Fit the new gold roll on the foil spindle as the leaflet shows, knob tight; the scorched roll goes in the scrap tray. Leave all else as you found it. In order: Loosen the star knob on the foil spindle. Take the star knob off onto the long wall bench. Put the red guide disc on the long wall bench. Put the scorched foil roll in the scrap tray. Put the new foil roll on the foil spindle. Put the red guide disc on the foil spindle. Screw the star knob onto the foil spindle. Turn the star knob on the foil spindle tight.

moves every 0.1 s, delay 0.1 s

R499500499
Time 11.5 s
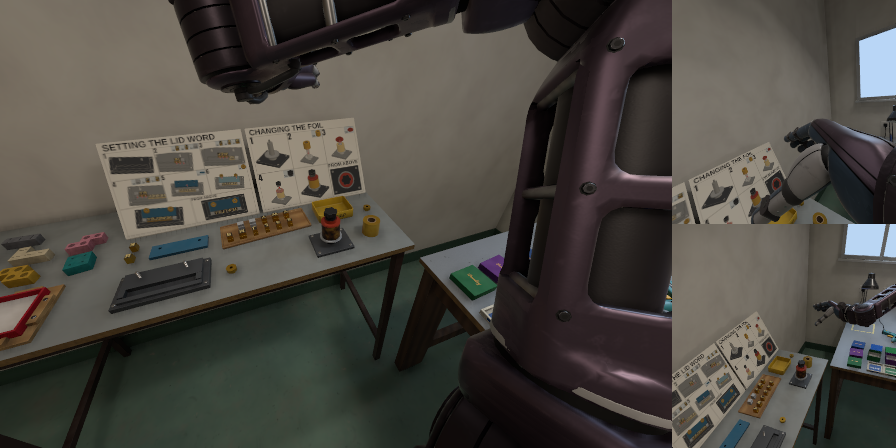C538 R476514362463555575572467560080t513490603i518589604m503590605r489590602l476588586e538489294

B504497496
B513489484
R500500501 B524479469
B534470456
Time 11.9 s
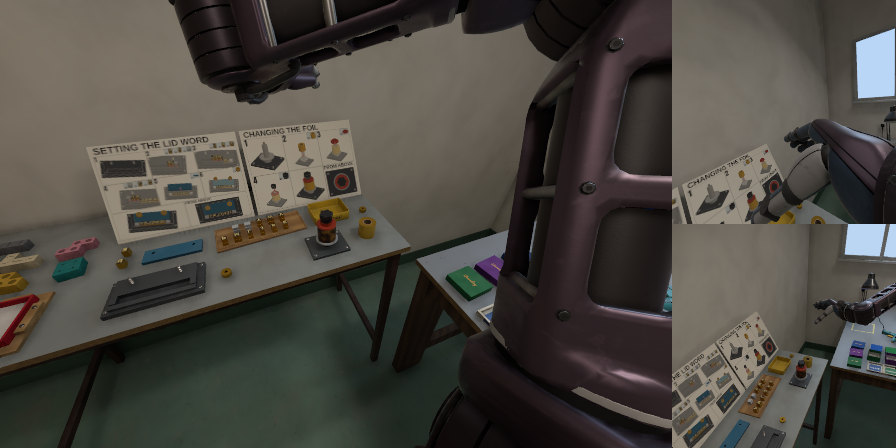C537 R476513362463554575572467560080t513490603i518589604m503590605r489590602l476588586e538489294

B540464449
B542462447
B540464449
B534470457
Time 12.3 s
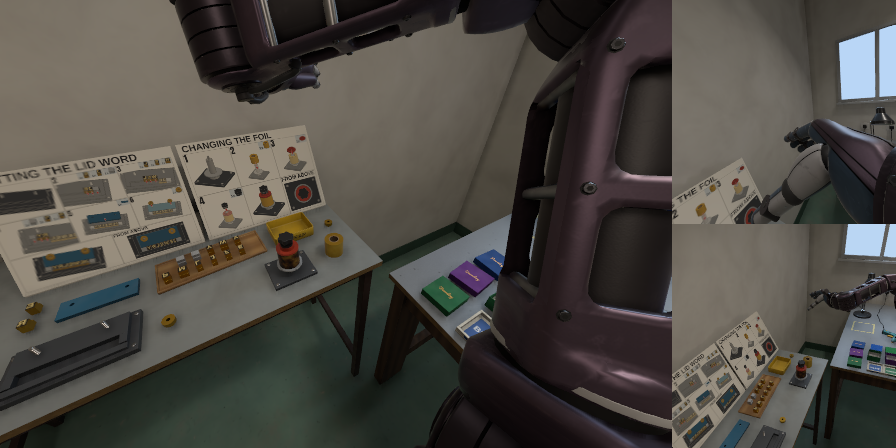C538 R476514362463555575573467561080t513490603i518589604m503590605r489590602l476588586e538489293

B525479468
B512489484
hold
hold
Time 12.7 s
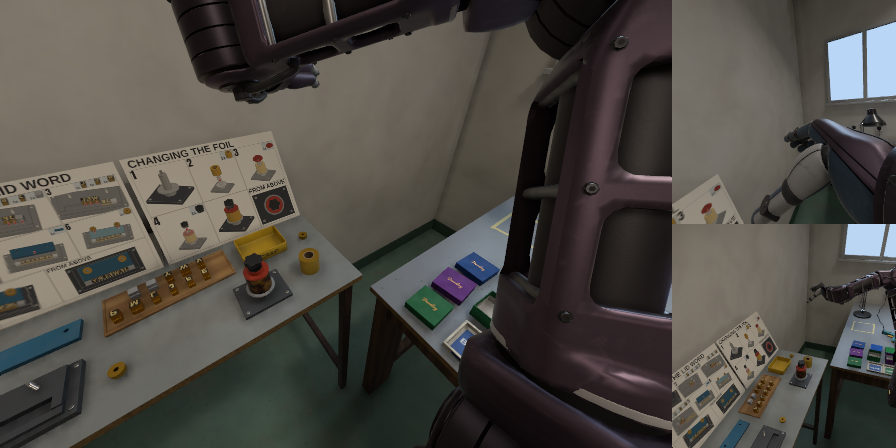C538 R476514361463555575572467561080t513490603i518589604m503590605r489590602l476588586e538489292

hold
hold
hold
hold
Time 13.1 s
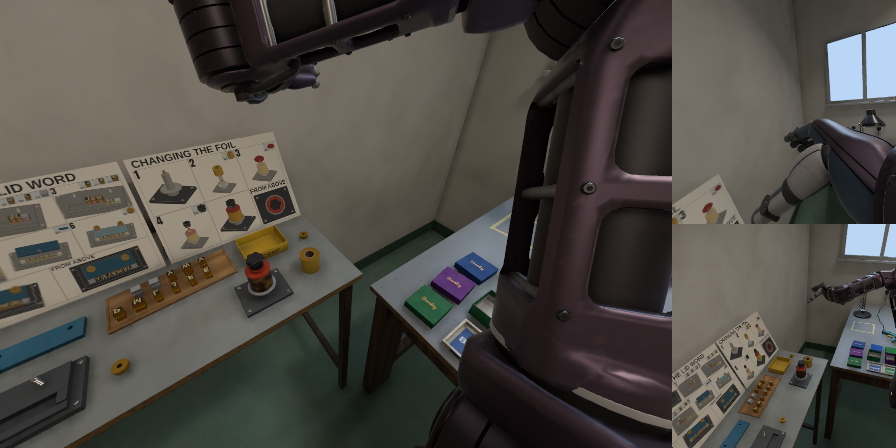C538 R476514362463555575572467561080t513490603i518589604m503590605r489590602l476588586e538489294

hold
hold
Rm500498500
Ri498500500m500483498r500489501l500497502
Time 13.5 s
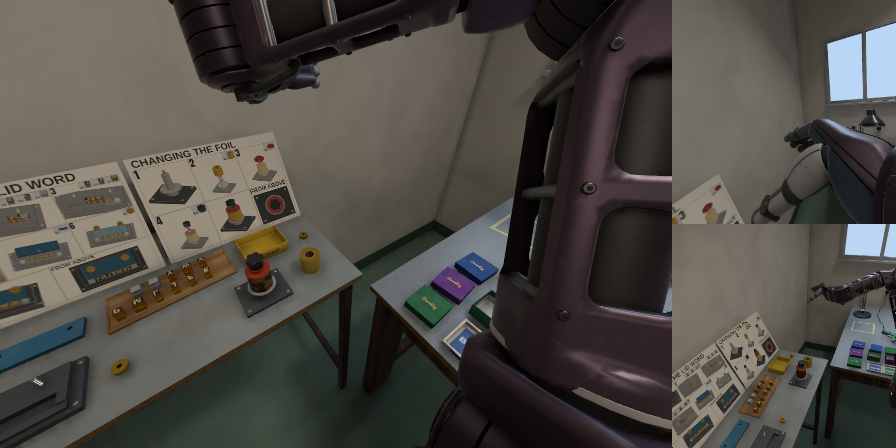C538 R476513362463555575572467561080t513490603i518589604m503590605r489590602l476588586e538489294

Ri496500500m500460486r500467495l501480506
Ri496500500m501453466r501449473l505453495
Ri497500500m502468462r502458459l506449470
Rm501487473r502480461l504469461
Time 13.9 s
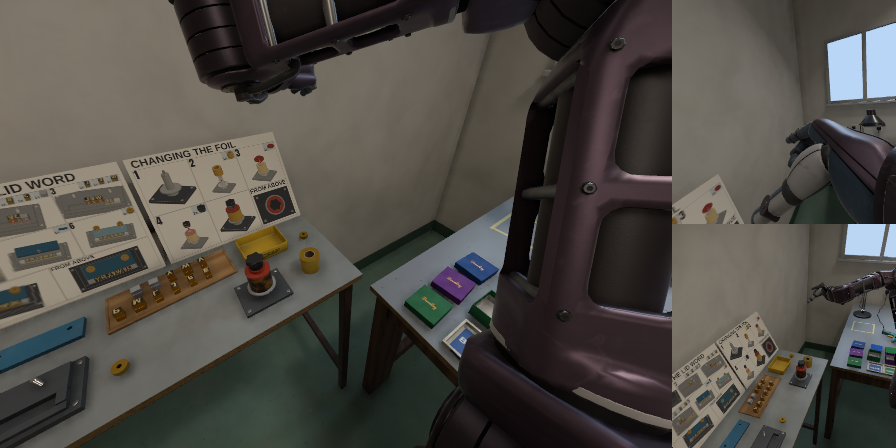C538 R476514362463555575572467560063t513490603i514589604m504542581r490544586l480551588e538489294

Rr501495482l501493471
Rl500500490
R499500499t500502501i500498501r500500497l500501496
R496507497498499498500t500512501i500489501
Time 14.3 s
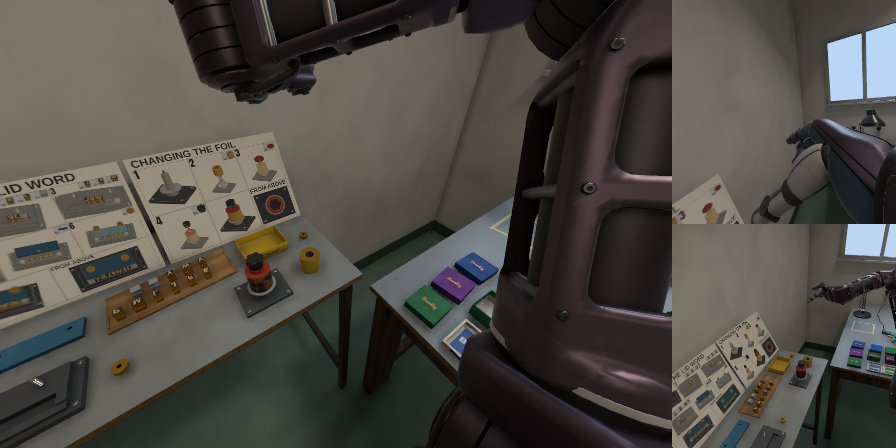C538 R476514362463555575572467560060t513489603i513589604m505536563r492533559l482532552e538489294

R491516494494498496500
R485528492490497493500t500512500i500487500
R480538490487496491500t500510500i500495500
R477543489485495489500i500491500m501500499r500500499l500500499
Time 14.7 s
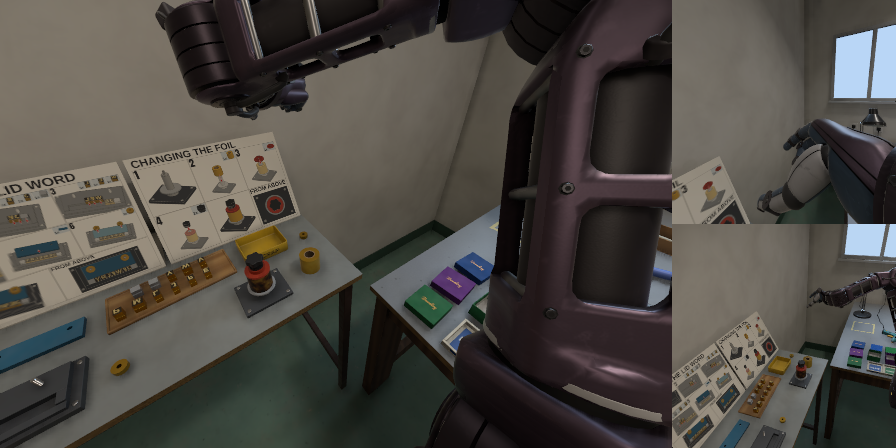C538 R471525359465567566567469567037t513505605i513574605m505536563r492533556l482533550e533490296

R477545488484495489500t500502500i500498500
R479546489484495489500t500507500i500492500e476508511
R480546489485495490500t500499500i500499500l501500500e476509511
R481546490485495490500t500505500i500493500e472508506
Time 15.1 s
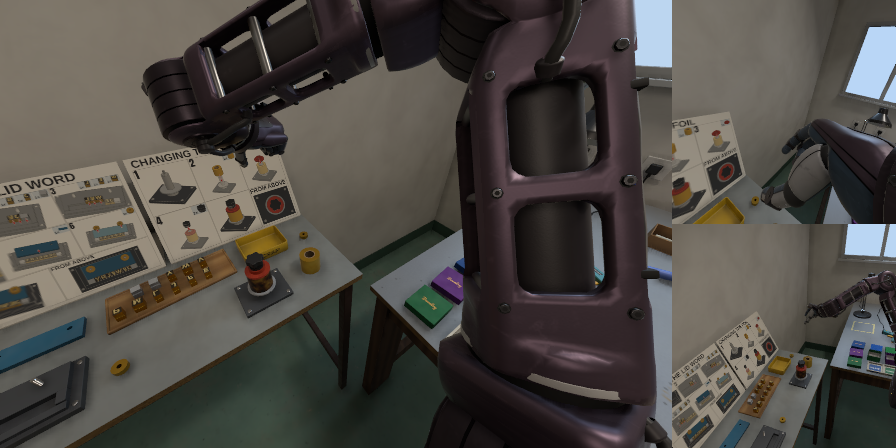C538 R463542355472583549559475577029t513510605i513568605m506536562r492533555l482533549e526492300

R481547490484495489500t500499500i500502500e471509506
R482548491484494489500t500499500e472514510
R484548492485495489500
R486549494485495490500
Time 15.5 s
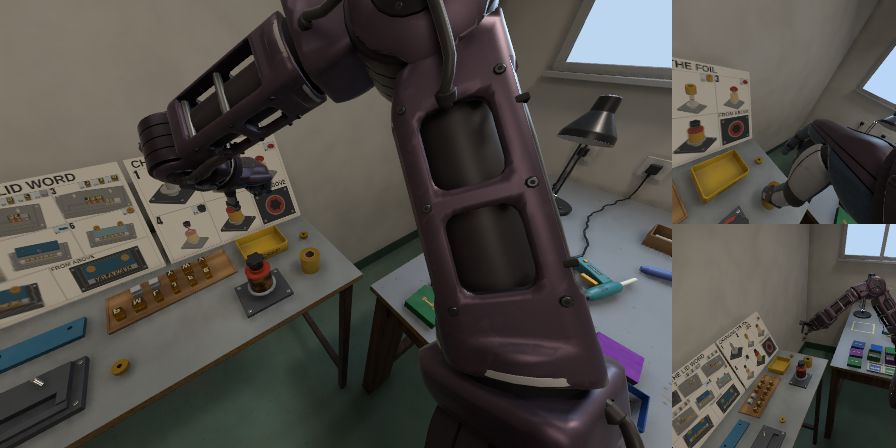C538 R456563351483595527549484586029t513510605i513568605m506536562r492533555l482533550e514497303

R487549494485495490500
R490544495486495491500
R494535497489496492500
R497524498493497495500
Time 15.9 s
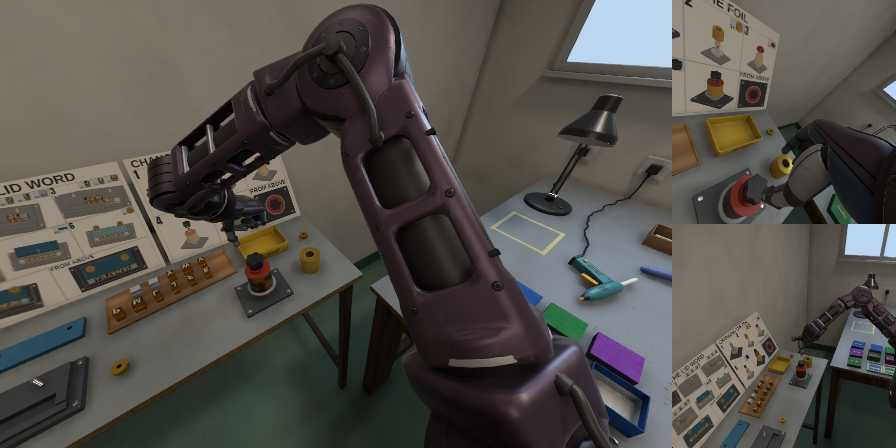C538 R452582348496600506542496591030t513509605i513569605m506536562r492533555l482533550e504508310

R499515498496499497500
R500507499498500499500
R500502499
hold
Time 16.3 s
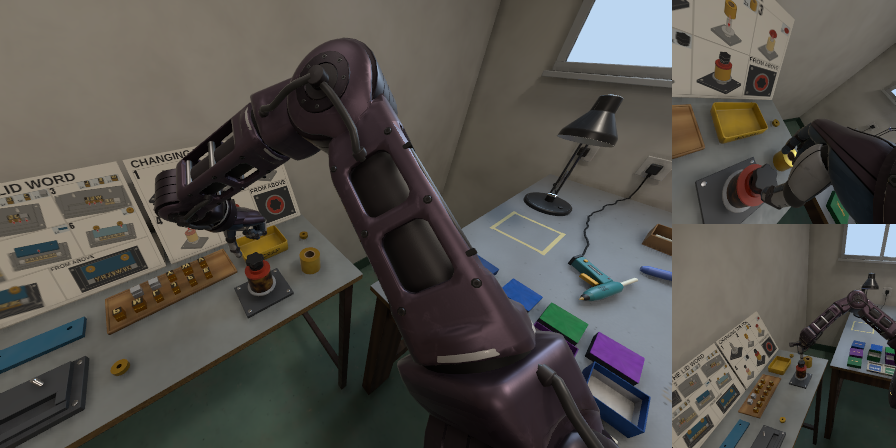C538 R452588348500600500541500591030t513509605i513569605m506536562r492533555l482533550e501513313

R500500498500499500500
hold
R499499499500500500500
hold
hold
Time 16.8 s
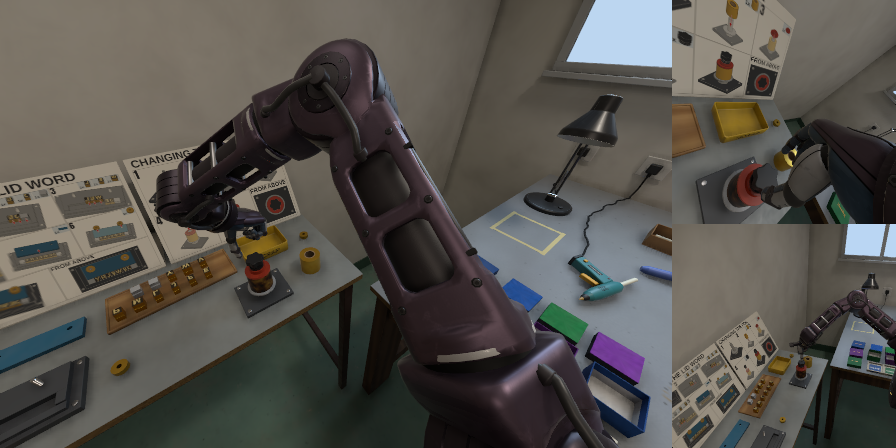C538 R452588348500600500540500592030t513509605i513569605m506536562r492533555l482533550e502513313

R500499498
Rt500502500i500499500
R501505498500501500500t500504500i500496500
R503512499t500501500i500499500
R504518499500502500500
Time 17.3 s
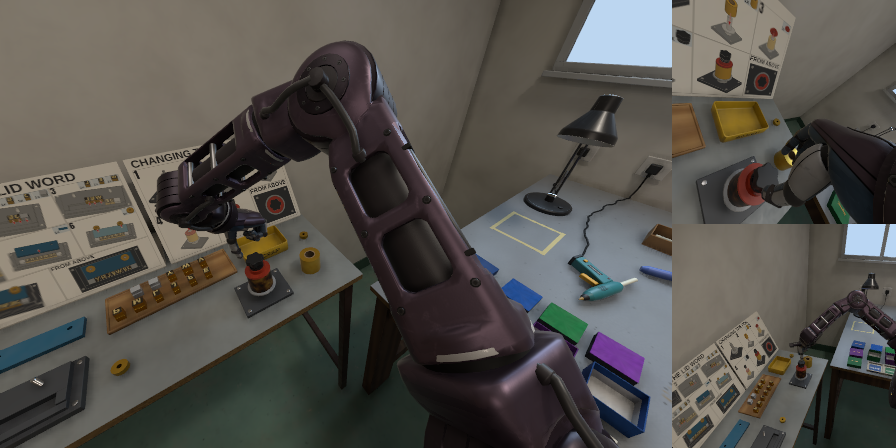C538 R452590348500600500541500591027t513512605i513567605m506536562r492533555l482533550e501513314

R504520499500502500500
R502518498
R500512498
R499506498
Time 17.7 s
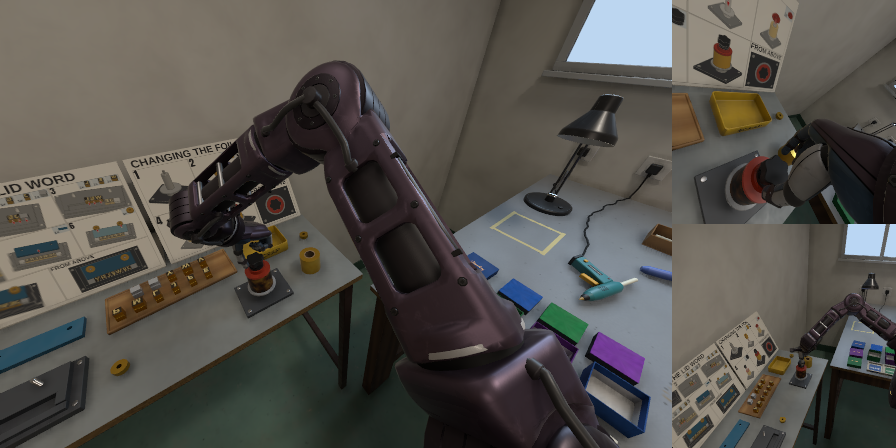C538 R453597348500600500543501590028t513511605i513568605m506536562r492533555l482533550e500517315

R500502499
R500500499
Rt500502500i500498500
Rt500511500i500488500
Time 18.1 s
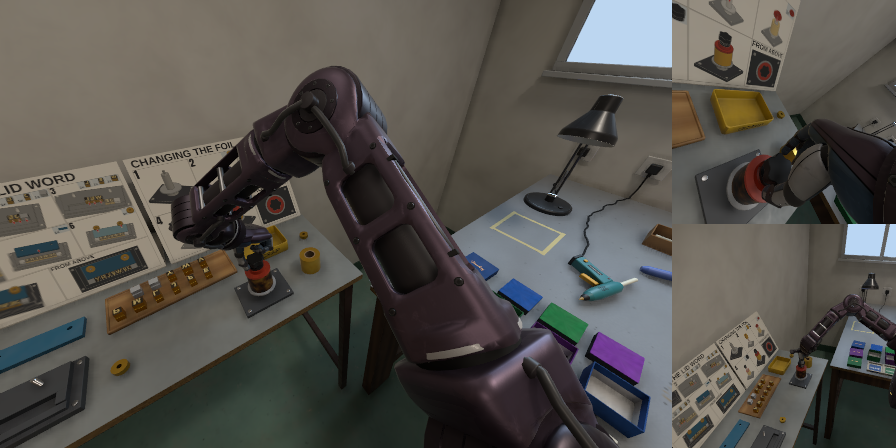C538 R453599348500600500543500590028t513511605i513568605m506536562r492533555l482533550e500518316

Rt500511500
Rt500501500i500496500
Rt501511497i501492497m500500499
Rt502525492i503479492m500500497r500500498l500500498
Rt504535487i505470487
R500499499501489500500i504472488m500500497r500500497l500500498
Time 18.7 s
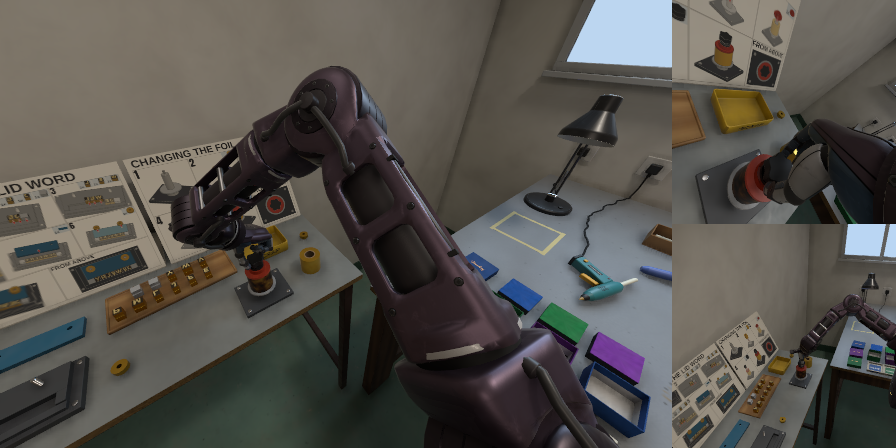C538 R453599348500600500543501591020t513515604i513559605m506536561r492533555l482533549e500518316

R500499499500473500500t504536486i506469487m500500497l500500498e524499510
R500499499500463500500i505469487r500500498e540510521
R499499500500459500500t498535486m500500497r500500498l501501498e549522526
R498499500500459501500e550526523
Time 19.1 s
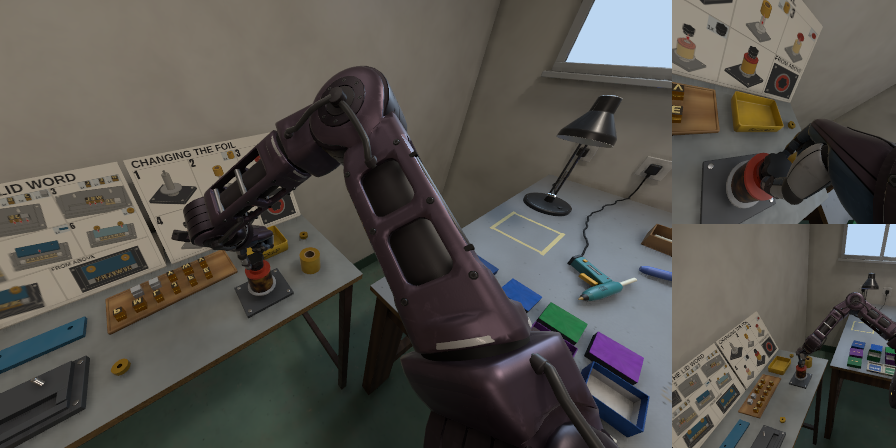C538 R454599348500600500513500599018t520517604i512559605m506536557r492533552l482533546e508519320

R498499499500459501500t493534487i506468486m500500497r500500498l500500498e547526518
R498499499500470500500
R499499500500486500500
Rt497535486m500501499r500501498l500501499
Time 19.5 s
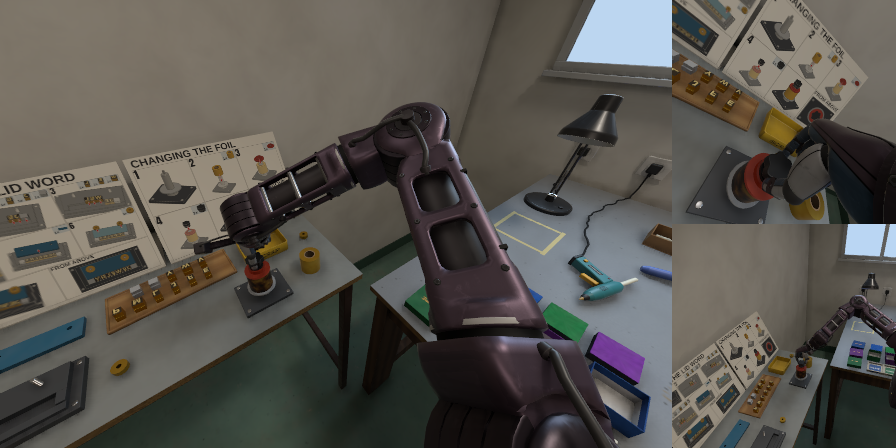C538 R453599348500600500462500592018t516517604i512559605m506536554r492533550l482534544e525528327

hold
hold
R501500503t500524493i504478492e505507503
R502502506t501506499i501494499r500500501e506511504
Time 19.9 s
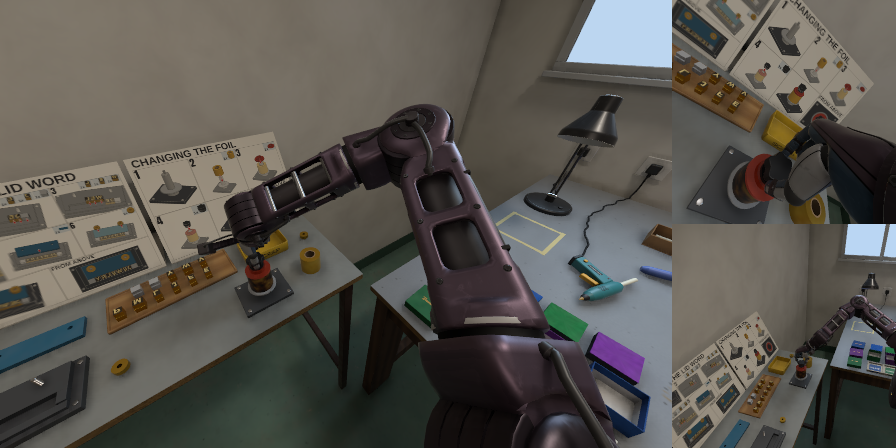C538 R453599348500600500459500591019t512517604i513559605m506537553r492534548l482535543e526528327

R502502509t501499500i499502500e506511504
R501501511t500499499i498505500e504508503
R502502514500501500500t498497499i498510500m500499501l500499501
R502501516501502500500i500507501m500499505r500500503
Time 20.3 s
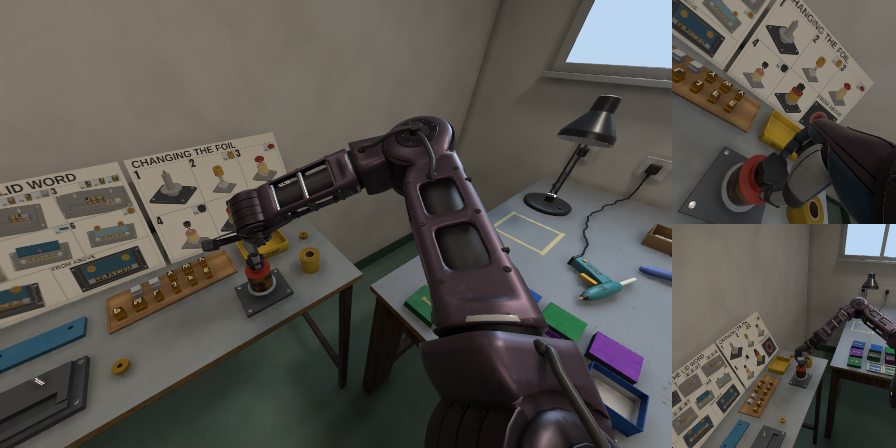C537 R454599351500600500459500591028t515508604i513560605m506537553r492534549l482535543e528532329

R500501515501503500500t498506500m500499506l500499504
R496501513500503500500t500509500m500500505r500499503
R492500509500503500500t502510500i500501500m499501505r500499503
R489499506500503500500t504510501r500500502
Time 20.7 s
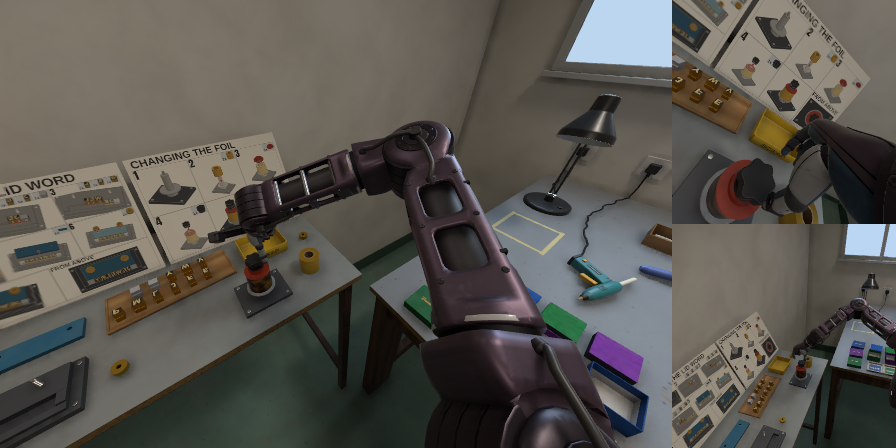C538 R454599356500600500462500592034t509505604i513567606m506536559r492534552l482533547e527534329

R486499502500503500500t507510501r500500502l500500501
R485500497500503500500t509507501m500500501l500500501
R486501492500503500500t511503501r500501502l501500502
R489501489500503500500t511497501
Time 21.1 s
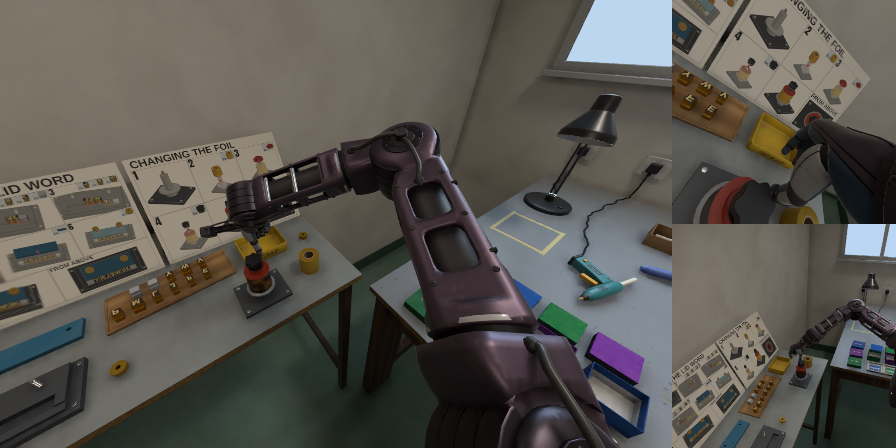C538 R450599358500600500465500594021t507519604i513568605m505537562r492533554l482533548e523534329

R493501486500503500500t510492501
R498501485501504500500t507488501
R504501486t503485501
R509501488500503500500t498484501
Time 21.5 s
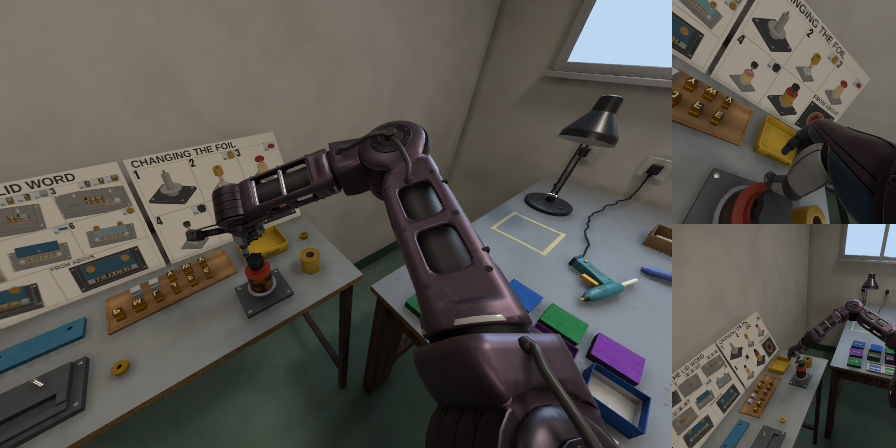C538 R448599355500600500469500595017t520522604i513568605m505537562r492534556l483533550e520533328

R513501492500503500500t496485501
R514500496500503500500t494488500
R514500501500503500500t492492500
R513500506500503500500t490498500
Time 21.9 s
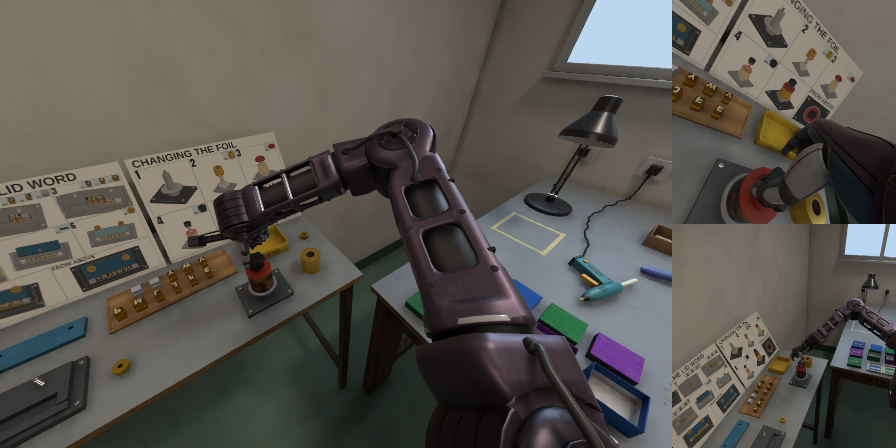C538 R451599352500600500473500596034t525505604i513568605m505537562r492534556l483533550e523533329

R510500509500503500500t489504501
R506500512500503499500t488509501
R501500514500503499500t488514500
R496500514500503500500t491519500
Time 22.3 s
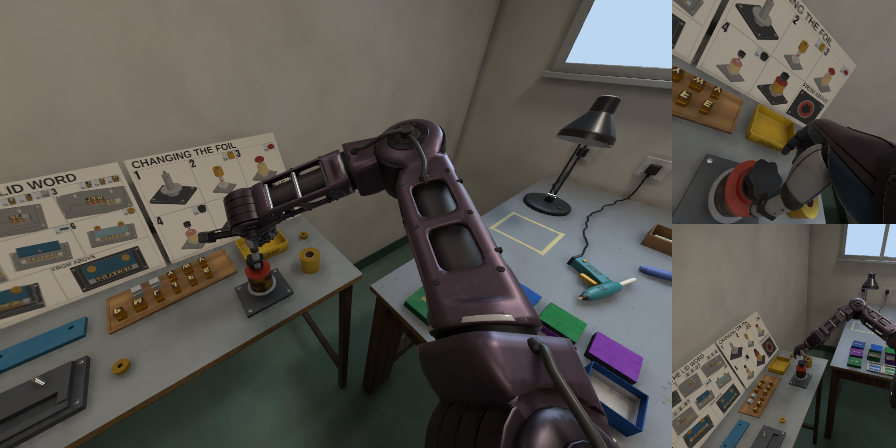C537 R455599355500600500477500597044t515495604i513568605m505537562r492534556l483533550e525533330

R490500509500503500500t498519499
R487500504500503500500t503515499
R486500499500503500500t506510500
R488500495500503500500
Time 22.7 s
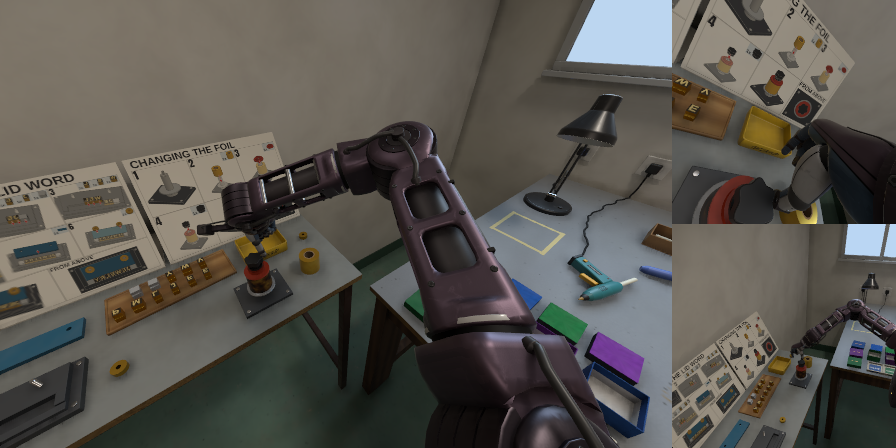C538 R453599359500600500481500598025t503514602i513568605m505537562r492534556l483533550e522534329

R490500490500503500500t508500501e487494496
R493500488500503500500t508495502e488491495
R497500485500503500500t509491503
R501501484500503500500t508485503
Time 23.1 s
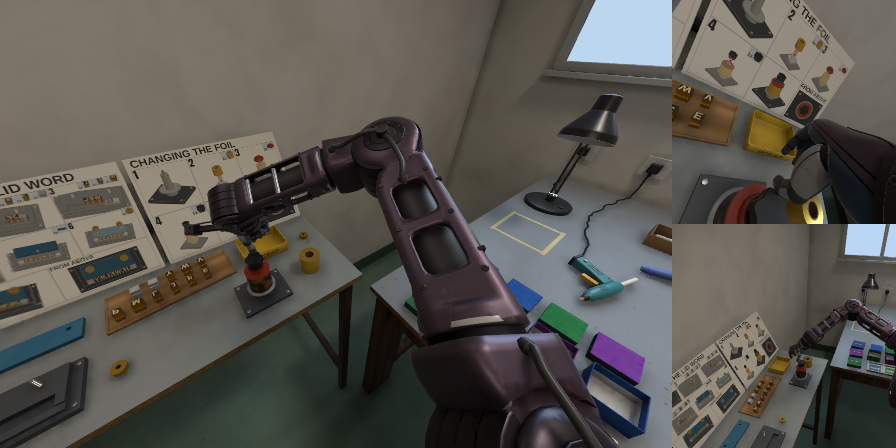C538 R449598357500600500485500599013t509526602i513568605m505537562r492534556l483533550e517531327

R506501485500503500500t505481503
R511502488500503500500t499477502
R515502493500503499500t495478501
R516502498500503499500t492483500
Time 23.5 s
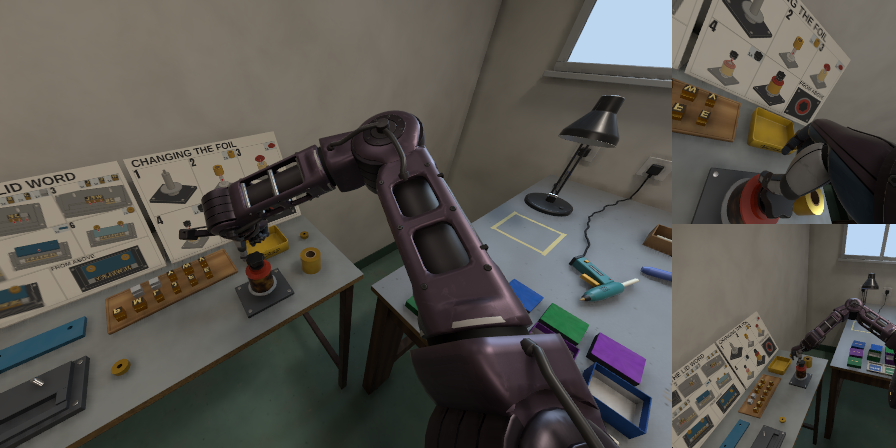C538 R451598353499600500489500599023t525517604i513568605m505537562r492534556l483533550e518530327

R515501504500503500500t490491500
R511500508500503500500t489500500
R507500511t489506500
R503500513500503499500t489511500
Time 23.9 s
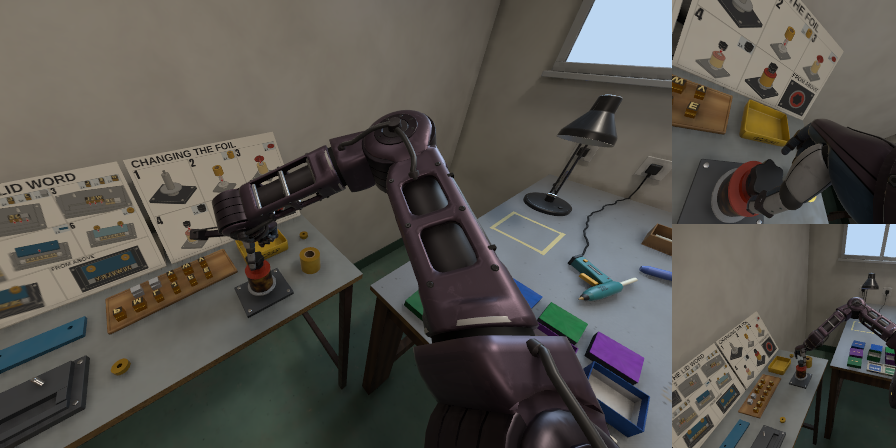C538 R455598354500600500493500600044t520495604i513568605m505537562r492534556l483533550e521530328

R498500514500503500500t492515500
R492500511500503500500t498515500
R488500505500503500500t503514500
R486499501500503500500t507511500
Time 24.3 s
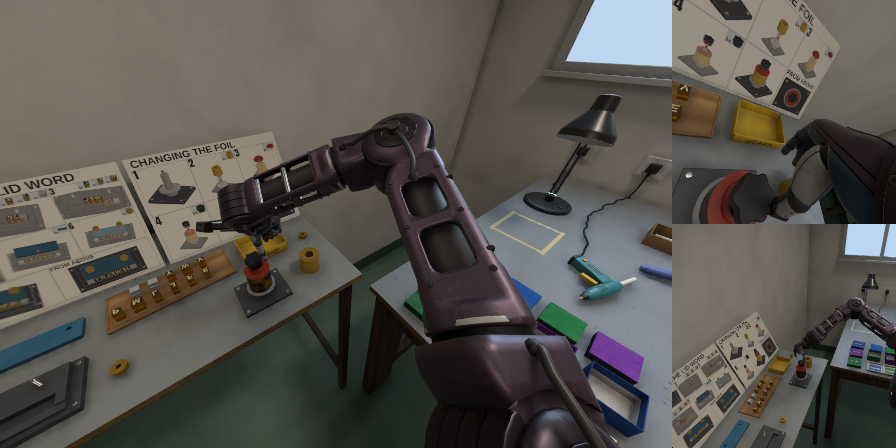C538 R456598358500600500496500600034t502505603i513568605m505537562r492534556l483533550e520531328

R486500496500503500500t509507501
R487500492501504500500t510502501
R491501488t510496502e488495496
R495501486500503500500t510491503e491493496
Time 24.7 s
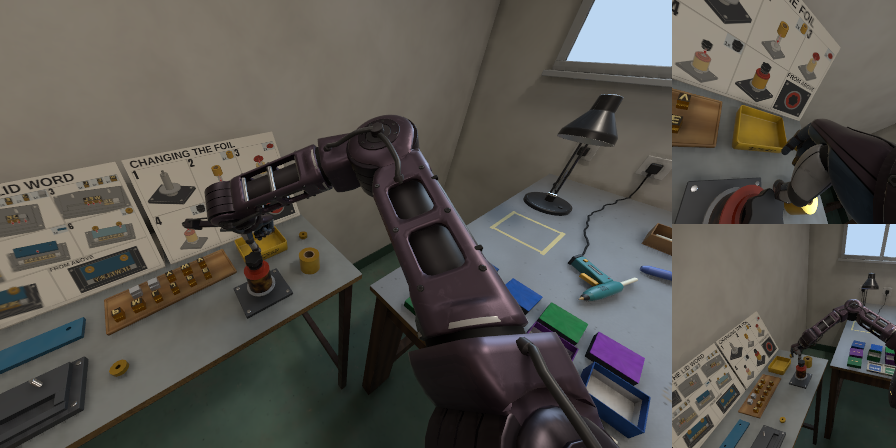C538 R451598358500600500501500600016t506523602i513568605m505537562r492534556l483533550e515531327

R500502484500503500500t508486503
R505502485500503500500t505481503
R510502487500503500500t499479502
R514501491500503499500t496480501e505493498
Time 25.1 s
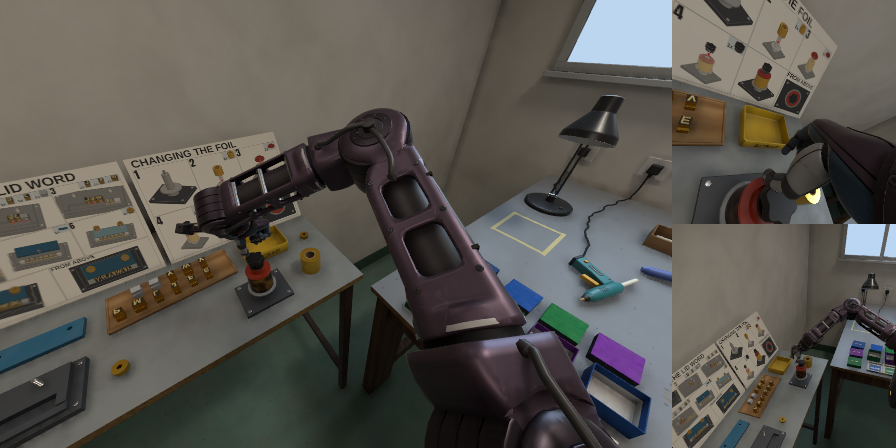C538 R451598353499600500505500600021t524518604i513568605m505537562r492534556l483533550e515529326

R515501496500503499500t493485500e505491497
R515500501500503500500t489493500e506492498
R512500506500503500500t488501500e506496500
R509500509500503500500t489507500
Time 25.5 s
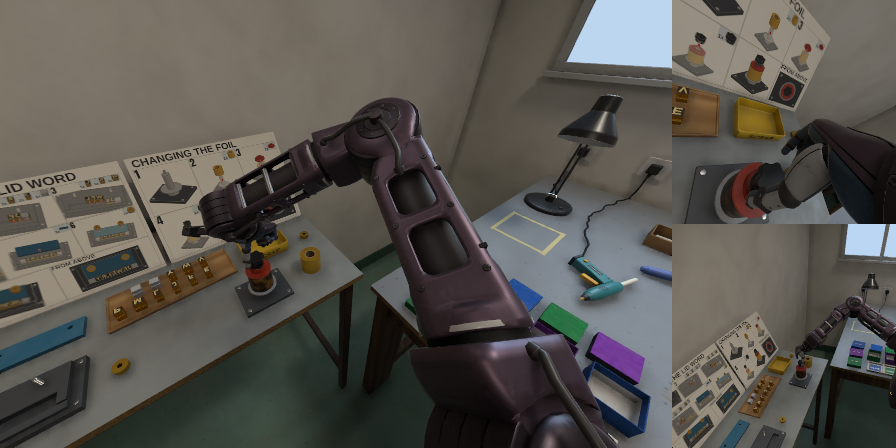C538 R456598353500600500509500600043t523497604i513568605m505537562r492534556l483533550e516526325

R505500512500503499500t489513500
R500500514500503500500t492517500
R494500513500503500500t499517500
R490500508500503500500t504515500
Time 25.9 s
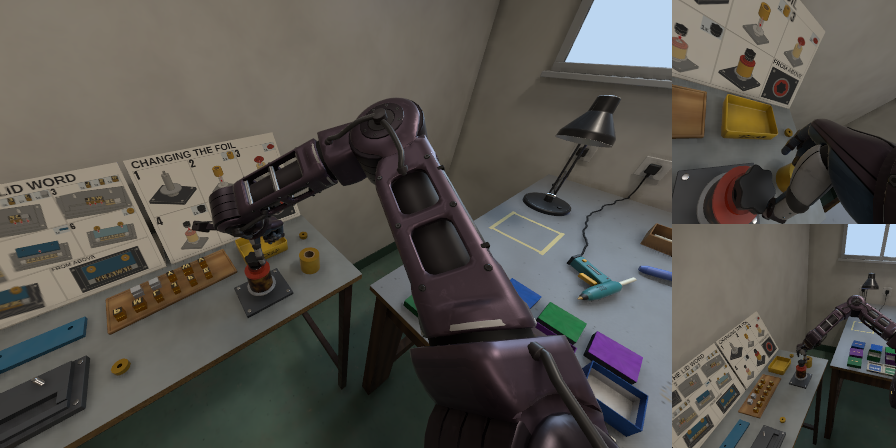C538 R458598357500600500513500599038t504501603i513568605m505537562r492534556l483533550e516527326

R487500503500503500500t507512500
R486500498500503500500t508507500
R487500494500504500500t509501501
R489501490500504500500t510495502
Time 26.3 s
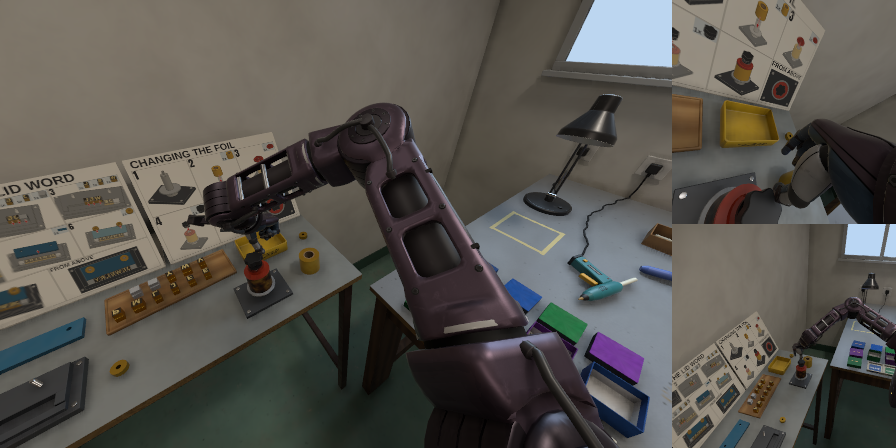C538 R454598359500600500516500599018t505521602i513568605m505537562r492534556l483533550e512528325

R493501486500503500500t510490503e490496495
R497501484500503500500t508485503e492492494
R503501484500503500500t504482503e496491495
R505501486t497480502e498492496
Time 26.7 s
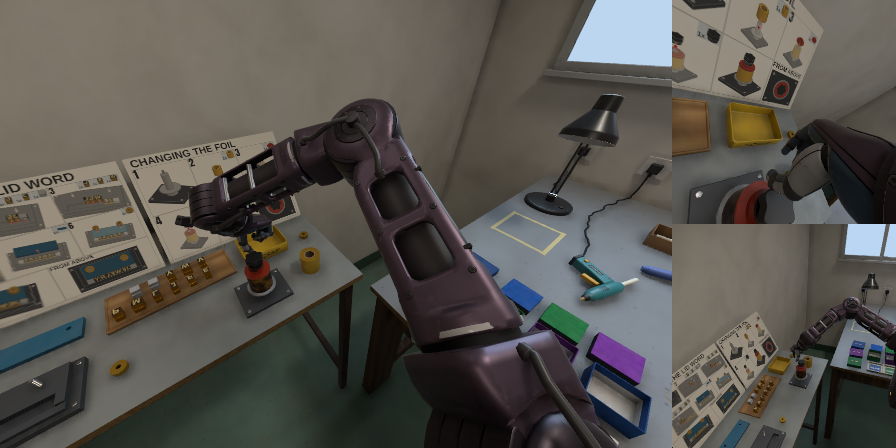C538 R452597355500600500521500598014t520525603i513568605m505537562r492534556l483533550e509526323

R496500491500501499500t493482501
R487499495500501499500t490487500
R496498490t493493499
R511499483t495504500
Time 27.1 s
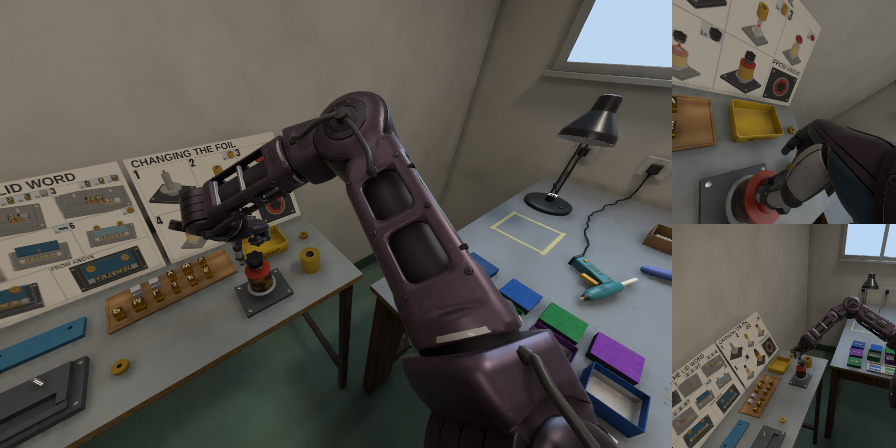C538 R450597353500600500523500597035t517504605i513568605m505537562r492534556l483533550e505524322

R515499485t497508500
hold
Rt500505500
Rt500502500
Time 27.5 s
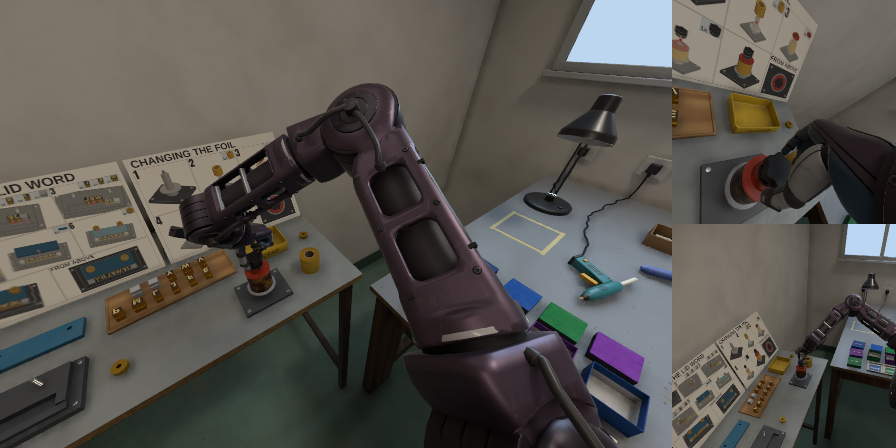C538 R453597348500600500523500597031t512509604i513568605m505537562r492534556l483533550e508522322

hold
hold
hold
R500498498
hold
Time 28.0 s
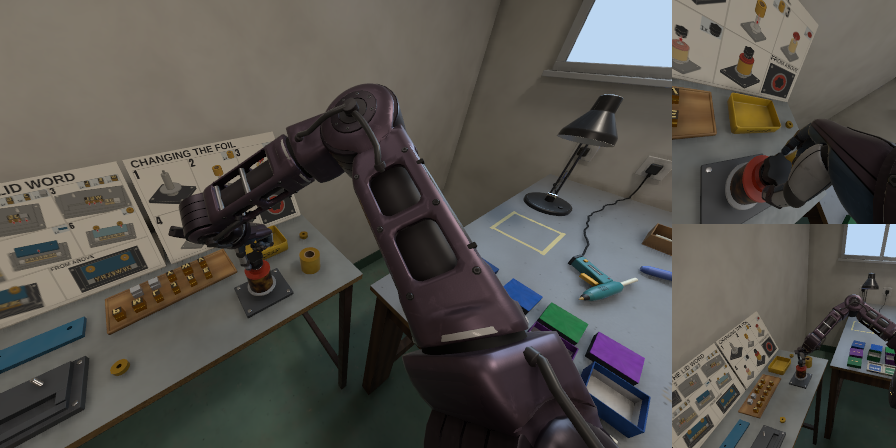C538 R453597348500600500523500597029t512511604i513568605m505537562r492534556l483533550e508522322

hold
hold
Rt500512500i500488500
hold
Rt500508500i500489500
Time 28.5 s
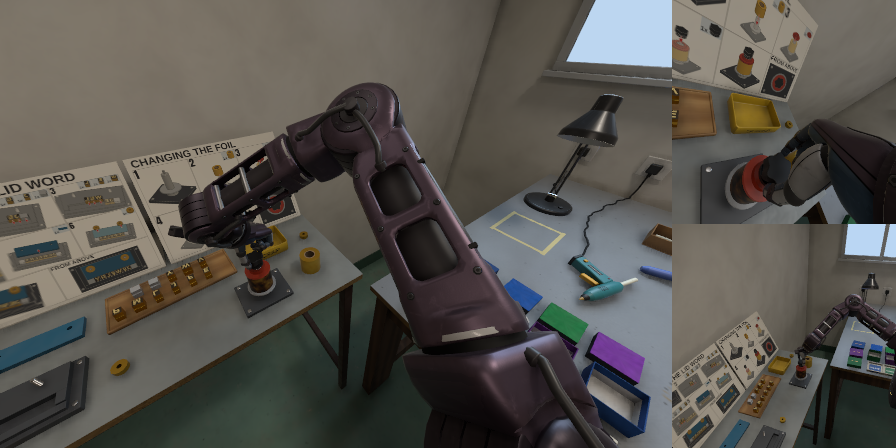C538 R453597348500600500523500597022t512515605i513562606m505537562r492534556l483533550e508522322

Rt501504499i501496499
Rt501512497i502488496m500500497r499500497l500500498
Rt502521494i503481493
R499500498500489500500i502482494l500500498
R499499499500471500500t501523494i502480494m500500497r500500498l500500498
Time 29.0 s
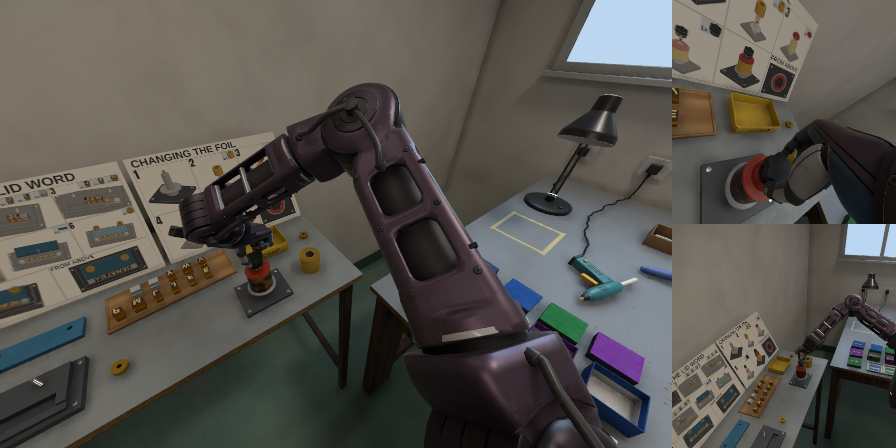C538 R453597348500600500522500598020t513516604i513560605m505537560r491534553l482533548e508522322

R499499498500456500500r500500498e540507512
R500500498500451501500m500500497r500500498l500500498e551525518
R500500499500450501500e553531517
R500499499500450500500m500500498r500500498l500501498
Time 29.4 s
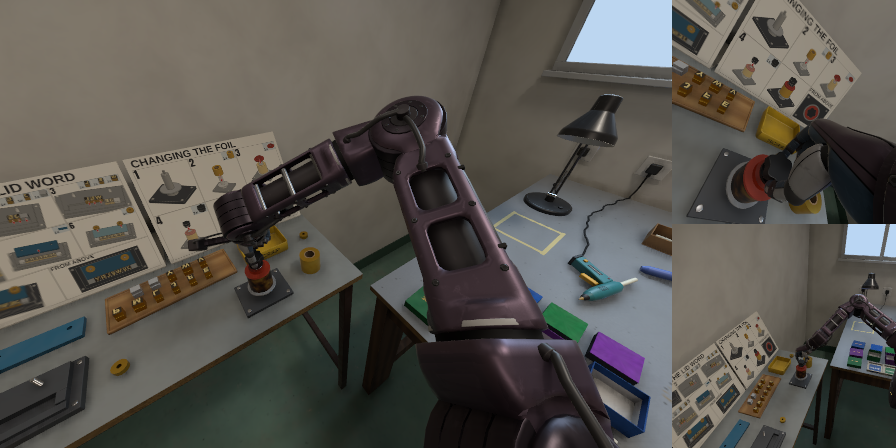C538 R453597348500600500462500593019t513517604i512560605m505537556r491534551l482534546e523526326

R500499499500452500500
R500500499499454500500m500500498r500501498l500501498
R500499499500461501500
R500497499500478501500
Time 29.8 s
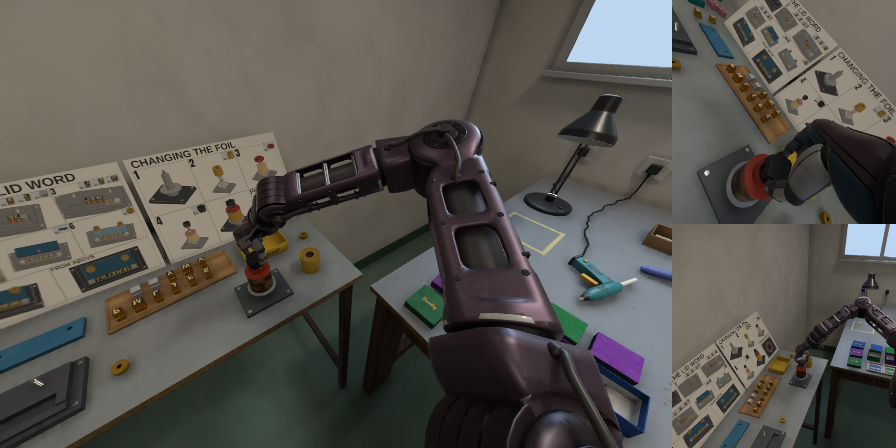C538 R453597348501600500413501549019t513517604i512560605m505537554r492534549l482535544e536533329

R500496499m500501499r500501499
hold
R499499499500500500500
hold
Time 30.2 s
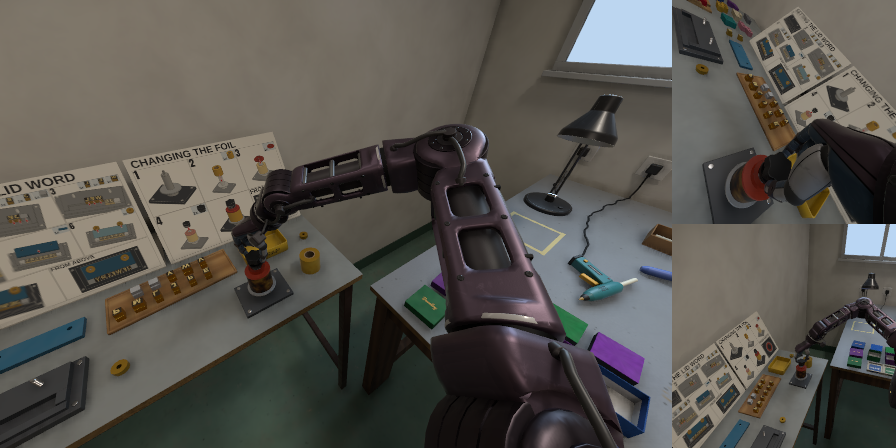C538 R453596348500600500407500538019t513517604i512560605m505538553r492535548l482535543e538534329

hold
R498490498500503500500
R494482497500506500500
R482485493500511500500
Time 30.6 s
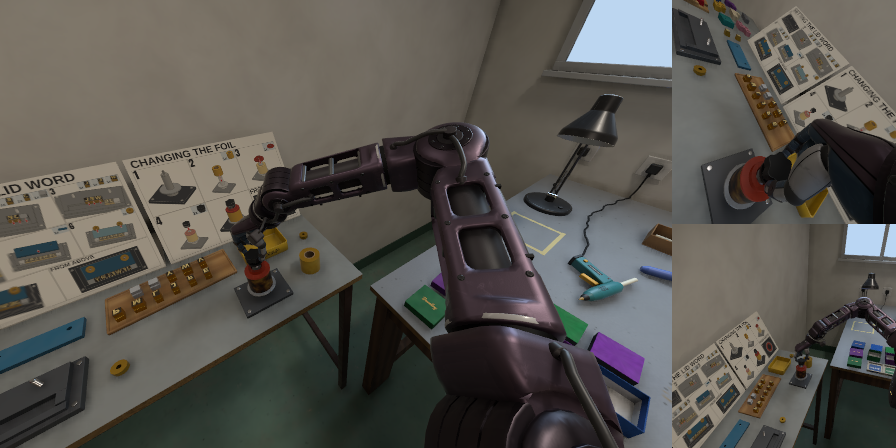C538 R452594348500600500408500540020t513517604i512560605m505538553r492535548l482535543e538534328

R470496490500516500500
R464509490500518500500
R465518490501519500500
R468523490501519500500t500521495i504479494r500501499e455504496
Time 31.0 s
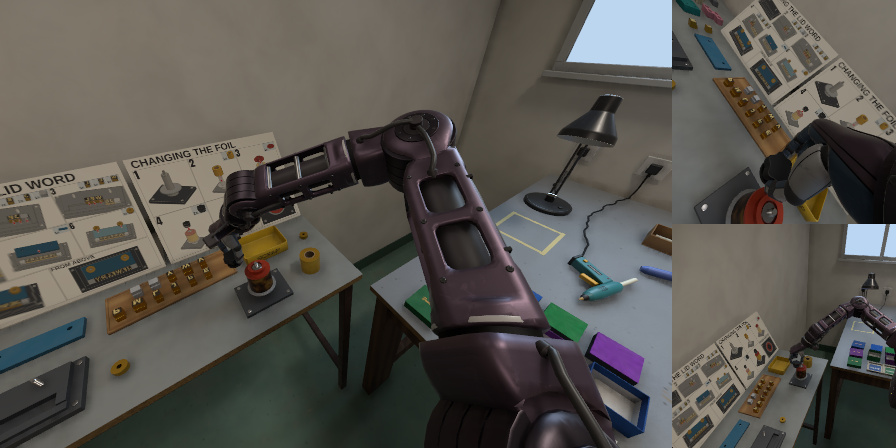C538 R441594345500600500419500559019t512517604i512560605m505538553r492535548l482535543e527530328

R471526491500519500500e456509495
R474529492500519501500e458516495
R476532492501519501500e460520494
R480535493501518500500t504522495e463524493
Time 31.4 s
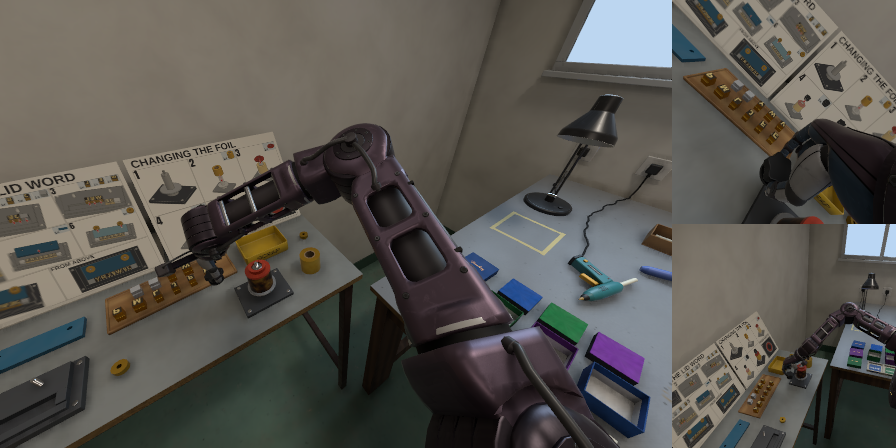C538 R429606341500600500439500579019t510516604i514560605m505538553r492536547l482535543e508534326

R485536494501517500500e467525492
R491533496500515500500
R496526498500510500500e486523497
R500516499501505500500e496520501
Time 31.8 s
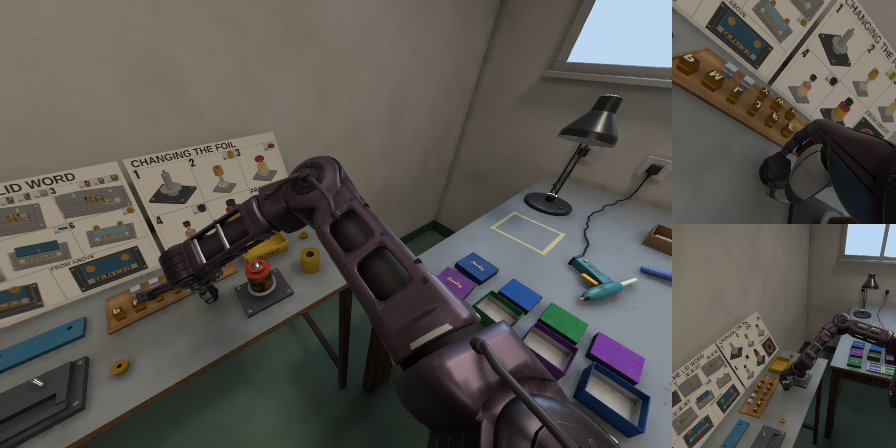C538 R424620340500600499458501591019t511517604i514560605m505538553r492536547l482535543e495543323

R500507499501502500500t503517496i500484496e502512502
Rt501506499i500495499
Rt500499500i501501500
Rt499497500i501503500
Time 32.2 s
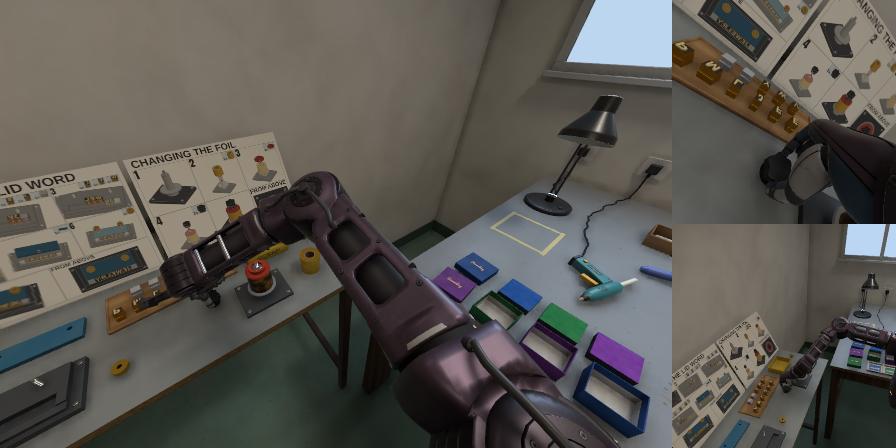C538 R424623340500600500461500592021t511516604i513561605m505538553r492536547l482535543e494549324

Rt500495500i501504500
Rt501493500i500507500m500499504r500498502l500500501
Rt501496500i499505500m500499506r500497503l501498504
Rt502499500m500499506r500499505l500499503
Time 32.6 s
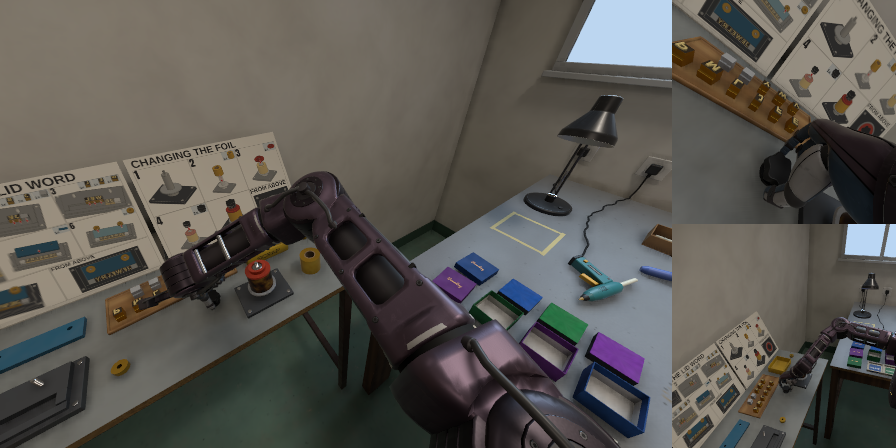C538 R424623340500600500461500592029t511510605i514567605m505537555r492535548l481535544e494549324

Rm500500505r500500504
Rr500500503l500500501
Rm500500502l500500502
Rr500500502
hold
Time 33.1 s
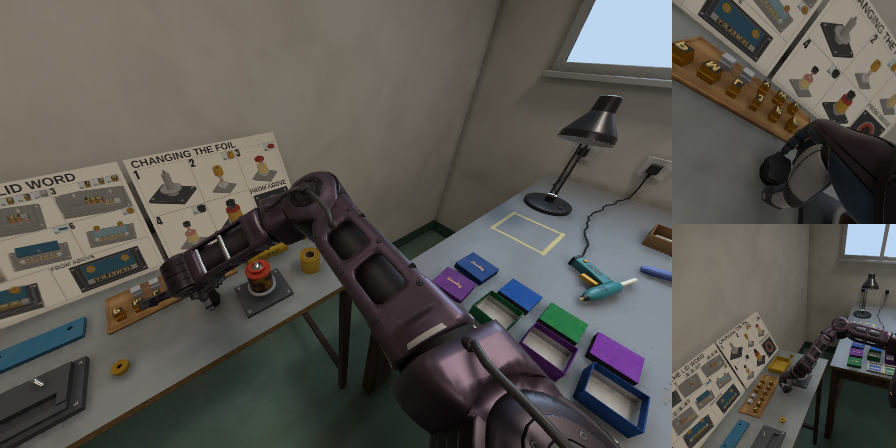C538 R424623340500600500461500592030t513510605i513568605m505536562r492534554l481533548e494549324

Rr500500502l501500501
R500494498500500501500t500505500i499495500l501499502
R501484498499500502500
R506474500498501506500t500505500
R513468503496503512500t500506499i501495499
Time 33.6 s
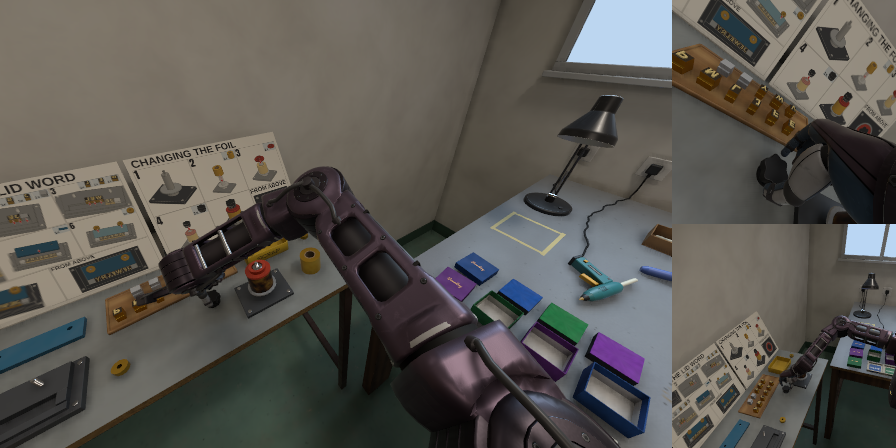C538 R424619340498600499461500592024t513514605i512564605m505536562r492534556l482533550e495547324

R521468505495504516500t499500500i501499500
R527470506494504517500t500499500
R530473507494504517500t500499500i500501500
R533476508494504517500
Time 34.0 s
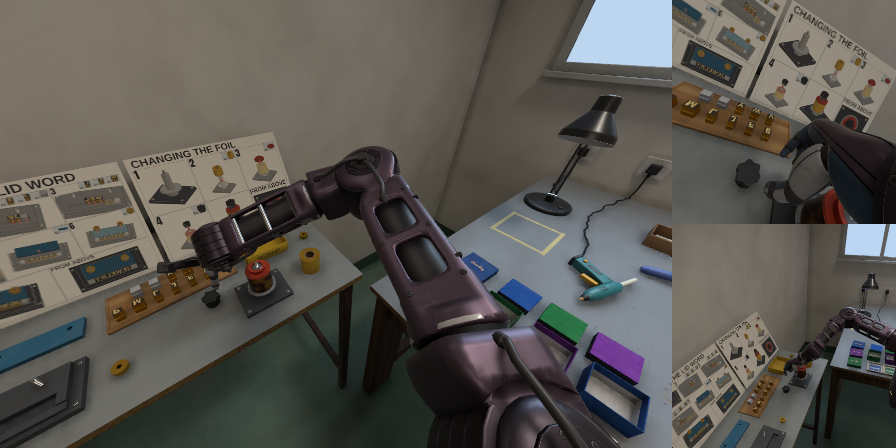C538 R432606342476597493466498594021t512515604i513563605m505536562r492534556l482533550e512542329

R534478508494504517500
R535481508494503517500
R536485508495503517500
R538490508495504516500
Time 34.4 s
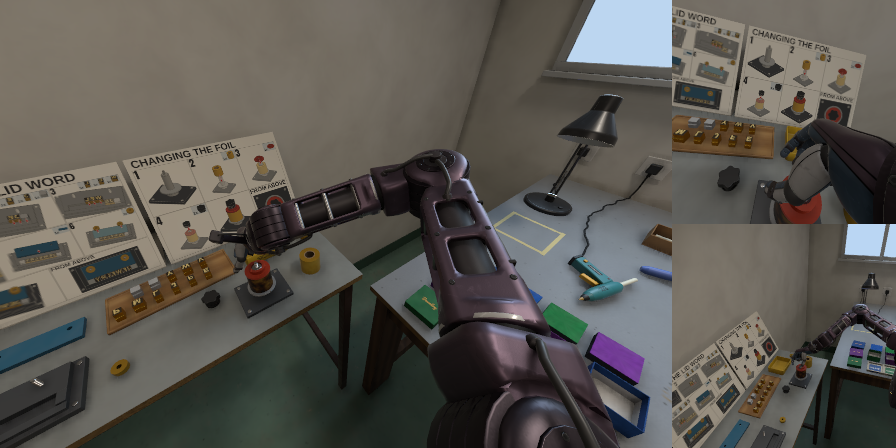C538 R446597346452587487471498596021t513516604i513563605m505536562r492534556l482533550e537543331

R535497507494504515500
R526507506495503514500
R516512504497502510500
R507509501498501505500
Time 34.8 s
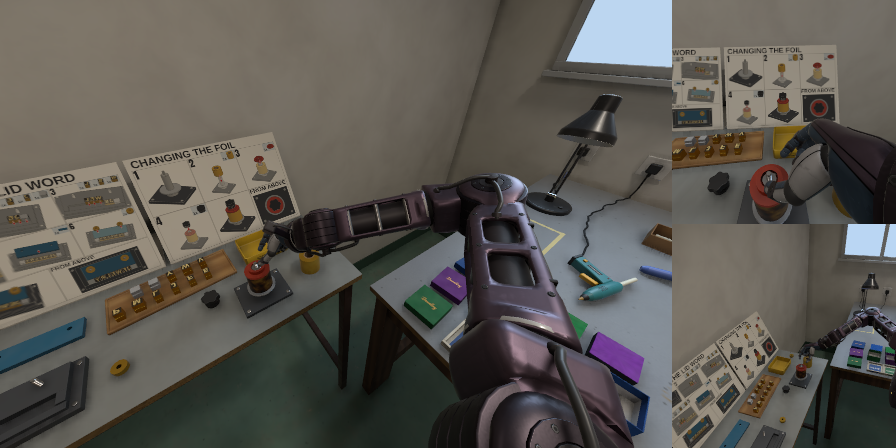C538 R458597349434574485477499597021t513516604i513563605m505536562r492534556l482533550e557551327

hold
R499501499
hold
hold
hold
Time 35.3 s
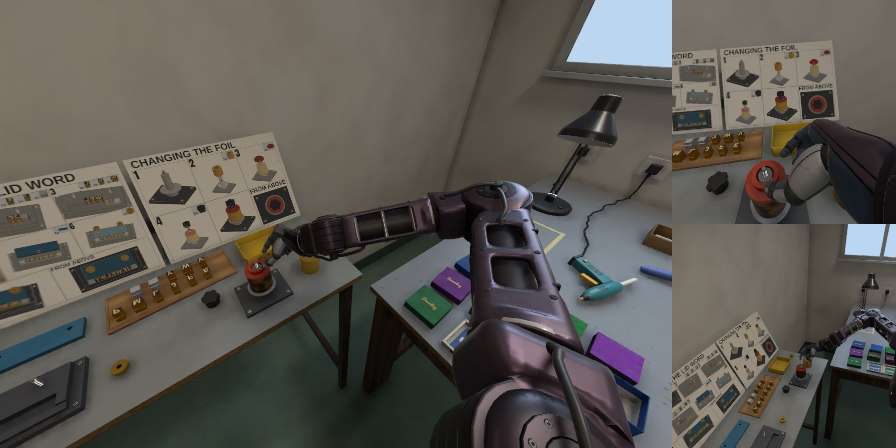C538 R459599349432572484477500597021t513516604i513563605m505536562r492534556l482533550e560553326

R493501497e493498503
R487504496e487498505
R485509496
R488513497
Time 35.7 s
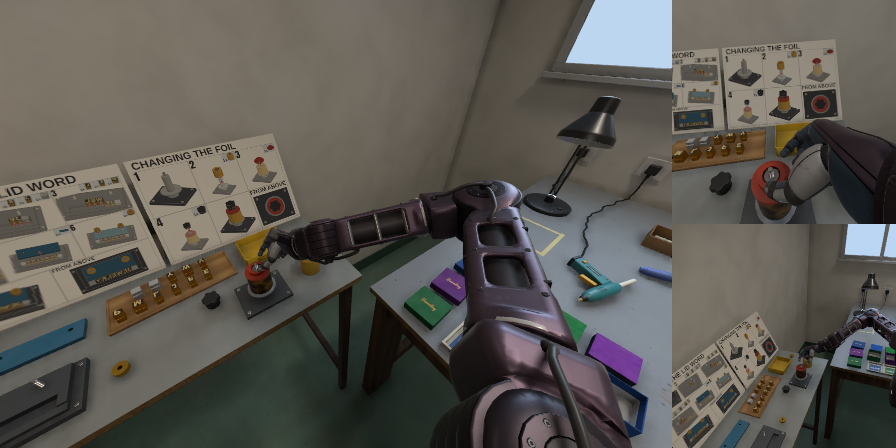C538 R456600348432572484477500597021t513516604i513563605m505536562r492534556l482533550e557553327

R493511497
R498508498
R500505499
hold
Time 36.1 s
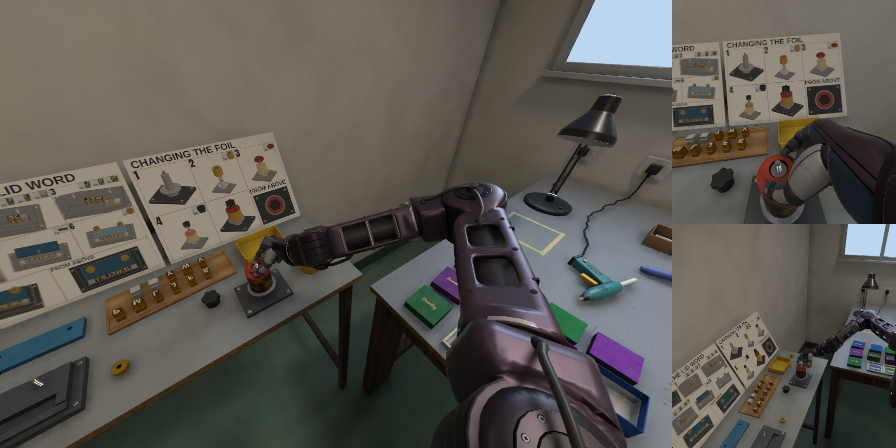C538 R454604348432572484477500597022t513515604i513563605m505536562r492534556l482533550e554555328

Ri499500500
Rt499500500i499496500
hold
Rt499501500i500499500
R500501499500500500500t500508499i501495499r500500499l500500499
Rt500514498i501490498m500500497r500500497l500500498
Rt500516497i501486497l501500498
Rl501500498
Rt500515497i501486497m500500497r500500498l501500498
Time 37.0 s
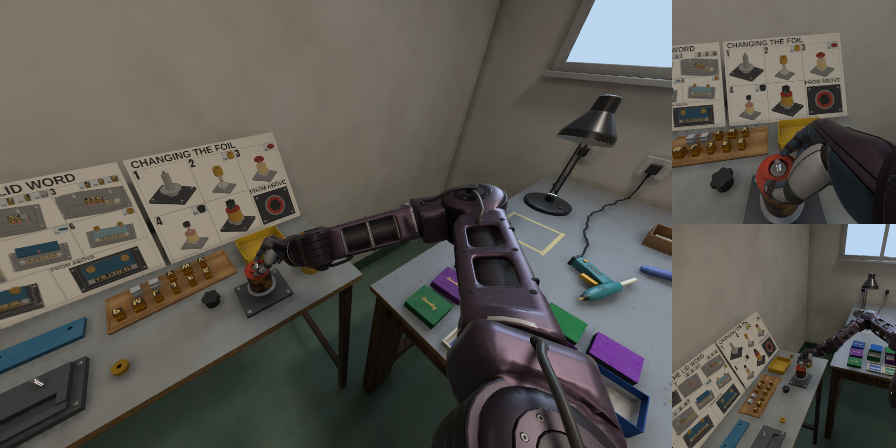C538 R454604348432572484477500597019t514517604i513562605m505536560r492534553l482533548e554556328

Rr500500498
R499501499m500500497r500500498l500500498
hold
Rm500500498r500500498l500500498
R499497499
R499489499m500500498r500500498l500501499
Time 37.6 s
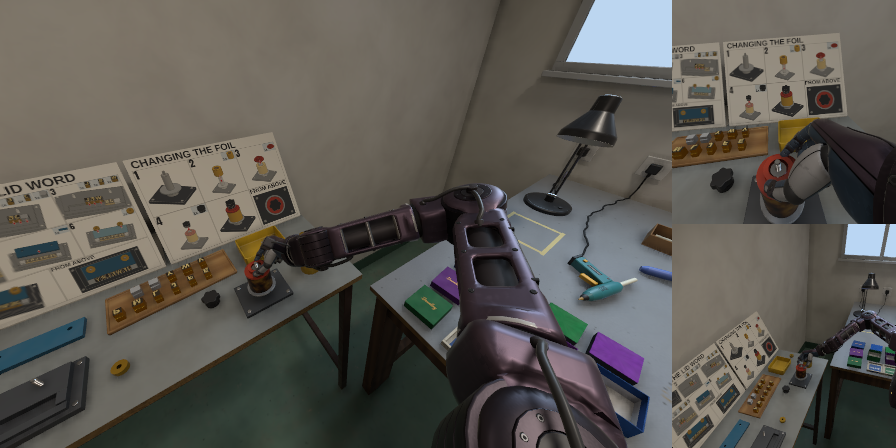C538 R454604348432572484477500597019t514517604i513561605m505536555r492534550l482533545e554556328

R499481499t500513498i502488498m500501498r500501498l500501499
R500477499t500508499i501493499
R494480493500502500500t500506499i501494499m500501500l500501500
R483485484500505500500r499502500
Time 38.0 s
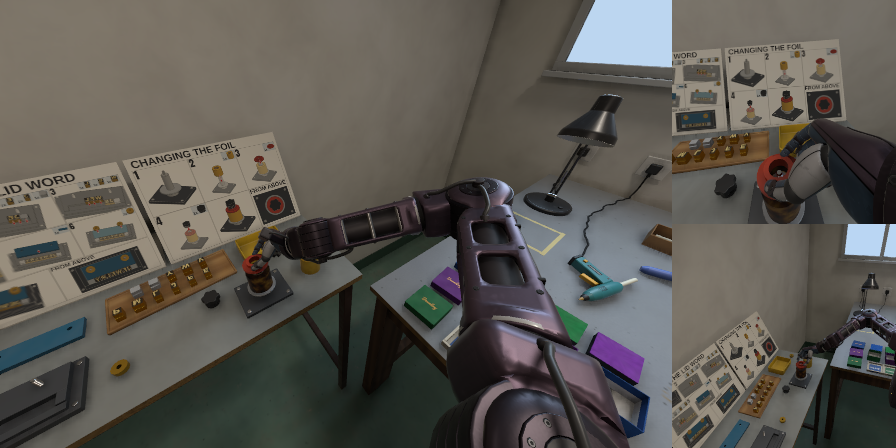C538 R454598348432572484477500597020t513517605i513562605m505537553r492534548l482534544e554552328

R471496474500507500500m500500501r499501500
R465508469500508500500e454505510
R463518466500508500500
R464524467501508500500
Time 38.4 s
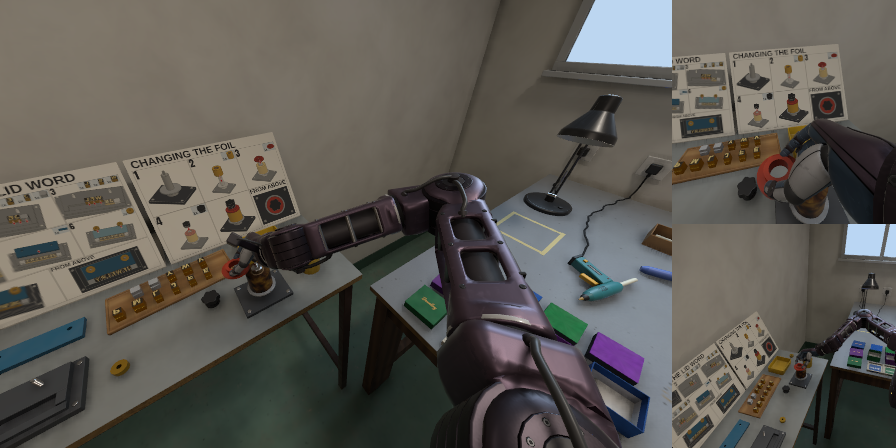C538 R444596339431572490486500599020t513516604i513562605m505537554r491535548l482534544e542552331

R464528467501509500500
R466530469500509500500e441519495
R468534470500509500500e439509490
R471537473501509500500t501507499m500500501e437502484
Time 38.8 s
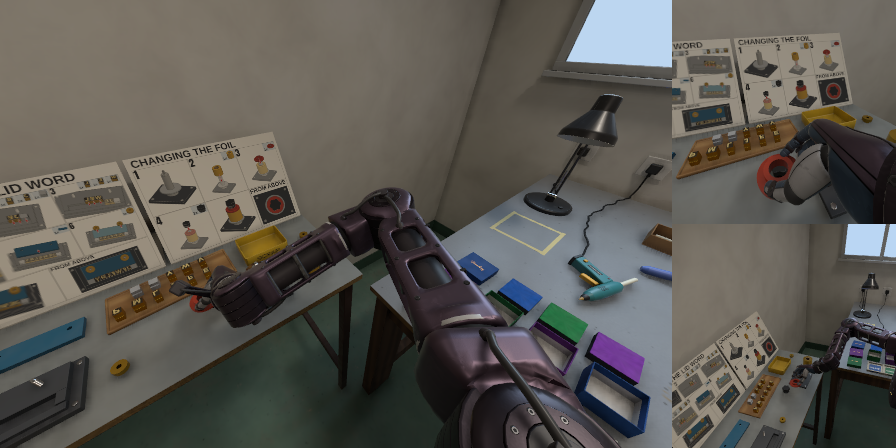C538 R429607326430572498498500600020t513516604i513562605m505537554r491535548l482534544e518560331

R478536478501507500500t501508499e448502483
R487531487500505500500t501510499i501492499m500500499e464505485
R495522494500503500500t501511498i501490498e480502491
R499511498t501512498i501488498r500501499l500501499e491499496
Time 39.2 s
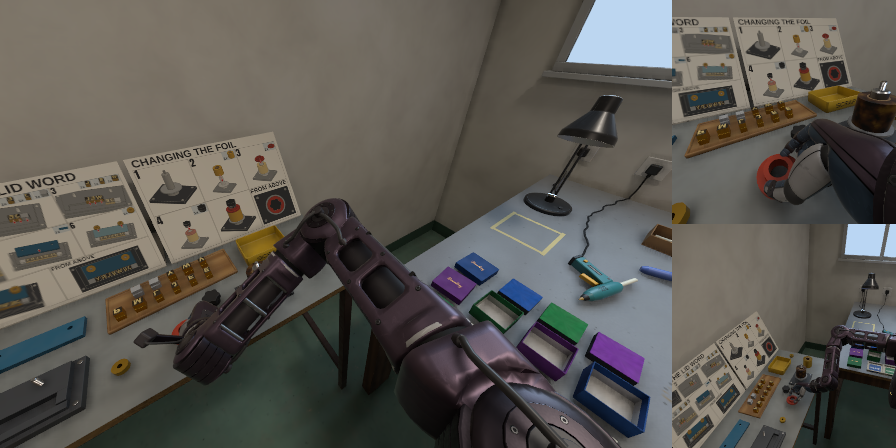C538 R420622318430572506509500600020t513517605i513562605m505537555r491535548l482534544e498562325

Rt500506499i500494499e496498498
Rt500499500i501500500m500500501r500499500l500499500
Rt500497500i501502500r500499501l500499501
Rt500496500i501504500
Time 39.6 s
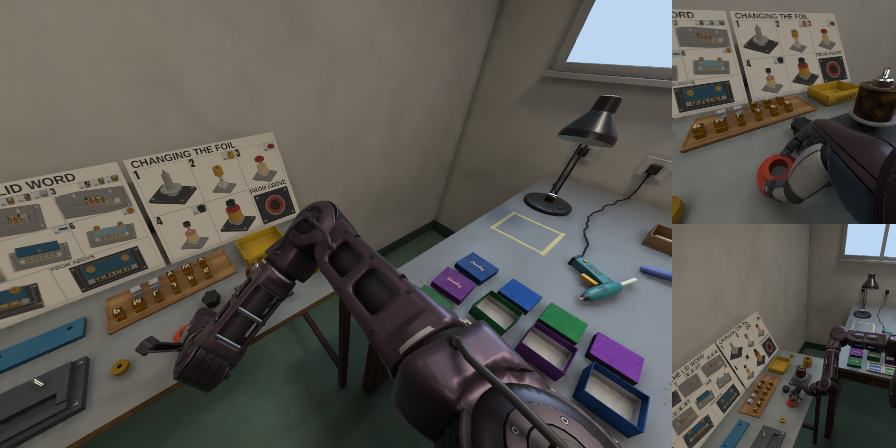C538 R419625318430571507510500600021t513516605i512562605m505537554r491536547l482535543e495562324

Rt500494500i500506500m500500502r500500502l500500501
Rt499494500i499504500m500499505l500500502
Rt499496500m500499506r500499505l501500503
Rt500499500m500500505
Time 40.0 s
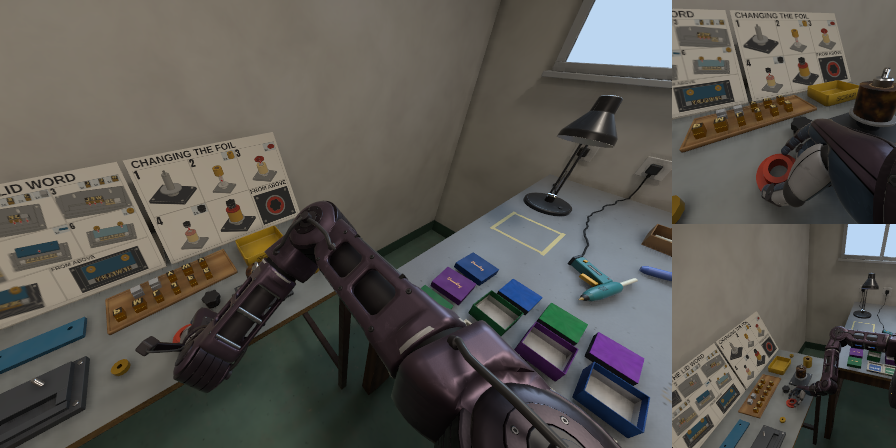C538 R420625318430572507509500600029t513511605i513568605m505537556r491535549l481534545e495562324

Rt500501500m500500503r500499504l500500502
Rm500500502
Rr500500502l500500501
Rl500500501
hold
R500498499t499494500i500506500
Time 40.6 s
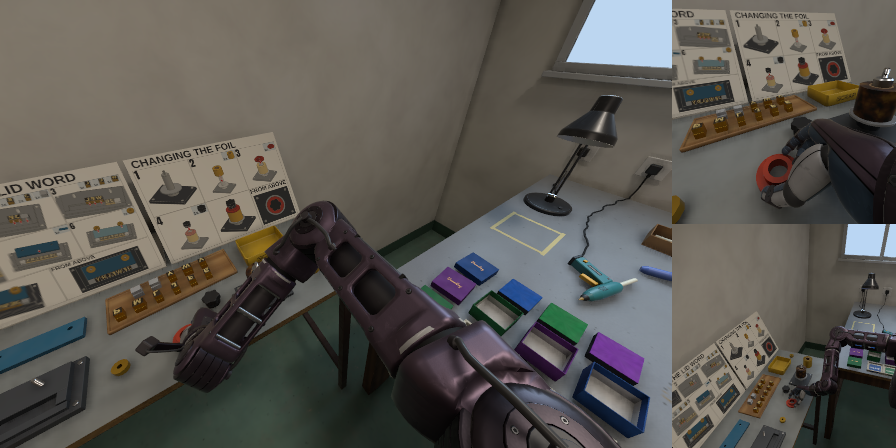C538 R420625318431572507509500600029t513510605i512568605m505536562r491534555l481534548e495562324

R500488499t499487500i500514500e498485500
R502475500500498500500t500488500l501499502
R508462505500496501500e515459507
R517454512500494501500l501499501
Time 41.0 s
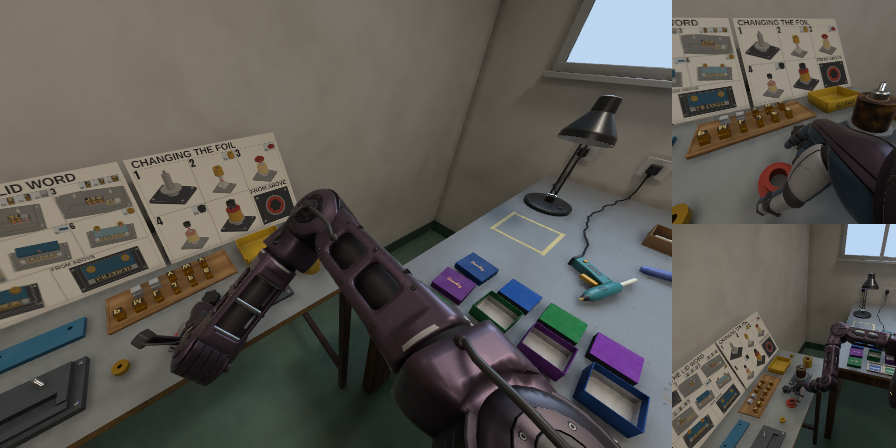C538 R420619318430571505508500600048t512498605i512581605m505536562r491534556l482533550e495557325

R526456519500492501500
R533462524500492501500e562475514
R538471529500492501500e572489512
R540477531499492501500e579504508
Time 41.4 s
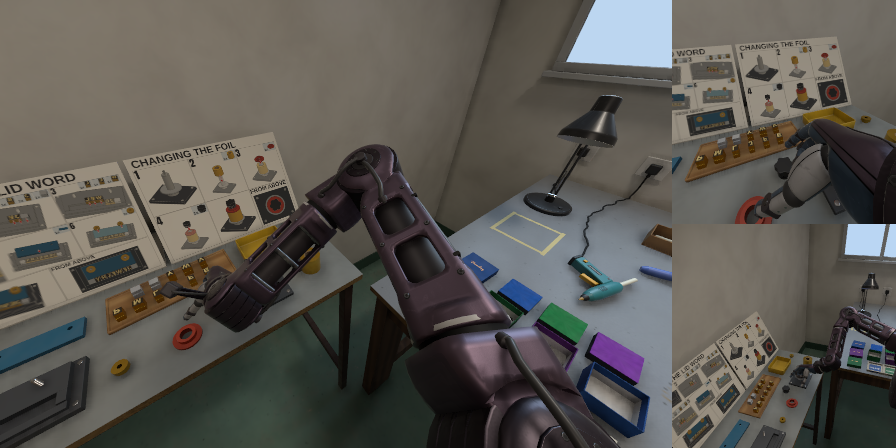C538 R434600329429570497496500600049t513497605i512582605m505536562r492534556l482533550e520541330

R543483533500492501500e579514501
R544490533500492501500e575518494
R544499533500492501500e568519488
R542506532500492501500e557519485
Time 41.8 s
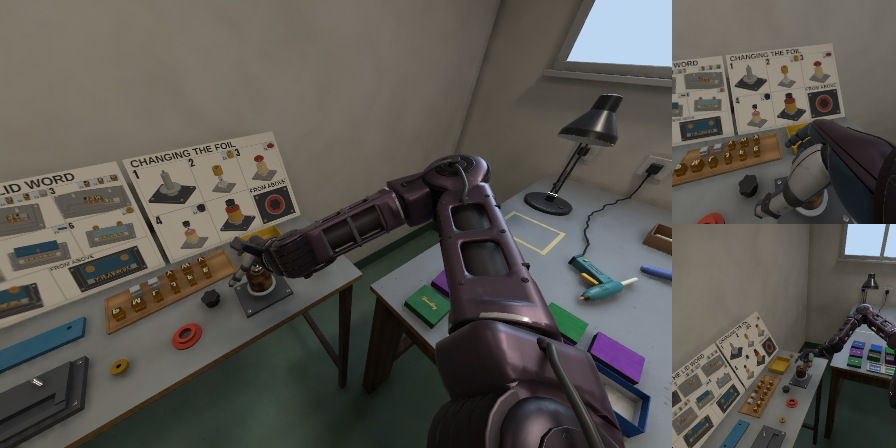C538 R449595341428569489486500599049t513497605i512582605m505536562r492534556l482533550e544545330

R531514524500493501500e537516488
R518516514500495501500e519513493
R507513505e508509497
Re503505499
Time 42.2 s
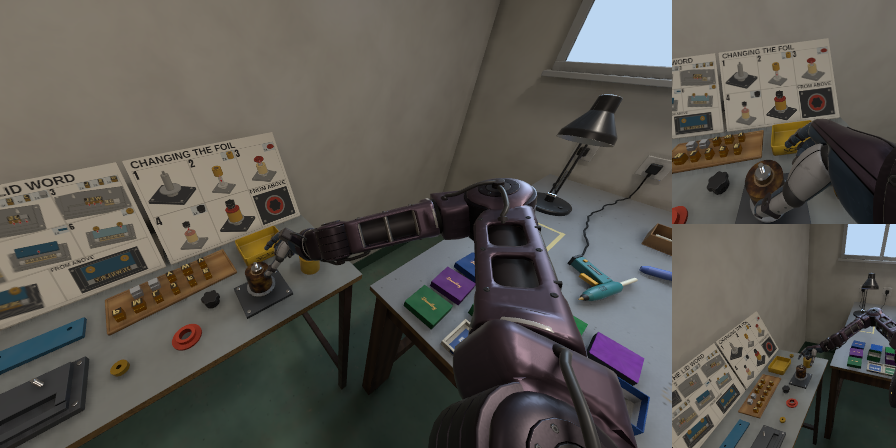C538 R461601349429568483477500597049t513497605i512582605m505536562r492534556l482533550e561552325

hold
hold
hold
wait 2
R499499499
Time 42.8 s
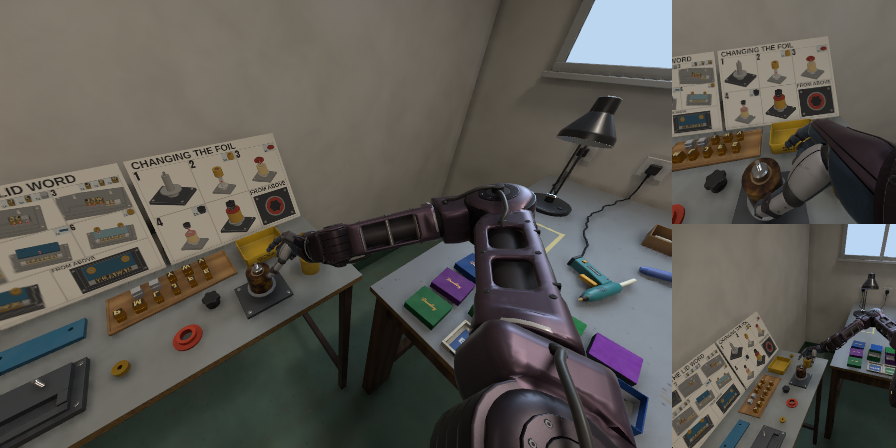C538 R461602349429568483477500597049t513497605i512582605m505536562r492534556l482533550e561554325

R498499500
hold
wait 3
Rt500499500i501501500m500500504
Rt500497499i504503500m499504519
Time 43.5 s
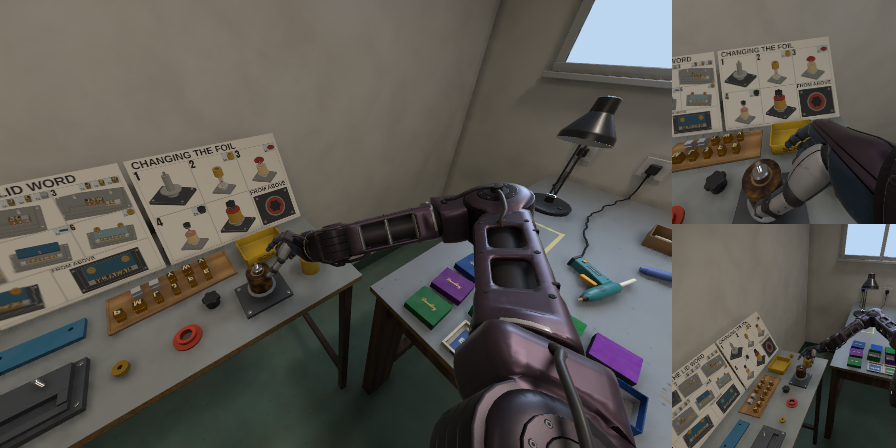C538 R461602350429568483477500597049t513497605i512582605m505536562r492534556l482533550e561554325

Rt500494499i506506499m499524537
Rt500494499i506506499m500544536
Rm501546521
Rm501528505
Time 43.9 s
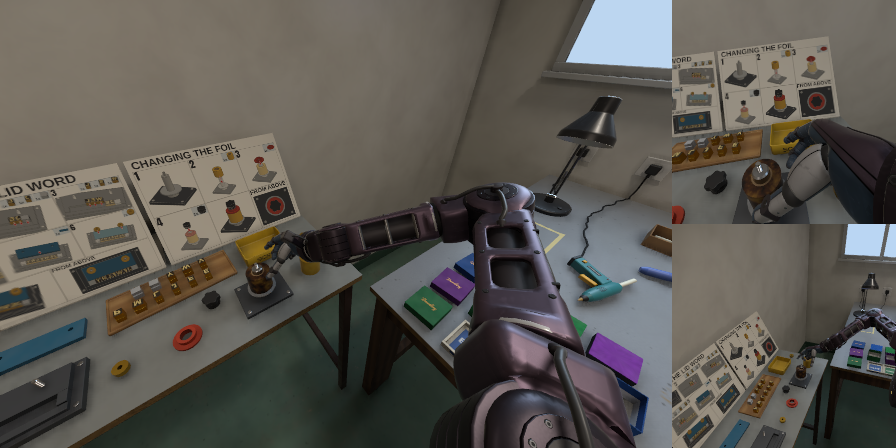C538 R461602350429568483477500597069t513491604i518588605m504558600r492534556l482533550e561554325

Rt500499500m501514500
hold
R499500498t500504501i500495501m500494500
R493504497t500505501i500490501m500495500
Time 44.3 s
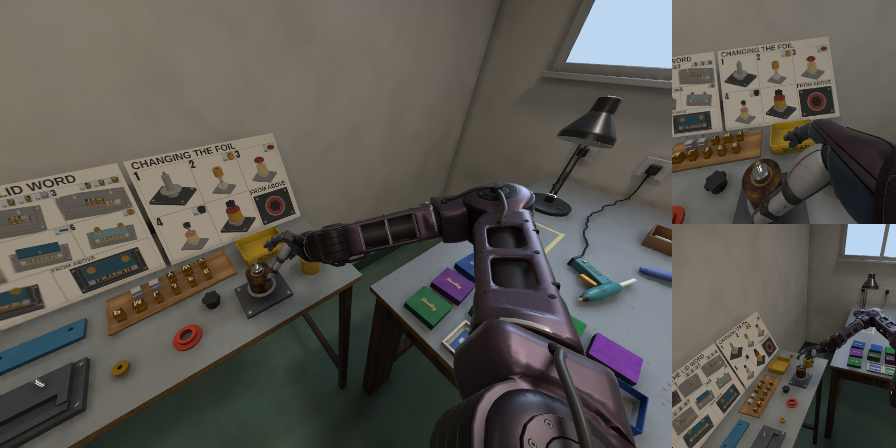C538 R461602350429568483477500597080t513490603i520590604m505588605r492534556l482533550e561554325

R486509495t500508501i500494501m500495500
R482514495t500504501m500499500
R484517495t500507501i500499500m500496500r500500499
R490516497t500502500i500498500m500497500r500501500
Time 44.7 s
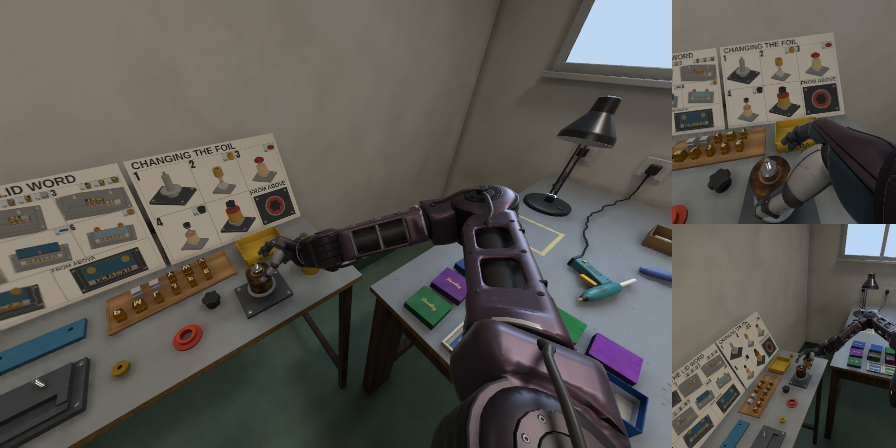C538 R456606348429568483477500597072t513497605i520582606m505582605r492534556l482533550e557556327

R497512498t500505500i500498500m500497500r500500499
R500506498t500499499m500499500r500500501
Rt500504500i500497500m500497500r500500499
Rt500498500i501500500m500501500r500500501
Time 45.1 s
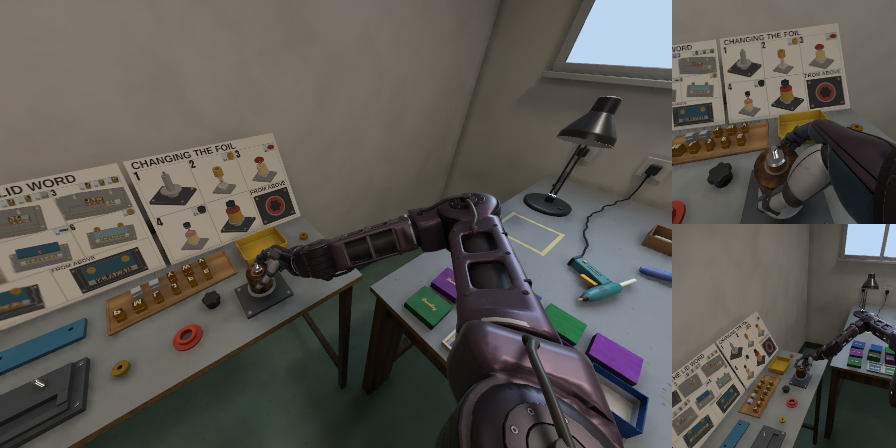C538 R454611348429568483477500597065t513501605i520580606m505579605r492534555l482533550e554560328

Rt500504500i500496500m500494500r500500501
Rt500510500i500489500m500488500r500500501
Rt500510500m500488500
Rt500509500i500490500m500495500r500500499
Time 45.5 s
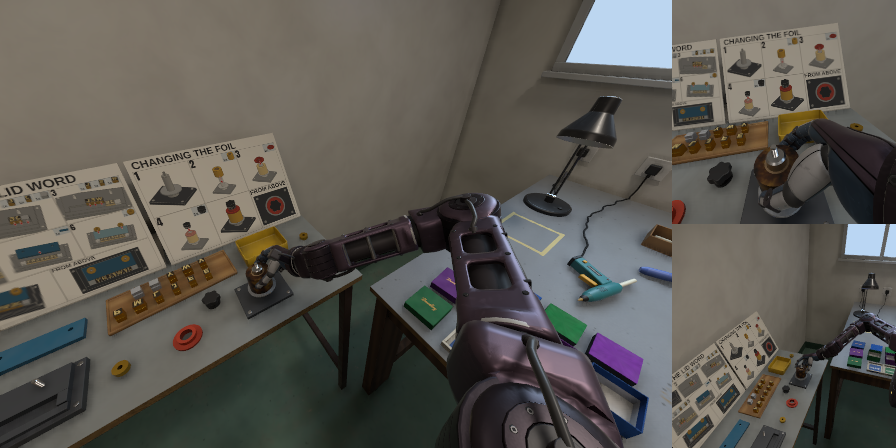C538 R454611348429568483477500597052t513507605i520571606m505571605r492534556l482533550e554560328

Rt500504500i500502500m500498500
Rt500511499i500499500m500495499r500500497l500500498
Rt501518498i499496499m500492498
Rt501517498i499494499m500491498l501500498
Rt501518497i499491499m500487497r500500498l501500498
Rm500487498r500500498
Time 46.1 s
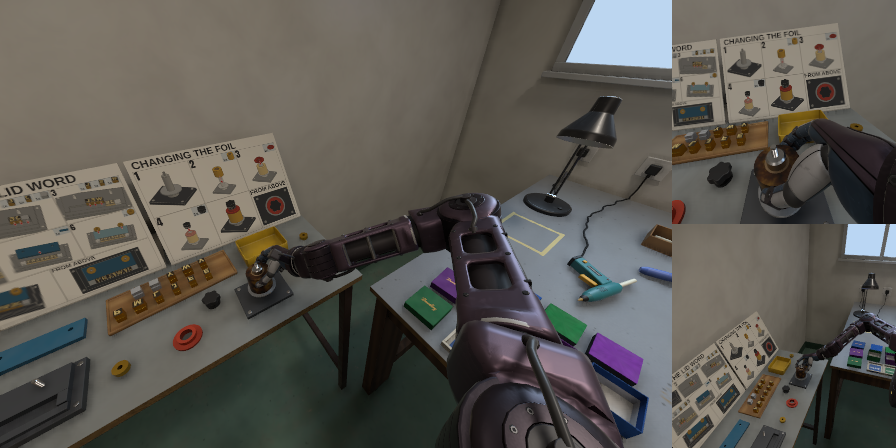C538 R454611348429568483477500597049t513508605i520570605m505571605r492534553l482533548e554560328

Rr500500498l500500498
Rt501519498r500500498l500500498
R499494499
R499484499r500500498l500500498
R500474499
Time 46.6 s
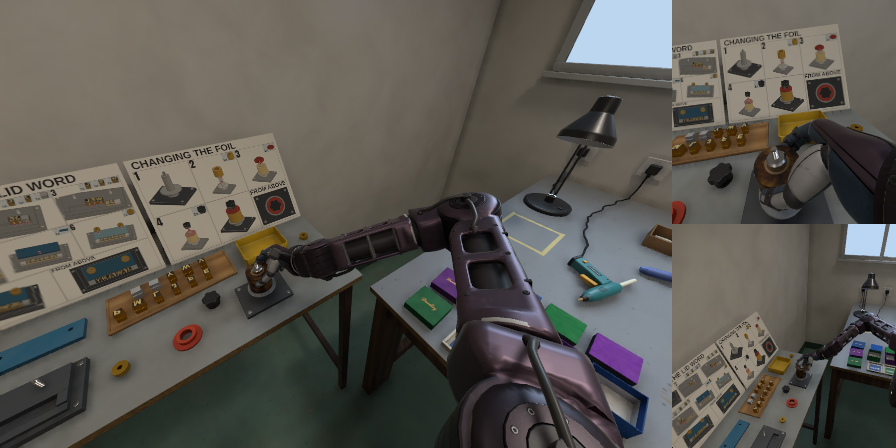C538 R454610348429568483477500597049t513508605i519569605m505570605r492533550l482533545e554560328

R500466499
R500463499m500489498r500501499l500501499
R500463499
R498470506500501500500
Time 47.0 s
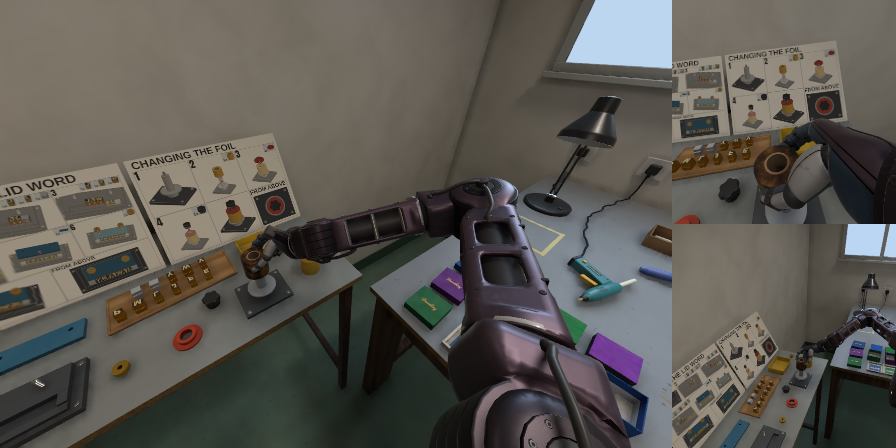C538 R454596348429568483477500597049t513508605i519569605m505570605r492534549l482534544e556553327

R494482520500504499500
R490495534500506499500r499501499l500501499
R488506543501507499500
R488514545501508499500e476504507
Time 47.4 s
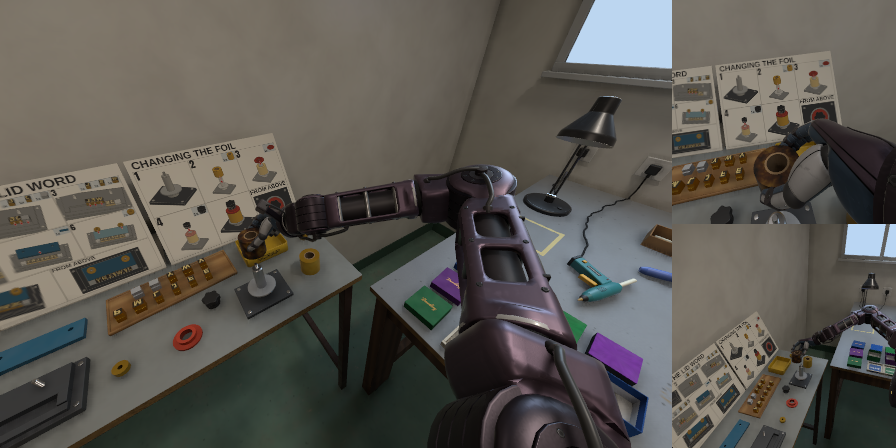C538 R451590358429569487483501599049t513508605i519569605m506570605r492535548l482534543e553548328

R489518545501509499500e472505507
R489522545500509499500i500493500r500501499e468509507
R489524543500509499500e467514506
R491526535501508499500e471516504
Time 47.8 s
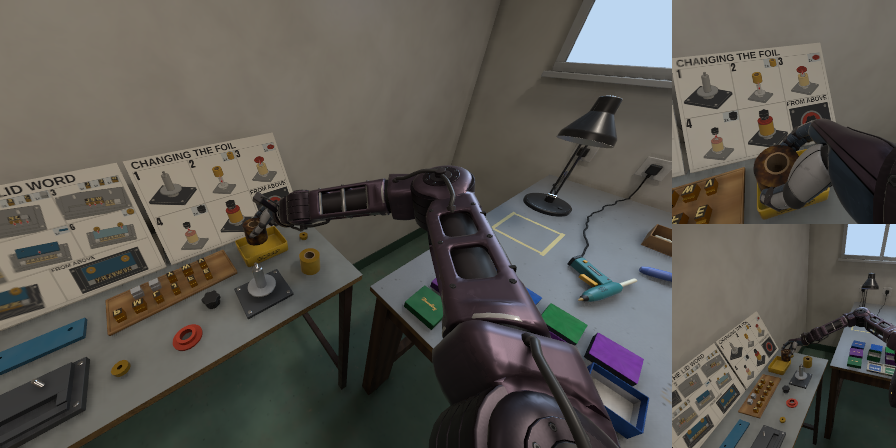C538 R446600380429570496496501600049t513508605i520569605m506570605r491536547l482535542e538551332

R494525524501506500500
R497518513501504500500
R499510505
hold
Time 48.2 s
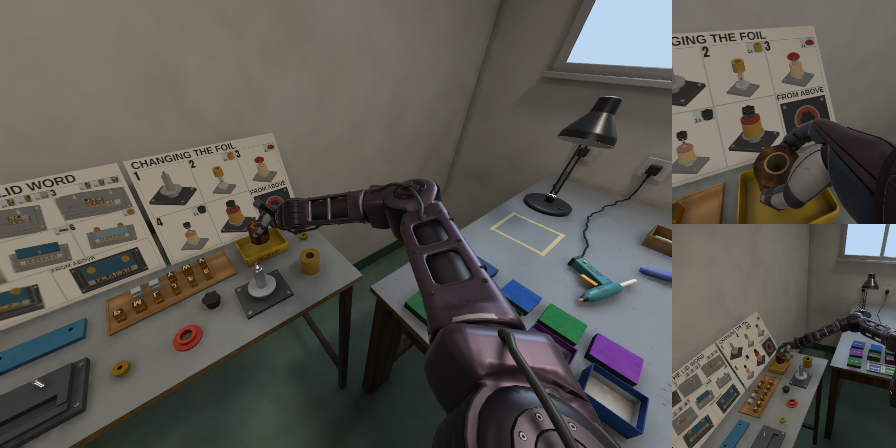C538 R445608387429570501502500600049t513508605i520569606m506570605r491536547l482535542e532556332

R500500498
hold
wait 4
R501499498
hold
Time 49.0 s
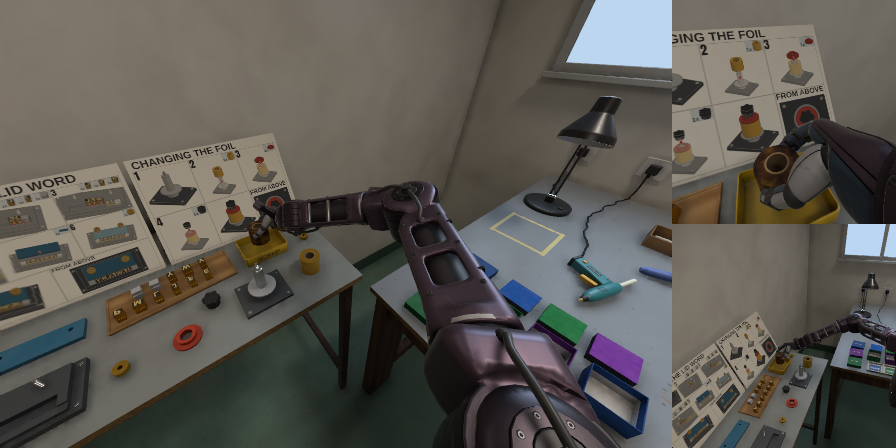C538 R445608387429570501502500600049t513508605i520569606m506570605r491536547l482535542e531557332

hold
hold
R500509501
R499519503
R499524502
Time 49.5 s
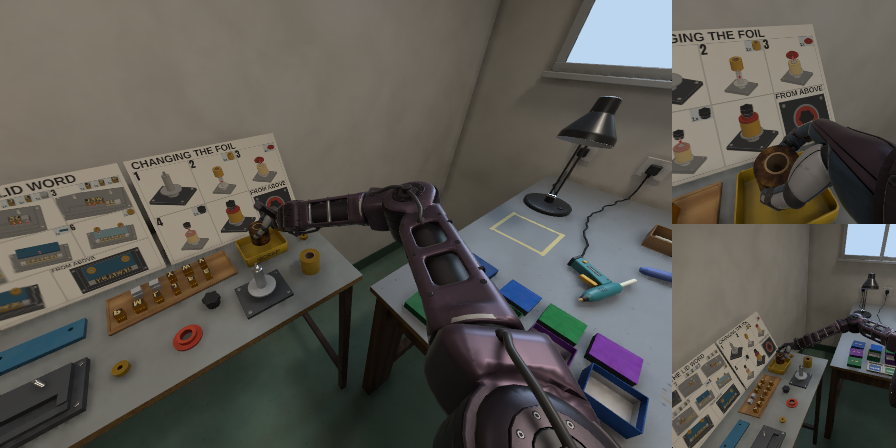C538 R445610388429570501502500600049t513508605i520569606m506570605r491536547l482535542e531558332

R499521500
R500512498
R501505498t501515499i499494500m499491499
Rt500505500i500498500m500497500
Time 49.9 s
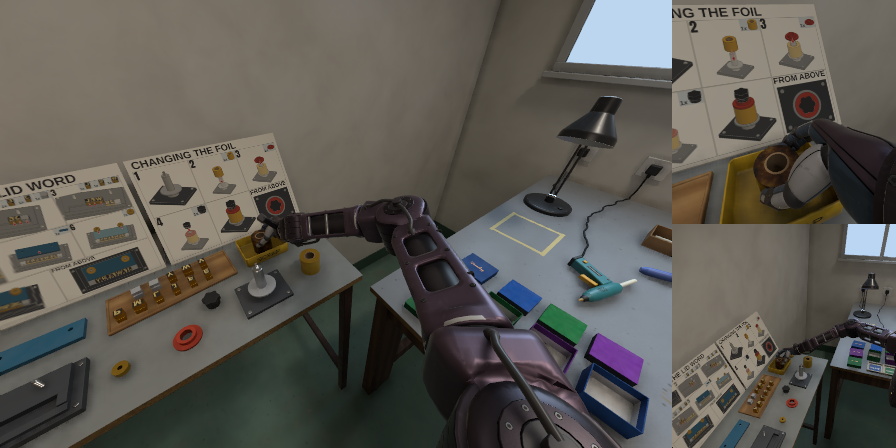C538 R444618388429570501502500600049t513508605i520569606m506570605r491536547l482535542e529564332

R500499499t500499500i500501500m500501500
Rt500497500i500503500m500503500
Rt500496500i500505500m500505500
Rt500491500i500509500m500509500r500500503l501498502
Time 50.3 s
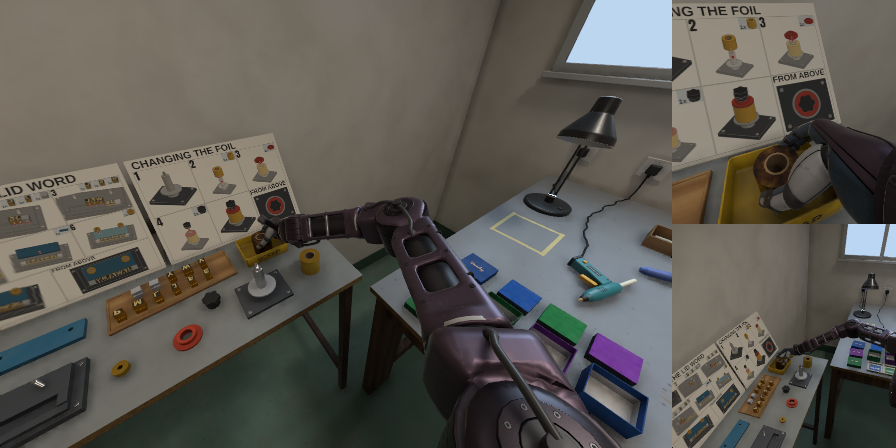C538 R445619388429570501502500600054t513505605i520572606m505572606r491536547l482535542e529564332

Rt500494500r500499503l500498504
Rm500504500r500498506l500499503
Rr500499504l500500505
Rr500500503
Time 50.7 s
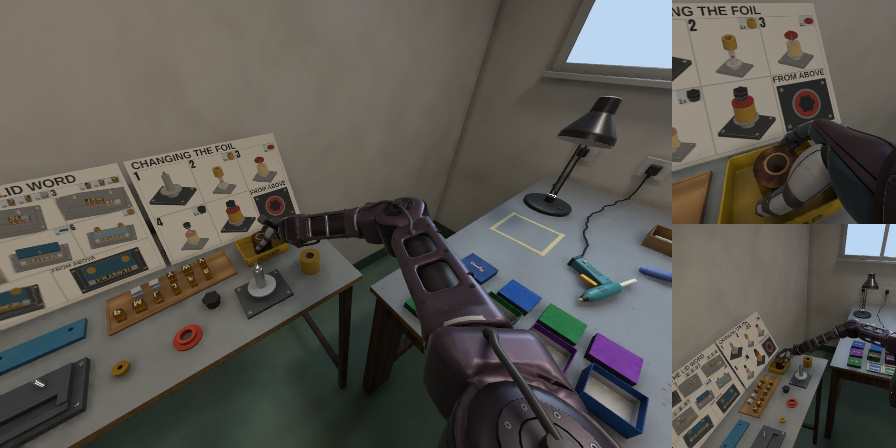C538 R445619388429570501502500600069t513498605i520580606m505580606r491534552l482533546e529564332

Rr500500502
hold
Rr500500502l500500501
Rr500500501
R500493499t500499500i500502500m500502500
R500483499
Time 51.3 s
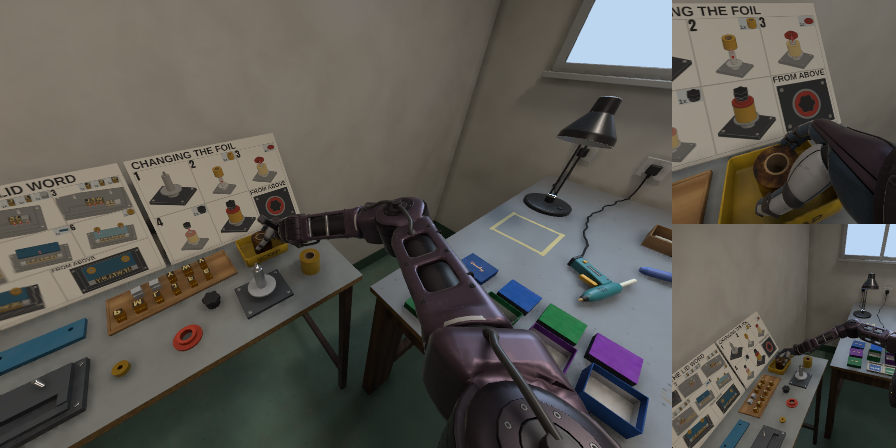C538 R445618388429570501502500600069t513498605i520580606m505581606r491534555l482533550e529564332

R508476495t500499500l501500500
R522475490500498500500
R537479484500497501500e544483497
R547485481500497501500
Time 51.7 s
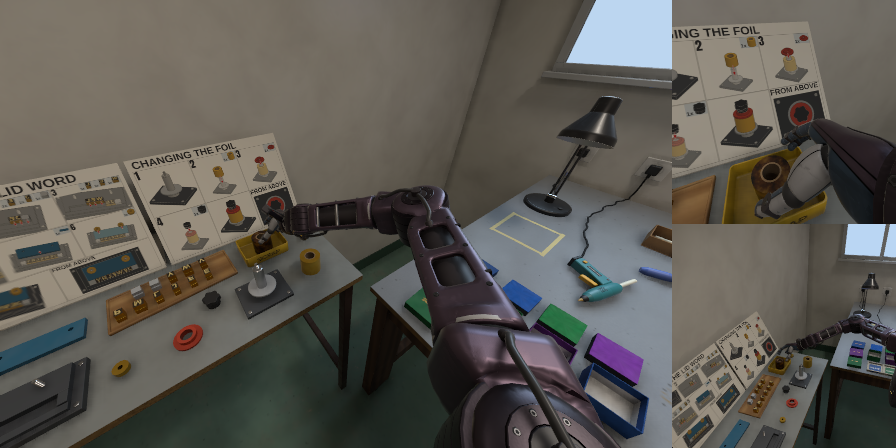C538 R451609386429570501501500600072t513497605i520582606m505582606r492534555l482533550e536559332

R550492479500497501500
R551496478499496501500
R552499477499496501500
R552503477500496501500
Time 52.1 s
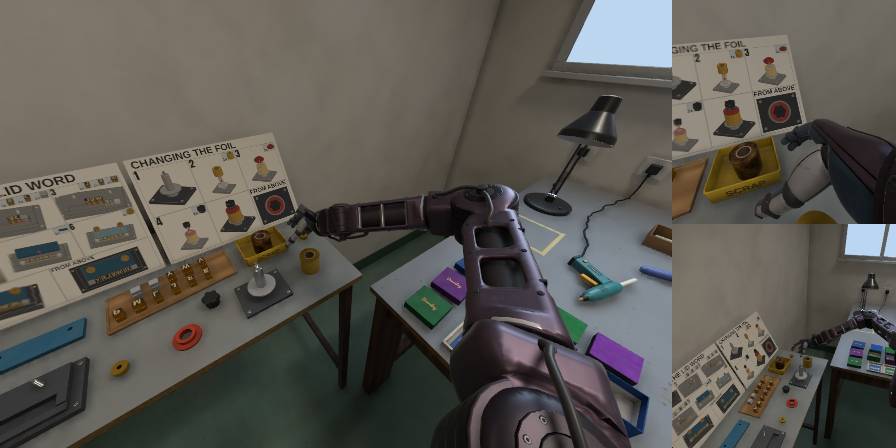C538 R474606377428569497496500600072t513497605i520582606m505582606r492534555l482533550e563555324

R545507481500496501500
R535511485500497501500
R522511490
R509508495
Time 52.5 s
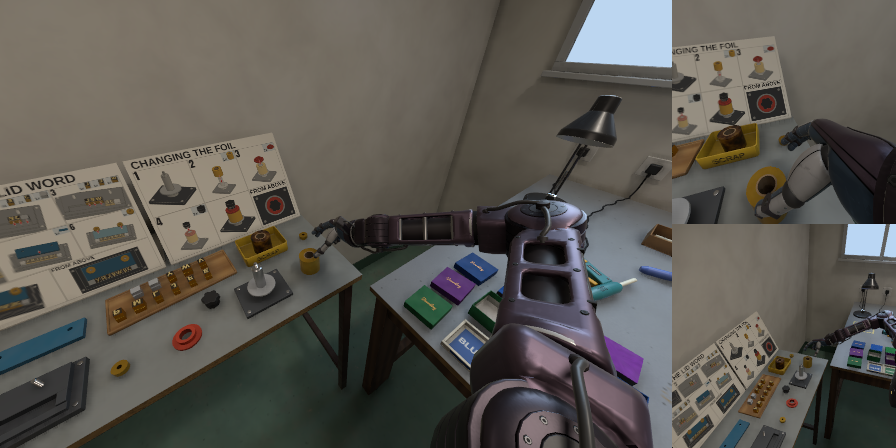C538 R488609371427568495493499600072t513497605i520582606m505582606r492534555l482533550e574557317

R501504498499499500500
hold
hold
hold
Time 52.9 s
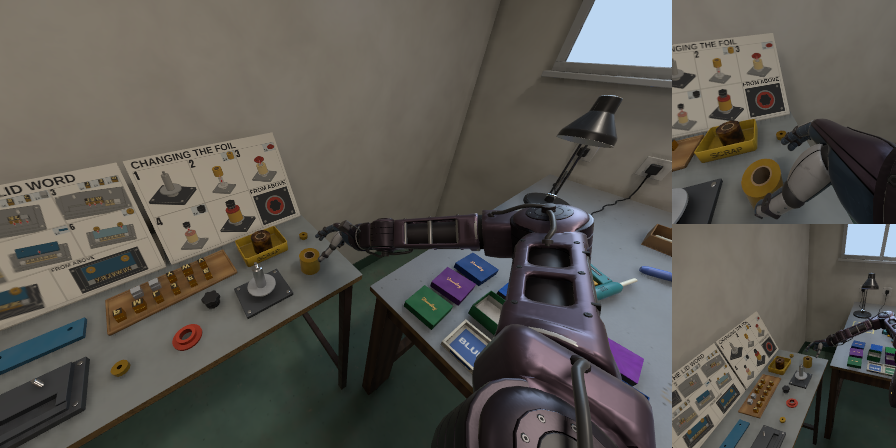C538 R489610370427568494492500600072t513497605i520582606m505582606r492534555l482533550e576557316

hold
hold
R499500500
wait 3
R491504498t500502501
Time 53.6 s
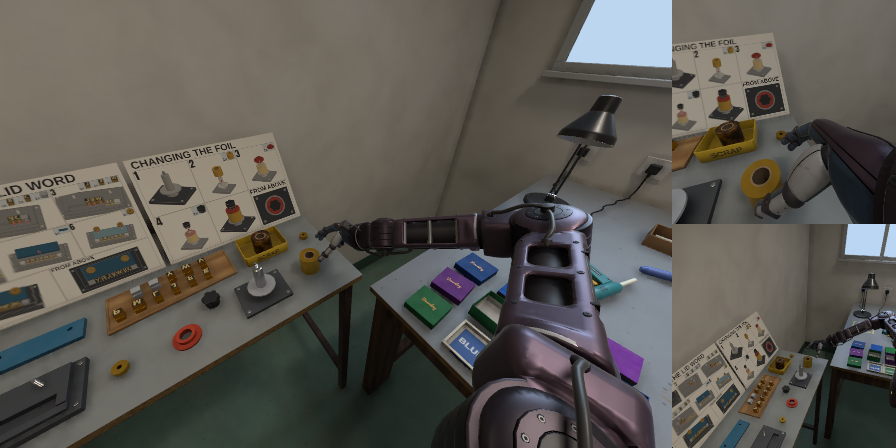C538 R489611370427568494492500600072t513497605i520582606m505582606r492534555l482533550e576557316

R484509497t500509501i500497501m500497500r500500499l500500499
R481515497t500503500i500499500m500499499r500499500l500499500
R483517498t500508500i500497500m500496499r500500499l500500499
R489516498t500513500i499493501m500493500r500500498l500500498
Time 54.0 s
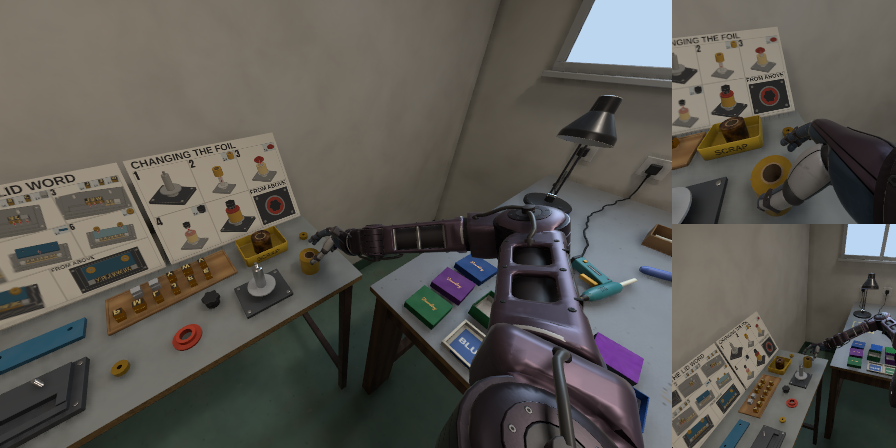C538 R484615370427568494492501600065t513503605i520580606m505580605r492534555l482533550e573560319

R496512499t500498499i500501499m500498500r500500501l500500501e496512501
R500506499t500491499i500502499m500502500
Rt500489499m500504500
Rt500495499
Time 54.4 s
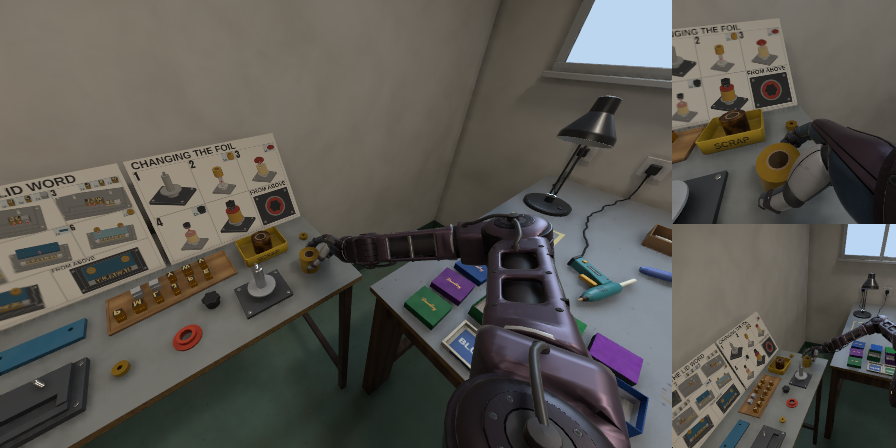C538 R482620370427568494492500600064t513502605i520579605m505578605r492534555l482533550e570564320

Rt500499500
hold
R500494499t500498500i500502500m500502500
R500483499
R504473500e509491495
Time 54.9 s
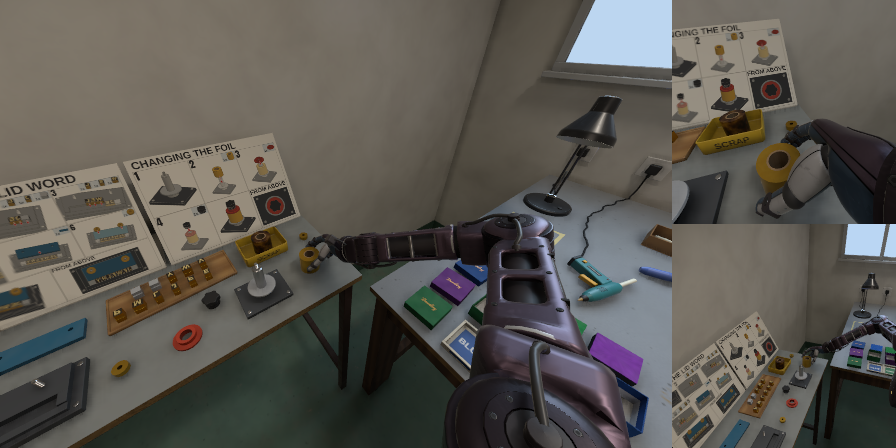C538 R482619370427568494492500600068t513499605i520580605m505580605r492534556l482533550e570564320

R513467502e514487492
R517477503
R517496504
R511509503
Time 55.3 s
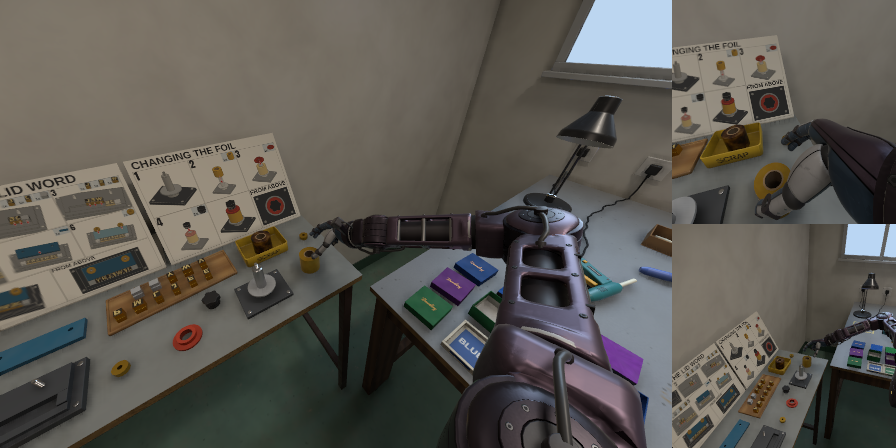C538 R486608371427568494492500600071t513497604i520581605m505581605r492534556l482533550e575559317

R505509501
hold
R499501499
hold
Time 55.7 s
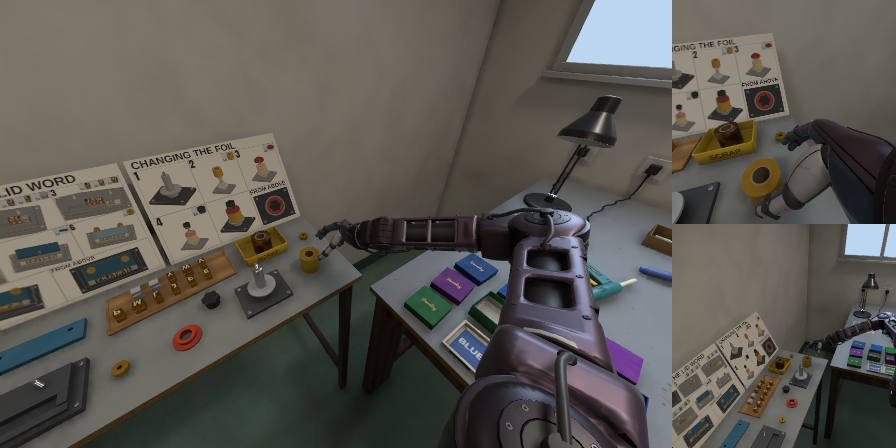C538 R489611372427568494492500600071t513497604i520581605m505581605r492534556l482533550e576559316

hold
hold
R492504498t500504500i500498500m500498500l500500499
R484509497t500510501i500496501m500496500r500500498l500500498
R480514498t500504500i500498500m500498500r500500499l501500500
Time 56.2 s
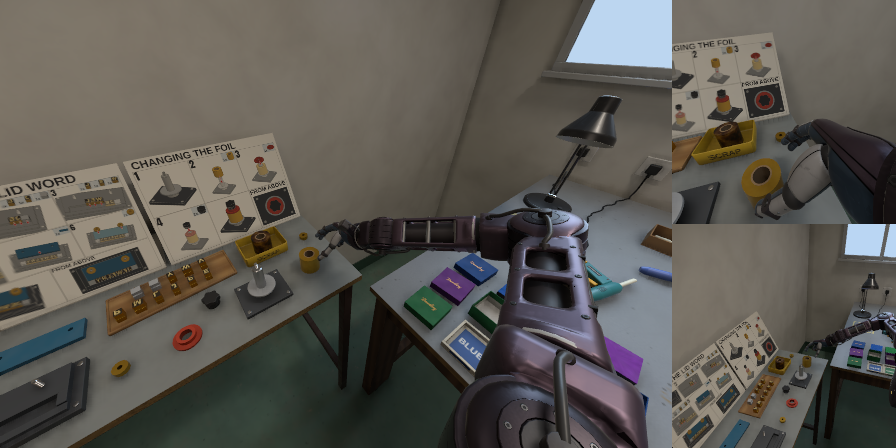C538 R488611372427568494492500600070t513498604i520581605m505581605r492534556l482533550e575560317

R482517498t500498500r500500501l500500501
R489516498m500501500r500500501l500500501
R496512498i500501500
R500506499
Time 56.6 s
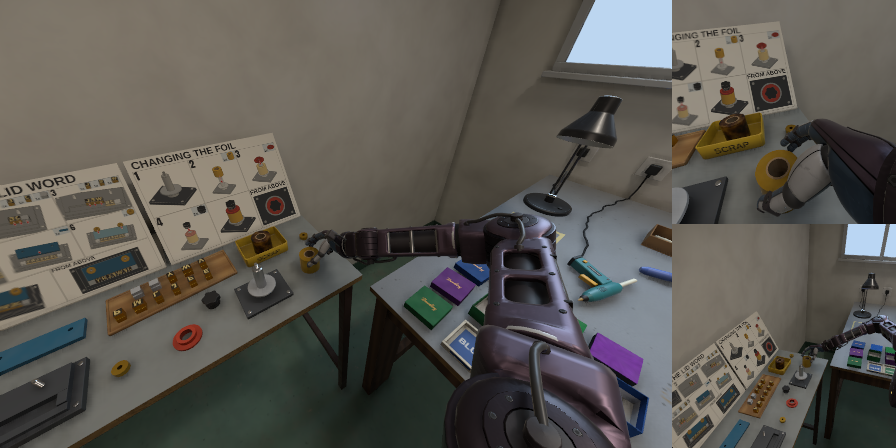C538 R482618371427568494492501600065t513501605i520579605m505579605r492534556l482533550e570564320

hold
hold
hold
Rt500511500i500489500m500488500
hold
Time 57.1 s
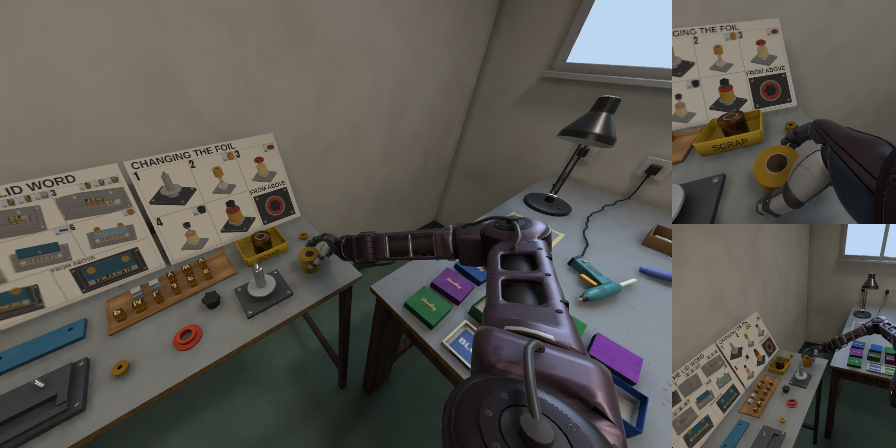C538 R482620371427568494492500600066t513500605i520579606m505579605r492534555l482533550e570565320

Rt500510500i500490500m500488500
Rt500497500i500501500m500500499
Rt500505500i500499500m500497499
Rt501514499i499496500m500494499r500500498l501500498
Rt501520498i499492499m500491499
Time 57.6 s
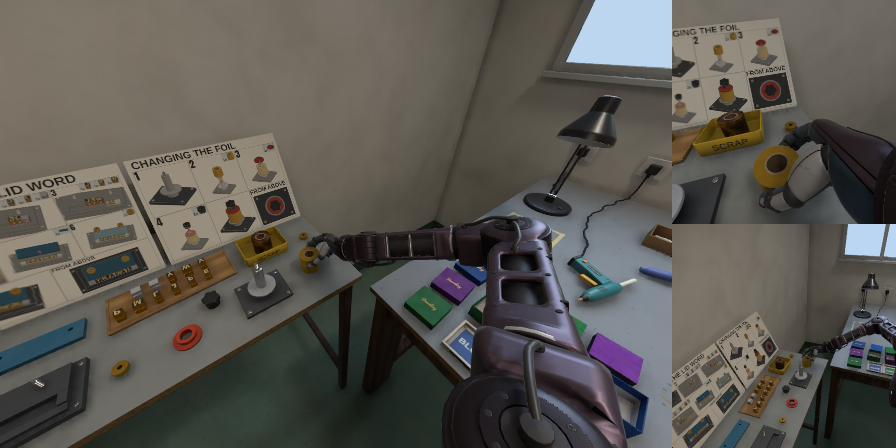C538 R482620371427568494492500600052t513505605i520571606m506570605r492534555l482533550e570565320

Rt501518498r500500497
R499495499t501518498i500490499m499489498l501500498
R499486499r500500498
R495474496501499500500r500500498l500500498
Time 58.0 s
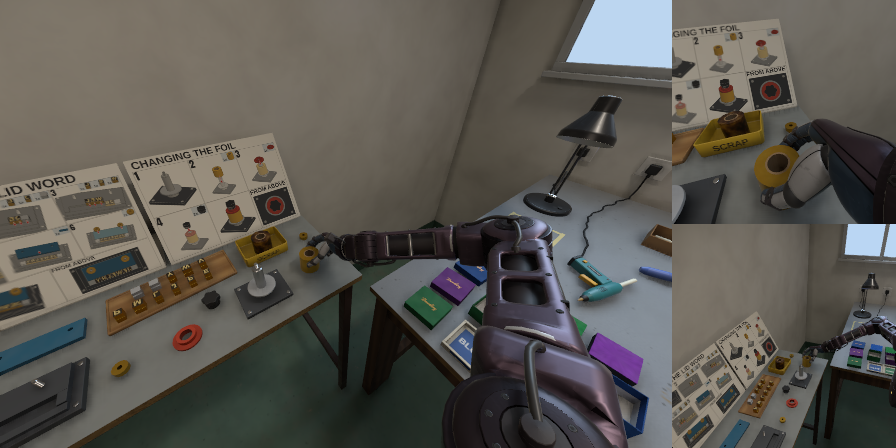C538 R482618371427568494492500600049t512508605i520569605m505570605r492534552l483533547e570565319

R488463489501497499500m500490498r500500498l500500498
R479458483500496499500
R473458478500495499500t501519497r500500498l500501498
R468461475500495499500
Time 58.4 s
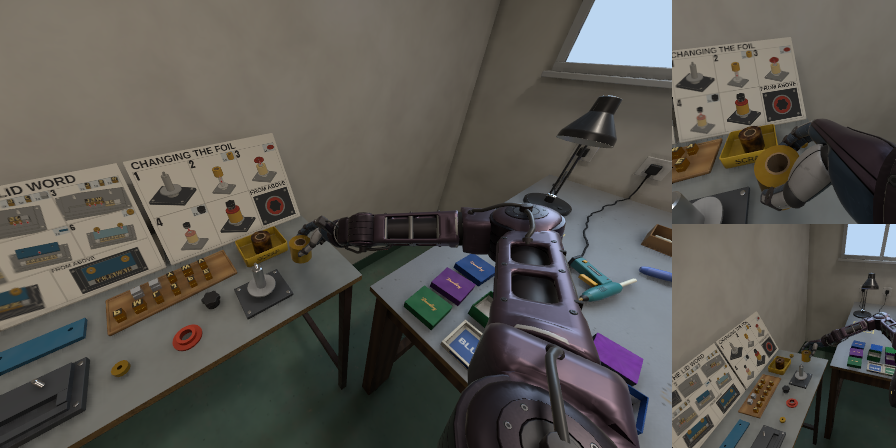C538 R476604366428568491488500599049t512508605i520569605m505570605r492533550l482533545e570560320

R466463472500495499500
R464468470500495499500t502519498r500501499l500501499
R462474469500495499500e475489512
R466486473500495500500e476492511
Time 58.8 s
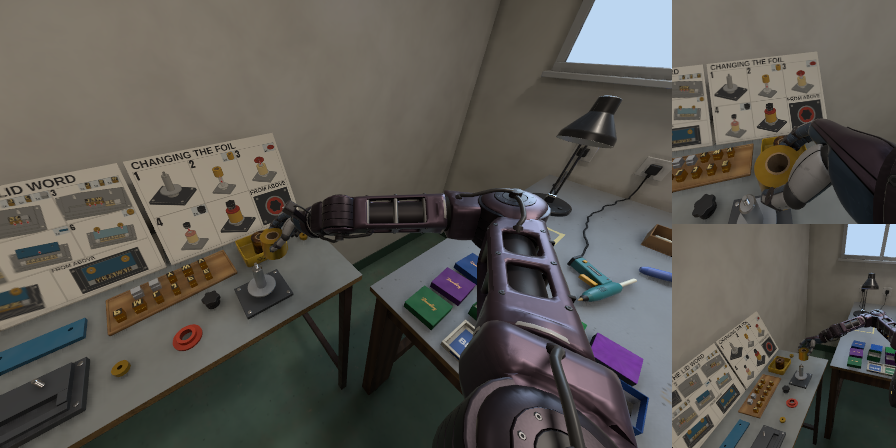C538 R462590355429570486481500598049t512508604i520569605m505570605r492534549l482534544e564555324

R476502481500496500500i499491499r500501499l500501499
R487509489
R495507495500499500500
R499502498
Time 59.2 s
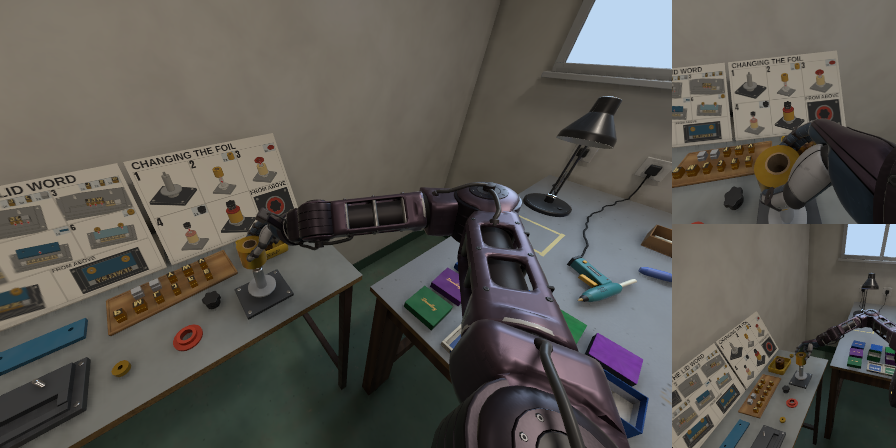C538 R453590348430570483477501597049t512508605i520569605m505569605r492535548l482535543e556554327

Rr499501499
hold
hold
R500507498
R501514498
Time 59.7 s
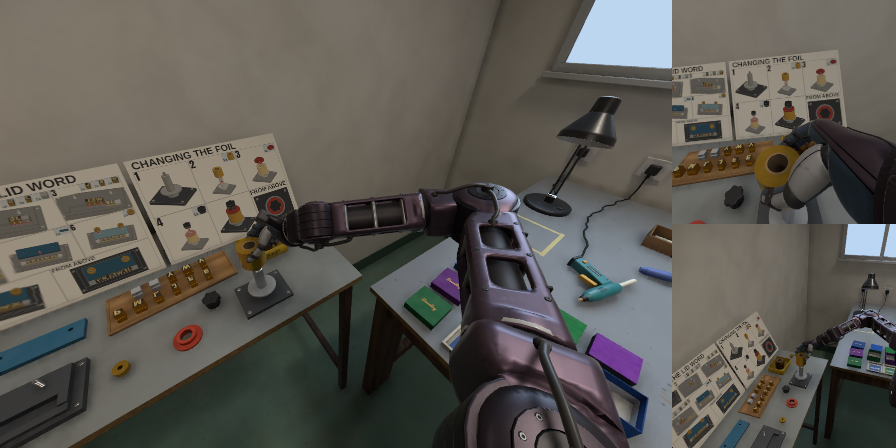C538 R453591348430570483477500597049t512508605i520569605m505569605r491536547l482535543e556555327

R501515498
R500513499
R499514499
R500518499
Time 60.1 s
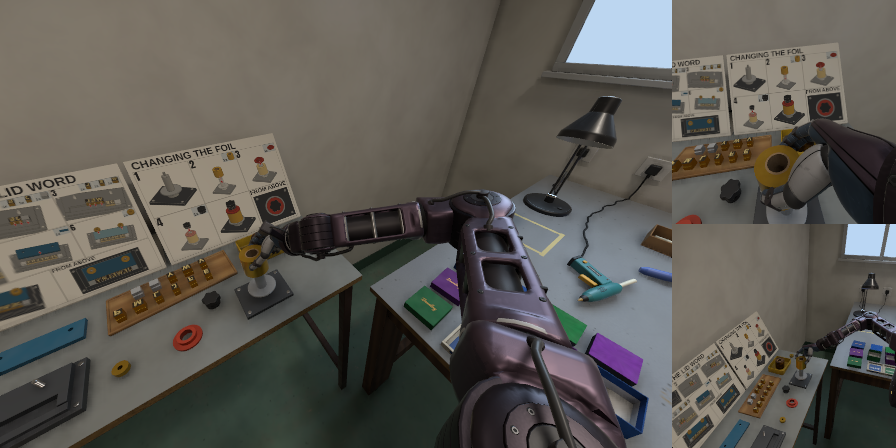C538 R453597348430570483477501597049t512508605i520569605m505569605r491536547l482535543e556558327

R500524499
R500527499
R499525499
R499519499
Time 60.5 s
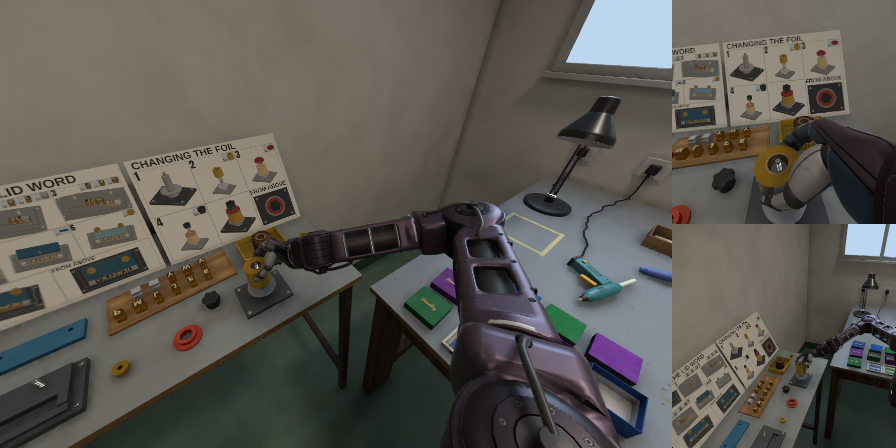C538 R453607348430570483477501597049t512507605i520569605m505569605r491536547l482535543e555563327

R499511498
R499504499t501515499i500494500m500493499
Rt500505500i500498500m500498500
Rt500499500i500501500m500501500
Rt500497500i500503500m500503500
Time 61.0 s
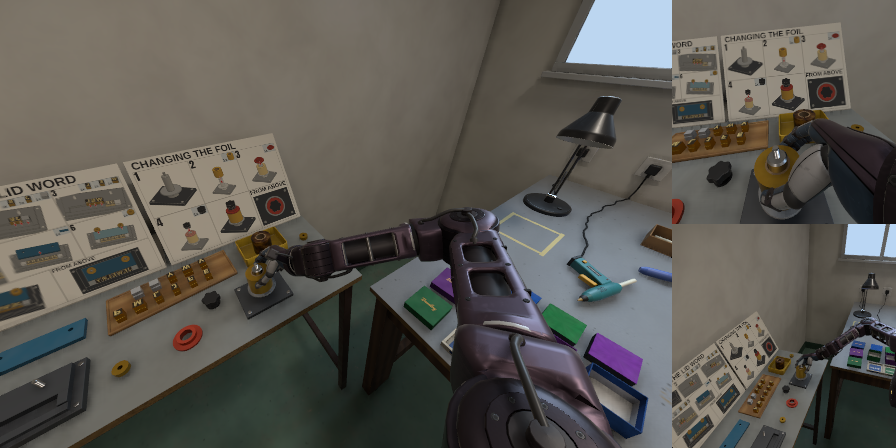C538 R453611348430570483477500597050t512506605i520569605m505570605r491536547l482535543e555566327

Rt500495500i500505500m500505500
Rt500491500i500510500m500510500r500500503l500499503
R500500499t500494500i500508500m500508500r500499503
Rr500498506l501498505
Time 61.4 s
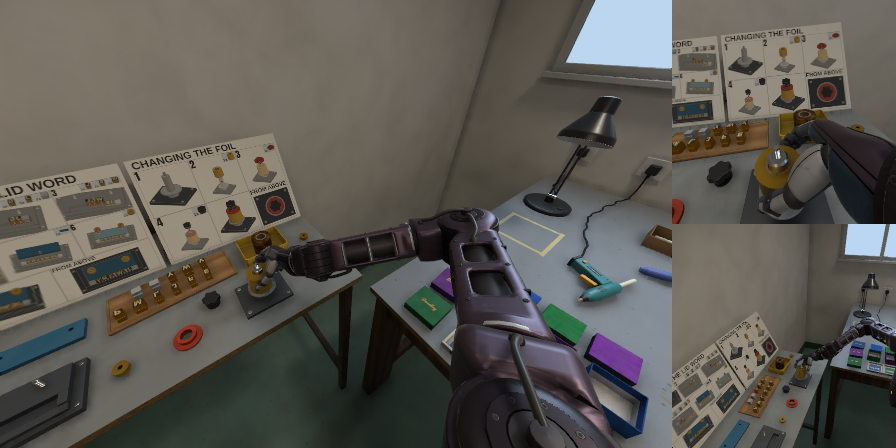C538 R453612348430570483477501597066t512499605i520578606m505578605r491536548l481535544e555566327

R500498499t501501500m500501500r500500503l500500503
R500492499r500500503l500500502
R499484499l500500501
R499474498r500500502e503484501
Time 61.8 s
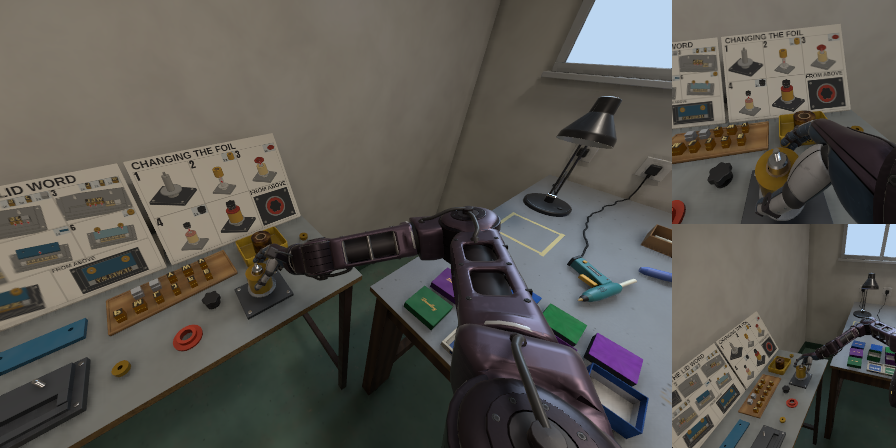C538 R453610348430570483477501597068t513499605i520580605m505580605r491535553l481534548e555566327

R498468497l501500501e503481501
R497473496r500500501e500485501
R496483496
R497492497r500499501l500499501
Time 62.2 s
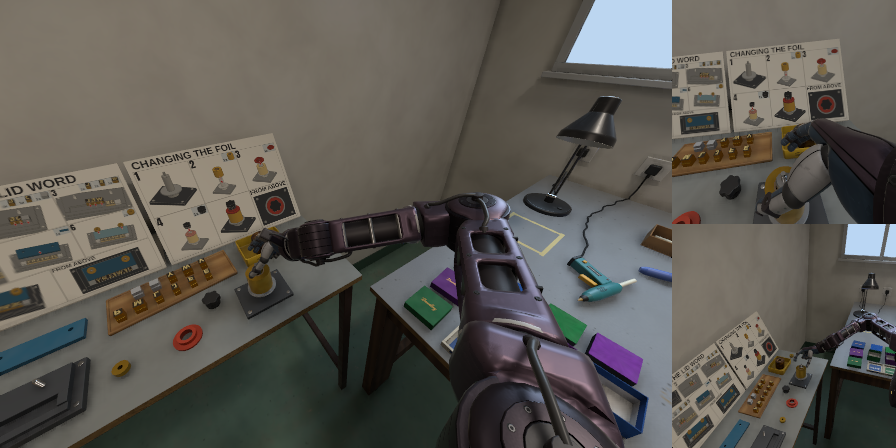C538 R452598347430570483477500597068t513499605i520580605m505580605r491535554l482534549e555559328

hold
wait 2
Rm500499500
Rt500497500i498503500m499488498
Rt500494500i496506500m499467485
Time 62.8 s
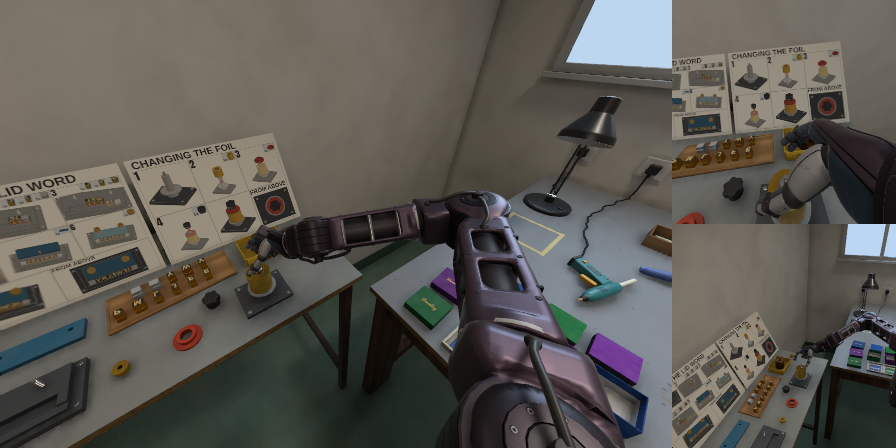C538 R452597347430570483477501597068t513498605i519581605m505577605r491534555l482533550e555558328

Rt500492499i494507499m499463469
Rt500494498i495505498m500472465
Rm501488476
Rm500496488
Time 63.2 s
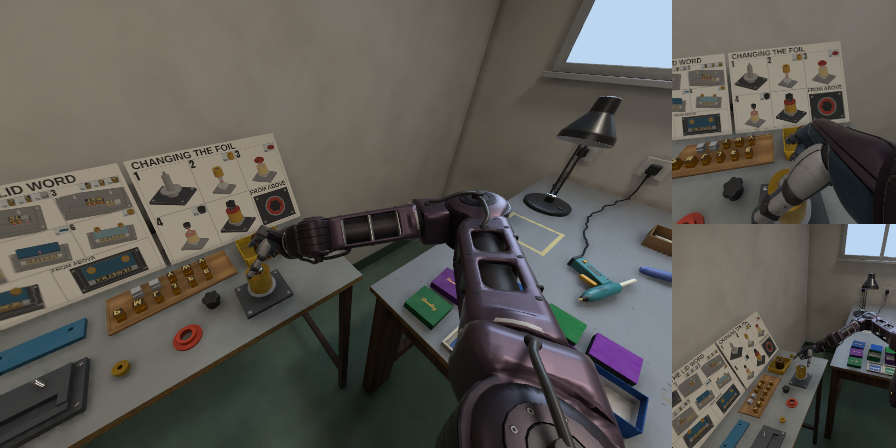C538 R452597347430570483477501597059t513491604i514587605m504538571r491534555l482533550e555558328

Rt500499500m501499494
hold
hold
hold
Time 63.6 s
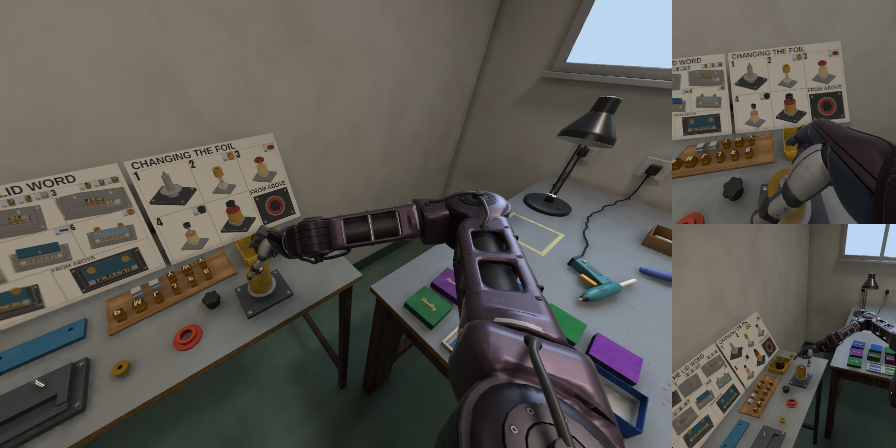C538 R452597347430570483477501597059t513489603i513585605m505536563r491534555l482533550e555558328

R497497491500502500500t500507501i500496500
R493497482500504500500t500516501i500488500
R487502469500506499500t500515501
R482509460500508499500t500512500
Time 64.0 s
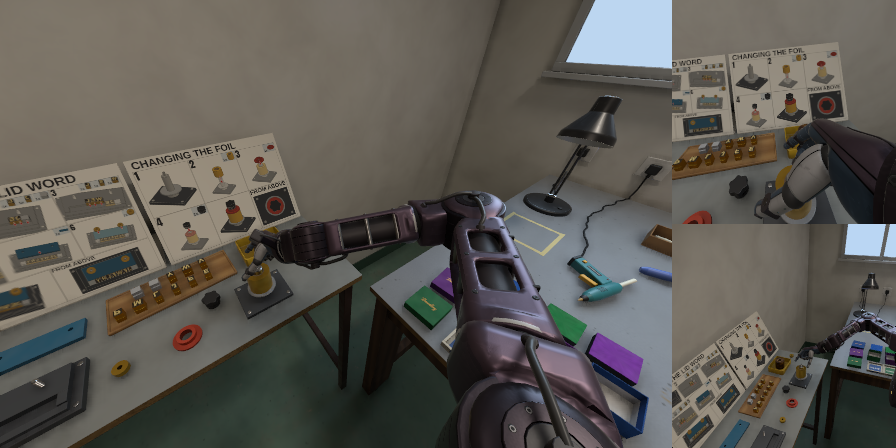C538 R450597342430570486480501598043t513500605i513576607m506536563r491534555l482533550e553559328

R478514458501509500500t500512500i500491499
R475519461501509500500t500503500i500497500e452518506
R473523465500509499500t500508500i500491500m500500498r500500499l501500499e445519502
R470527469500510499500t500503500i500495500m499500500r501500500l501500500e437502501
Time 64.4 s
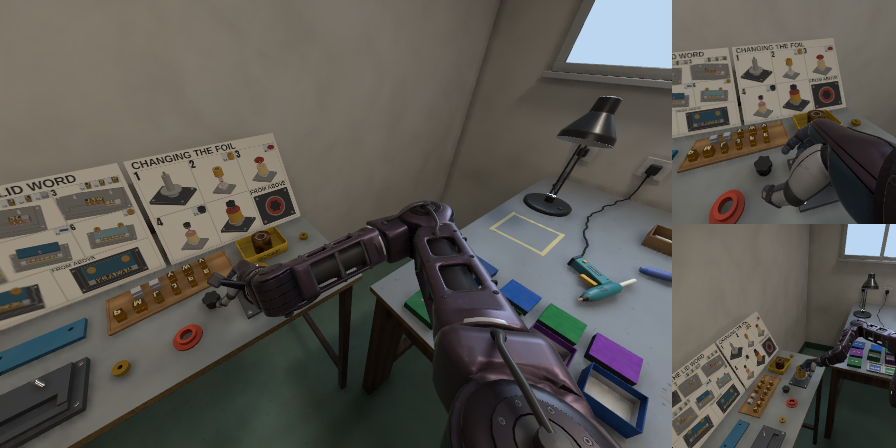C538 R441603326429570495493500600029t513511605i513569605m506536563r491534555l482533550e538565331

R468531475500509499500e426475497
R469531483501509499500t500501500i500498500m500500501r500500501e423462490
R475526492501508499500t500509499i500491499m500500499r499500499l500500499e440475486
R482519496500506500500t500504500i500496500m500501500r499500500l500501500e461490487
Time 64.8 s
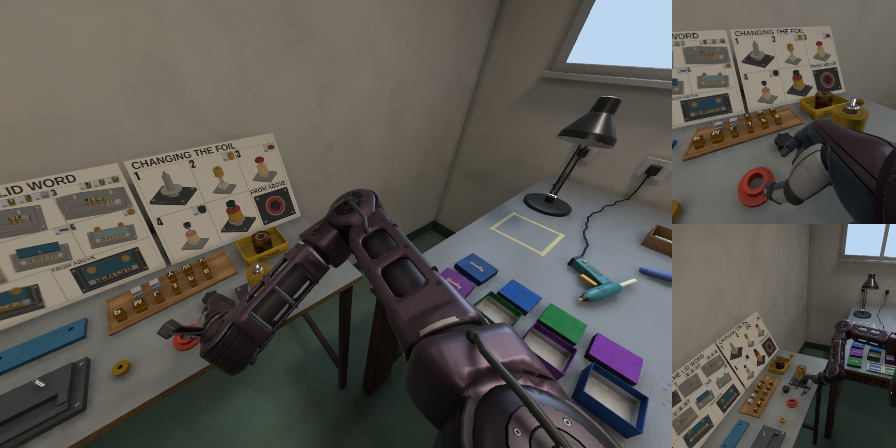C538 R429616318430571504506500600022t513515605i513563605m505536562r492534555l482533550e509559330

R490511498t500499500i500502500e479495492
R496504499m500500501l500500501e489496495
R499501499500501499500e495496498
hold
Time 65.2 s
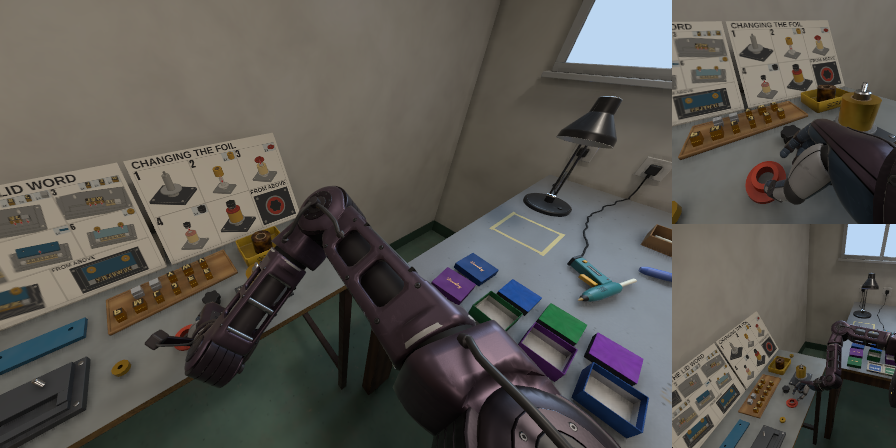C538 R425620318430571507510500600021t513516605i513563605m505537563r491534555l482533550e498556326

hold
hold
R493501500e493498497
R487504500e488499496
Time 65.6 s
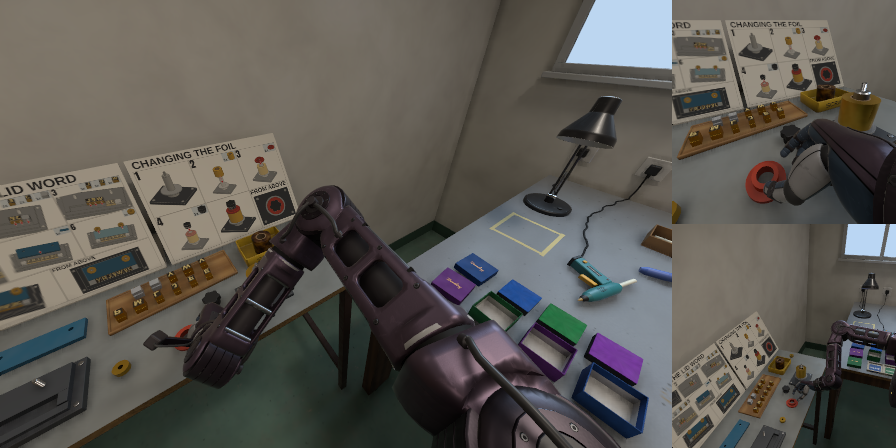C538 R425621318430571507510500599021t513516605i513563605m505536563r491534555l482533550e497556325

R486509500
R490513499
R495512499
R498508499
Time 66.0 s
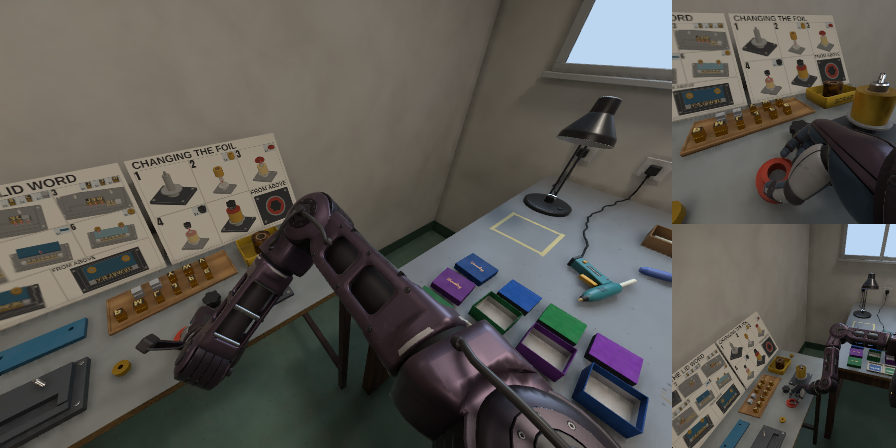C538 R420625318430571507510500599021t513515605i513563605m505536563r491534555l482533550e493558323

R500504499
Rt499501500
R500501499
Ri499499500
hold
Ri500491500
Rt499506499i500495500m500500499
Rt500512498i501490498m500500497r500500498l500500498
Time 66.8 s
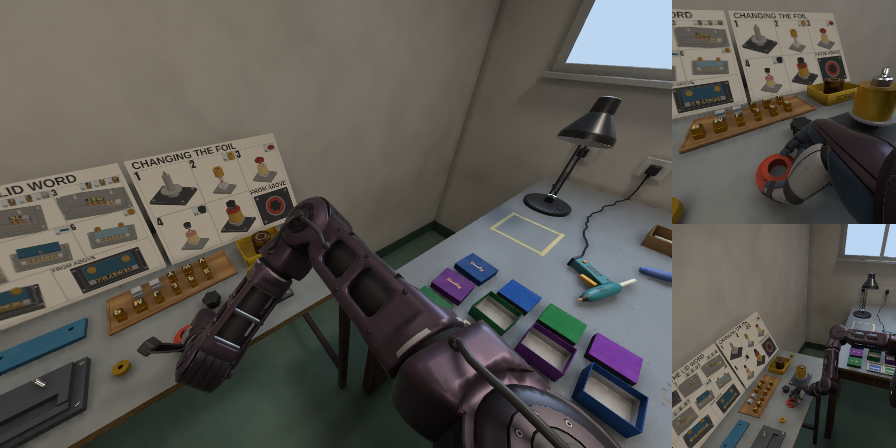C538 R419626318430571507510500599021t514515605i513562606m505536563r491534555l482533550e492559323

Rt500518496i501488497l501500498
Rm500500497r500500497
Rt500517496i501486497m500500497l501501498
Rr500500498l501500498
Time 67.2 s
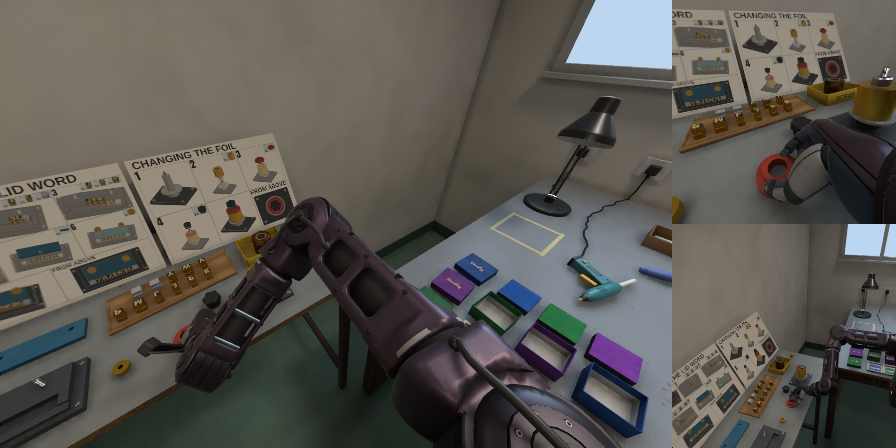C538 R419626318430571507510500599019t514517604i513561605m505536559r491534553l482533548e492559323

Rm500500497r500500498l500500498
hold
R500500500m500500497r500500498l500500498
R500493500
R501484501500499500500m500501498r500501498l500501498
R507472506500496500500t501511498i502490498r500501498
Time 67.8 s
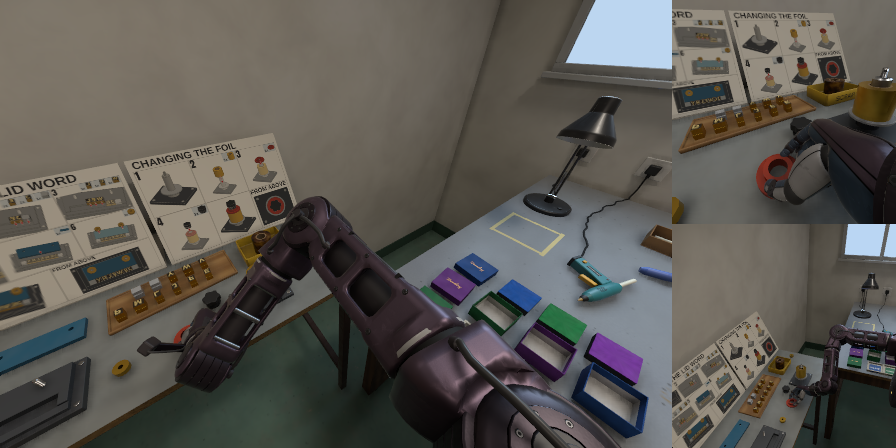C538 R420625318430571507510500599019t513517604i512562605m505537554r492533550l482533545e493559323

R515464512500494500500t501507499i501494499
R523462519500492500500r500501499l500501500e540464513
R527464523500492500500m500500501e548465512
R530466526500491500500t501508499i501492499r500501500e558476511
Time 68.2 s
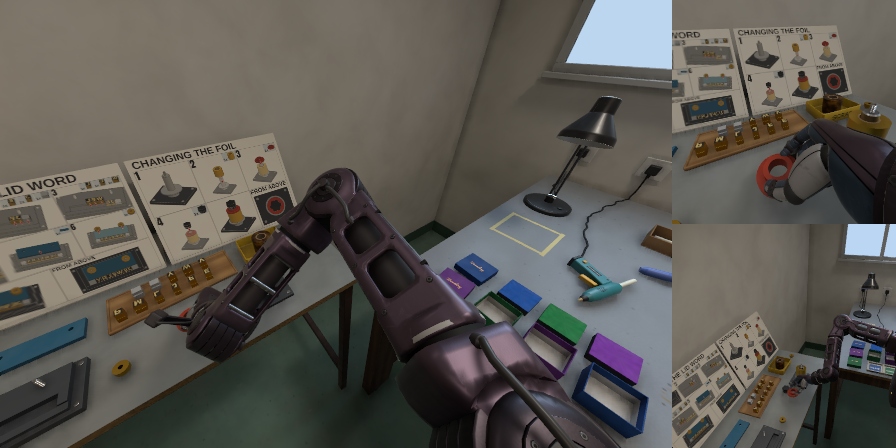C538 R425612323430571502503500600020t513517604i513562605m505537553r492535548l482534544e504547328

R532469527500491500500i501493499e566492509
R534472529500491500500t500507499e571504505
R534474530500492500500e569510500
R535479531500492500500t500508499i501492499e562507494
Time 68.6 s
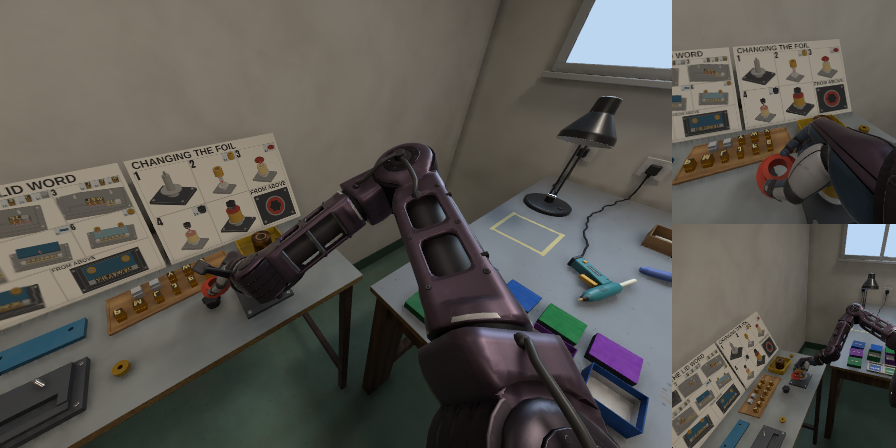C538 R438599334430571493490500600020t514517604i513562605m505537554r492535548l482535544e530542331

R534487529500492500500t500507499i500493499e553506491
R526498522500493500500e539509492
R516508514500495500500e522511495
R507511506i501493499
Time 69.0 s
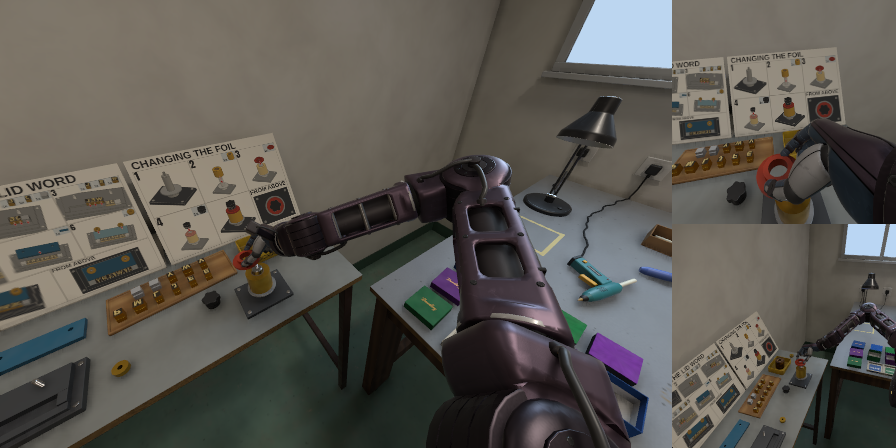C538 R452594346431571485479500598020t513517605i512562605m505537554r492535548l482535544e551545328

R502506501
hold
R499500499
hold
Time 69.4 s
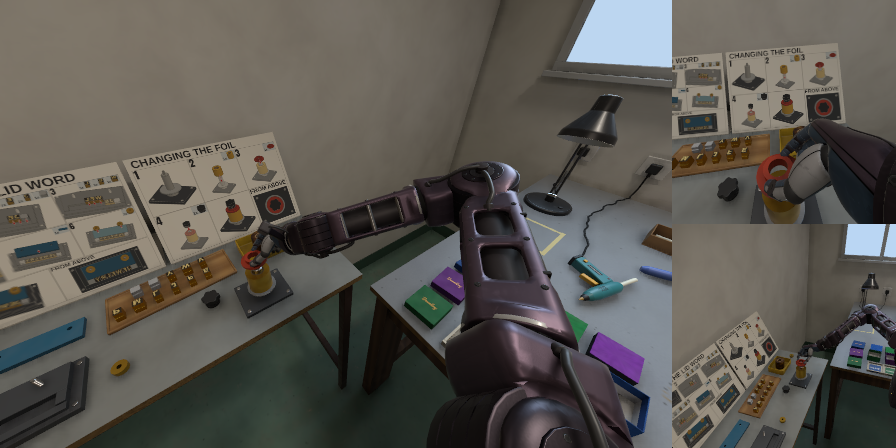C538 R454596348432571484477500597020t513517605i512562605m505537554r492535548l482535544e554547328

hold
hold
R500506498
R500513498
R500515499
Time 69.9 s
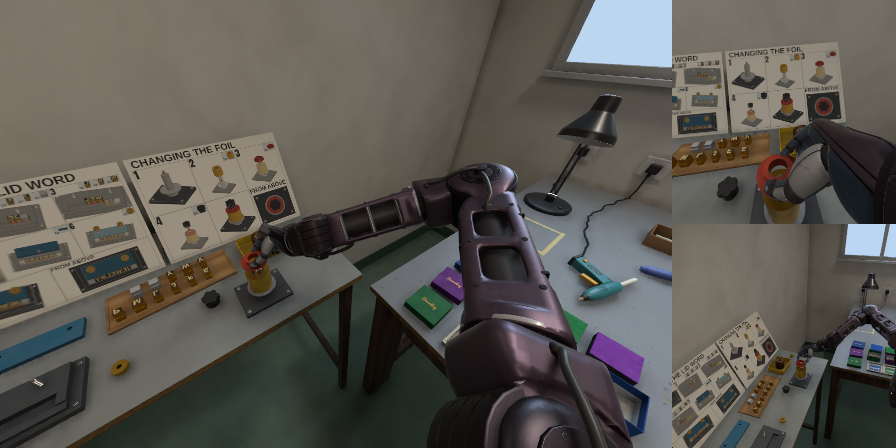C538 R454598348432571484477500597020t513517605i512562605m505537554r492535548l482535544e553547328

R499512499
R499510498
R499508498
R499506499
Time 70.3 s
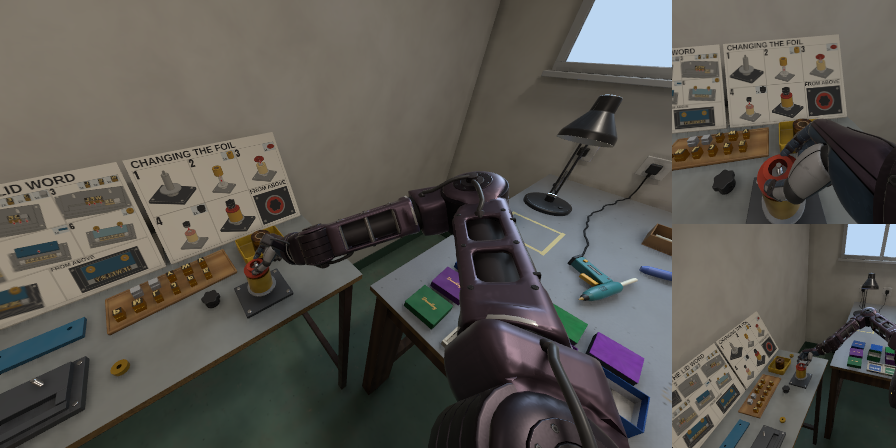C538 R454603348432571484477500597020t513517605i512562605m505537554r492535548l482535544e553551328

Rt501506499i501495499e502508500
Rt500502500i500498500
R499501500t500499500i500501500
Rt500497500i500503500
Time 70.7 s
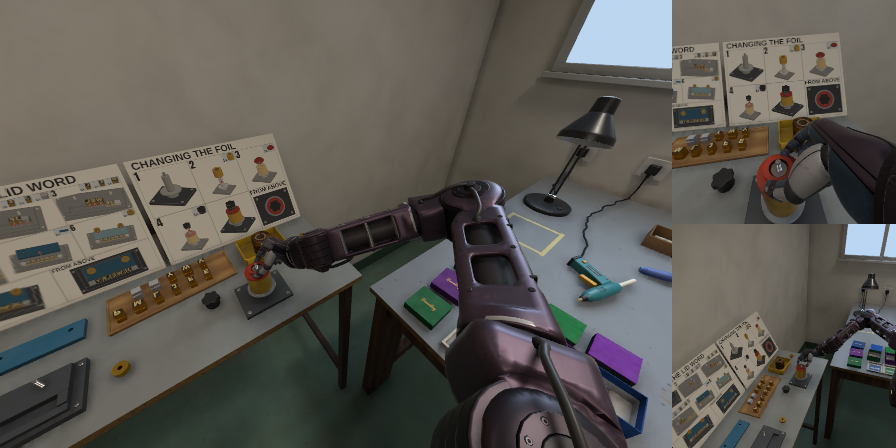C538 R454605348432571484477500597021t513516605i512563605m505537554r492535548l482535544e553554328

Rt500495500i500505500
Rt500494500i500507500m500499504r500499503l500500501
Rt500494500i500507500m500500505r500499504l501498503
Rt500497500i500503500m500500505r500499502l500499503
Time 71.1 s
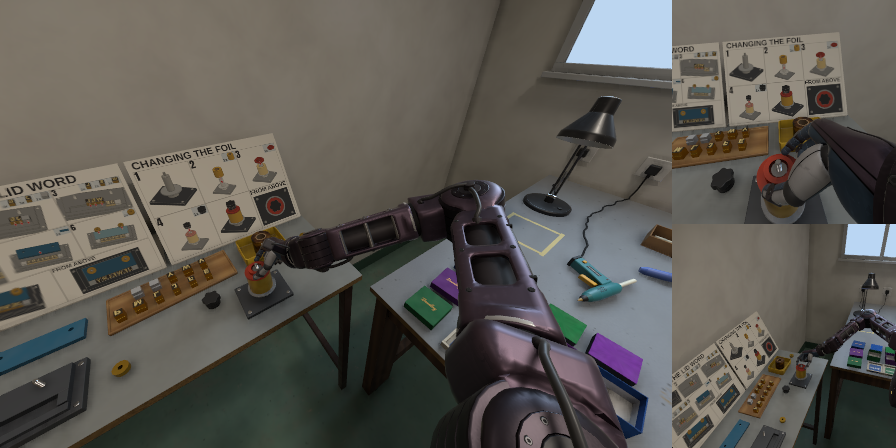C538 R454605348432571484477500597029t513511605i512568605m505537557r492535550l482535544e553554328

Rt499500500i500499500m500500504r500500502
Rr500500502l500500501
Rt500501500m500500502l500500501
Rr500500502l500500501
Rr500500502l500500501
Rl500500501
R499494498501500499500t500499500i500501500l501499502
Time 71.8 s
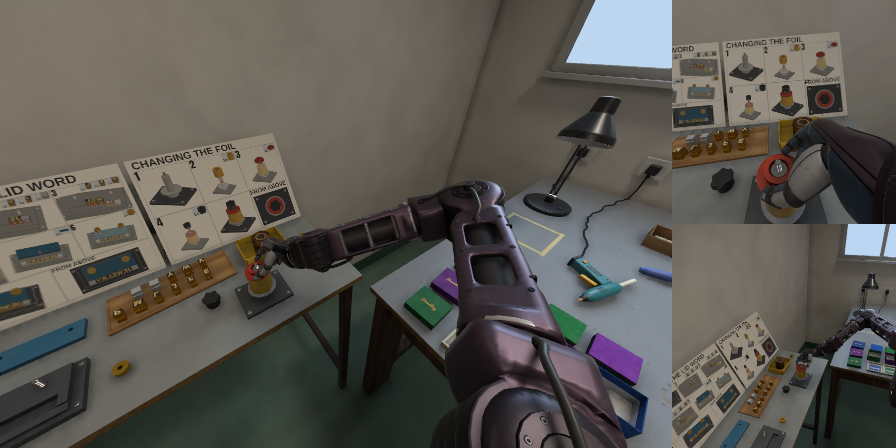C538 R454605348432571484477500597030t513510605i513569605m505537562r492534554l481534548e553554328

R499486498501499497500
R492482497502498494500
R481483496504497489500
R473490495505497484500
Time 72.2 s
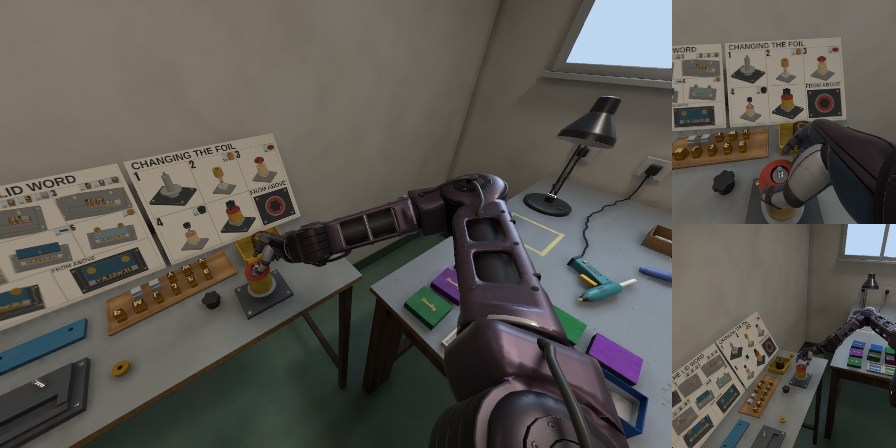C538 R452600347436576484476500597031t513509605i513569605m505537562r492534555l482533550e548548330

R470498494506497482500
R470505493506497483500e450480502
R471510493506497483500e450485499
R473513493506497483500e450489496
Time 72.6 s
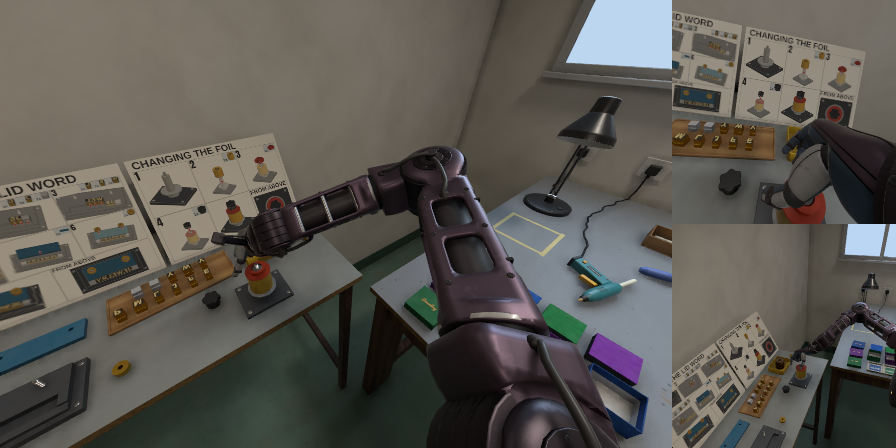C538 R442600346454588488472499596031t513509605i513570605m505537562r492534555l482533550e533541331

R475515493506497483500e451493493
R477518493505497483500e452497491
R479521493505496483500
R482521493506497484500
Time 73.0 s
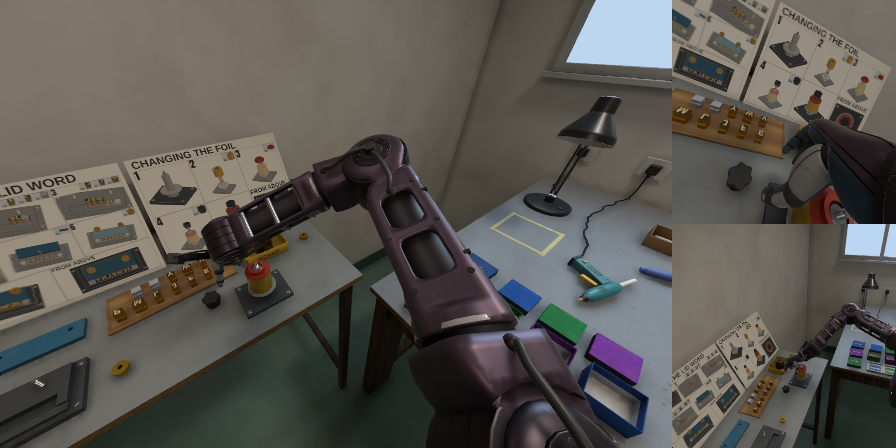C538 R432607344478597493467499594031t513509605i513570605m505537562r492534555l482533550e512538328

R485521493505497486500
R490516494504498490500
R495509497502499494500
hold
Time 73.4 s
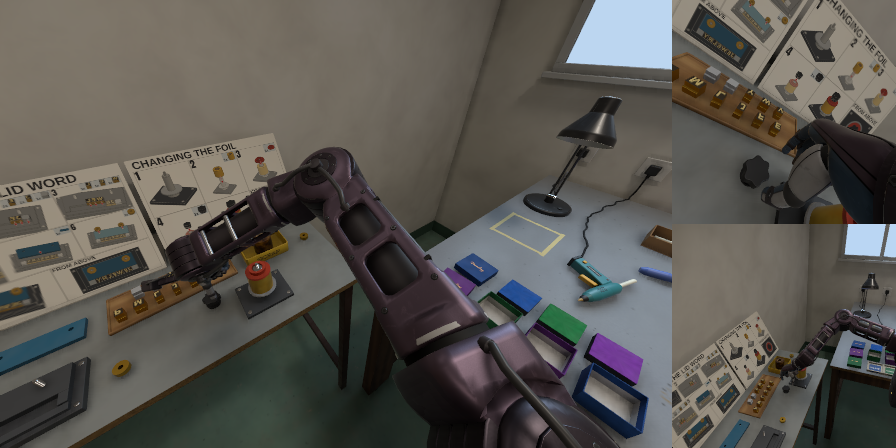C538 R427616342499600499463500593031t513509605i513570605m505537562r492534555l482533550e497541324

hold
hold
hold
R496504497t500501500i500499500
R492509495t500506500i500494500e493513499
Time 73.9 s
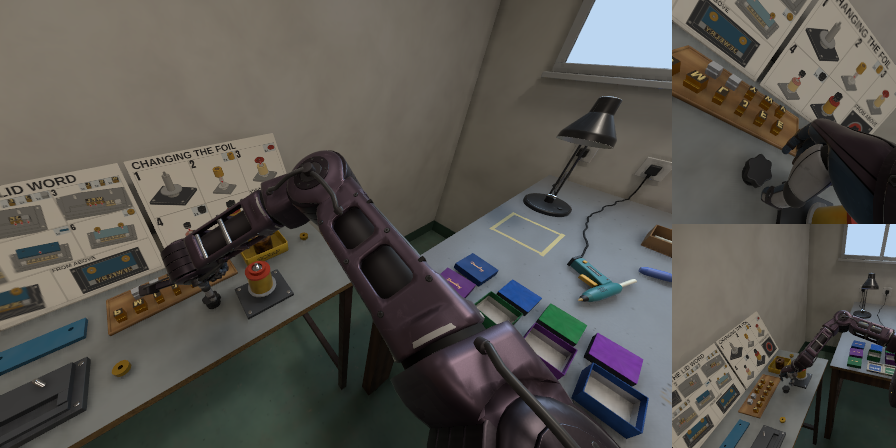C538 R426616342500600499463500593031t513509605i513570605m505537562r492534555l482533550e496542324

R492514495t500501500i500499500e494518500
R496515497t501508499i501493499m500500499e495516500
R498513498501501500500t500499500i500501500m500499500e498513500
R500509498i500502500e498509500
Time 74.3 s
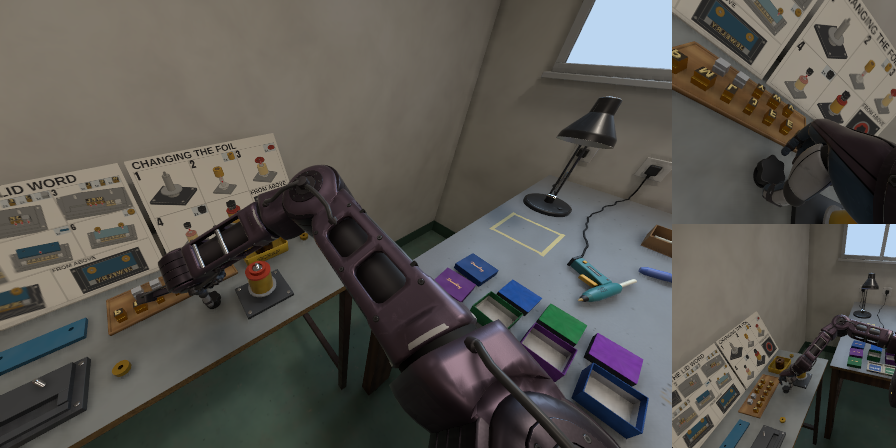C538 R424621340500600499463501593025t513513605i513566605m505537562r492534555l482533550e494547323

Rm500500501e499504500
hold
Rt500499500
hold
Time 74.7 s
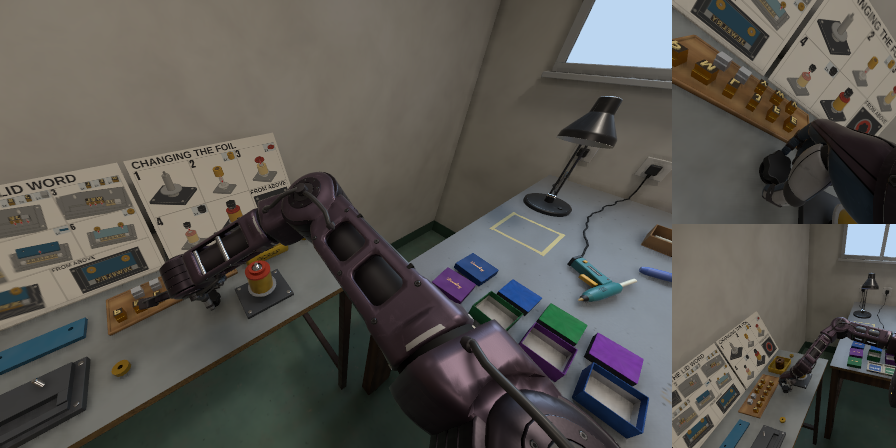C538 R424624340500600500464500593028t513512605i513567605m505537563r492534555l482533550e493549323

hold
Rt500512500i500488500
hold
Rt500508500i500491500
Rt501506498i501494498m500500499
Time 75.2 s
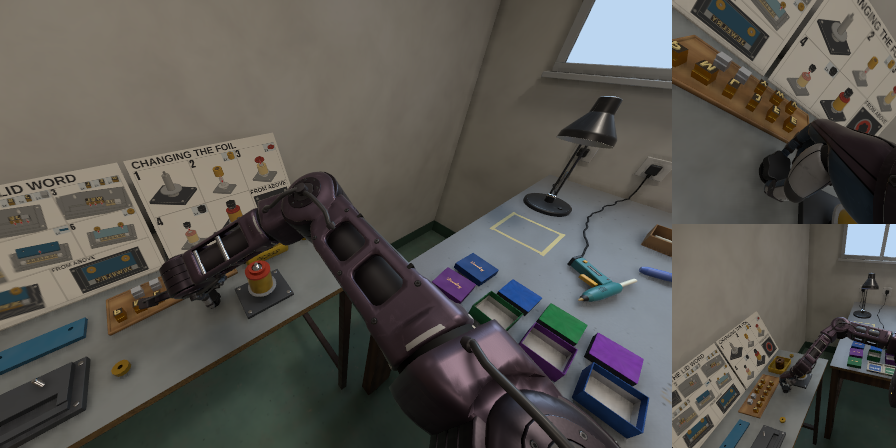C538 R424624340500600500464500593020t512517605i512562606m505537563r492534555l482533550e493549323

R500500499t501514496i502486496m500500497r500500497l500500498
Rt502521494i503481494
R500495499500499500500m500500497l501500498
R500487499t501522494i502479494m500500497r500500498l501501498
R502475499500495500500r500500498
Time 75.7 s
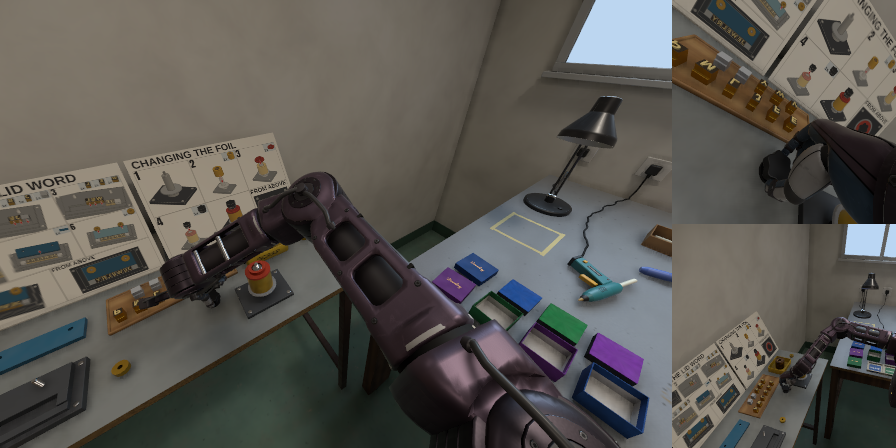C538 R424623340500600500463500593019t513517604i513561605m505537559r492534552l483533548e494548323

R507462501500490500500m500500497r500500498l500500498
R515455503500486500500
R524454505500484500500t502522494m500500498r500500498l500500498
R531458506500483500500m500500498r500500498
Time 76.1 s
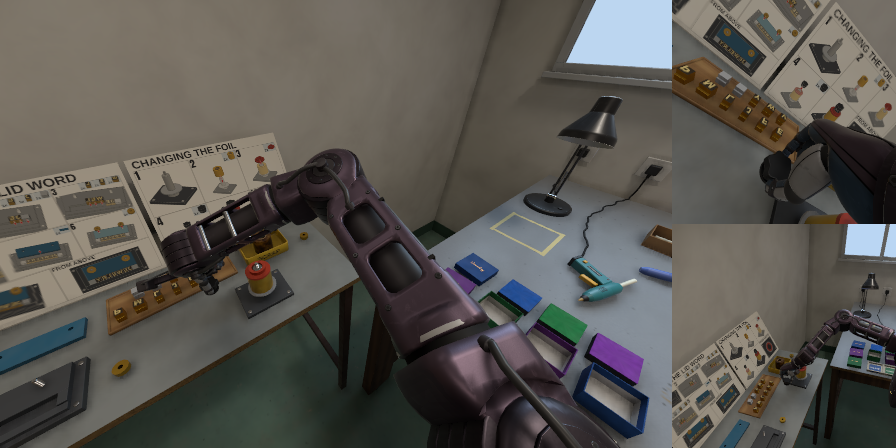C538 R428607342500600500449500586019t512517604i512561605m505537556r492534550l482533545e506537326

R536462508500483500500e552476505
R540468509500483499500
R543476510499483499500m500501498r500501499l500501499
R538491508499486500500
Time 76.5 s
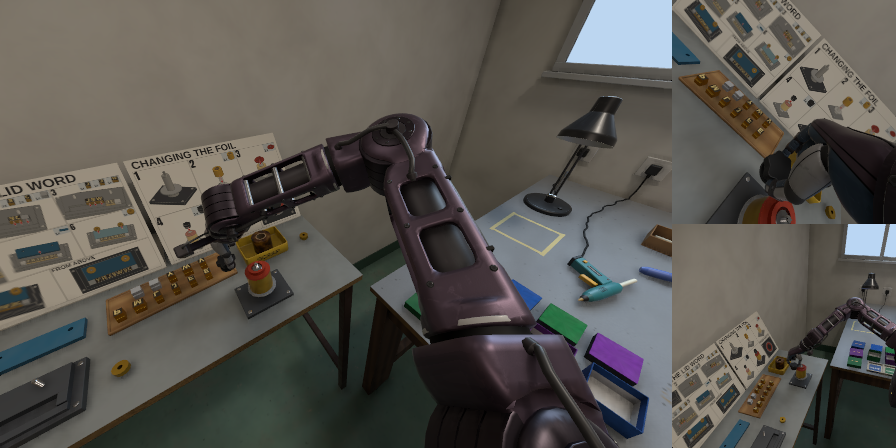C538 R441594345500600501432499573019t512517604i512561605m505537554r492534549l482533544e523530328

R526506506499489500500
R513513502500493499500
R504510500500497499500r499501499l500501499
hold
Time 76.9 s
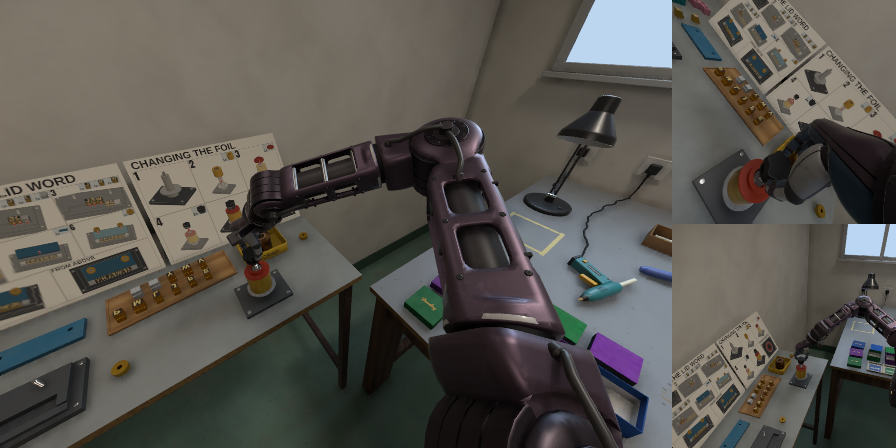C538 R453594348500600500421500561019t512517604i512561605m505538552r492535548l482534543e536532328

hold
hold
hold
R500501499
R500502499
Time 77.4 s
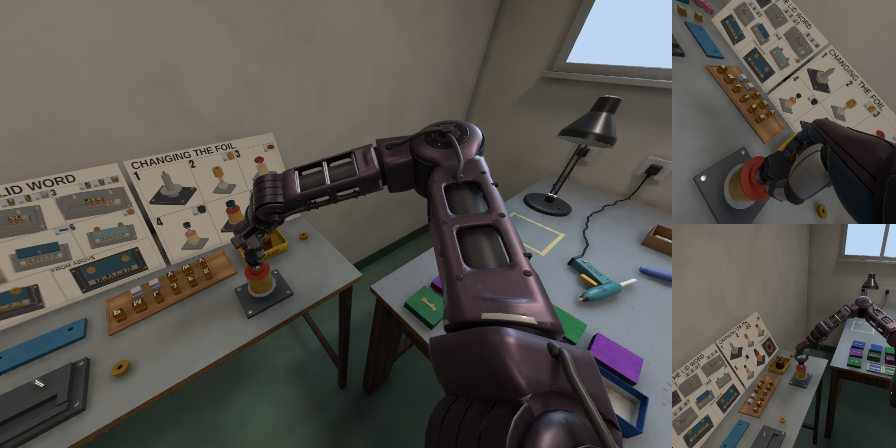C538 R453595348500600500421500561019t512517604i512561605m505538552r491536547l482535543e537533329

R500503499
R499503499
R499503499
R500503499
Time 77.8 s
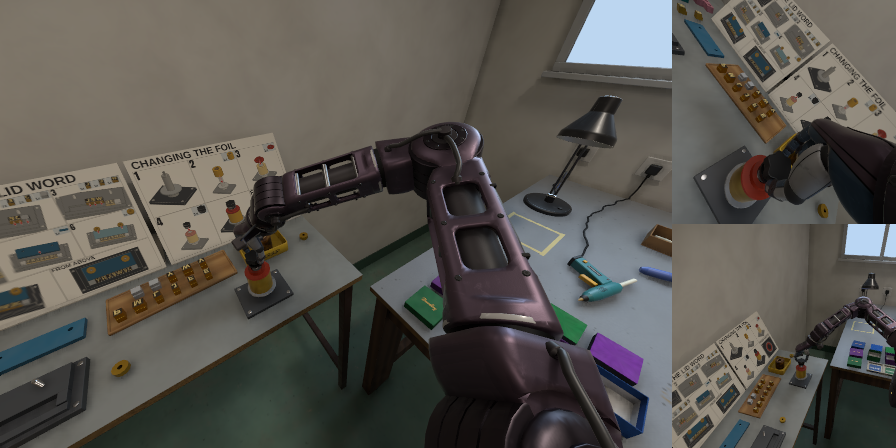C538 R453597348500600500421500561019t512517604i512561605m505538552r491536547l482535543e536534329

R500504499
R499503499
hold
R499500499
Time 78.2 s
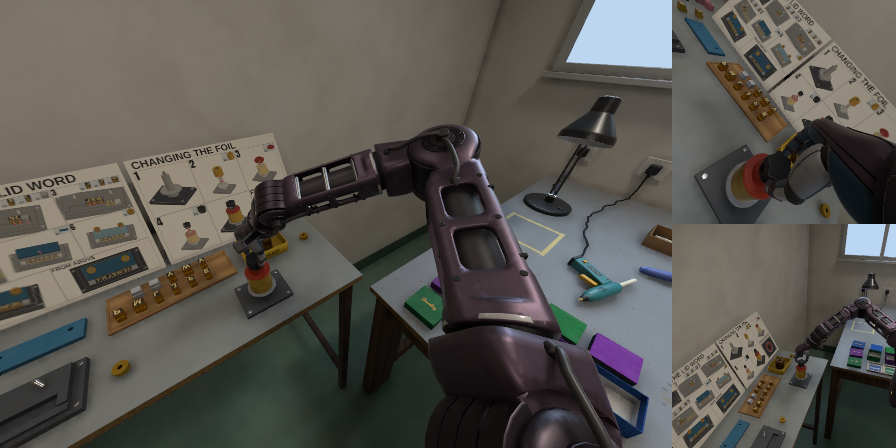C538 R453598348500600500421500561019t513517605i512561605m505538552r491536547l482535543e536535329

hold
hold
R499500499500506500500
R499500499500514500500t501522494
R499500499500530500500
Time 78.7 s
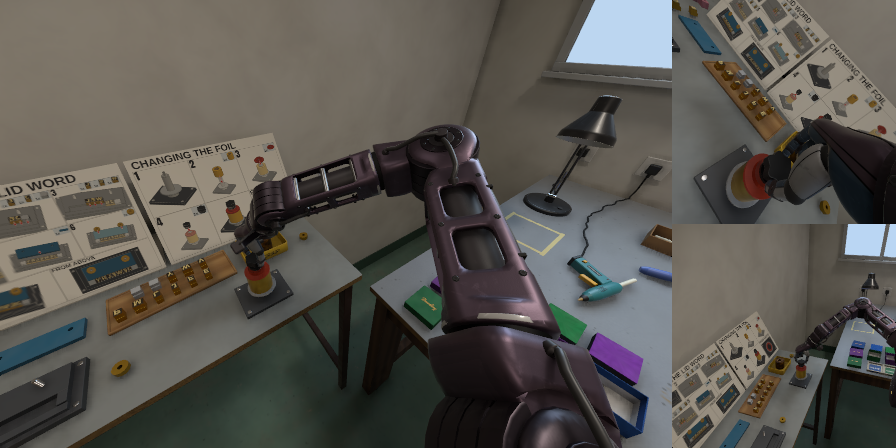C538 R453598348500600500424500565019t512517604i512561605m505538552r491536547l482535543e536534329

R499500499500544500500e472493499
R499500499501552500500
R499500500501550499500t502517496i503485496e455485492
R497501502501533499500t501506499i501495499
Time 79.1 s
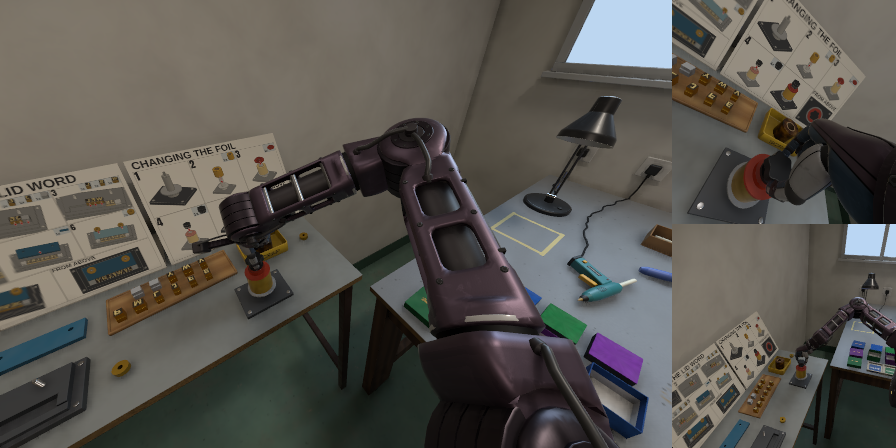C538 R453598348499600499475500597019t510517604i512561605m505538552r491536547l482535543e526532329

R495501505t501499500i500501500
R494501507500503500500t503498500i499504500
R493501509t503498500i499507500
R491501510500498500500t505500500i500506500m500499504r500500503l500499503
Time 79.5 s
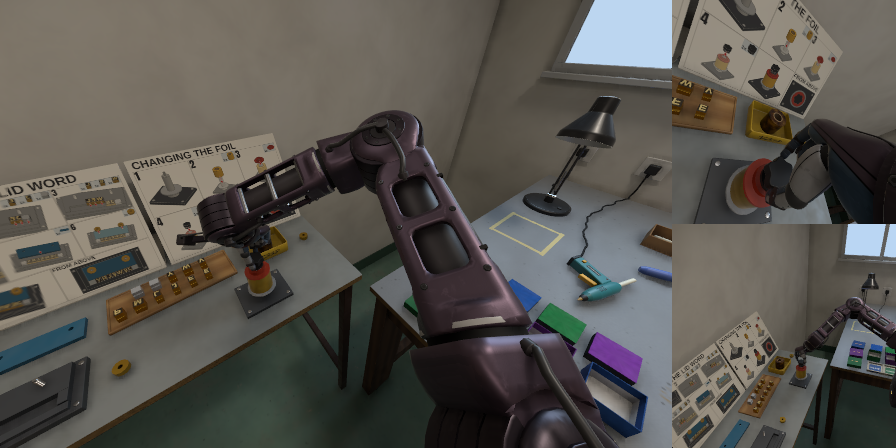C538 R451598350500600500495500600029t508509604i512562605m505538552r491536547l482535543e517530327

R490501512501496500500t506504500m500500505r500499503
R493501513501496500500t506508500m500500506r500498506l501498505
R496500513500496500500t503511500m500500505r500500503l500500503
R501500512500495500500t500512500m500500504r500500503l500500502
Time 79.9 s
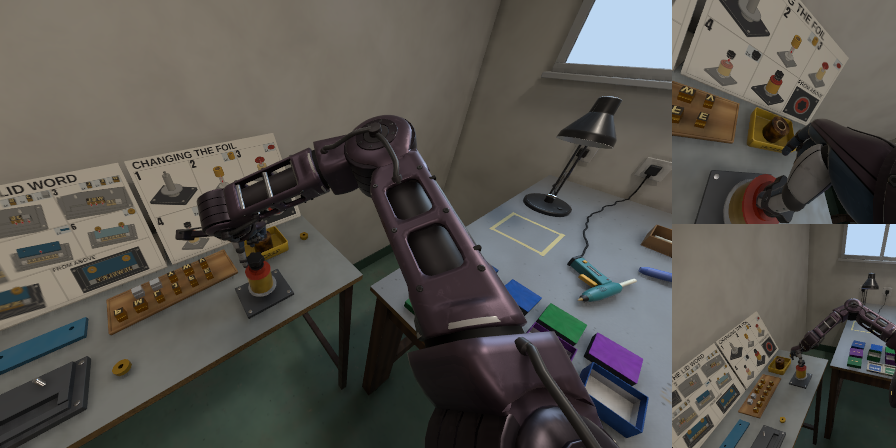C538 R449599354500600500491500600036t516504604i512567605m505537558r491534552l482533547e515531327

R505500511500495500500t497512500i500501501m500499503l500500501e507499501
R510500509501495500500t494510500r500500502l500500501
R512500505500495500500m500500501
R514501500500495500500t491501500l501500501
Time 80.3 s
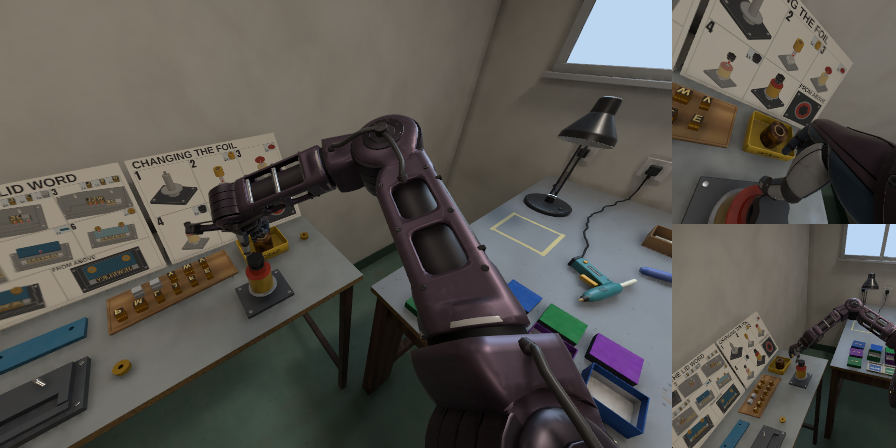C538 R450598358499600500485500599021t520518604i512568606m505536562r491535554l481534548e518531328

R513501495500495499500t489496500r500499501
R510501490500495499500t489491501
R506501487500495500500t492486501l500499501
R501501486500495500500t496483501
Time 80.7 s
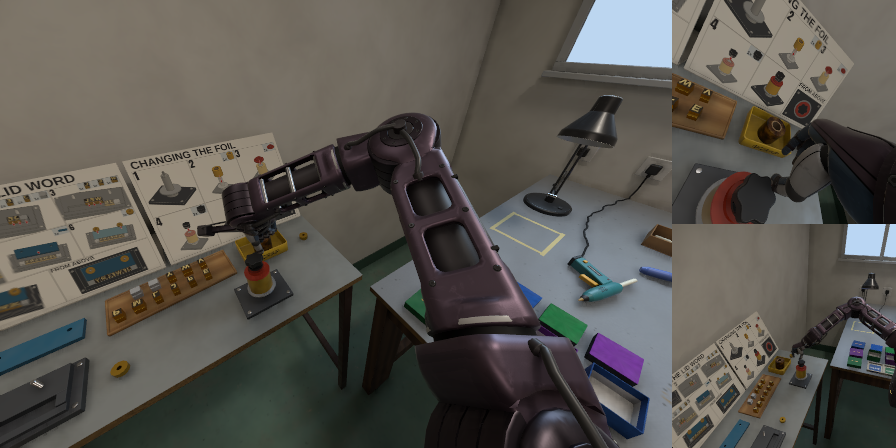C538 R454598356500600500478500598016t507523603i512568606m505537562r491534555l482533549e524531328

R496501485500495500500t501482501
R490501486500495500500t504484501
R486500489500495500500t508489501
R484500494500495500500t511495501
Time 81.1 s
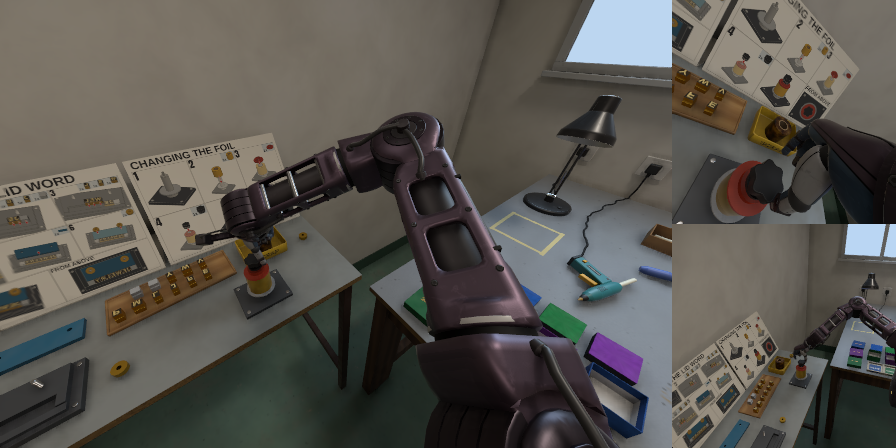C538 R453599352500600500472500596035t501505603i512568606m505537562r491534555l482533550e523531328

R485499499500495500500t514502502
R486499505500495500500t514506501
R489500509500496500500t510511501
R494501512500496500500t505513500
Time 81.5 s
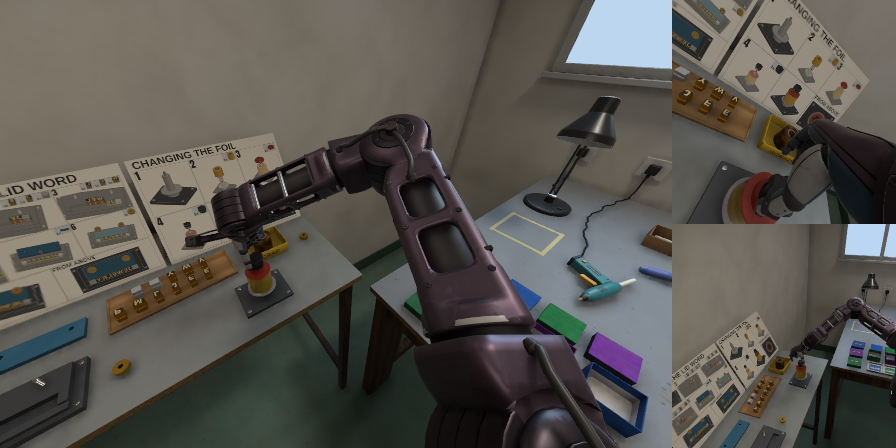C538 R447599353500600500466500594041t516499604i512568606m505537562r491534555l482533550e520531328

R499500512500495500500t501514500
R504500511501495500500t498513500
R508500509501495500500t497510500
R511501505500495500500t495506500
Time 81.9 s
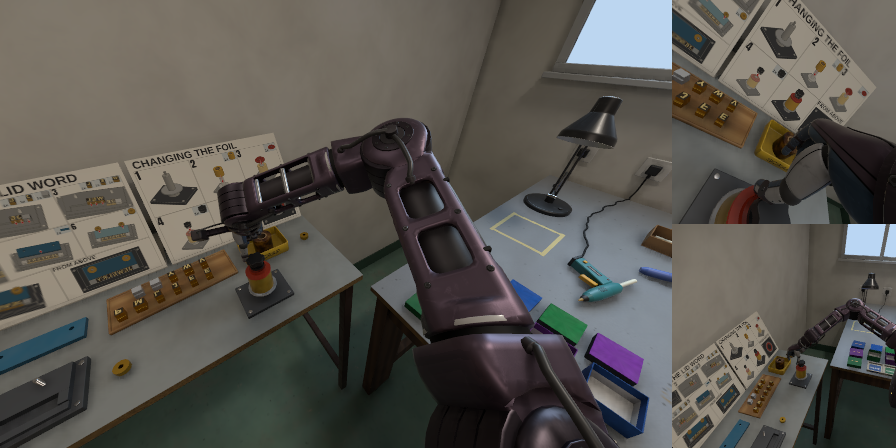C538 R447599357500600500460500592026t524513604i512568606m505537562r491534555l482533550e521532328

R513501501500495500500t492501501
R513501496500495500500t490496501
R512501491500495499500t489491502
R508502487500495499500t486485501
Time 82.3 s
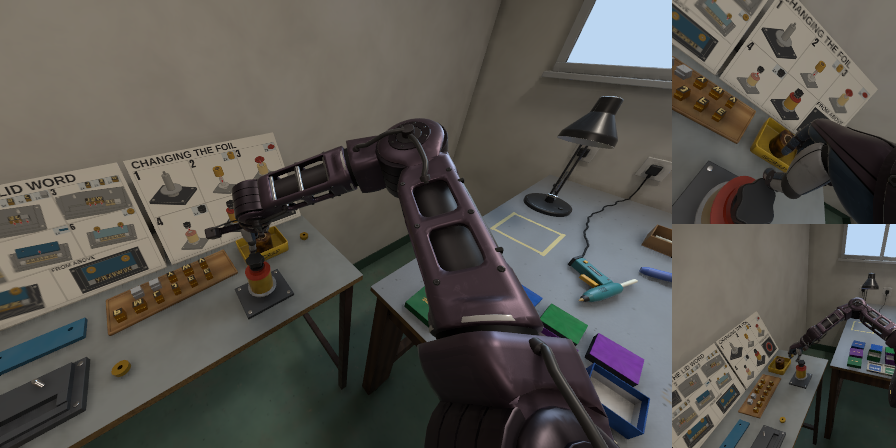C538 R451598357499600500455500589012t519527602i512568606m505537562r491534555l482533550e526533328

R504502484500495499500t489480501
R498502483500494500500t494476501
R492501484500494500500t500478501
R487500487500495500500t505485501
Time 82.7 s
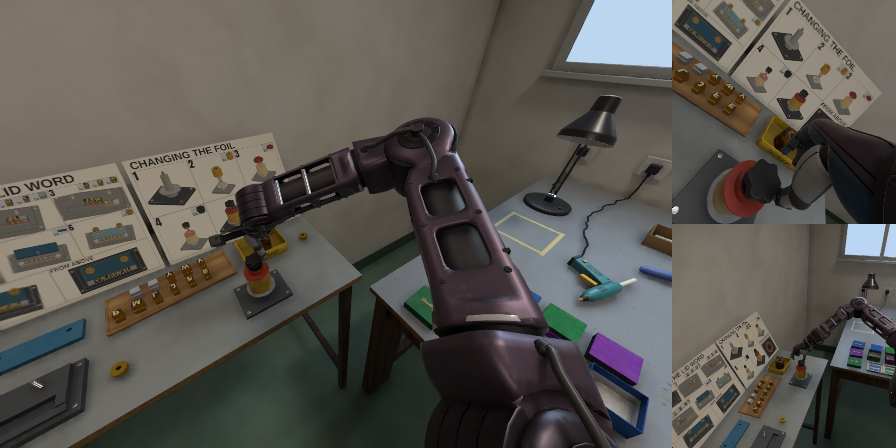C538 R452599353500600500449500586029t500511603i512568606m505537562r491534555l482533550e528532328

R485500492500496500500t509493501
R486500498500496500500t513500502e490498499
R486500503500495500500t514505502
R488500507500495500500t512510501
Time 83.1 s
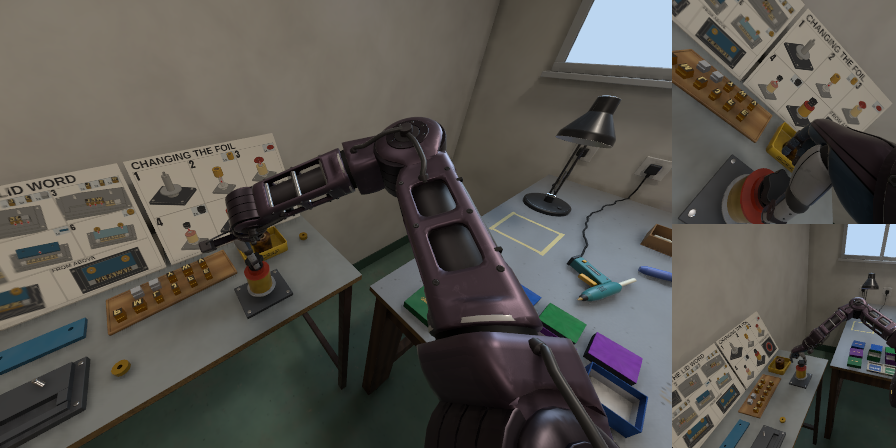C538 R447599351500600500444500583044t508495603i512568606m505537562r491534555l482533550e524532329

R492501511500495500500t507515501
R498500512501495500500t501516500
R502500512501495500500t498516500
R507501511500496500500t495513500
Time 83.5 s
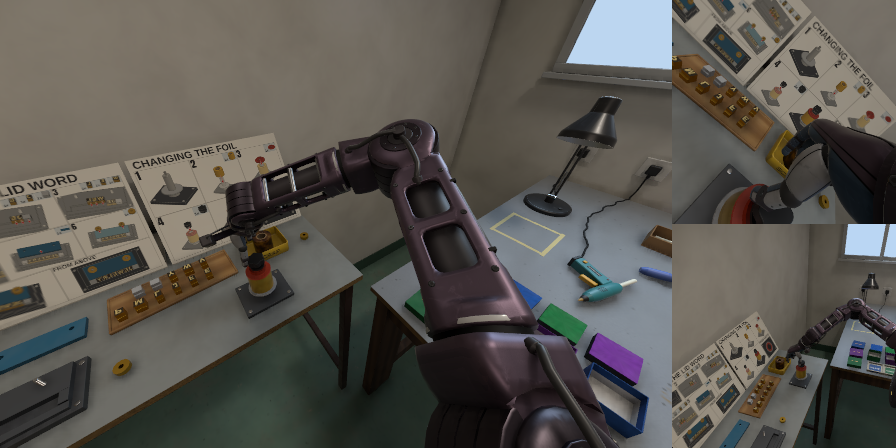C538 R445599355500600500438500578029t525510604i512568606m505537562r491534555l482533550e524533329

R511501508500495500500t492507500
R513501503500495500500t491501500
R514501498500495500500t490495501
R512502492500495500500t488490502
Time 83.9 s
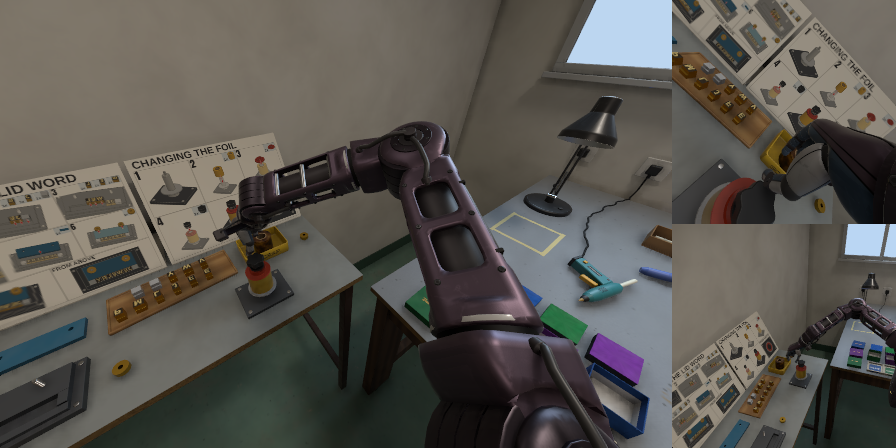C538 R448599357500600500434500575014t521525602i512568606m505537562r491534555l482533550e527534329

R510502487501495500500t487485502
R505502484500494500500t491480502
R500502483500494500500t497477502
R494501484500495500500t502481501
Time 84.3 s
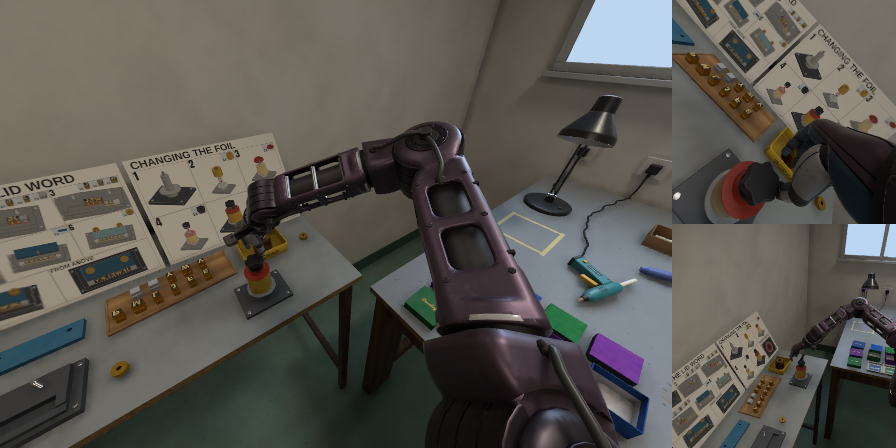C538 R451599353500600500429500571022t501517603i512568606m505537562r491534555l482533550e531534329

R489500486500496500500t507488501
R486500491500495500500t510495501
R485500495500495500500t514501502
R485500501500496500500t516507502
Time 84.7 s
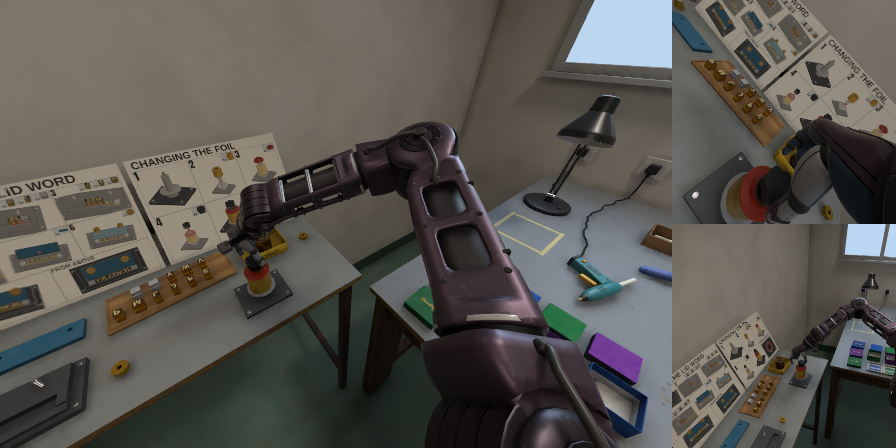C538 R447600349500600500425500566043t502497603i512568606m505537562r491534555l482533550e529534329

R486500506500496500500t513513501
R490500510500495500500t506516500
R496500512501495501500t500517500
R502500512501495500500t497515500
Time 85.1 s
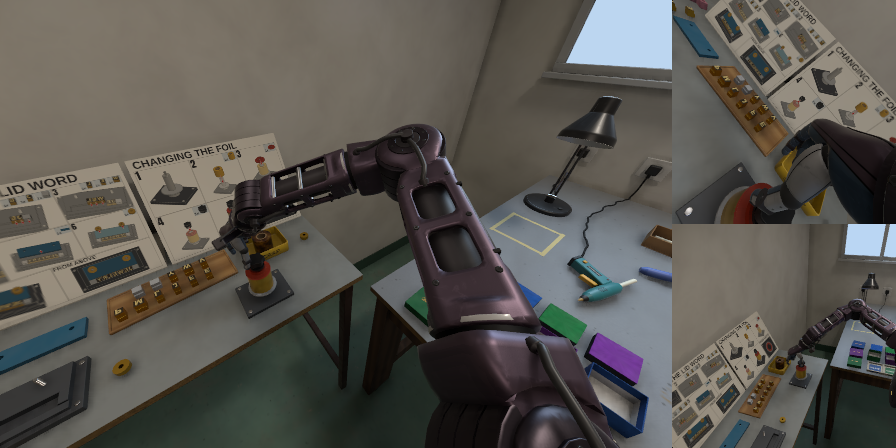C538 R443599352500600500421500561035t523504604i512568606m505537562r491534555l482533550e526534330

R507501511500495500500t494510500e505502501
R510501508500495500500t492504500e509499500
R512501504500495500500t492498501e513500500
R513502499500495500500t490492502
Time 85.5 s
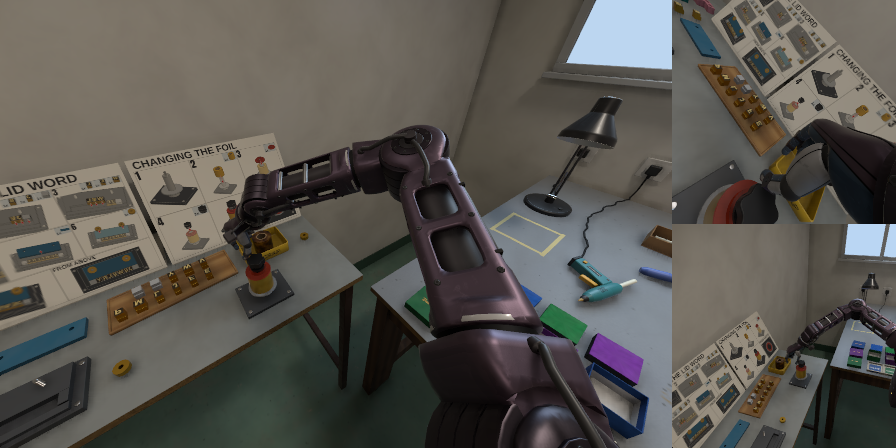C538 R445599355500600500417500556016t523524602i512568606m505537562r491534555l482533550e528535330

R513502494500495500500t487487502
R512502489500495500500t487482502
R508503485500495500500t491477502
R502502483500495500500t499475502
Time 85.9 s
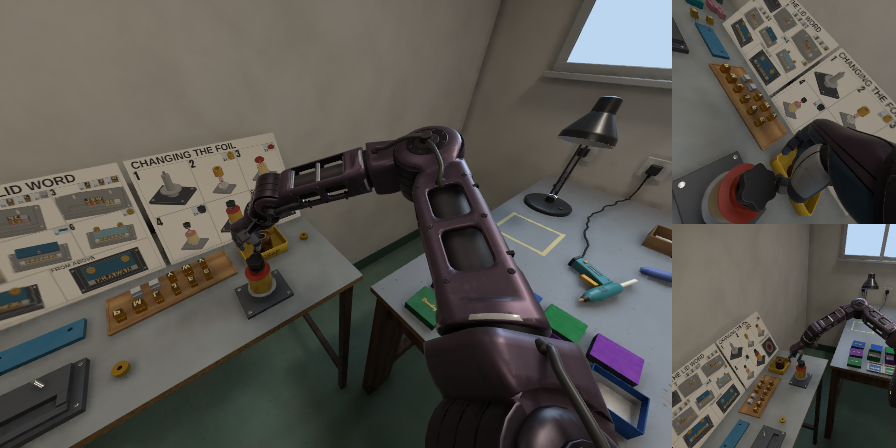C538 R450600352500600500414500550020t502520602i512568606m505537562r491534555l482533550e533535329

R496501483501495500500t503481501
R490499486501495500500t508489501
R490499489500495500500t511497501
R504498494t514503502
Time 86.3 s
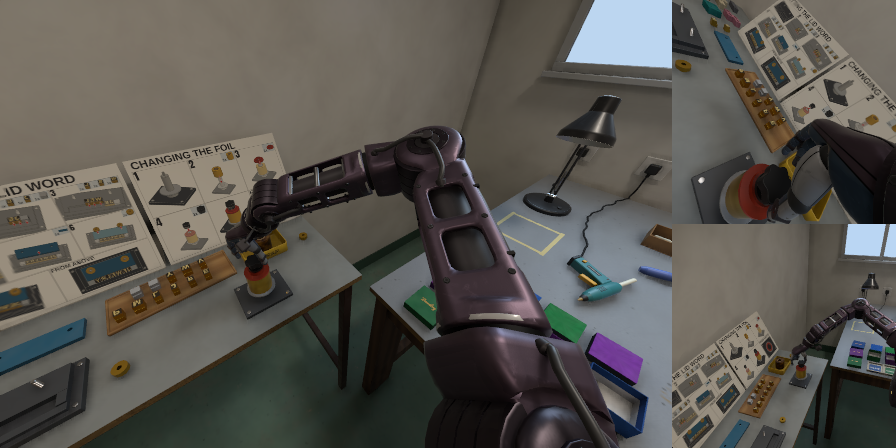C538 R448600348500600500411500545042t501498603i512568606m505537562r491534555l482533550e532535329

R517497498t514508502
R516497500t509510501
Rt501509500
Rt497507500
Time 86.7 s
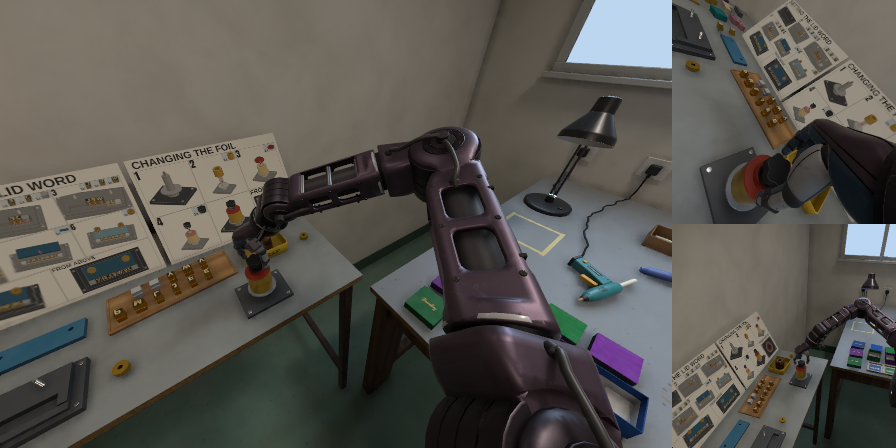C538 R452599348500600500410500544034t516506605i512568606m505537562r491534555l482533550e537535329

hold
hold
Rt499510500i500488500
Rt499511500
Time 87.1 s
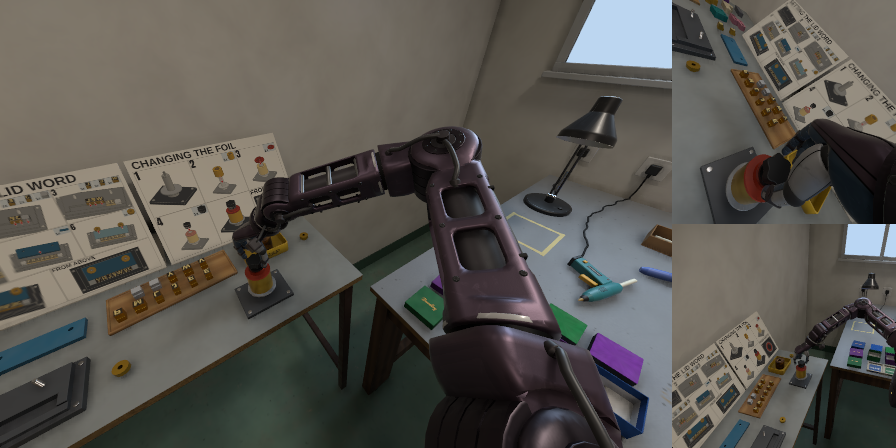C538 R452599348500600500410500543028t513511605i512568606m505537562r491534555l482533550e537535329

Rt500504500i501493500
Rt501509498i502492498m500500499l501500499
Rt502522493i504479492m500500497r500500498l501500498
Rt503535487i505468485
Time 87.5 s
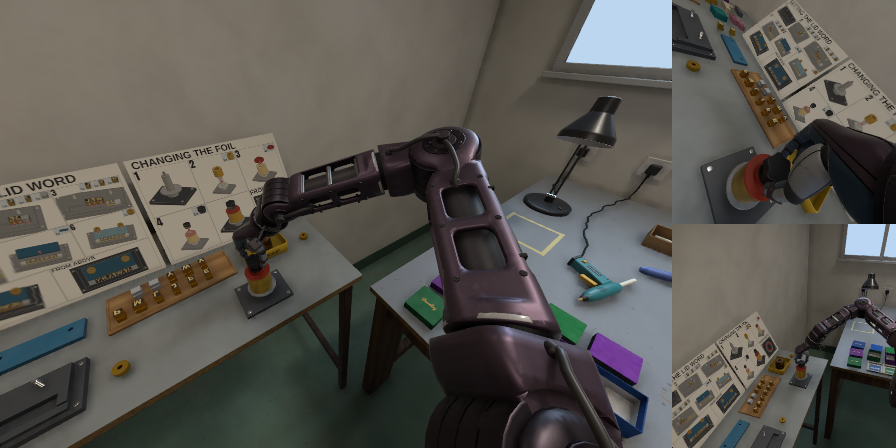C538 R453599348500600500410500544020t513515605i514559605m505537561r491534555l482533549e537535329

R500499499500505500500t503535487m500500497r500500497l501500498
R500499498500515500500t503538485i504467484m500500497l501500498
R500499499501523500500i505467484r500500498
R500499499501526500500t506537485m500500497r500500498l500500498
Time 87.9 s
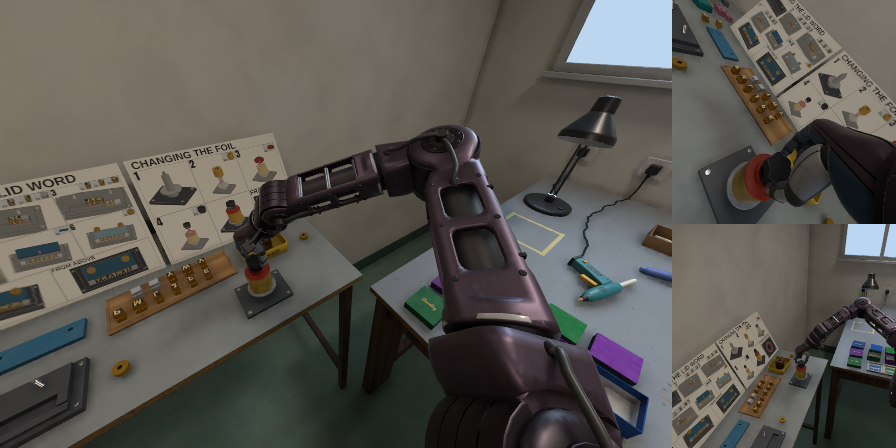C538 R453599348500600500417500555019t510516604i514558605m505537557r492533552l483533547e536535329

R500499500500527500500e486494499
R500499500500527500500t513537485m500500498r500500498l500500498
R500498500500527500500m500500498r500500498
R501499500500527499500
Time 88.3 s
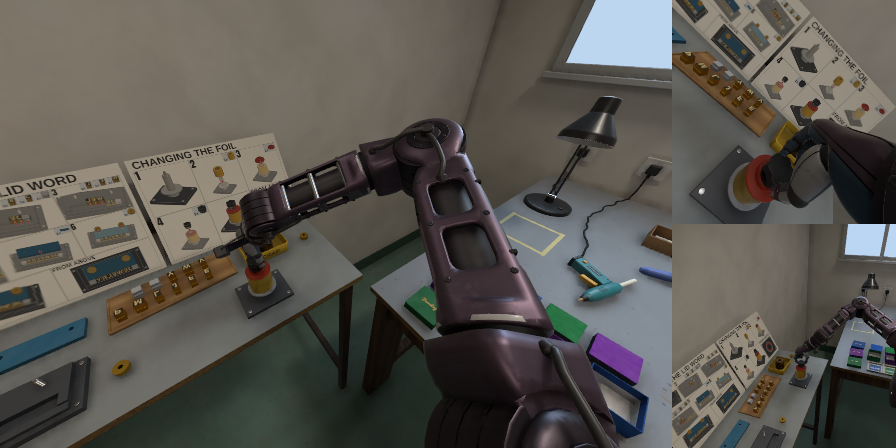C538 R453599348500600500443500582018t507516604i514558605m505537555r492533550l482533545e532533329

R500499499501523499500
R499499498501516500500i505467485m500501499r500501499l500501499
R499499498500511500500
R500499499500509500500t513537485r500501499
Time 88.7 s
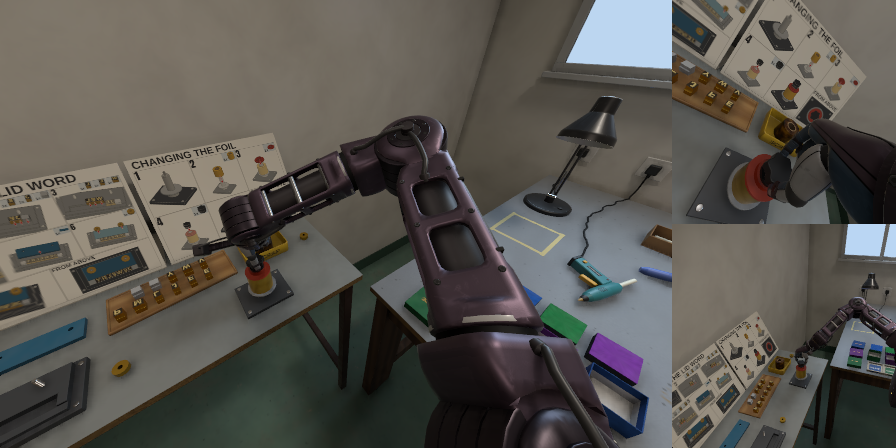C538 R453599348500600500469500595019t508516604i514559605m505538553r492534548l482534544e524532328

R500499499500509500500
R500499499500509500500
R500499499500513500500t516536485i504468485r500501499l500501499
R500499499500520499500e479490494
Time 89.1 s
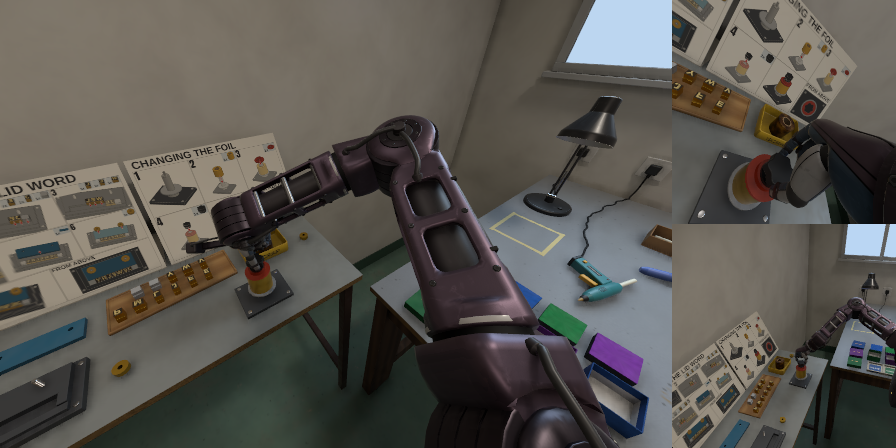C538 R453599348499600500479500598019t506516604i515558605m505538553r492534548l482534543e522532328

R500499499500497500500e503500500
Rt521536486r499501499
Rt522537485i504469486
hold
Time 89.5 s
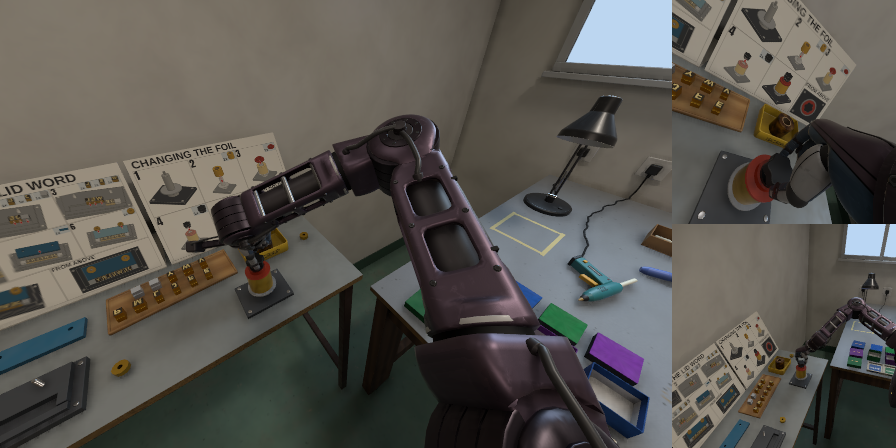C538 R453599348499600500478500598019t507516604i514558605m505538553r491535547l482535543e522531328

hold
R499499498500495500500t513529492i502474490
R499499498500490500500t506510499i500491498
R499499498500492500500t499499500i499501500
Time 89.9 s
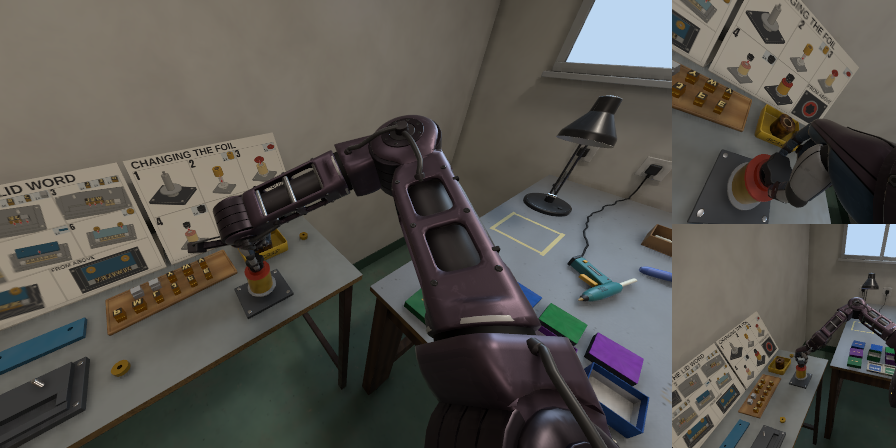C538 R453599348499600500473500596019t508516604i516558605m505538553r491536547l482535542e523531328

R499497498i499501500
R499489498500500501500t499497500i500502500
R502481499499500503500t501493499i500505500m500500501r500500501l500500501
R509478499498501509500t504483499i499519500m500499504r500500503l500499503
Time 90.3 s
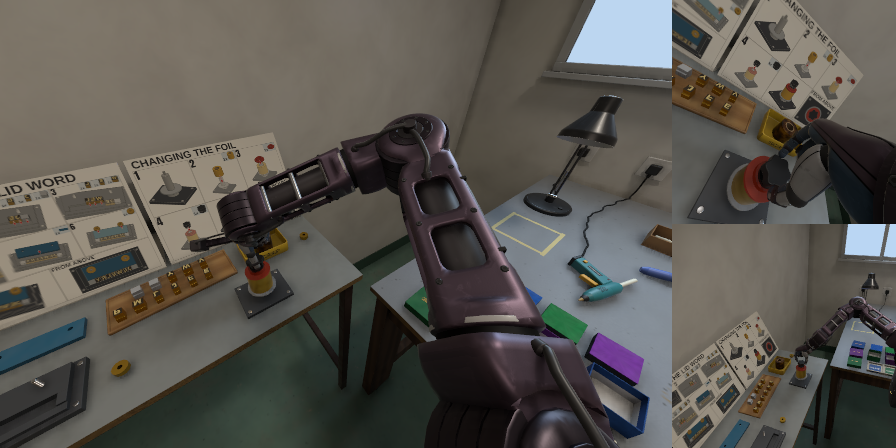C538 R453596348498600499469500595024t507513604i515561606m505538553r491536547l482535542e525531328

R515479498496501515500t504488500i498514500m500500505r500499503l501498503
R521482498495501518500t503494500m500500505r500499505l501499504
R524486498494501518500t502501500m500500505
R525489497494502517500m500499504r500500503l500500502
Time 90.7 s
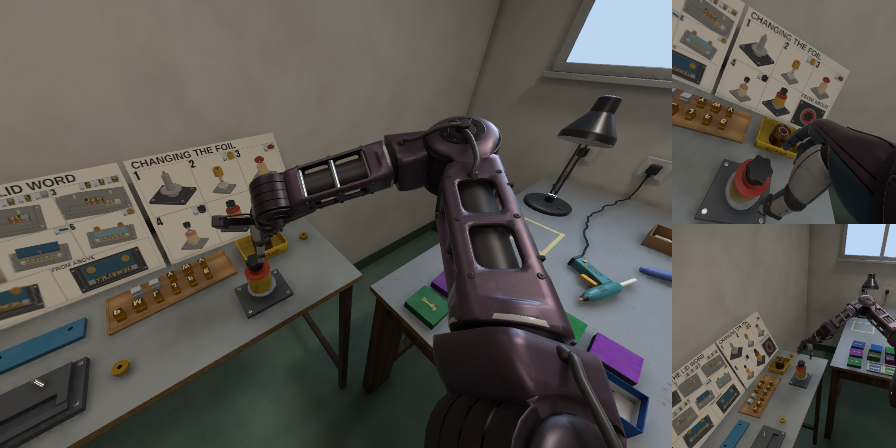C538 R459588347478597494470499595044t511500604i513576606m505537559r491534551l482533547e540531328

R526491497494502517500l500500501
R526492497494501518500r500500502l500500501
R526493497495501518500t500501501m500500501l500500501
R524495497496501515500l500500501
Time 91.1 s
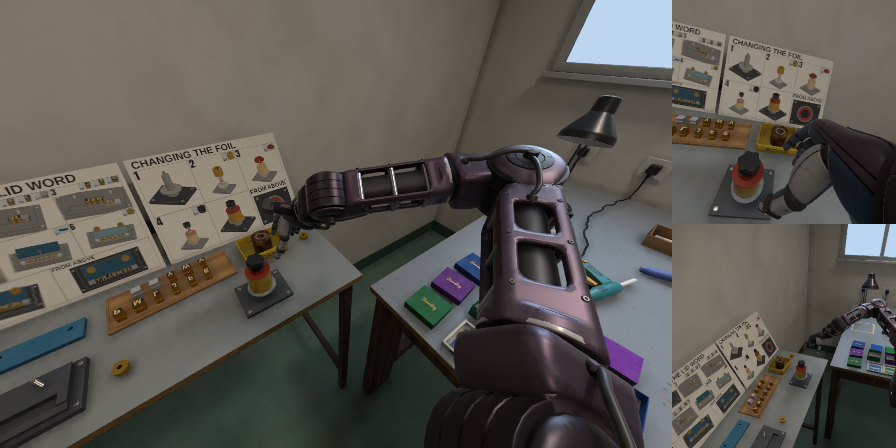C538 R469584346453587487472500596042t512502604i513576606m505536562r491534554l482533548e561539323

R519497497496501512500
R510498498497501507500r500499501l501500501
R503499499499500503500
hold
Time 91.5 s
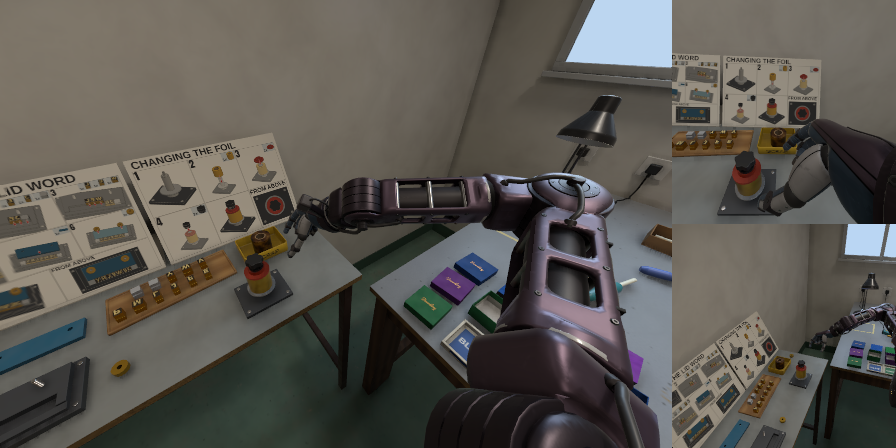C538 R475583346441579484474500596041t512502605i513576606m505537562r491534555l482533549e573546317

hold
hold
hold
hold
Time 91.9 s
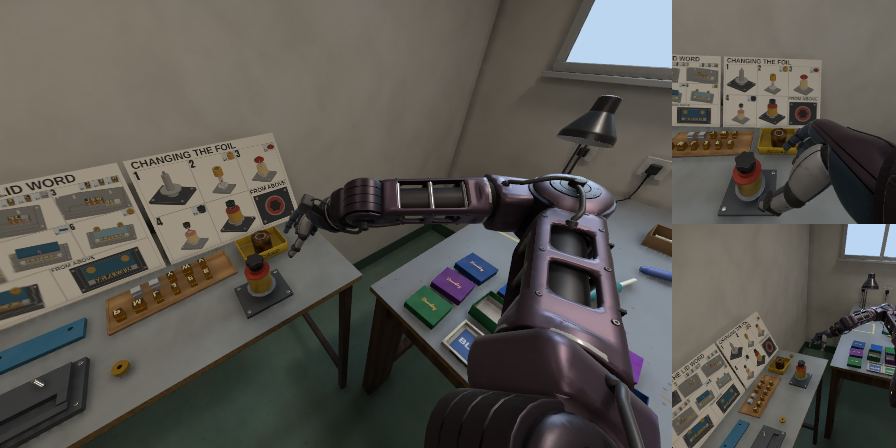C538 R475583346441579484473500596041t512502605i513576606m505537562r491534556l482533550e574547317

hold
hold
hold
hold
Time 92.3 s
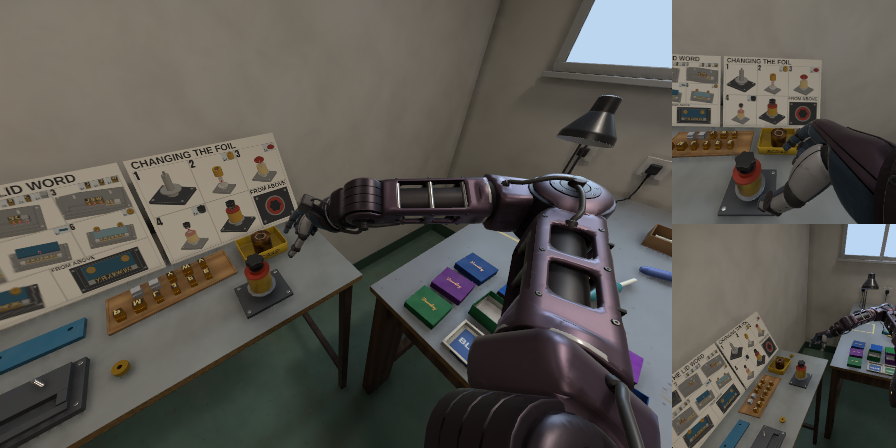C538 R475583346441579484473500596041t512502605i513576606m505537562r491534556l482533550e574547317

done
